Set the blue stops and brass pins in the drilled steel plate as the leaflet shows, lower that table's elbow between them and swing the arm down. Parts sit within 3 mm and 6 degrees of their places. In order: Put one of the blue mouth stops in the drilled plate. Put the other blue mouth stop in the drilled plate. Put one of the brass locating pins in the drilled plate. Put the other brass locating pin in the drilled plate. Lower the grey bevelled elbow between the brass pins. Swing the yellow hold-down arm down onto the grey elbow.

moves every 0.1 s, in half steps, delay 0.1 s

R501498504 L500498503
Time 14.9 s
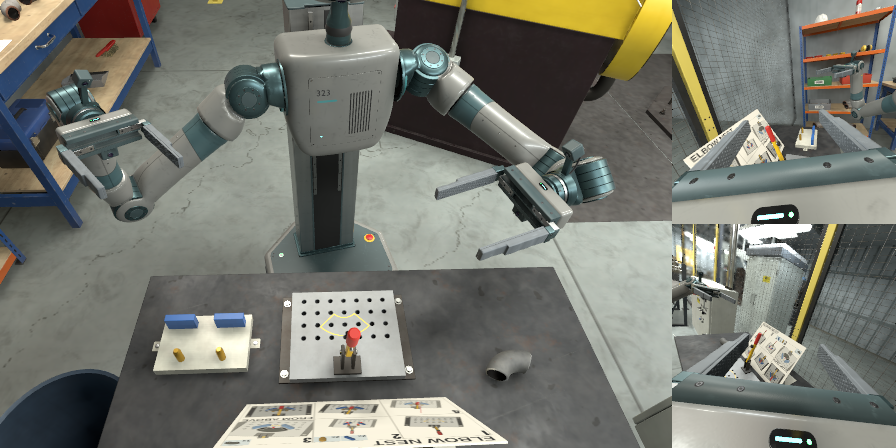C548 R426618383572507431432487428128e370695447 L559627368406507466465496594128e648672454

B496497494
B488489480
B476479463
B467471449
R485500508 B462468442
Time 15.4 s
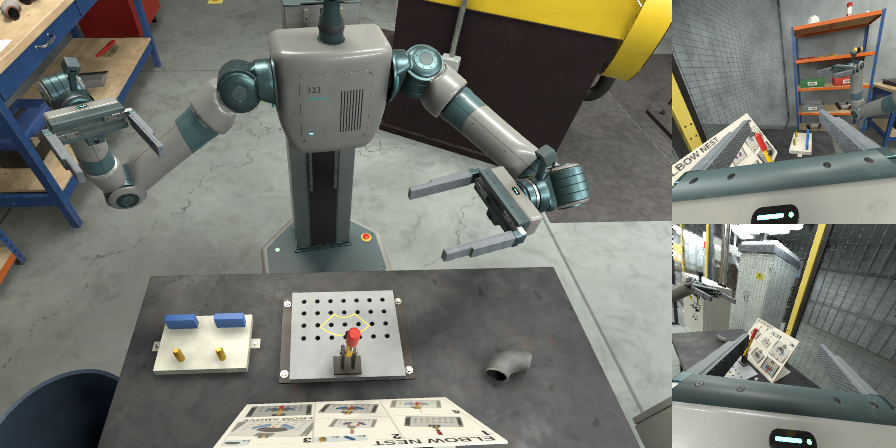C548 R409617395566508425426487434128e361695459 L540627369404507473473495596128e639672450

L495496504 B464469444
B470474453
B480482468
B491493485
hold
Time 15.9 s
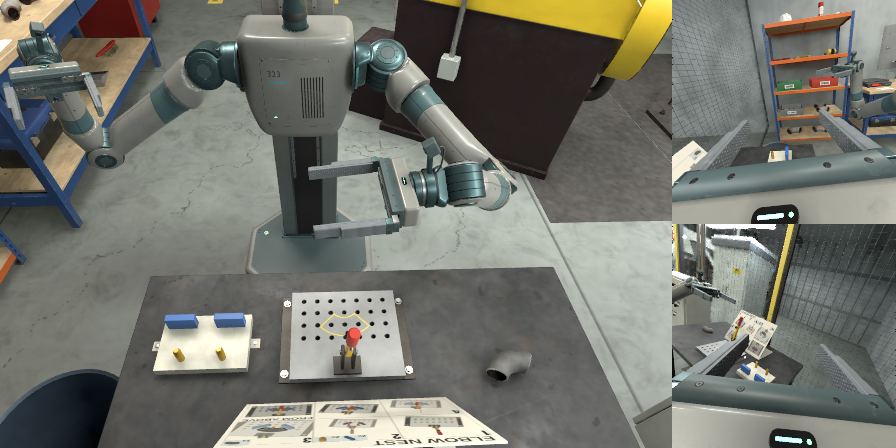C548 R371618426553507415416488447128e334695500 L496626379401507490489496599128e606672440

hold
hold
hold
hold
hold
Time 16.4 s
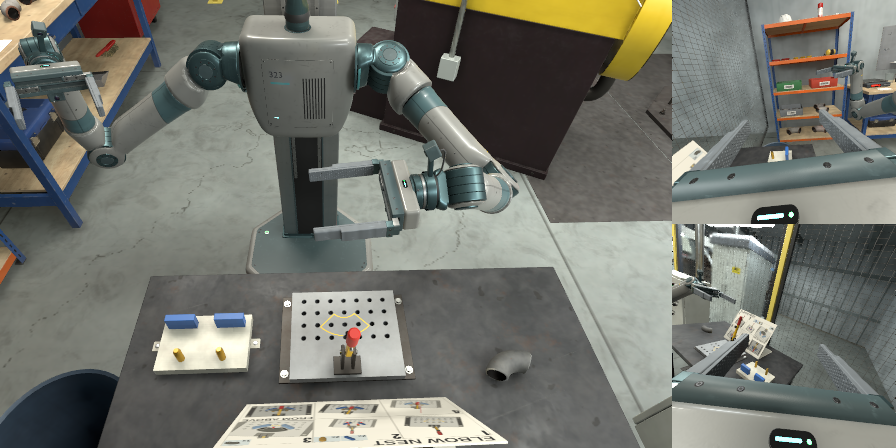C548 R372618426552507415416487447128e334695502 L497627378401507490490496599128e605672440

hold
R520514490504496505500 L523514501505490496500
R538532477506490510500 L545532503513478491500
R562554462510482518500 L575554503521462484500
R578568450513476521460 L598570502528450481460
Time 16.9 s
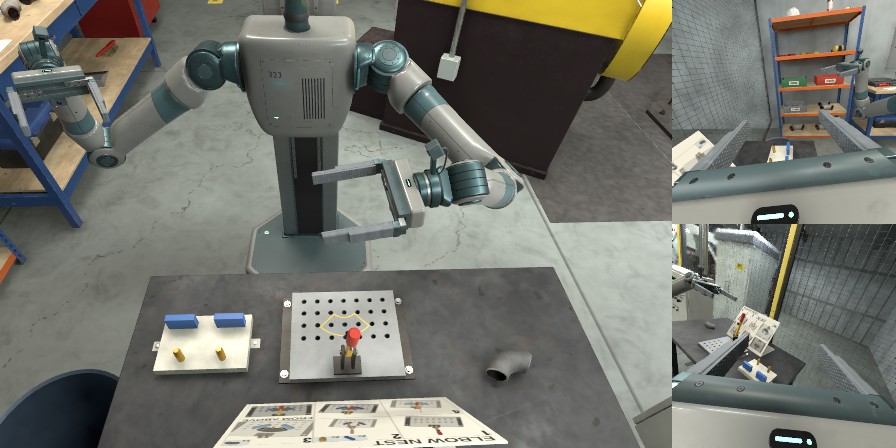C548 R375621423555511417418486444128e334695501 L501630378402511483482491598128e609671443

R589580441515474524460 L613582502533442477460
R592586438517472525460 L617588503536438474460
R593590437518470527460 L617588503537436473462
R591590436519470528460 L617586503537436473500
R591592436519470528484 L619586505539434471500
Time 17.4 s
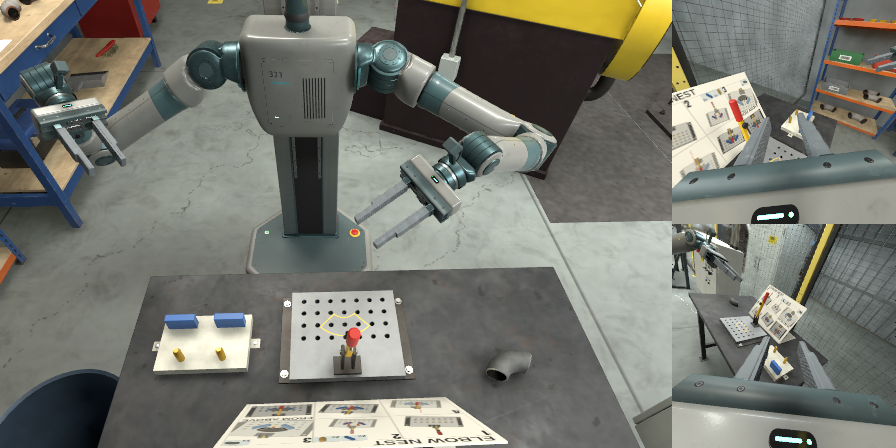C548 R394639410567531433435480426042e332691498 L524648378422536449440477576050e632659465

R589590438519470528500e495448425 L620584506540434473500
R589590438519470528500e512464404 L621582508539434474500
R588588436519470528500e533476383 L623584512537434473500
R589588438518470530500e551488373 L624584514539432471500
R588588436518470530500 L625584518539434471500
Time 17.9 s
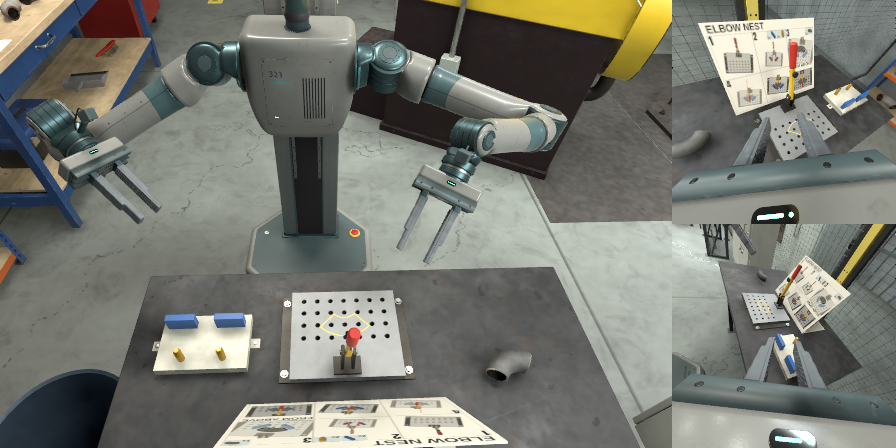C548 R413659395571554455458482411035e332681481 L550667379461565435408477531050e638651474

R588588436518470530500 L623584519539434471500
R586586438518470530500 L622582521537438473500
R586584438517470528500 L606570521531446475500
R586584438517470528500 L587556520525458480500
R586584438517472528500 L560540517518470487500
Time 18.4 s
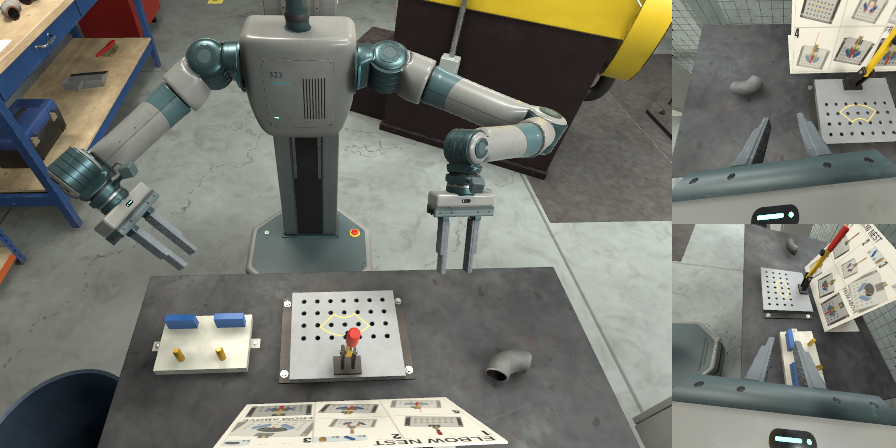C548 R432678381566573480483488402035e348680454 L575684383503584446402493483050e637651471

R583584440517472528500 L542528511513480491500
R574586445515476524500 L524516509508488493500
R561584454513480521500
R540574470508488515500
R522556483502494509500
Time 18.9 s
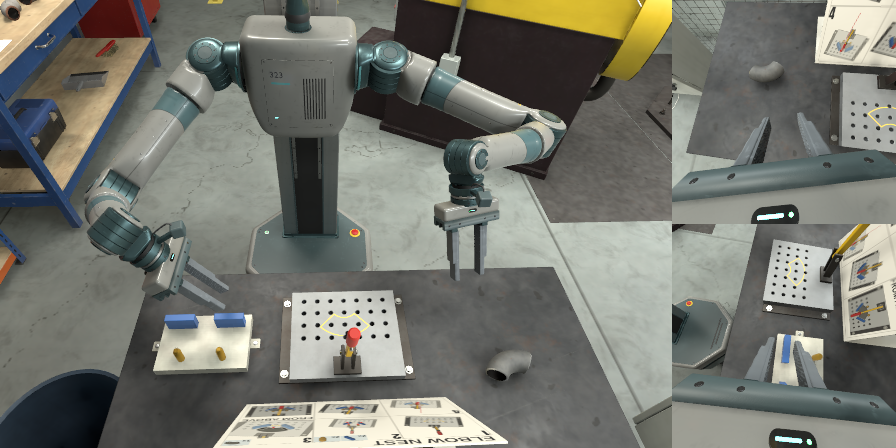C548 R448697369554584501503500400035e370678434 L583689384514588454404500471050e636652469

R506538495 L497498503500500500500
R502522499
R498510501
hold
R498500501
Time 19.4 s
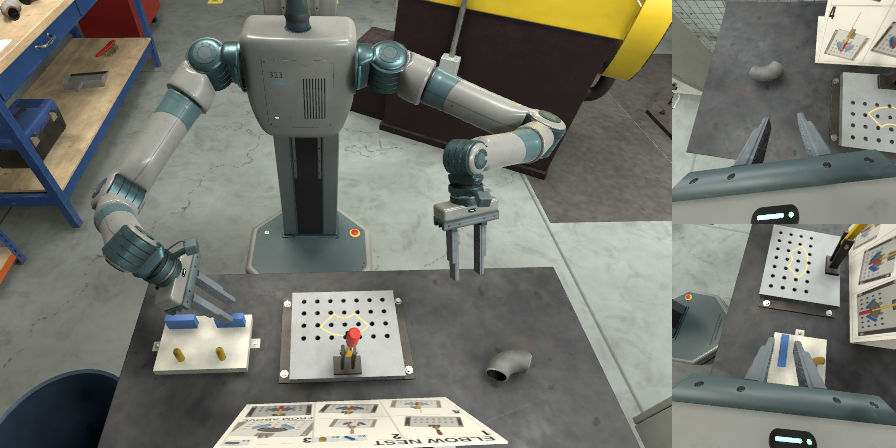C548 R450704368551586503505500400035e374680432 L583690384514588454404500471050e636652469

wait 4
R497496503 L497496503
hold
hold
R498496504
L498496501
hold
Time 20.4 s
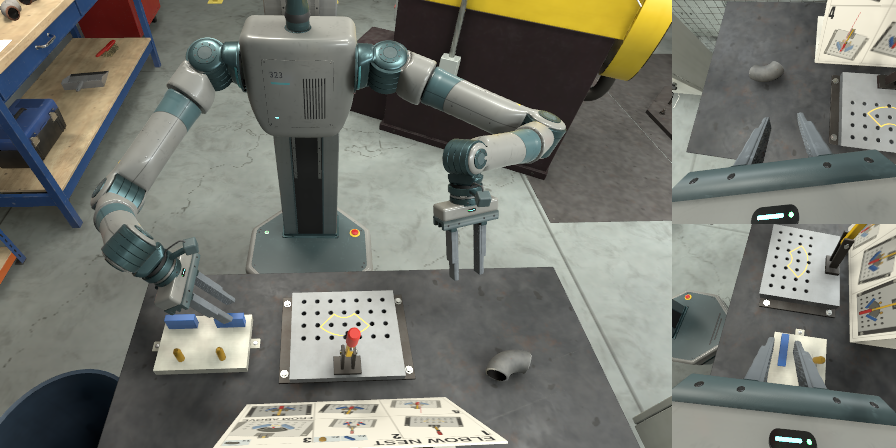C548 R450704368551586502505500400035e374680433 L582689384514588454404500471050e636652469

hold
R500522500e510516502
R500544500
R503556500
R500552500
R500540500
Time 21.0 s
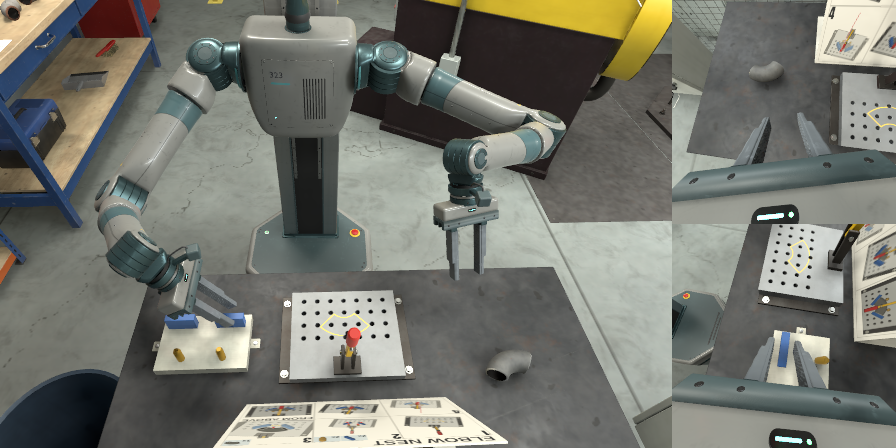C548 R450709368551586503505500400035e374683434 L582689384514588454404500471050e635652469

R498526501
hold
hold
hold
R498498501500500500464
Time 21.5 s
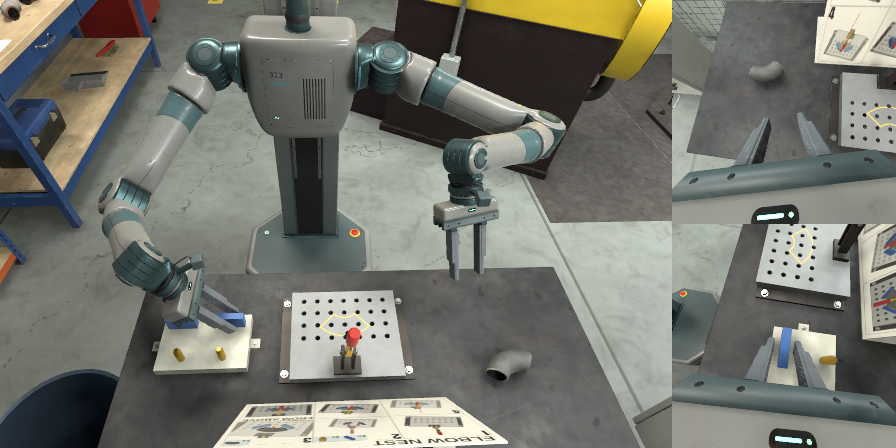C548 R450715368551586503505500400035e375685435 L582689384514588454404500471050e635652469

hold
hold
hold
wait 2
R500472503
R503442503
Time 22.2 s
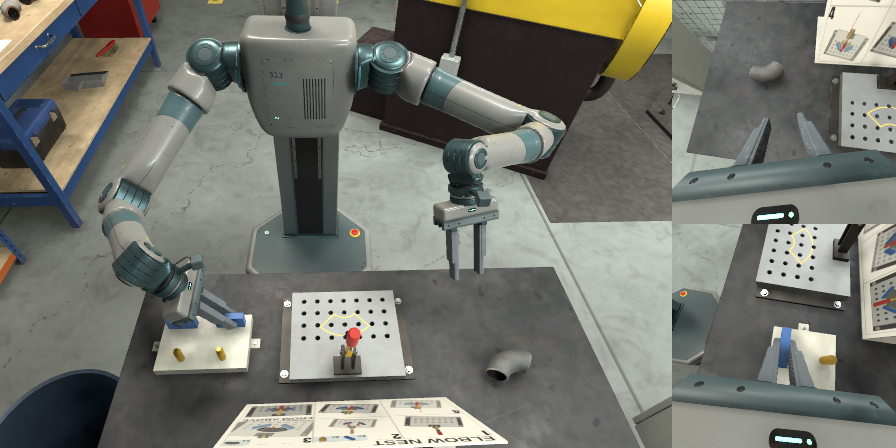C548 R450715368551586503505500400015e375685435 L582689384514588454404500471050e635652469

R518406503499506498500
R541392504499512498500
R580414507499524498500e542480469
R614448509500532500500e566500469
R640480510502538499500e584518471
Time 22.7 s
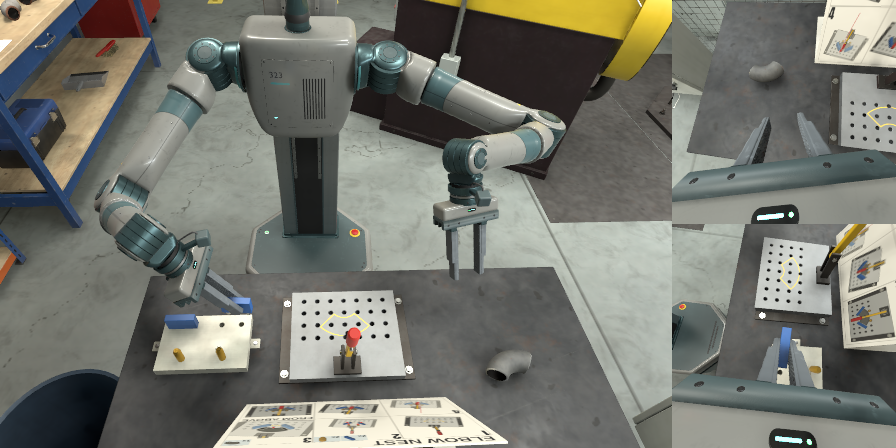C548 R459698368551586497495500400015e377679430 L582689384514588454404500471050e635652469

R648490508500542497500e593520472
R650494510499544498500e599518474
R648496511499544498500e606516476
R647494510499544498500e616512478
R647496510499544498500
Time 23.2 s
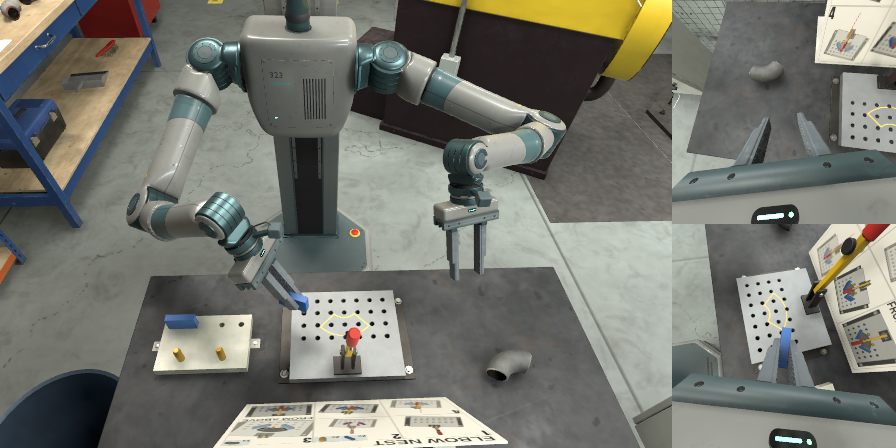C548 R490697369548586482465500406015e397682424 L582689384514588454404500471050e635652469

R647496510499544498500
R642500511499542498500
R628520510499538498500
R606542508499532498500
R569556506499522498500e568532520
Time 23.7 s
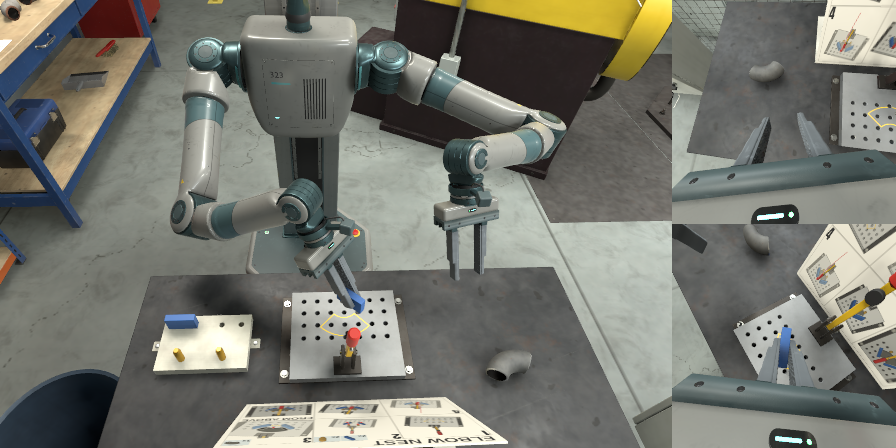C548 R521698371540586468438500421015e423682421 L583689384514588454404500471050e635652468

R534556505
R510542502
R498526501
R497512503
R497504503
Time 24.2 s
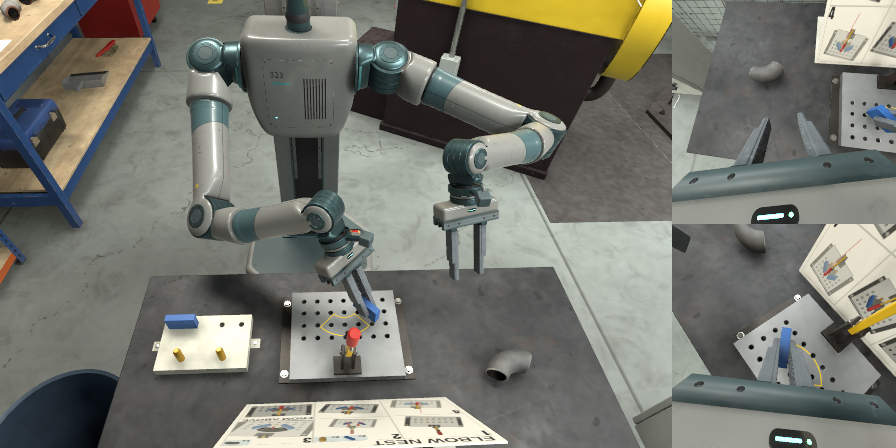C548 R528708371539585465433500426015e432688424 L582689384514588454404500471050e635652468

hold
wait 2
R498500501
R498504501
R498508501
R496510501
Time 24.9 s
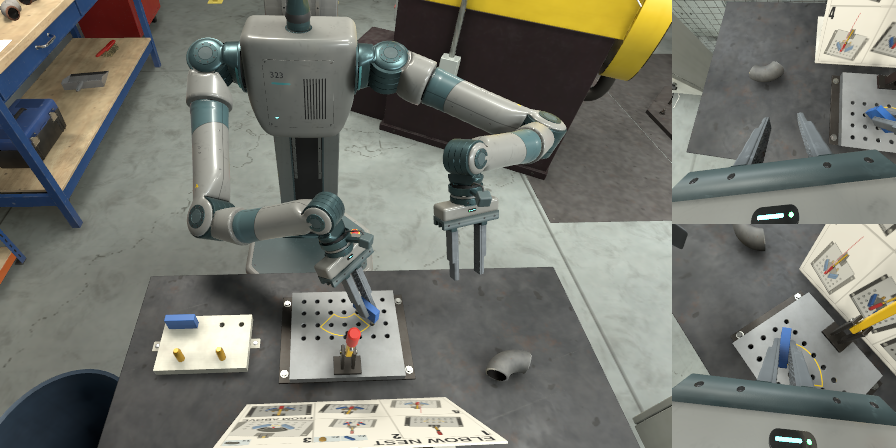C548 R528709371539585465433500426015e431689425 L582689384514588454404500471050e635652468

R496512501
R496512501
R498512501
R498512501
R498512501
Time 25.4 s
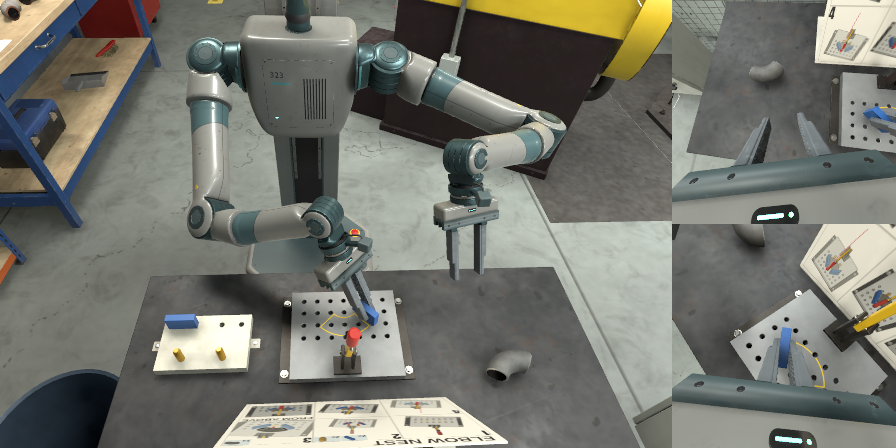C548 R528712371539585465433500426015e431690426 L582689384514588454404500471050e635652468

R498512501
R498508501
hold
hold
R498498501
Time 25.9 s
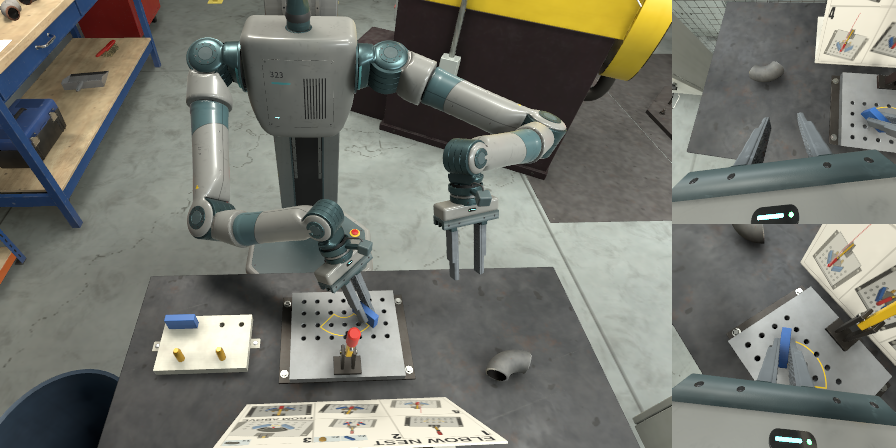C548 R528714371538586465433500426015e431691426 L582689384514588454404500471050e635652468

hold
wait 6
R498496501500500500513
R498498501
hold
hold
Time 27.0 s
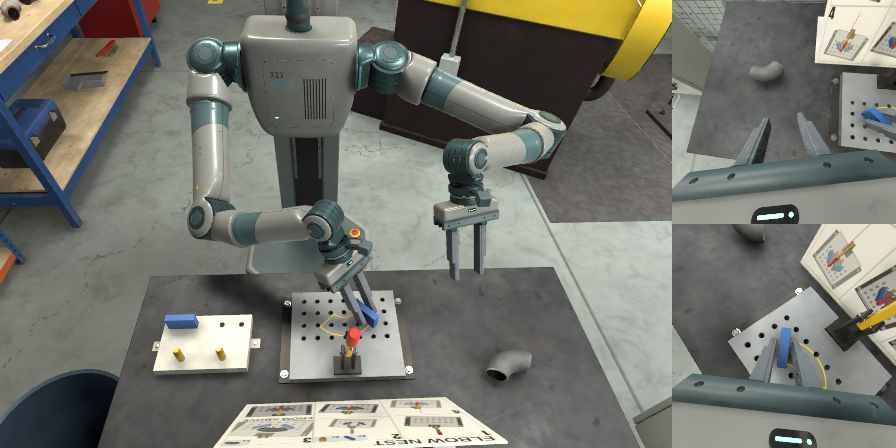C548 R528714371538586465433500426028e431691426 L582689384514588454404500471050e635652468

hold
R497482503
R497460503
R487430501500504500500
R473404500500506500500
R439410497500512500500
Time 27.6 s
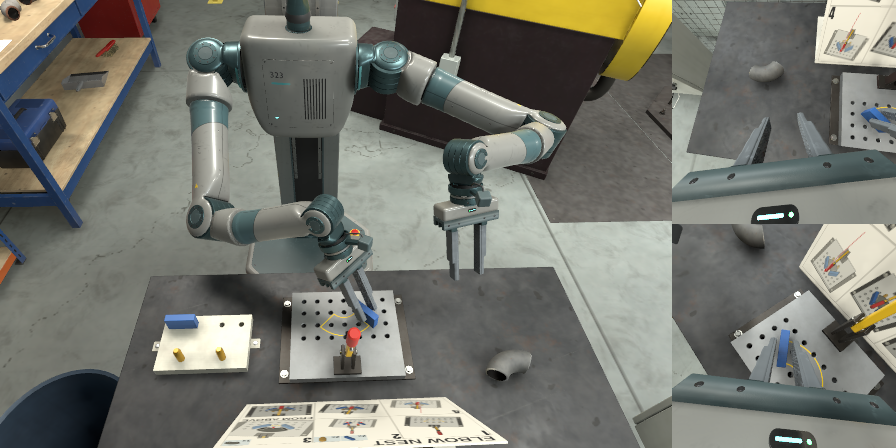C548 R527709371538586465432500426028e431688424 L582689384514588454404500471050e635652468

R400438495500520500540e429466480
R367472494501528502540e399484491
R352488492501530502540e385492500
R346496491501532502516e376484505
R346498491500532500500e377486512
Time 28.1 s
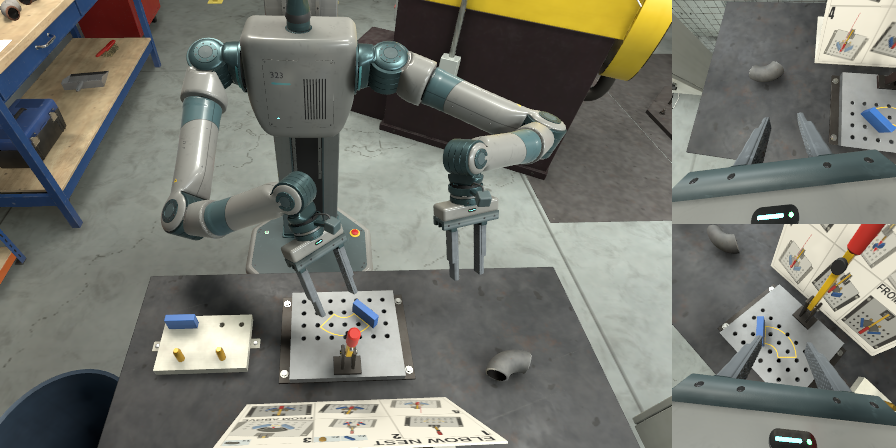C548 R507697370532586460422500437080e416682421 L582689384514588454404500471050e635652468

R347498493500532500500
R347498493501532502500e385486524
R347498493501532502500e382476526
R346498491501532502500e386476531
R347498493501532502500
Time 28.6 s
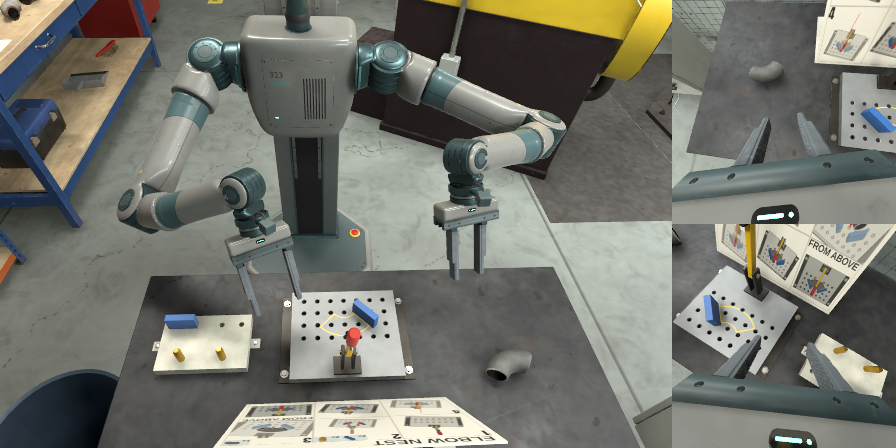C548 R474697368522586453409500458084e390679425 L582689384514588454404500471050e635652469

R347496493503532500500
R347496493501532502500
R349498494500532500500
R352504495500530500500
R360512495500528500500
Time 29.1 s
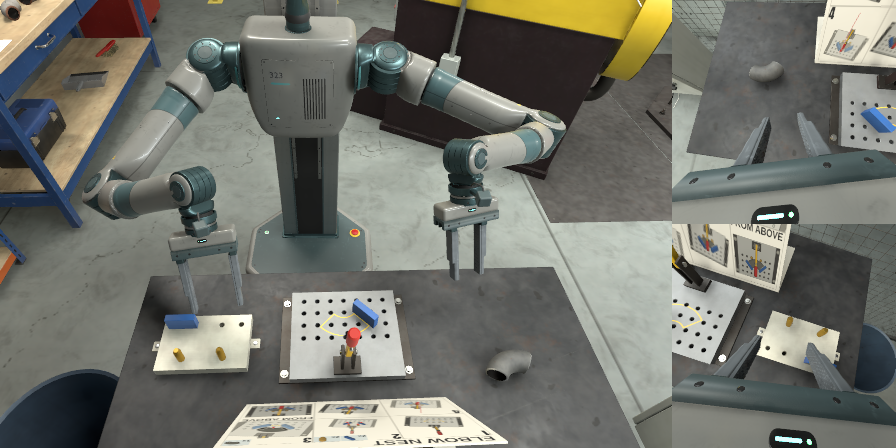C548 R442696366510586450402500480084e368677435 L582689384514588454404500471050e635652469

R391524497501522502500
R429534498501514502500
R465534499501508502500
R486526502
R496514501
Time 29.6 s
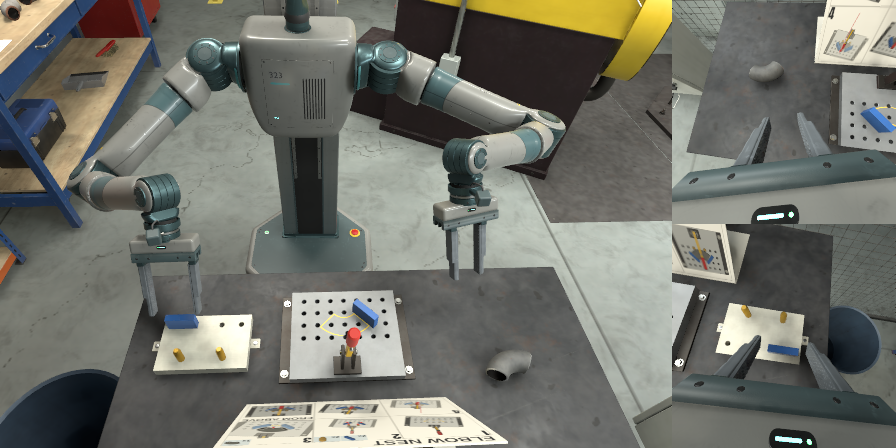C548 R421702365503586450400500495084e356678444 L582689384514588454404500471050e635652469

hold
R498502501
hold
hold
hold
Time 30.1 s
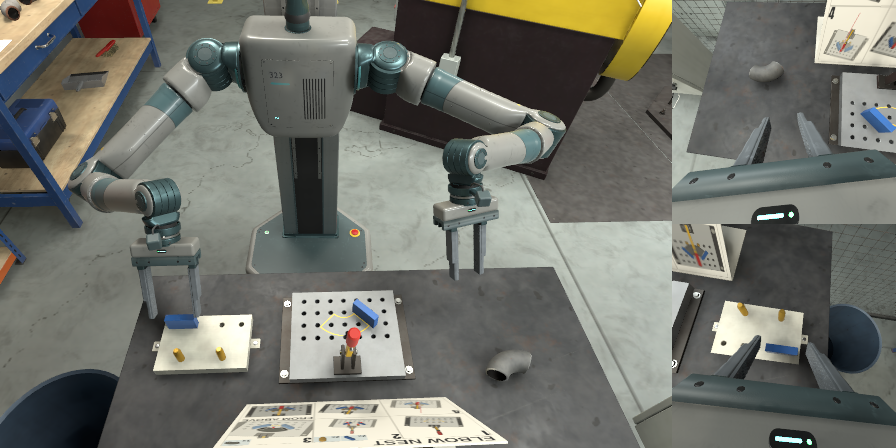C548 R420704365502586450400500495084e356678445 L582689384514588454404500471050e635652469

hold
hold
R500498503
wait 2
R501522502
R503542500499500498500
R503556500
R503550500
R501538502
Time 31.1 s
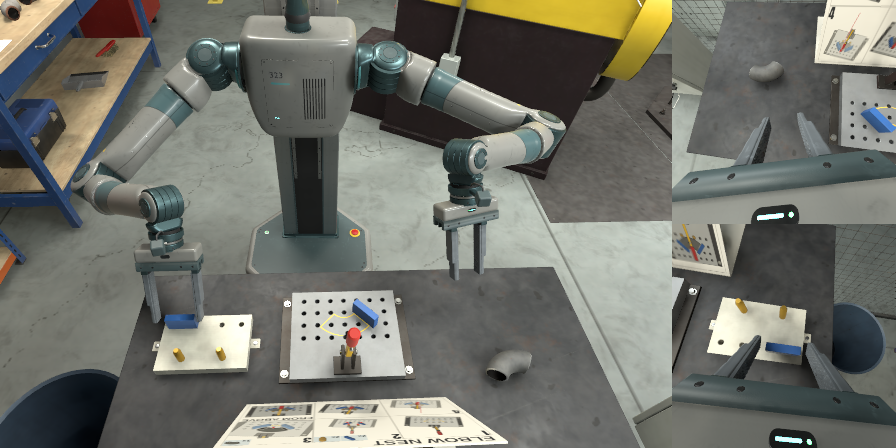C548 R421710364503586450400500495084e356681447 L582689384514588454404500471050e635652469

R501524502
hold
R498504501
hold
hold
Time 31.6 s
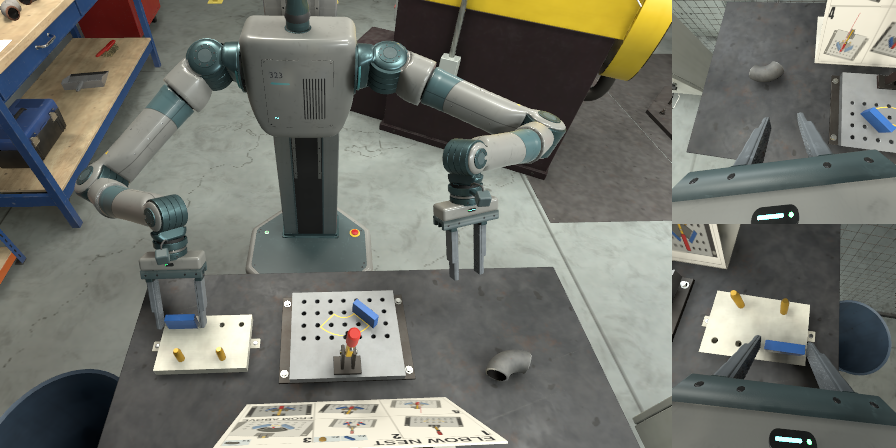C548 R421715364503586449400500495084e356684448 L582689384514588454404500471050e635652469

R498498501498500501460
R500498503498500501460
R500498503500500500460
R501498502500500500490
R498498501500500500490
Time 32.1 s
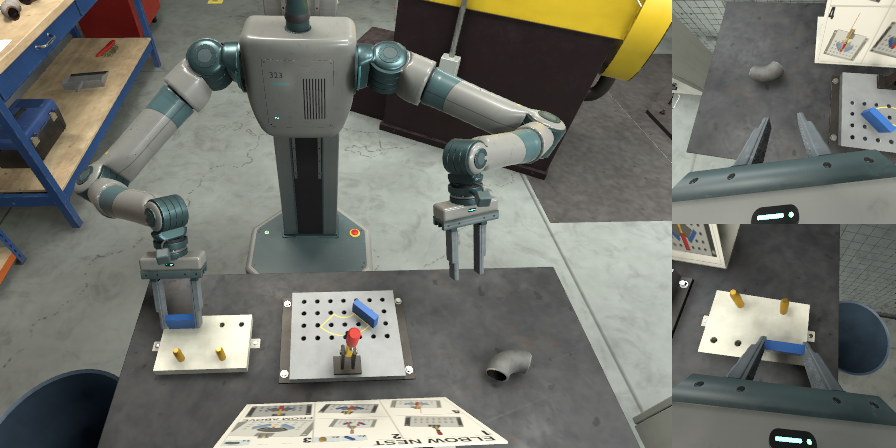C548 R421715364502586449400500495065e356684448 L582689384514588454404500471050e635652469

R498498501500500500490
R498498501
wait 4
R500470503
R503440503
R518406503499494498500
R544394504500488500500
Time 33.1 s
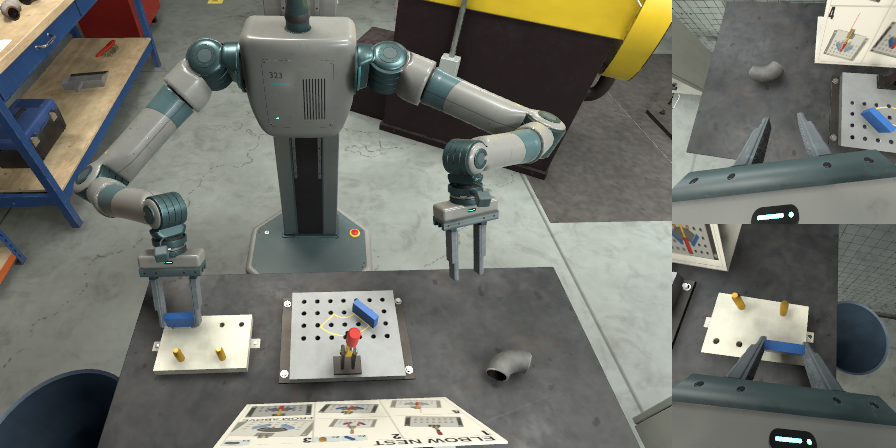C548 R421711364502586449400500495065e356682447 L582689384514588454404500471050e635652469

R586414507500476500500
R623448509500468500500
R647478512500460500500
R655492513500458500500
R658496513500456500500
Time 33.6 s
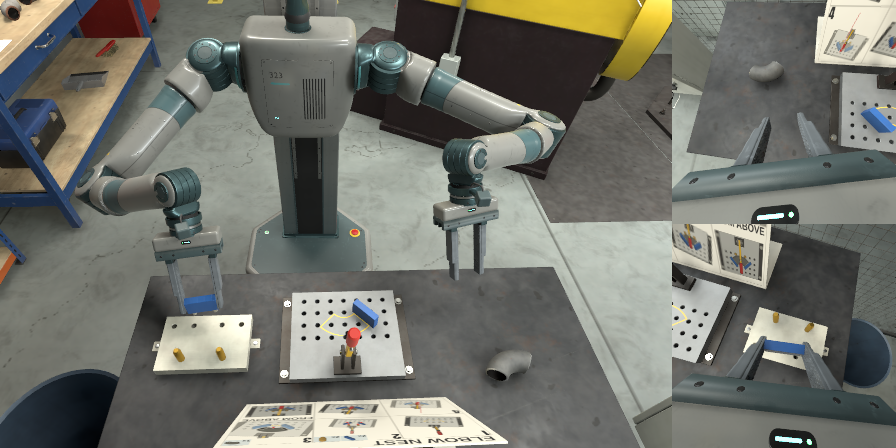C548 R440697365511586450402500478065e366677436 L582689384514588454404500471050e635652468

R656496514499456498500
R656496514499456498500
R656498514499456498500
R658498516499456498500
R655502516499458498500
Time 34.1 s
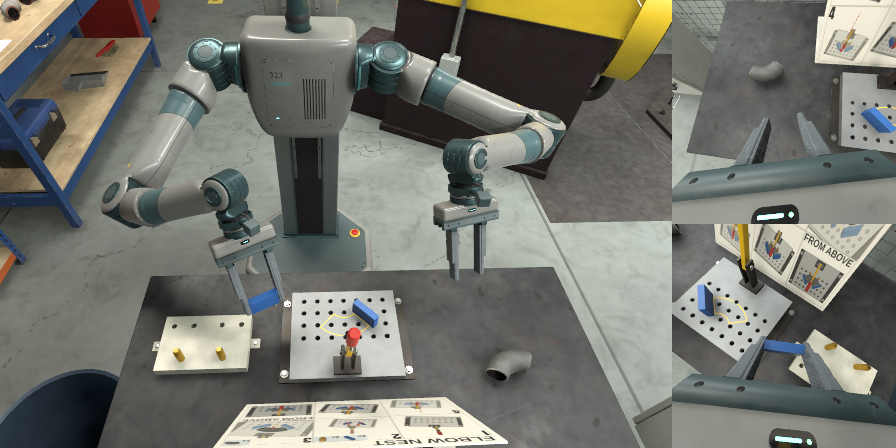C548 R474697368526586457415500448065e386676425 L582689384514588454404500471050e635652468

R638518515499462498500
R617542512499468498500
R576556511499478498500
R538556507
R511542504
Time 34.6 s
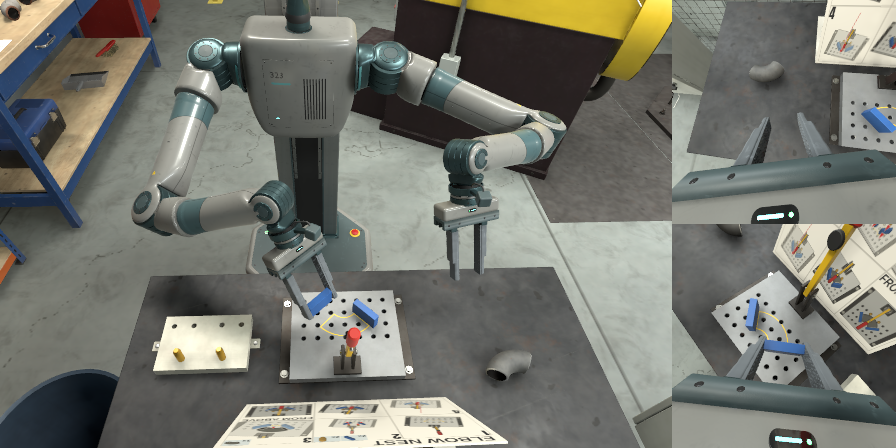C548 R502703370536586465431499427065e404678420 L583689384514588454404500471050e635652468

R501526502
hold
hold
hold
R497498503
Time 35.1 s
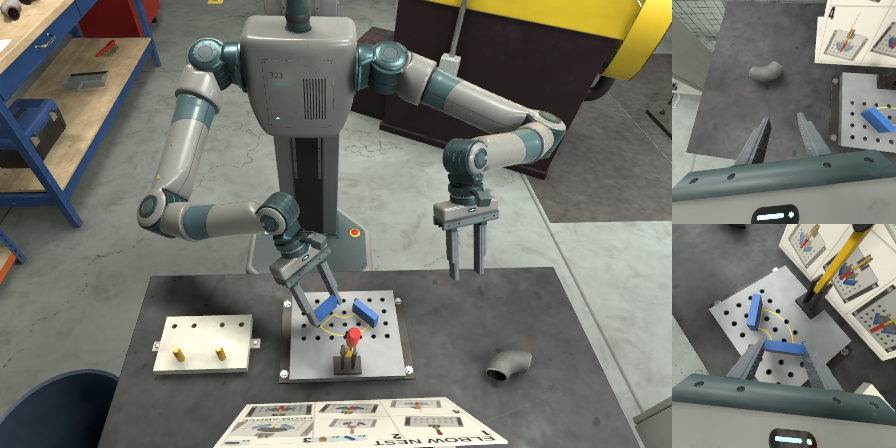C548 R504709370538586465433500426065e405681422 L582689384514588454404500471050e635652468

hold
hold
hold
hold
R496496501
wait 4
R498502501
R498506501
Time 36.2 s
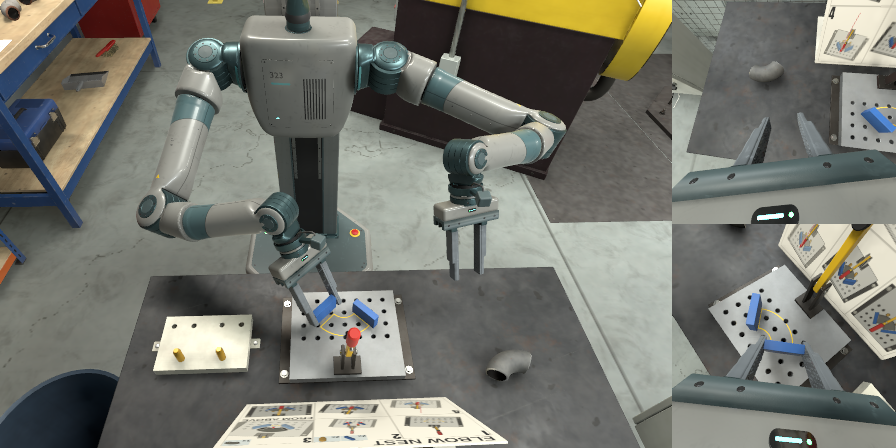C548 R504709370537586465432500426065e404681422 L582689384514588454404500471050e635652468

R498512501503500500500
R498512501
R498512501
R497512503
R497512503
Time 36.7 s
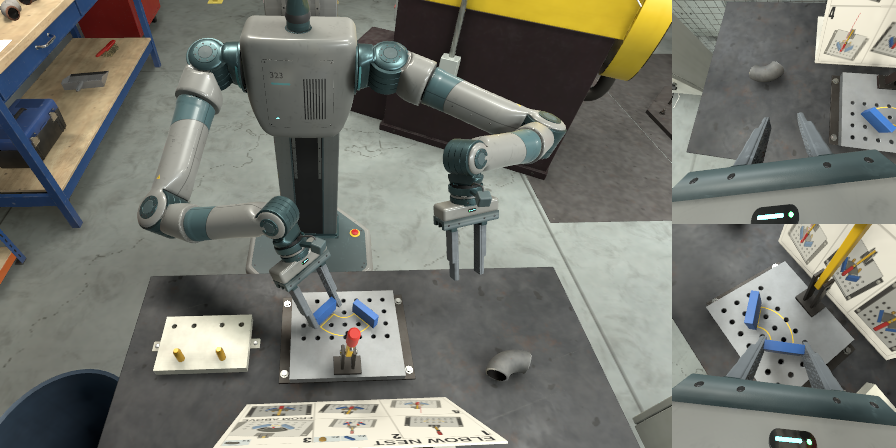C548 R504711370537586466432500426065e404682422 L582689384514588454404500471050e635652468

R497512503
R497512503
R498510501
hold
hold
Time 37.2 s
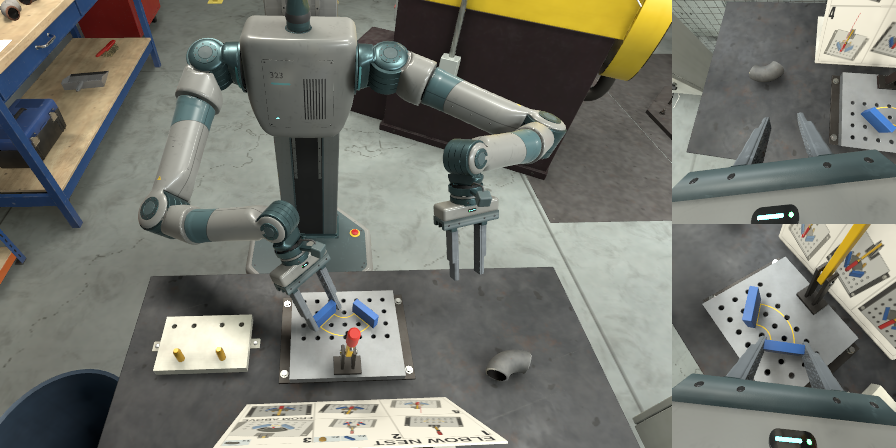C548 R504714370537586466432500426065e404684423 L582689384514588454404500471050e635652468

R497502503
hold
hold
R498498501500500500500
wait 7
R498498501500500500513
hold
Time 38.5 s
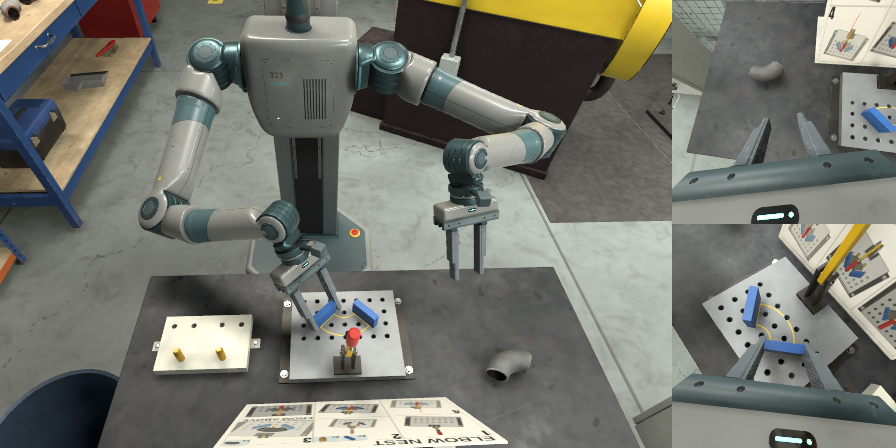C548 R504714370537586466432500426065e404684423 L582689384514588454404500471050e635652468

hold
hold
R498496504
R497480503
R497458503
R490428498
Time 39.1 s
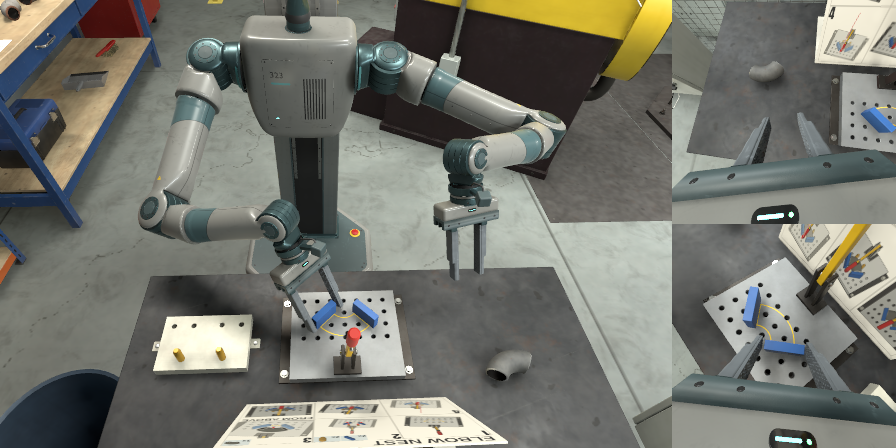C548 R504713370537586466432500426078e404684423 L582689384514588454404500471050e635652468

R479404492500504500500
R446412478500512500500
R412440463499522498460
R384472453499528498460
R372486445499530498474
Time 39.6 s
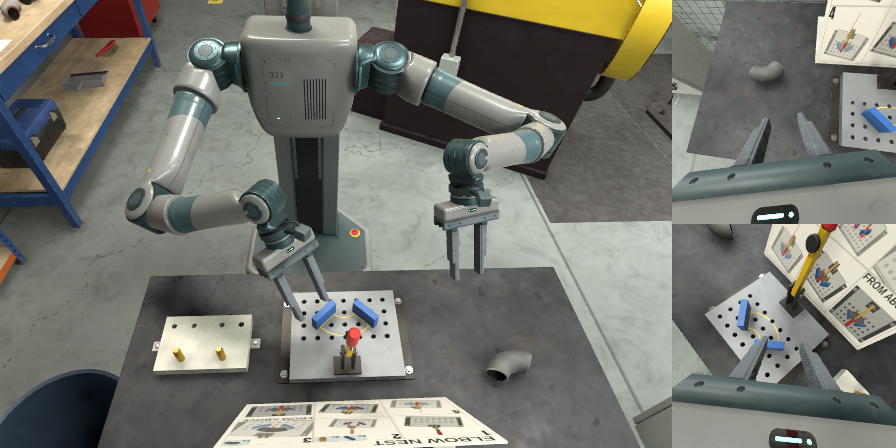C548 R494698366535586463427500432045e400675420 L583689384514588454404500471050e635652468

R368492443499532498500
R368494443499532498500
R367496446497532500500
R367496446497532500500
R376504449497530500500
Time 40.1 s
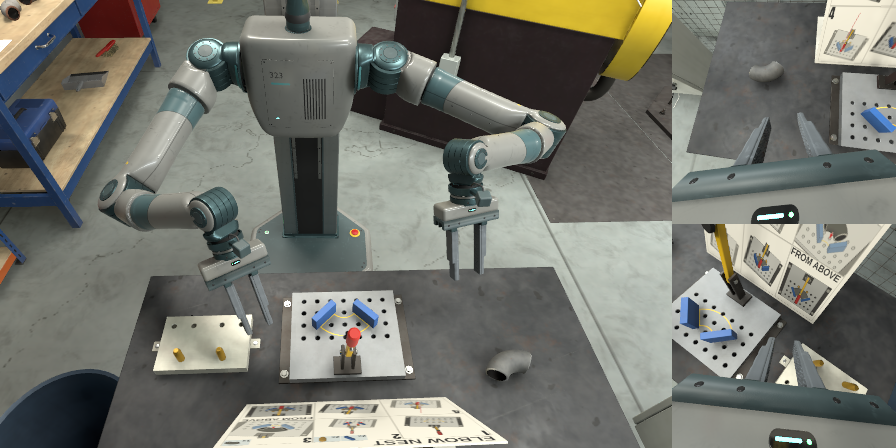C548 R466696353526585455413500451034e384673425 L582689384514588454404500471050e635652469

R391516455497526500500
R421528468499520498500
R453534483
R478528493
R492520499498502501500
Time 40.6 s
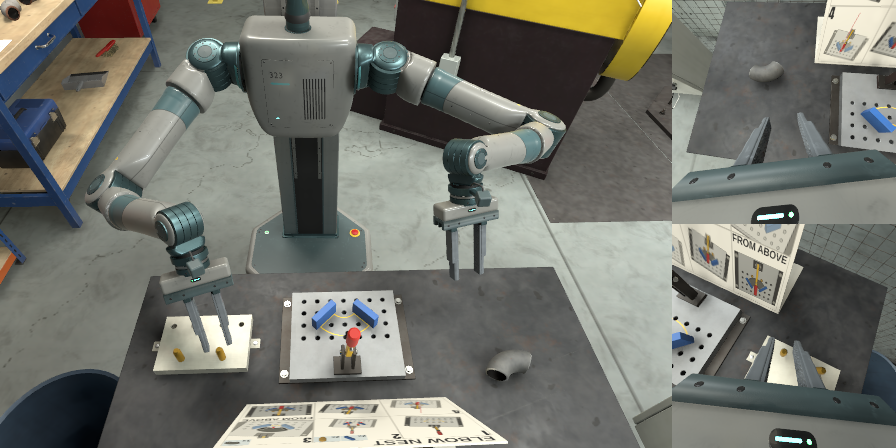C548 R448701345519585451406501465034e374674430 L582689384514588454404500471050e635652469

R496512501
hold
R498500501
hold
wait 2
R500520503
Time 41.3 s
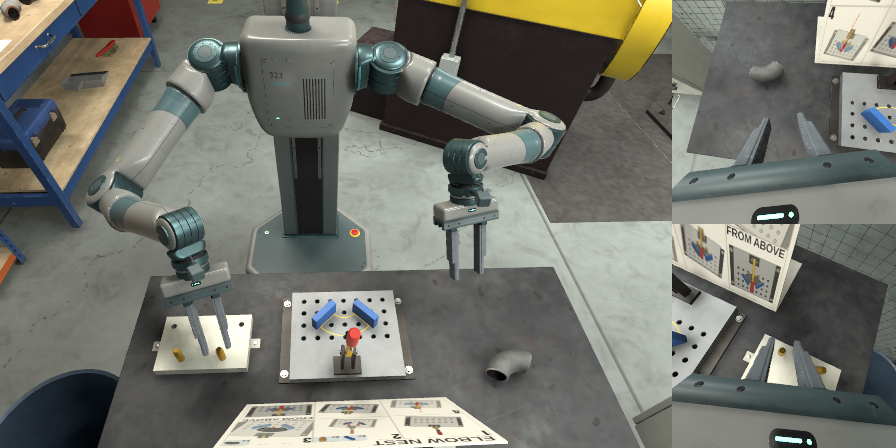C548 R447703345519585450406500465034e374676431 L582689384514588454404500471050e635652469

R500542503
R500554503
R498550501
R498536504
R498524504
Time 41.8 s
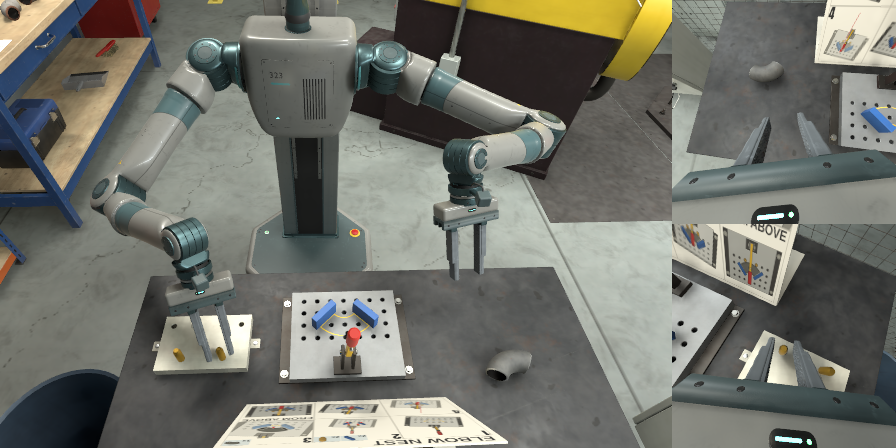C548 R447712345519585450406500465034e374680432 L582689384514588454404500471050e635652469

hold
R498504501
hold
R498498501500500500466
hold
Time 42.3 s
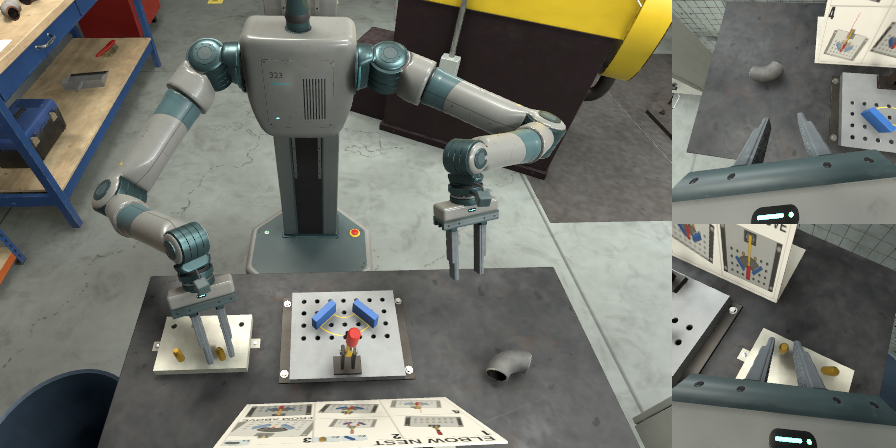C548 R447715345519585450406500465034e374681433 L582689384514588454404500471050e635652469

hold
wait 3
R498472501
R503442503
R517408504
R538394510
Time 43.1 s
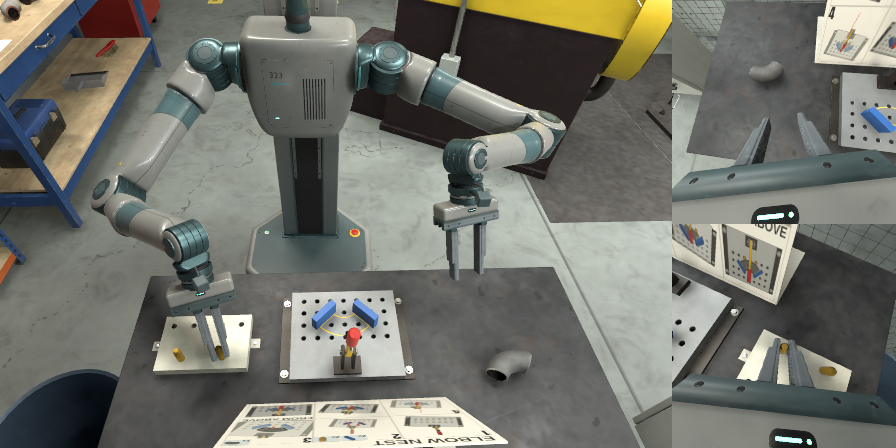C548 R447711345519585450406500465014e374680432 L582689384514588454404500471050e635652469

R577414515
R612446521
R637478526e606502457
R644492528499502498500
R644496528
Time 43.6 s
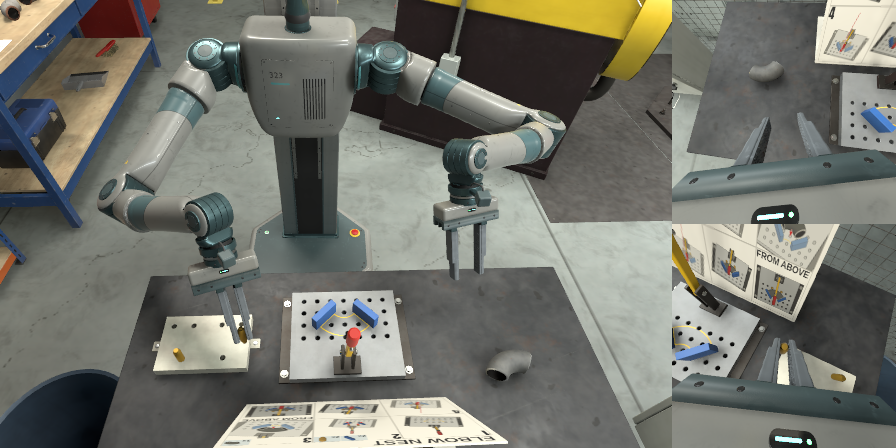C548 R465696348518585450406500465014e386673423 L582689384514588454404500471050e635652469

R644496528499500498500
R644496528
R647496528
R647498528
R641500528
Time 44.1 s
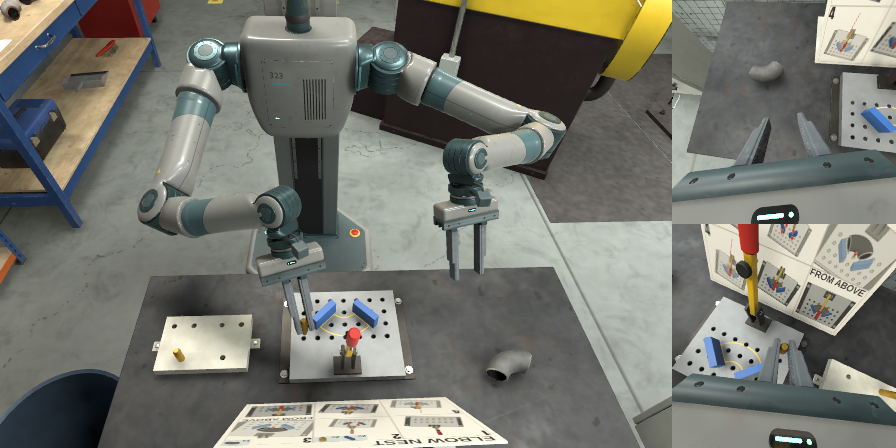C548 R496696354519585450406500465014e412673417 L582689384514588454404500471050e635652468

R626522525
R605544522
R569556514
R534554508
R508540503
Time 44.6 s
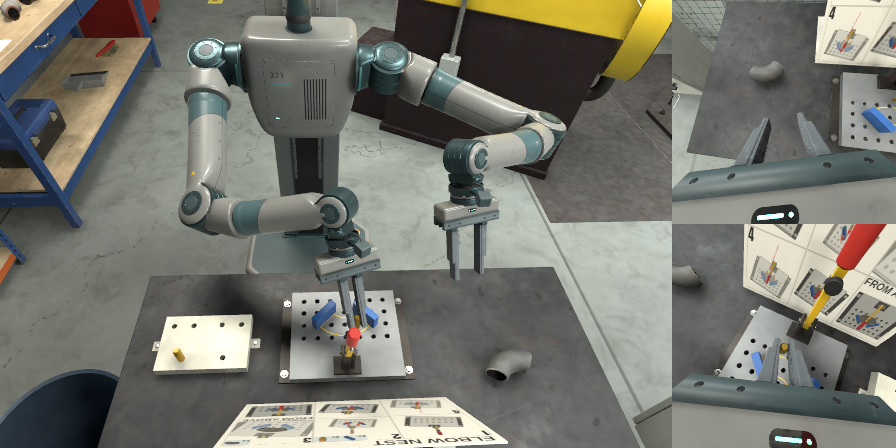C548 R522702358518585450406500466014e434673418 L583689384514588454404500471050e635652468

R501524504
R498512504
hold
R498498501
hold
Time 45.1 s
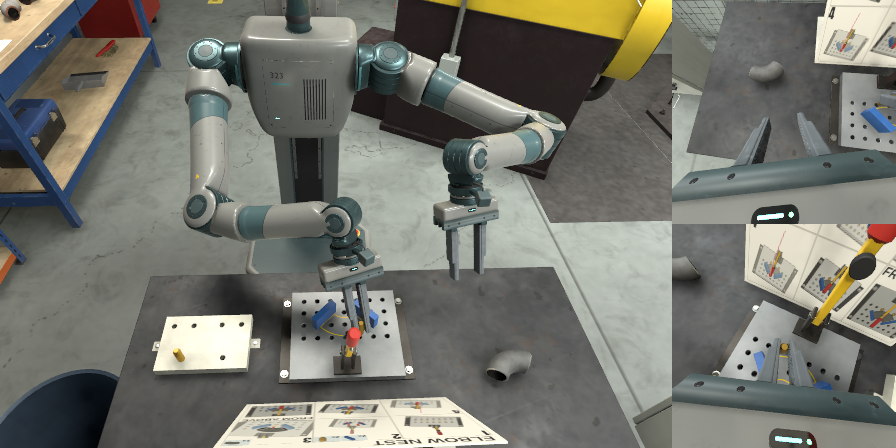C548 R524708358519584450406500465014e434676419 L582689384514588454404500471050e635652468

hold
R498498501
R498504501
R500508503
R498512504
R497512503
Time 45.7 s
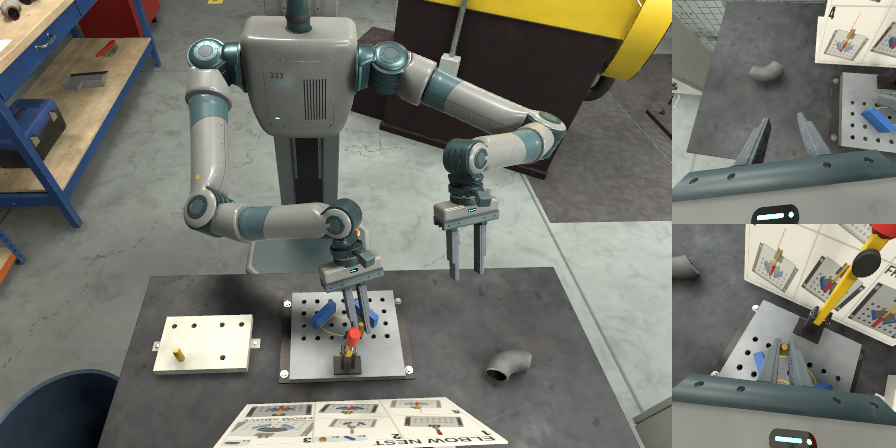C548 R524709358519584450406500465014e434677419 L582689384514588454404500471050e635652468

R497512503
R498512501
R498514501
R498512501
R498512501
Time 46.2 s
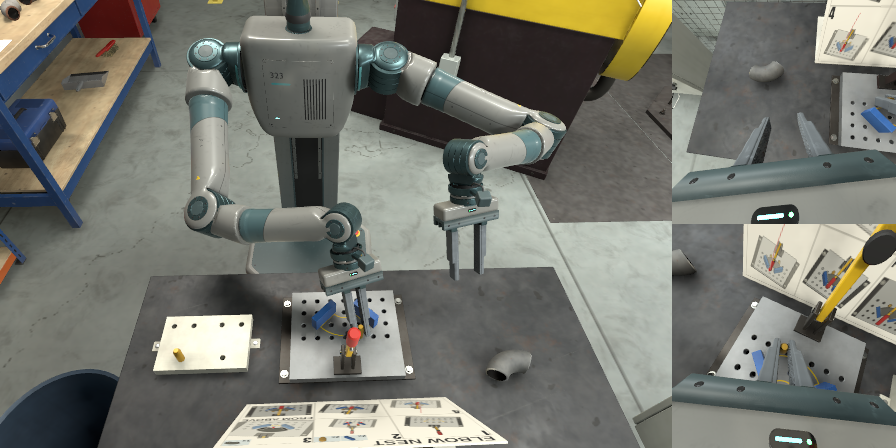C548 R524712358519585450406500465014e434678420 L582689384514588454404500471050e635652468

hold
R498504501
hold
hold
R498498501
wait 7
R498498501500500500512
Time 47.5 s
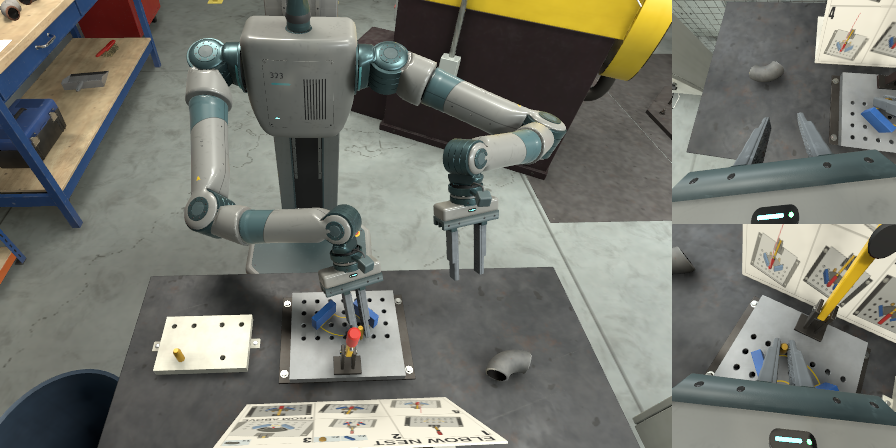C548 R524714358519584450406500465014e434679420 L582689384514588454404500471050e635652468

hold
R498496501
R497478503
R497456503
R487424501
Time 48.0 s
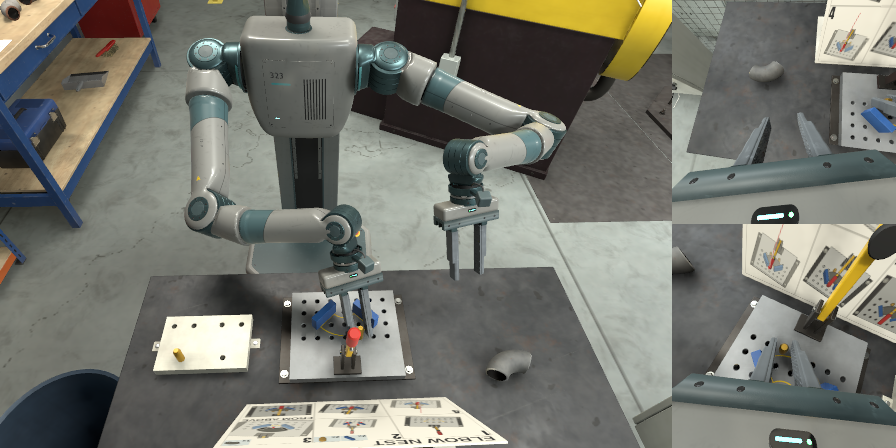C548 R524713358519585450406500465026e434679420 L582689384514588454404500471050e635652468

R473402500500498500500
R438412493500494500500
R402444488500492500507
R371474483500490500500
R359490482500490500500
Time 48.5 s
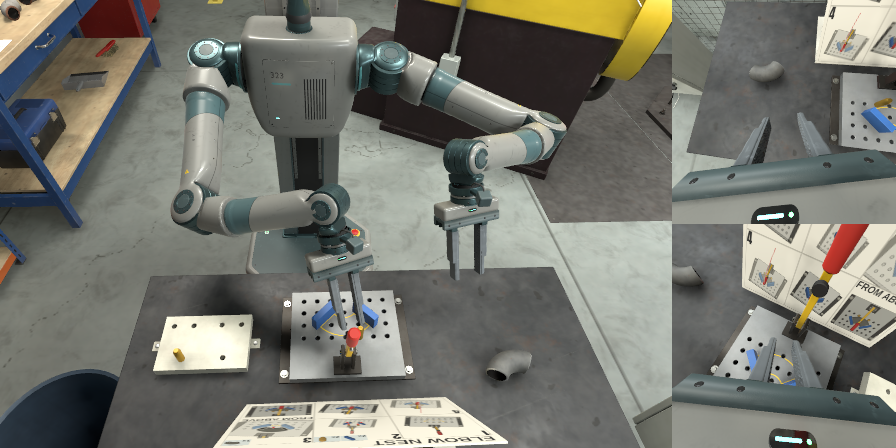C548 R515697357520584450407500463033e426671416 L583689384514588454404500471050e635652468

R358494484501488502500
R361498484501488502500
R359496482500488500500e382508526
R359498482500490500500
R358496481500490500500
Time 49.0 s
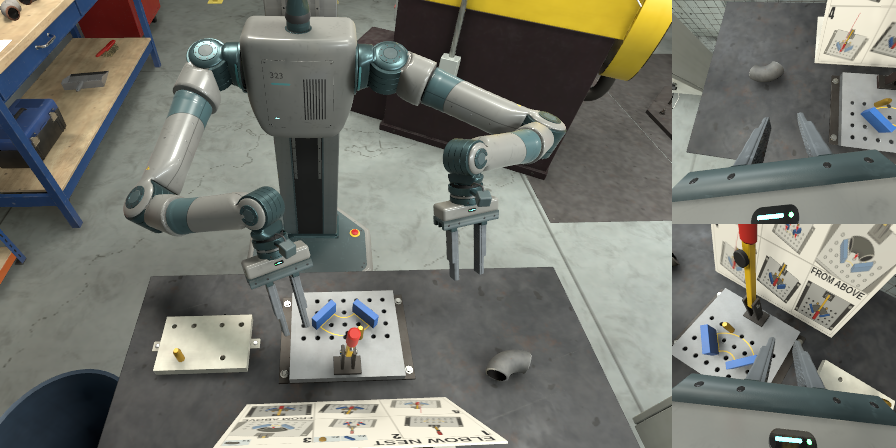C548 R485696353524585452411500455033e399672419 L582689384514588454404500471050e635652468

R358498481501488502500
R358498484501488502500
R358496484500488500500
R358496484500490500500
R359496482500490500500
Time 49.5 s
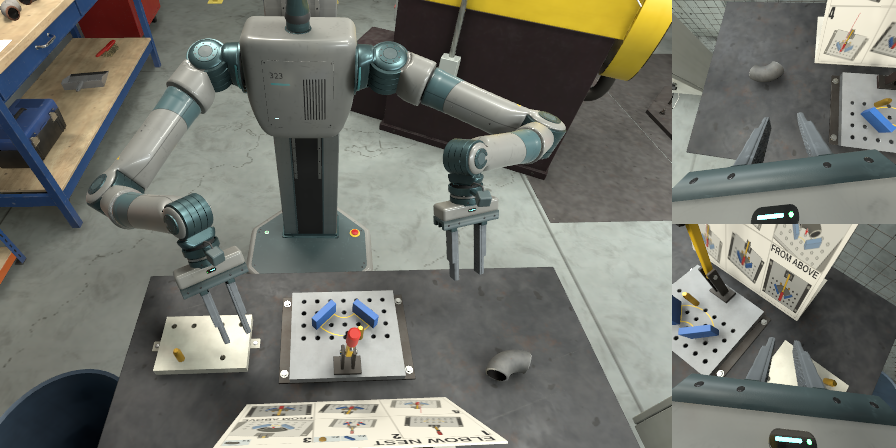C548 R455696349528585455415500448033e375671428 L582689384514588454404500471050e635652469

R366506484500490500500
R378516485500490500500
R409528490
R444532494500496500500
R475530498
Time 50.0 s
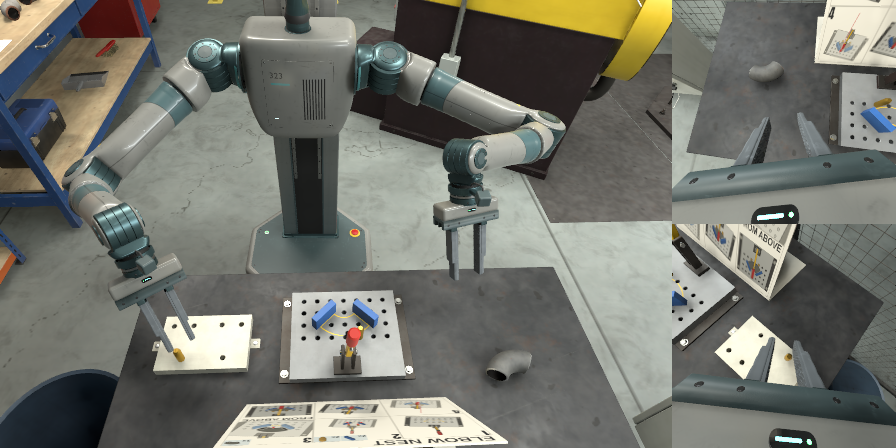C548 R428698345531585457419500442033e359670438 L582689384514588454404500471050e635652469

R492524499
hold
R500504503
hold
hold
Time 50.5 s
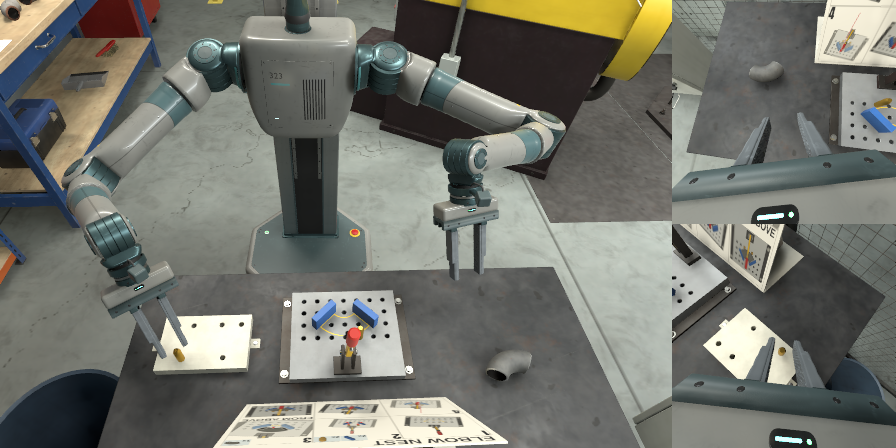C548 R425703345531585457419500441033e357672440 L582689384514588454404500471050e635652468

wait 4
R501498502
hold
hold
hold
R498522501
R498544501
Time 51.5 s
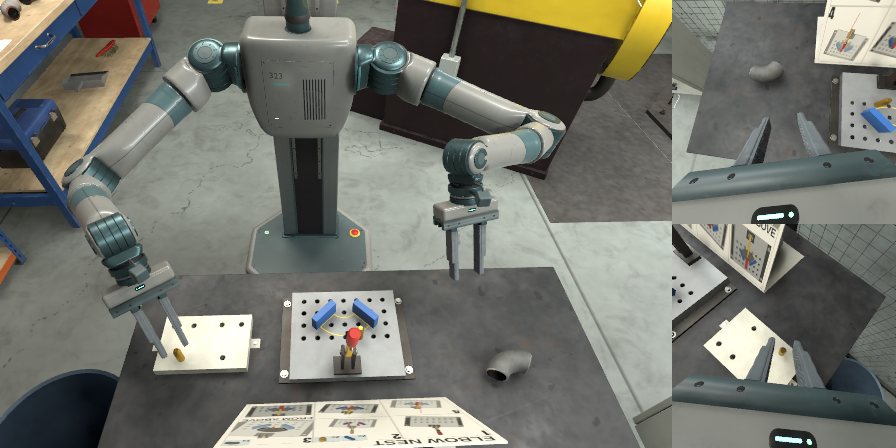C548 R425703345531585457419500441033e357672440 L582689384514588454404500471050e635652468

R498556501
R498552501
R500538503
R500526503
hold
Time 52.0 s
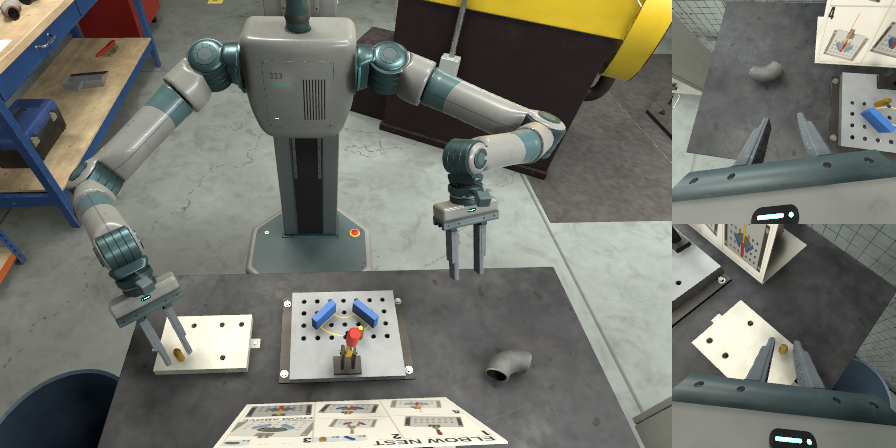C548 R425713345531585457419500441033e358676442 L582689384514588454404500471050e635652468

hold
hold
R500500503500500500466
hold
hold
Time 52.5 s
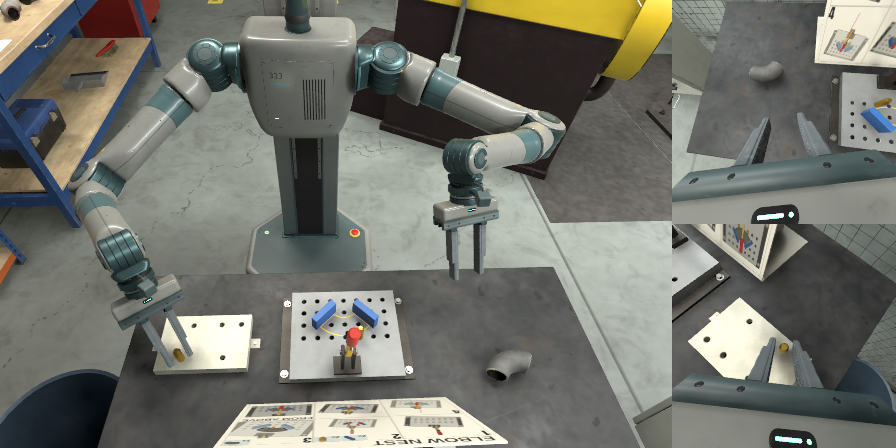C548 R425715345531585457419500441015e358677442 L582689384514588454404500471050e635652468

hold
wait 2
R498474501
R501446502
R514410504
R534394508
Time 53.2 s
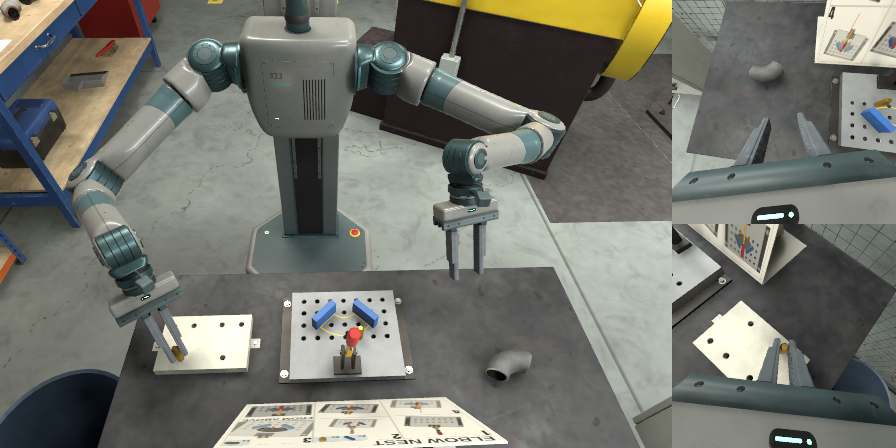C548 R425710345531585457419500441014e358676442 L582689384514588454404500471050e635652468

R570412513
R602444519 L500498503
R627474524
R636490524
R640496526
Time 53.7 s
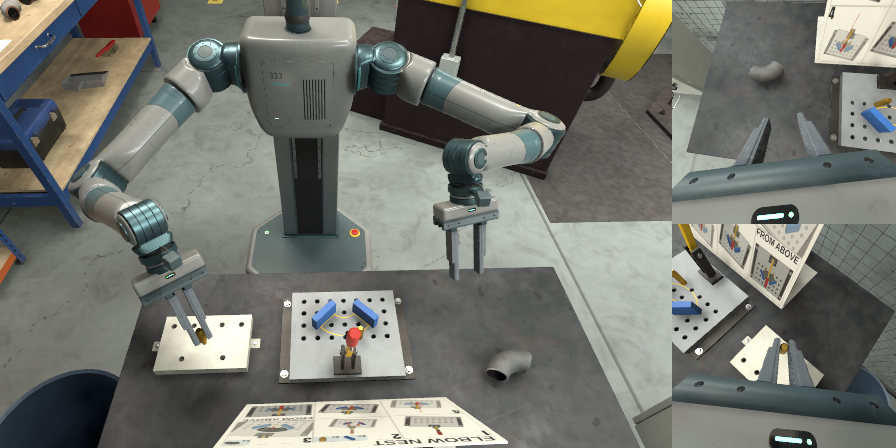C548 R444696348531585457419500441014e365670433 L582689384514588454404500471050e635652468

R640498526
R640496526
R640496526
R640498526e609508463
R640498526e613508468
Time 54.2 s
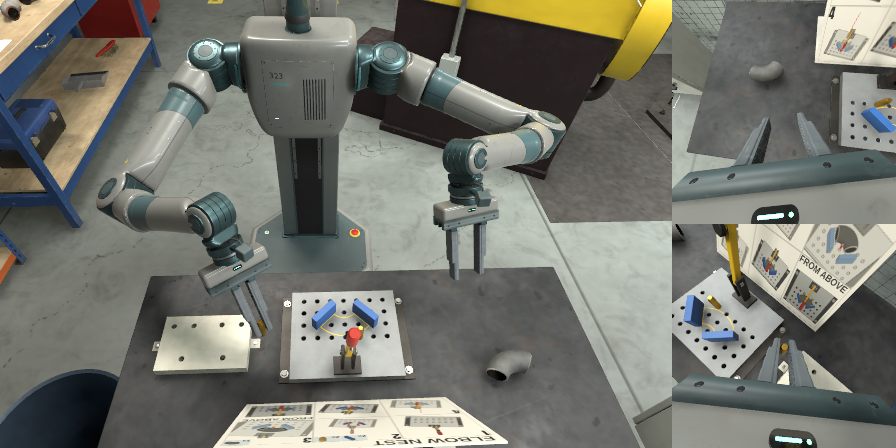C548 R474696352531585457419500441014e384671424 L582689384514588454404500471050e635652468

R640498526
R634504526
R616526523
R591548519499498498500
R556558512
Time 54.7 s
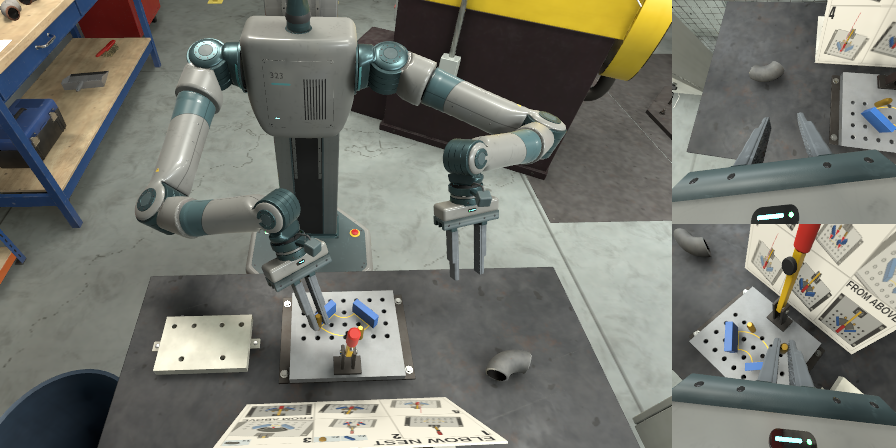C548 R503699357531585458419500441014e408672418 L583689384514588454404500471050e635652468

R527552506
R507536505
R500522503
hold
hold
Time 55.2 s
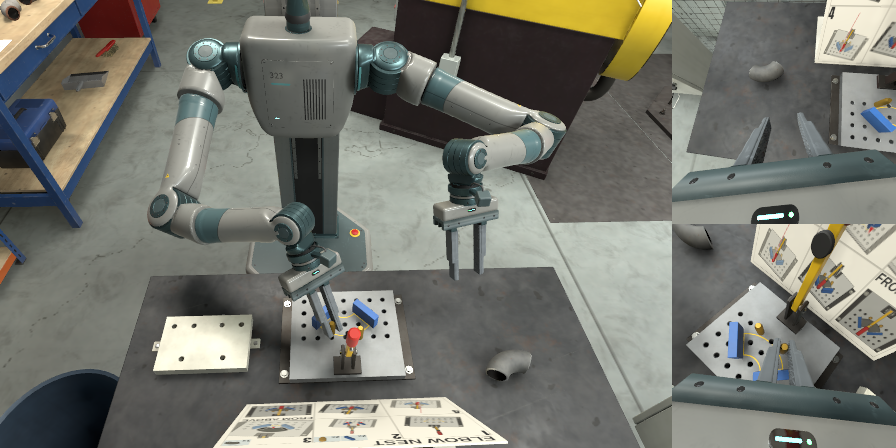C548 R508708358532585457420500440014e413678419 L582689384514588454404500471050e635652468

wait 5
R497496503
hold
hold
R497500503
R498504501500502500500
R498510501
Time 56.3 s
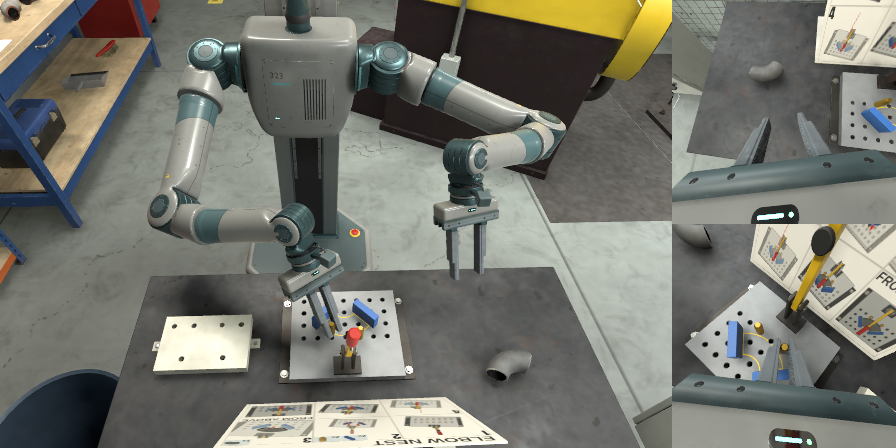C548 R508709358532585457420500440014e413678419 L582689384514588454404500471050e635652468

R498512501
R498512501
R498512501
R497512503
R497512503
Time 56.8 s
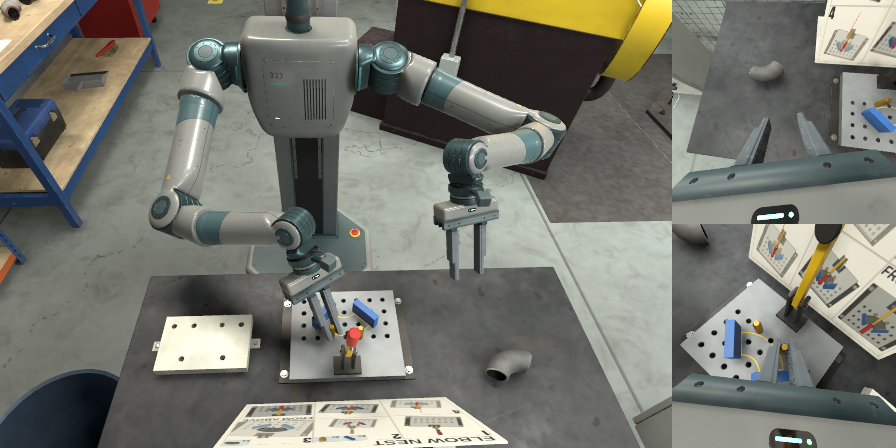C548 R508712358531585457419500441014e413680420 L582689384514588454404500471050e635652468

R497510503
R497510503
hold
hold
R497502503501500502512
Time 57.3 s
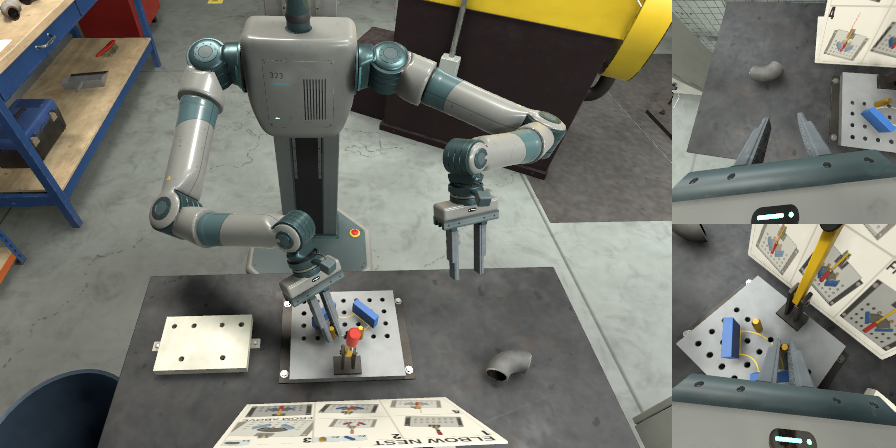C548 R508714358531585457419500441014e412681421 L582689385514588454404500471050e635652468

hold
R498500501
R498478501 L505498490501490502500
R498452501 L514500477501474504500
R488418505500502500500 L527502458502454506500
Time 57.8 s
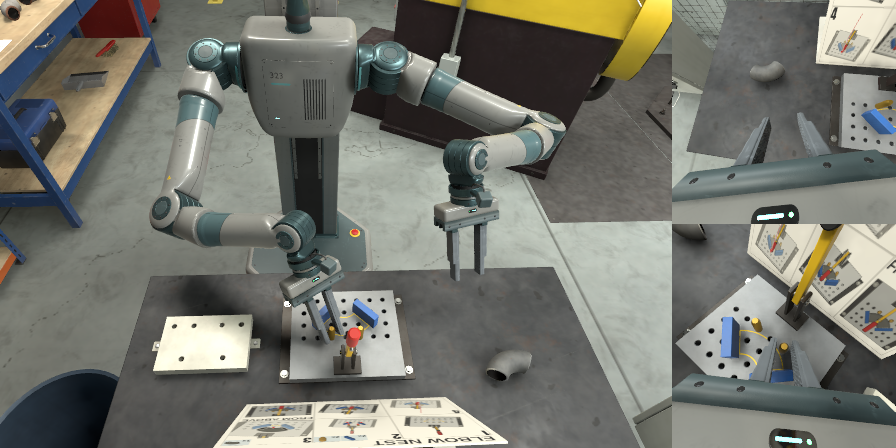C548 R508713358531585458419500441026e413680420 L583689384515588455405500468050e635652468

R472394511500506500500 L536504444504436507522
R438402523501514502500 L542504436504424507500e447504421
R399428533503522500523 L542504436505418509500e446482420
R370456543503528500500 L542502436505416509500e446456420
R357468546504530502500 L542502436504414507500e444440421
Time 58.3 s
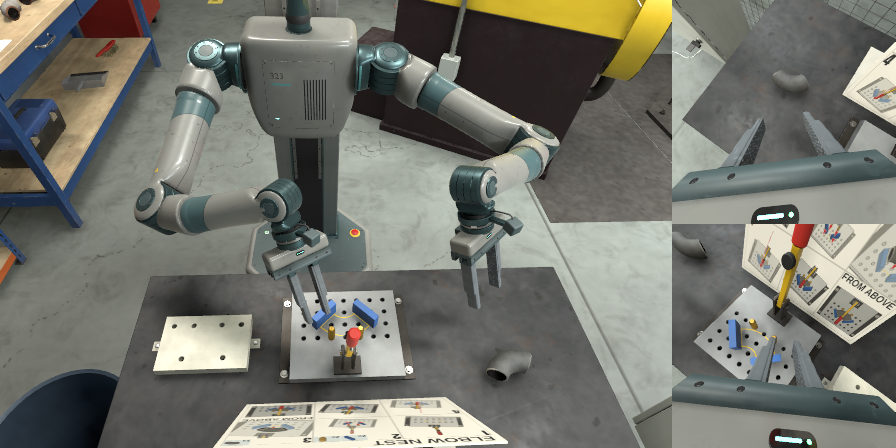C548 R496695362527585455414500448047e407672418 L591691371528591469432496427072e627653455

R355474550504530502500e398492523 L542502436504414507500e437442425
R355476550504532502500e386466525 L542502436504414507500e430448423
R357478549504530502500e378444528 L541502437504416507500e420462424
R362478546504530502500e385444532 L538502437504420507500
R378482543504526502500e396442533 L535516440502426506500
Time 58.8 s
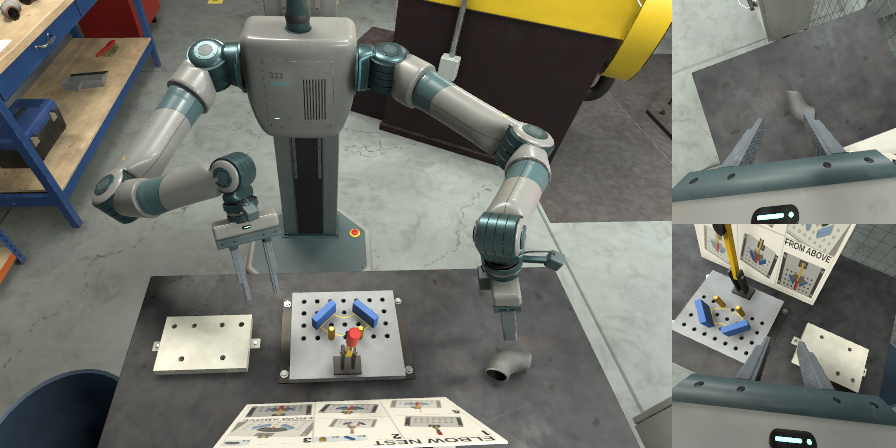C548 R466690371516586452405500469049e384668423 L600692357534594494489498401072e614642439

R401484536504522502500e417452530 L531538444502434506500
R423490528504516502500 L524556458501448504500
R446492521504512502500 L516560476498468501500
R467494513 L509552489499484498500
R484494509 L504536499
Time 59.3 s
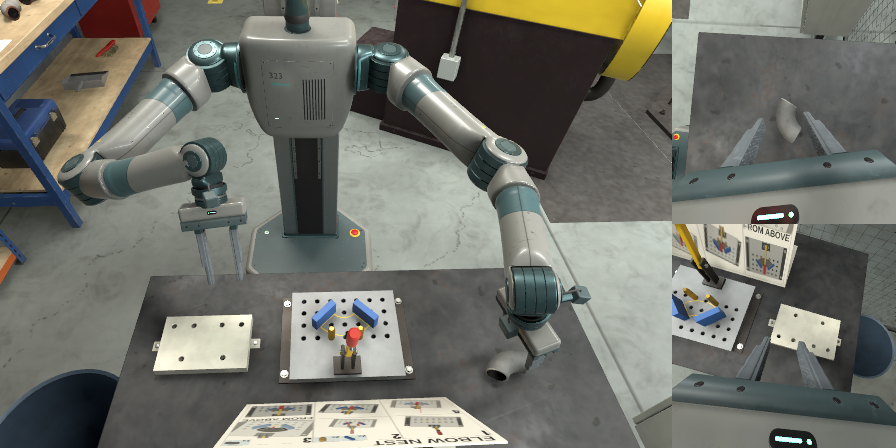C548 R448687377509587452402500482049e366659429 L606702347529595510529501404072e595642426

L501520502
R497498503
L498502501
hold
hold
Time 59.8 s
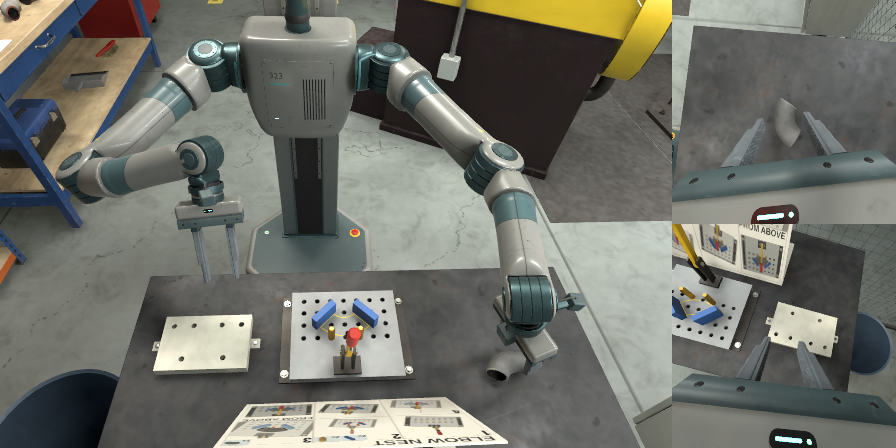C548 R447687378508588453401500483049e365659430 L606706346530595510530500405072e594644425

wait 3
R500500503 L500496506
hold
hold
R501498502
hold
hold
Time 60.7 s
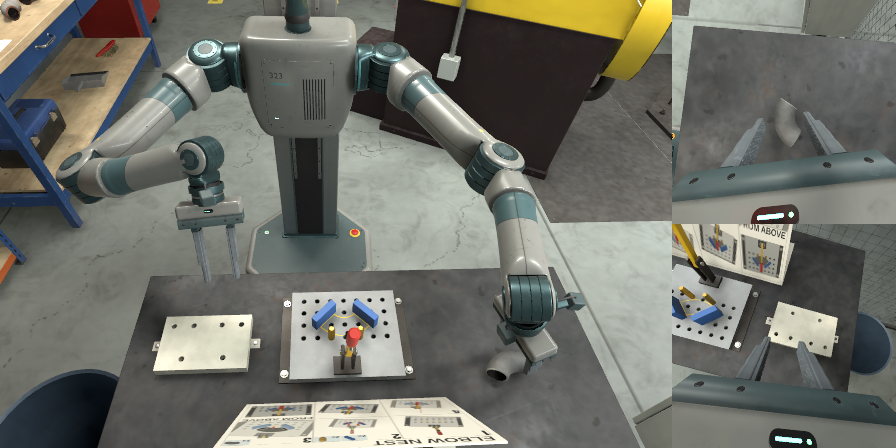C548 R447687378508588453401500483049e365659430 L606706346530595510530500405072e594644425

hold
L498516504
L498534504498500501500
L498552504
L497556503498502501500
L497550503
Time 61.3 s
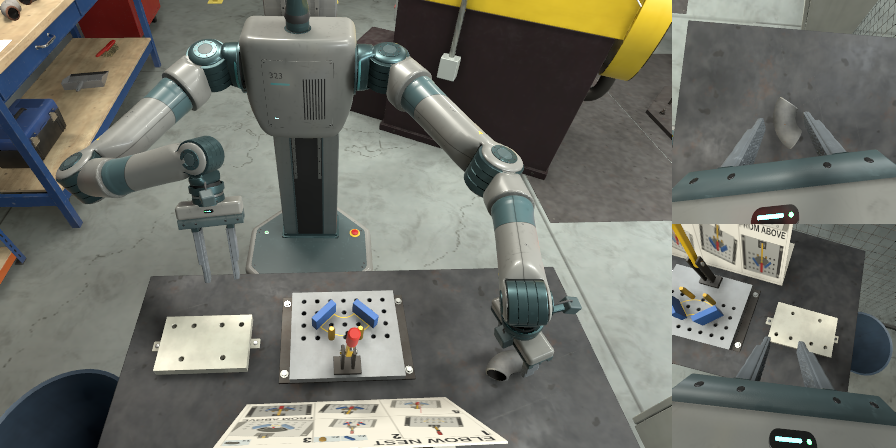C548 R447687378508588453401500483049e365659430 L606711347529595509530500405072e594647426

L497538503
L497524503
L497514503
hold
hold
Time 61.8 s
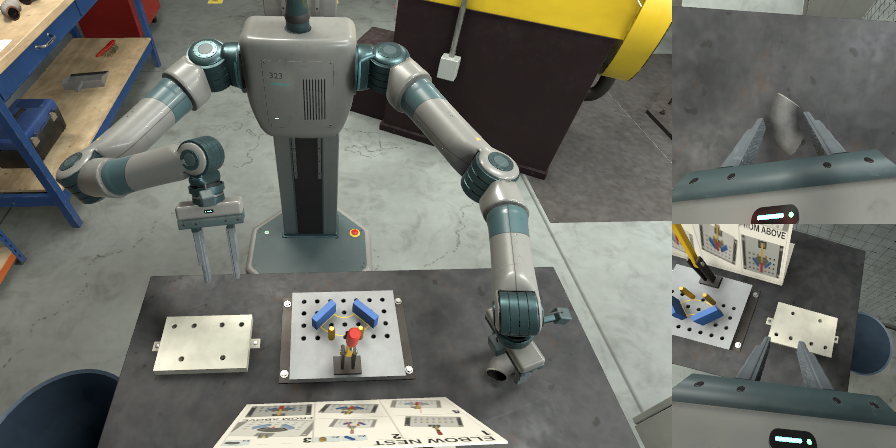C548 R447687378508588453401500483049e365659430 L606719346529595509529500404072e594651426

hold
L500498503500500500460
L500498503500500500460
L500498503500500500460
L498498504500500500490
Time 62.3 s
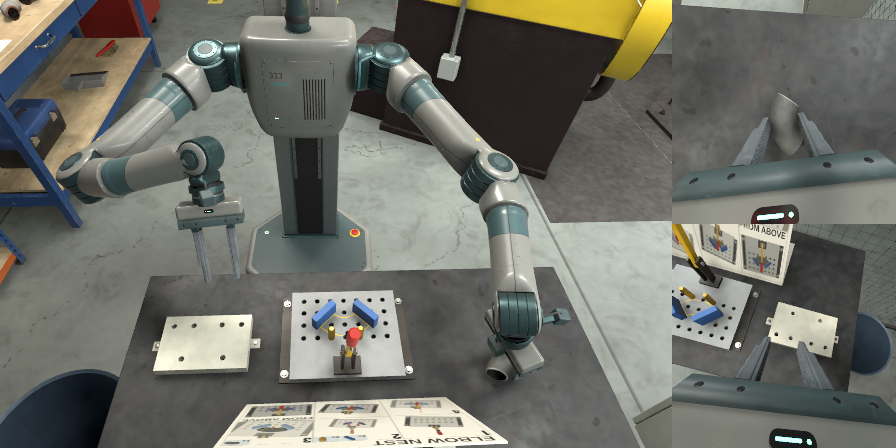C548 R447687378508588453401500483049e365659430 L606719346529595509529500404051e594651426

L498498504500500500490
L498498504500500500490
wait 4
L500472503
L500442503
L498398501
L494370505500504500500
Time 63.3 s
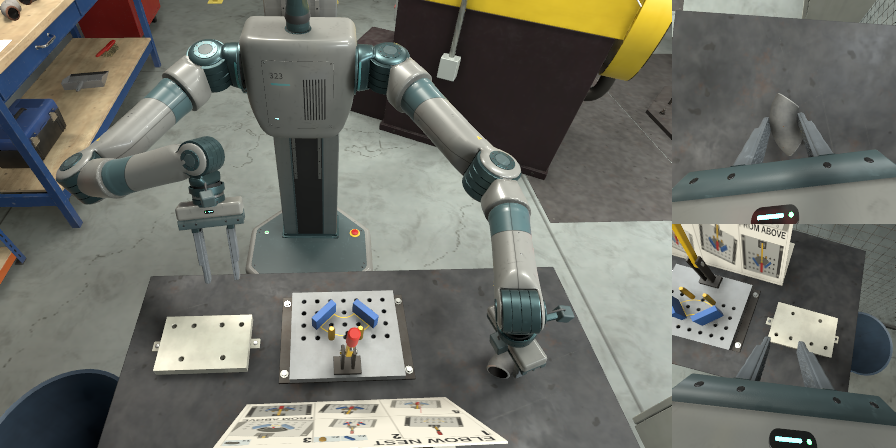C548 R447687378508588453401500483049e365659430 L606715346529595509529500404051e594650426

L475372520504526505500
L454396535511552512500
L430436554514580519500e553472530
L414468565520600525500e557472538
L402488573522614528500e554478540
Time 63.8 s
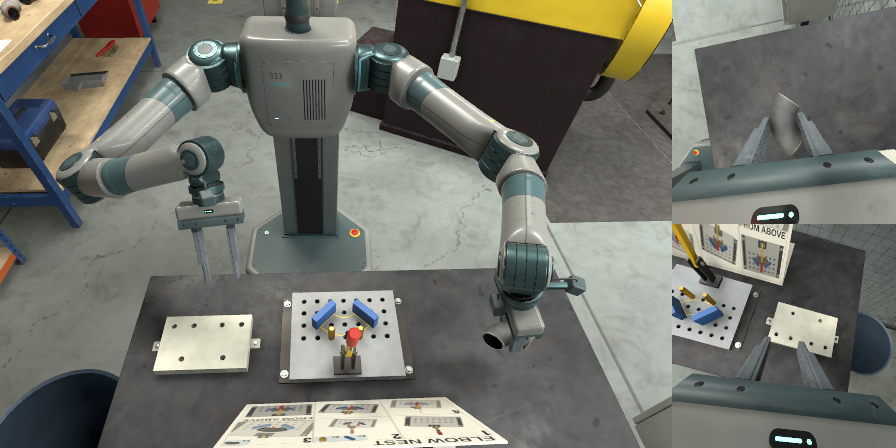C548 R447687378508588453401500483049e365659430 L598693352525597505496506400051e602640430

L396496575522620528500e541488531
L391498569518622530500
L388498564515622529500
L385498553511622528500
L385498545505624527500
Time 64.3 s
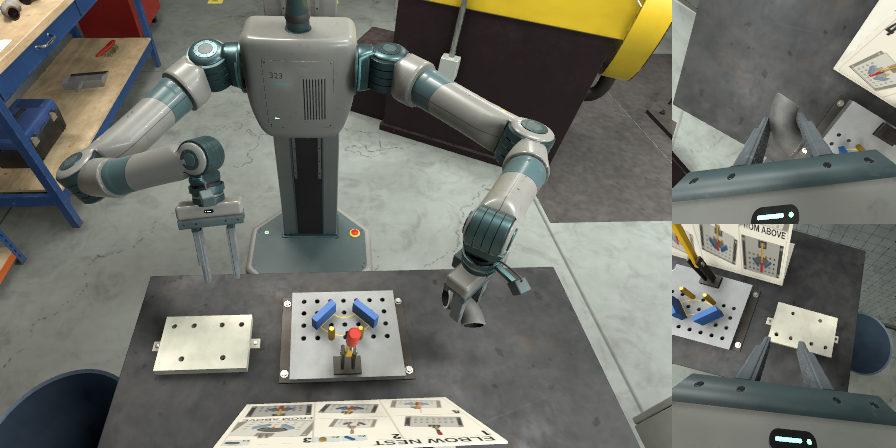C548 R447687378508588453401500483049e365659430 L576693366508600504419509442051e612637437

L383498534500624527500
L382496526497624527500
L378496516491624526500
L376496508487624525500
L374496496480622523500
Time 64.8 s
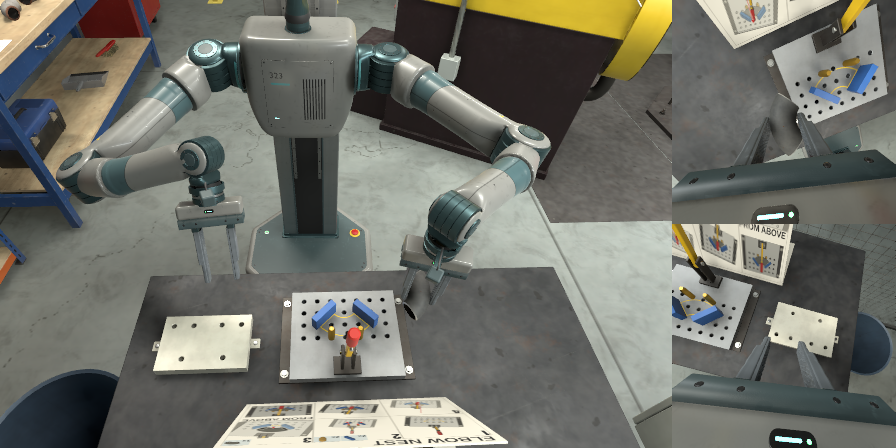C548 R447687378508588453401500483049e365659430 L551693372492600502405492529051e610641436

L374496490477620523500
L375494485474620522500
L381496482473616521500
L392502483473604518500
L407514486476586515500
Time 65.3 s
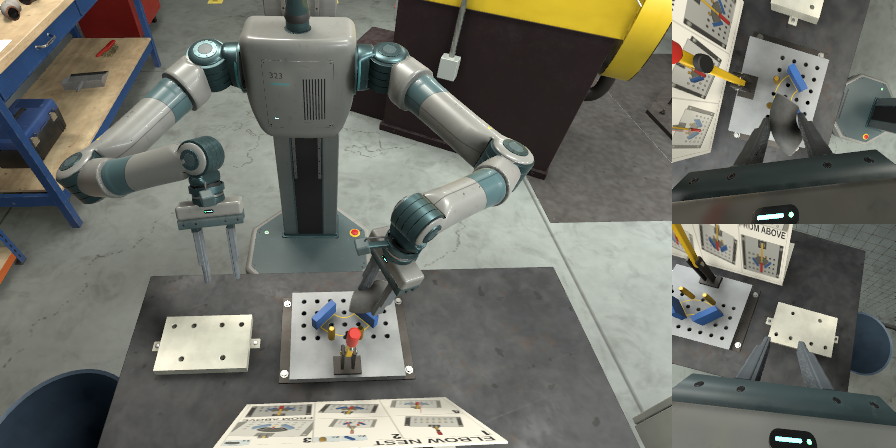C548 R447687378508588453401500483049e365659430 L525693369476597499465492593051e601645429

L435526490484560512500
L461534495489536509500
L483530499495518504500
L493520501
hold
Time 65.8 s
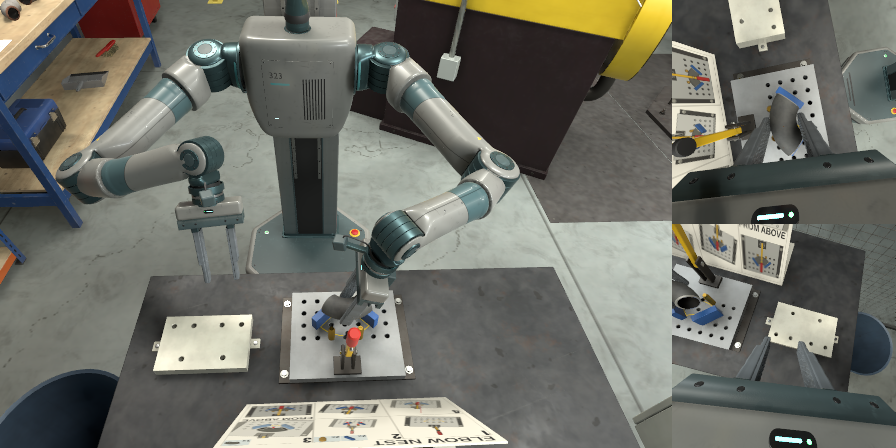C548 R447687378508588453401500483049e365659430 L514699367469595500501500600051e594651426

hold
hold
R500498503
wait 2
L500498503
L500504503498498501500
L500508503
L500510503500496503500
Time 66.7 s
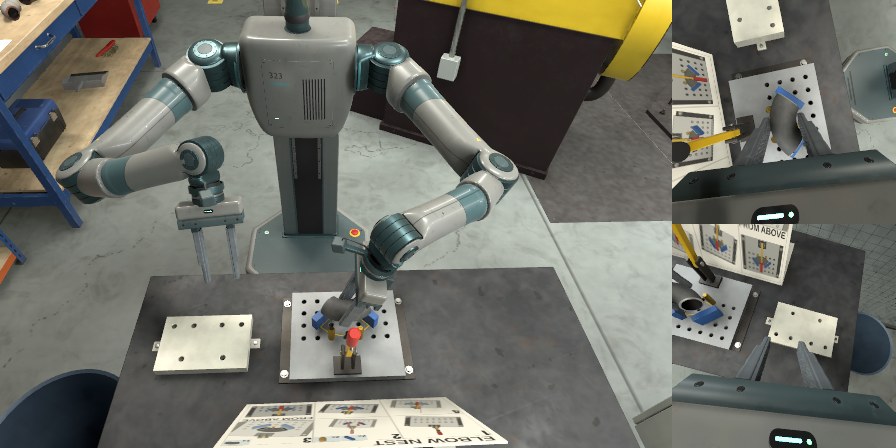C548 R447687378508588453401500483049e365659430 L513701367469595500500500600051e594652426

L500508503
L500510503
L501510502
L501512502
L501510502
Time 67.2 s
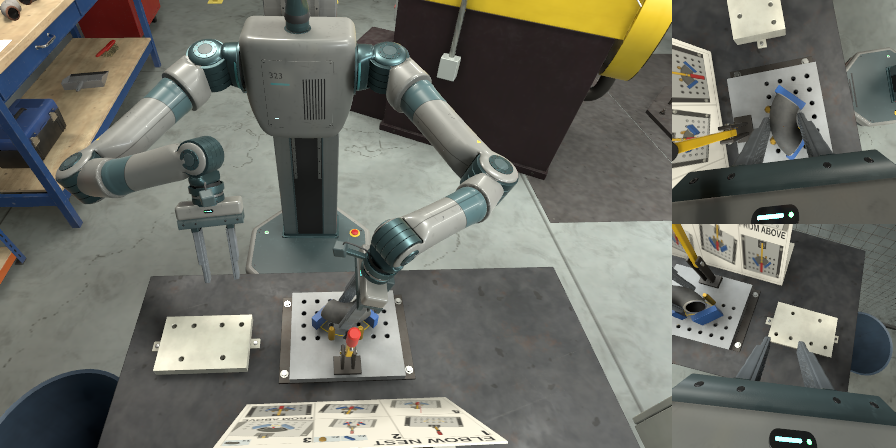C548 R447687378508588453401500483049e365659430 L513704367468595500499500600051e594654427

L500510503
L500510503
L500510503
L500510503
L500510503
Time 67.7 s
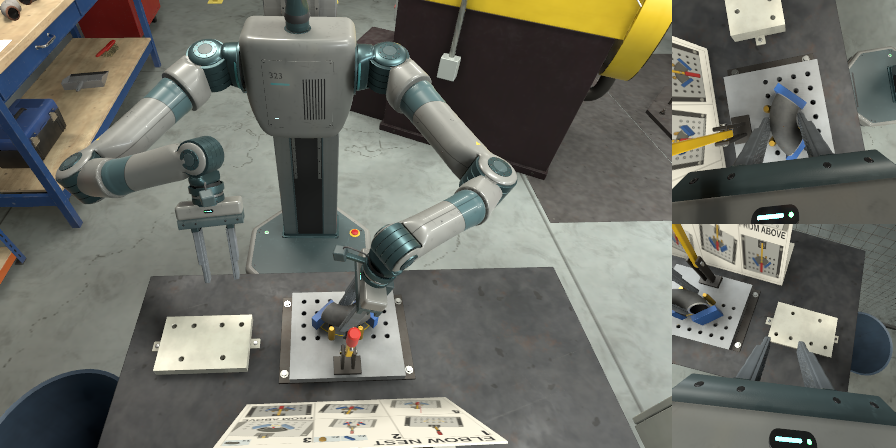C548 R447687378508588453401500483049e365659430 L513708367468595500499500600051e594655427

L500510503
L501510502
L501510502
L500510503
L500510503
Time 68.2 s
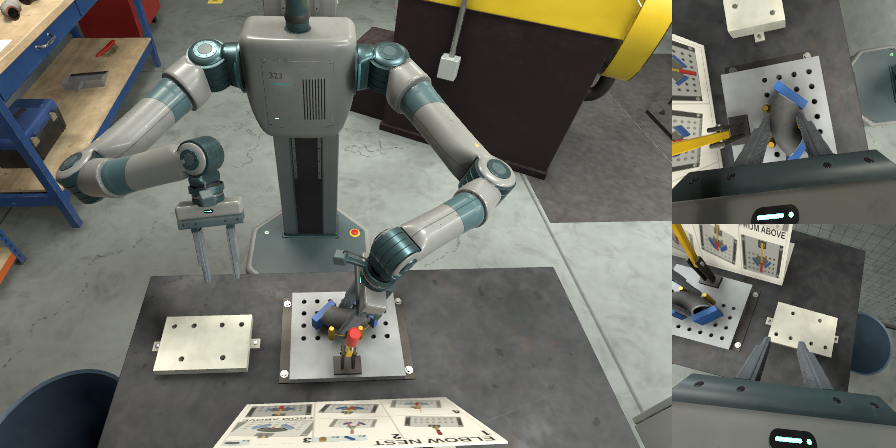C548 R447687378508588453401500483049e365659430 L513711367468595500499500600051e594657428

L500510503
L500508503
L500504503
hold
hold
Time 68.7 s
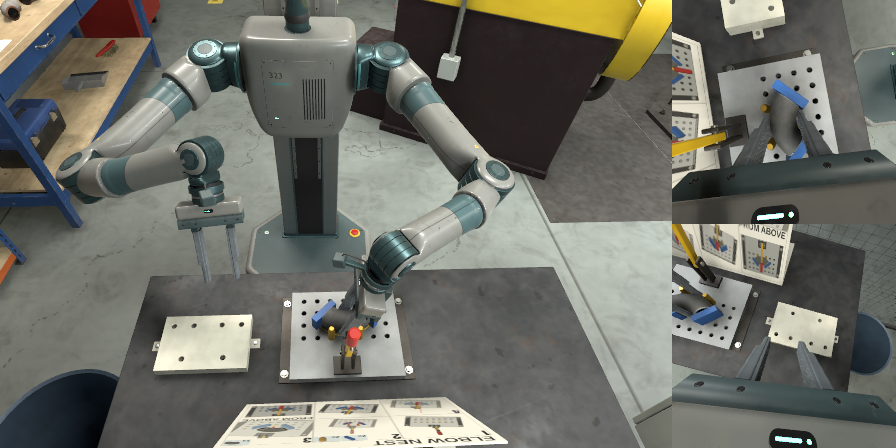C548 R447687378508588453401500483049e365659430 L513713367469595499499500600051e594658428

L501496502
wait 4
L500496503
hold
hold
L500498503500500500510
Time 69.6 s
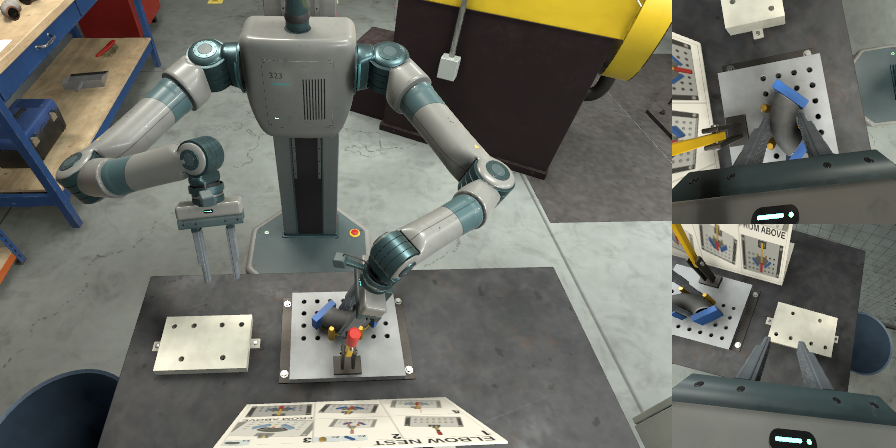C548 R447687378508588453401500483049e365659430 L514713367468595500499500600051e594658428

hold
hold
hold
L498494501
L500472503
L500444500499504498500
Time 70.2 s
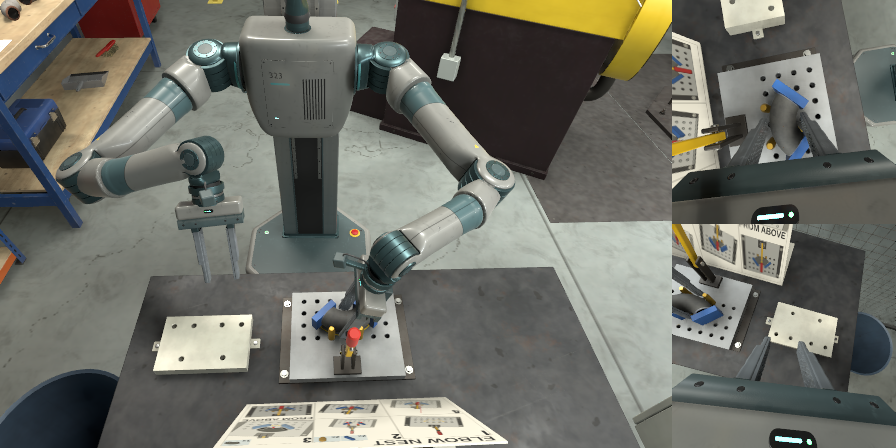C548 R447687378508588453401500483049e365659430 L514713367468595500499500600061e594658428

L502408496493514495500
L503390492487528488500
L505396485480548480500
L506416479475562471485
L507432475472570468500
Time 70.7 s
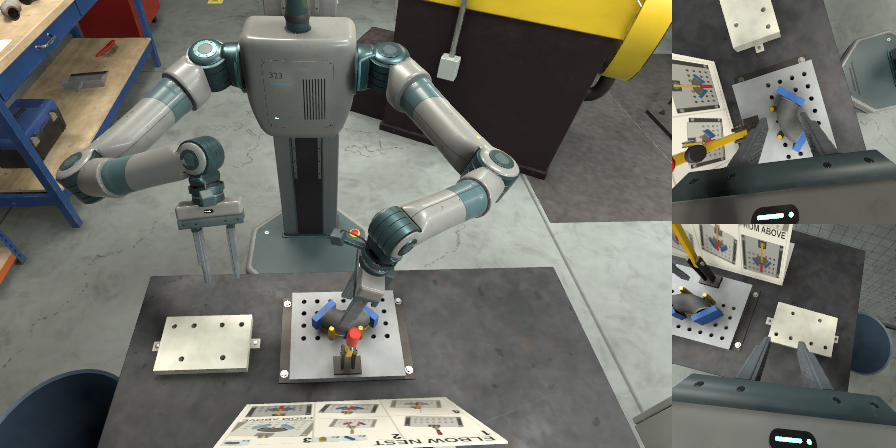C548 R447687378508588453401500483049e365659430 L514695365473596497514506599061e592648425

L507438472471572467500
L507440472471572467500
L506440471469572468500
L506440471469574468500
L505440469469574468500
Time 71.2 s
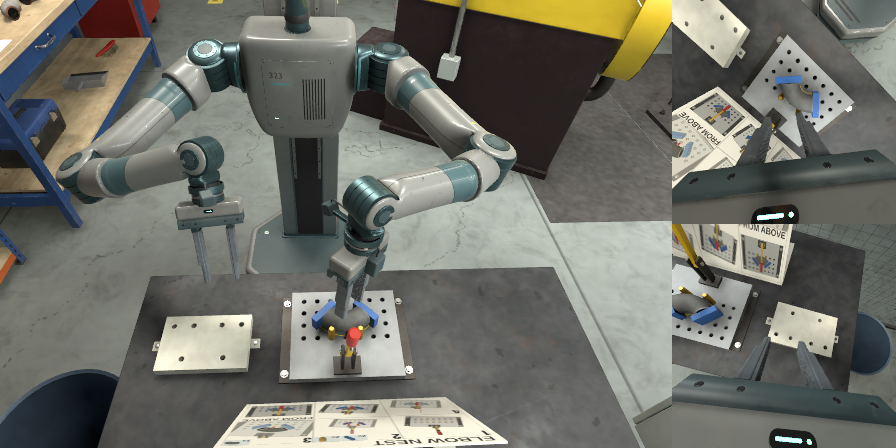C548 R447687378508588453401500483049e365659430 L515682359492599485564516575046e586635421

L503438470469574468500
L502436466469572468500
L503438455469570468500
L503442439472564471500
L502456418482546479500
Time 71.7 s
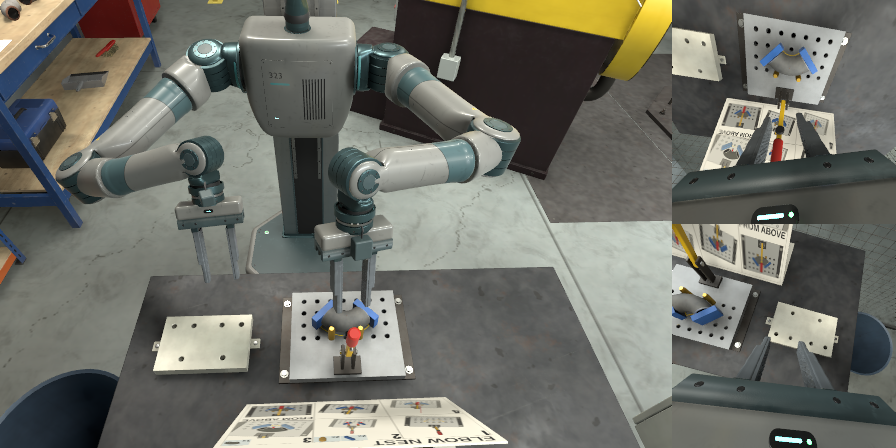C548 R447687378508588453401500483049e365659430 L516669351501594465596509527046e584625421

L503472407489526488500
L504486414495512494500
L503494434
L503496458
L503496476
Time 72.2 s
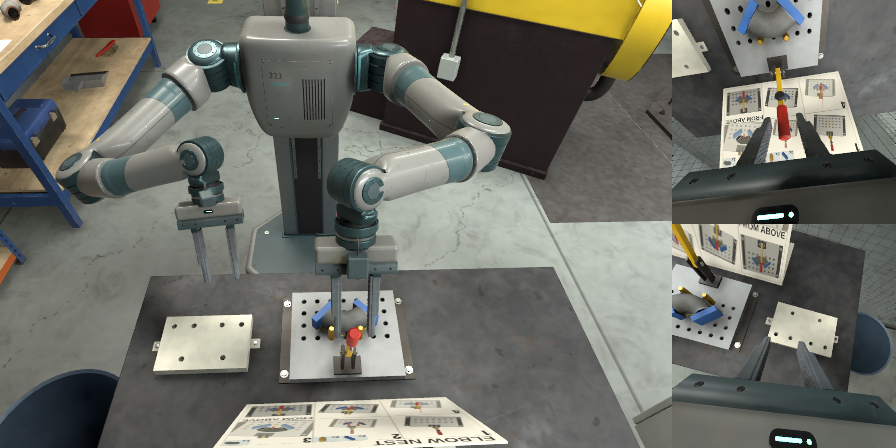C548 R447687378508588453401500483049e365659430 L517664334502590457600500504046e577622419

hold
L503498497498500501473
L500500500
hold
hold
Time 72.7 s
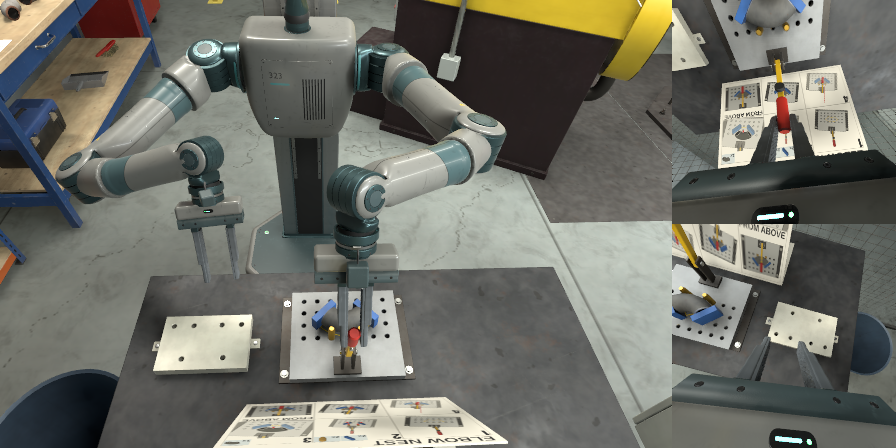C548 R447687378508588453401500483049e365659430 L516663330502590456600500504022e575621418

hold
hold
L505498527497498500500
L505496554
L503498588497498500500
L503504606497498500500
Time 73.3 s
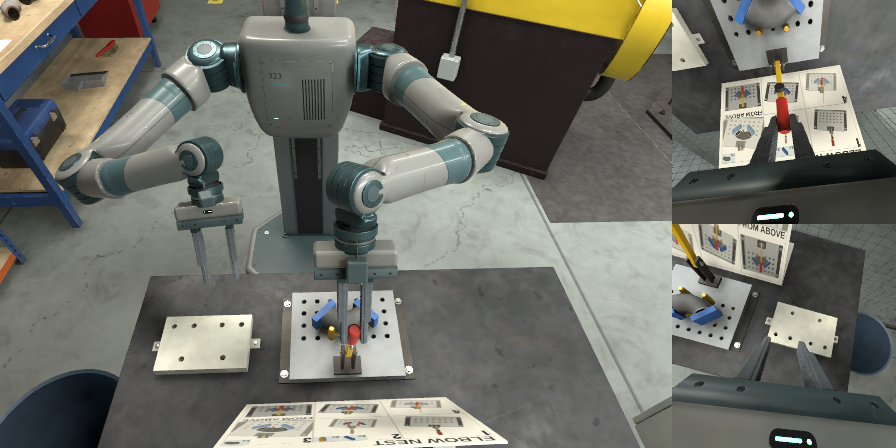C548 R447687378508588453401500483049e365659430 L516663333502589454600500505022e578621419

L502516615
L502528615500498500500
L501542611500500500500
L502554605500498500500
L502568599500498500500
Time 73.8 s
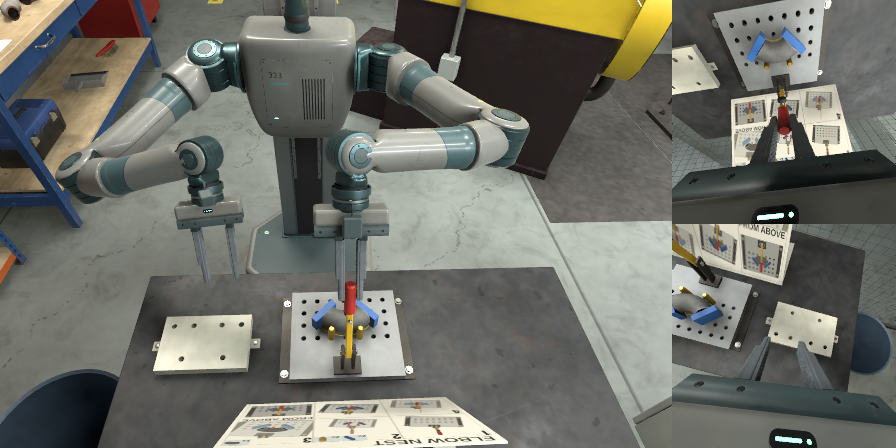C548 R447687378508588453401500483049e365659430 L515665355502586450600500505022e590623424

L503578591500500500507
L503588580499500498500
L503596570499498498500
L503604558497498500500
L504604547497498500500
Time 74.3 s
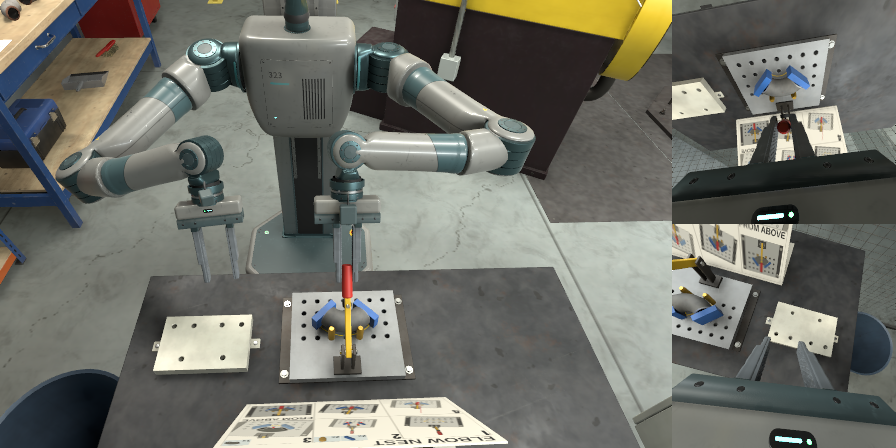C548 R447687378508588453401500483049e365659430 L514680374502585447600500504022e596631426

L505592533
L506576522
L505556512
L507542508
L507532505500500500500
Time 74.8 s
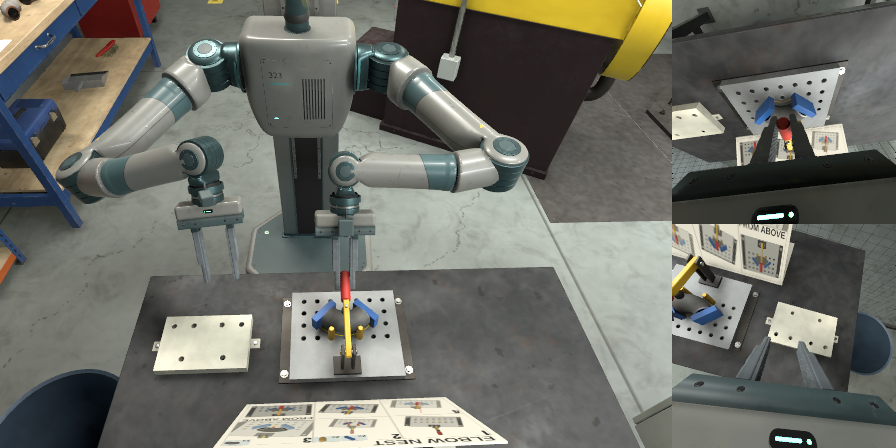C548 R447687378508588453401500483049e365659430 L514698380503584445600500505022e597643427

L505528503
L505524503
L505518503
hold
hold
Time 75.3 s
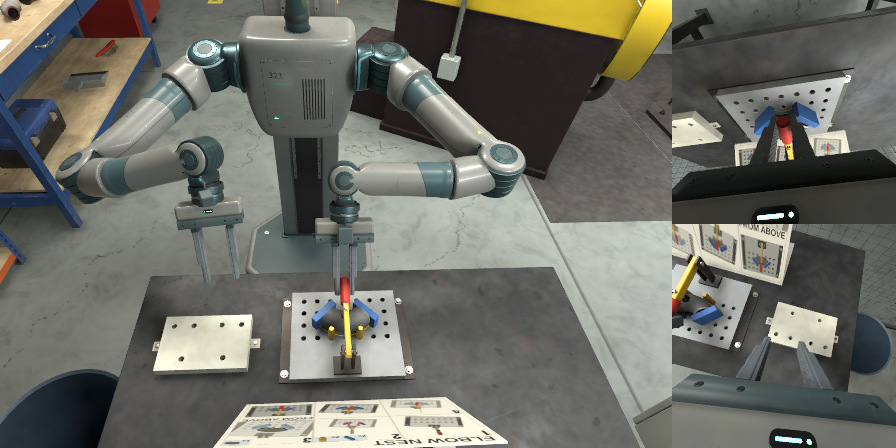C548 R447687378508588453401500483049e365659430 L514704381502583445600500504022e597647427

hold
L501498502500500500500
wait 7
L501498502500500500528
hold
hold
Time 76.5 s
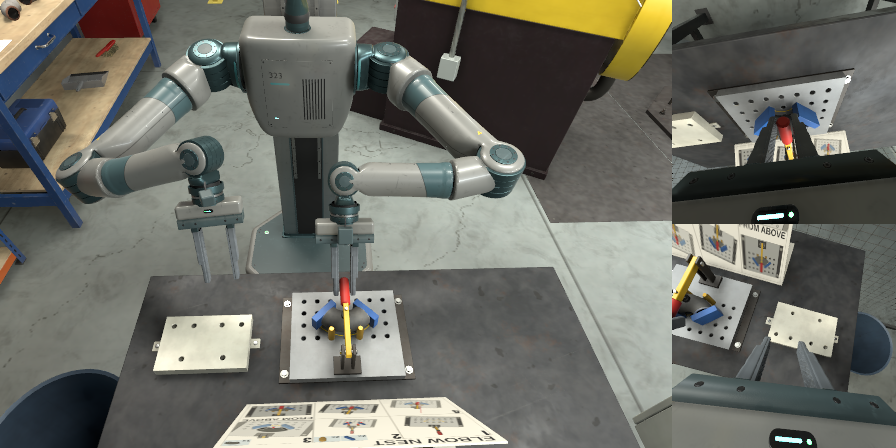C548 R447687378508588453401500483049e365659430 L514705381502583445600500505043e597647427

hold
L500494503
L501476502
L503452503500498500500
L501422510
L499398523
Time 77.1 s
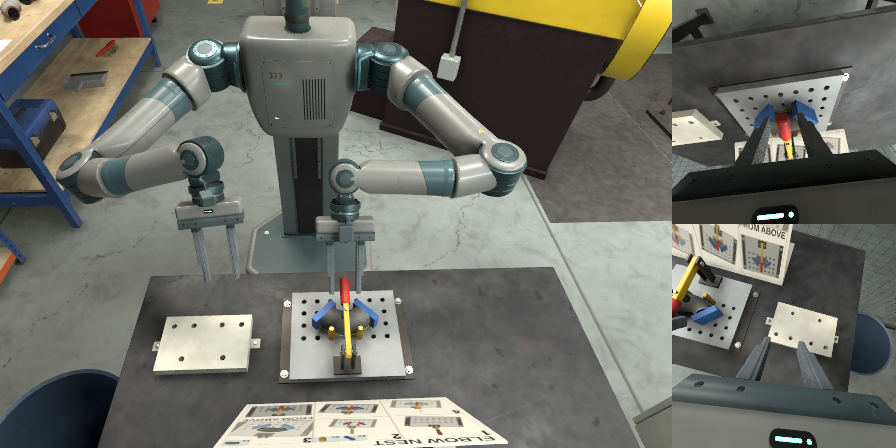C548 R447687378508588453401500483049e365659430 L514701381502583445600500505050e597645427

L496390544
L496392562499500498540
L497404572
L497416569e496424501
L498436555500500500500e497426505
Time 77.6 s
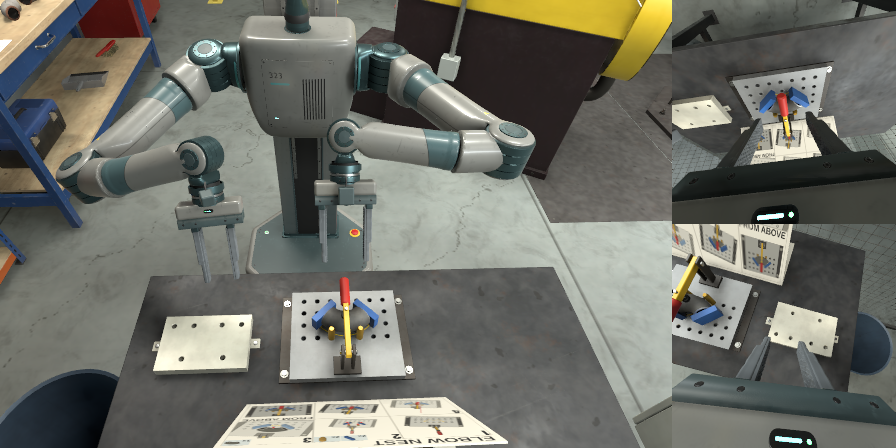C548 R447687378508588453401500483049e365659430 L514680390503583444600500505090e596631426

L500456540e499436508
L500474527e500462506
L500484516e497482503
L499490508e497496500
hold
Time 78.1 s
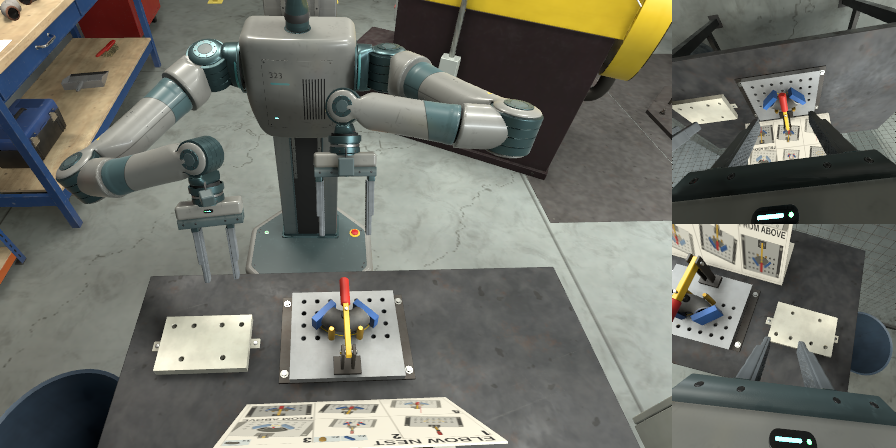C548 R447687378508588453401500483049e365659430 L513671398503583444600500505090e596619427

hold
hold
hold
hold
L501500502
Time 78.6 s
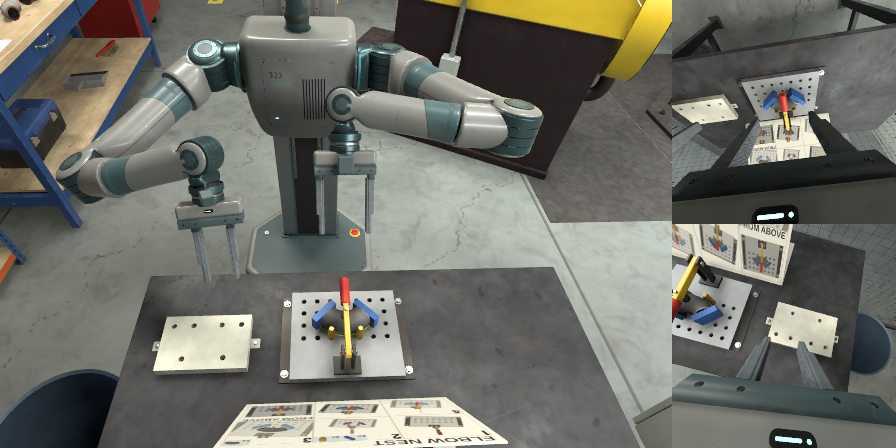C548 R447687378508588453401500483049e365659430 L513670398503583444600500505090e595619427

hold
hold
hold
hold
hold
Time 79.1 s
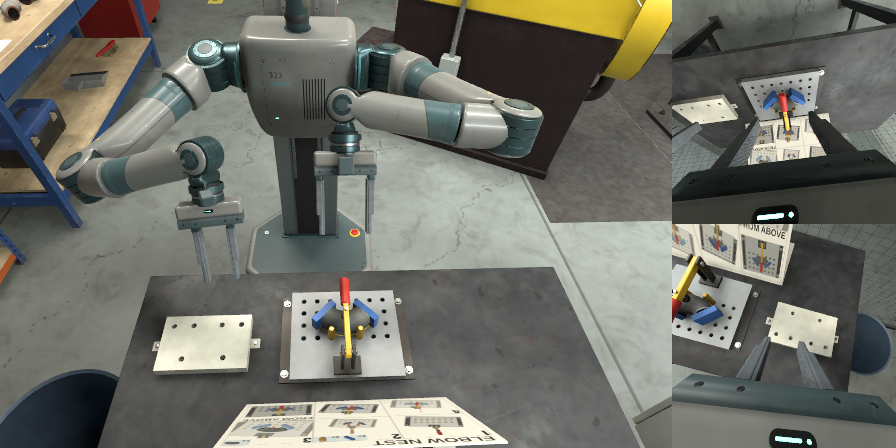C548 R447687378508588453401500483049e365659430 L513670398503583444600500505090e596619427

done
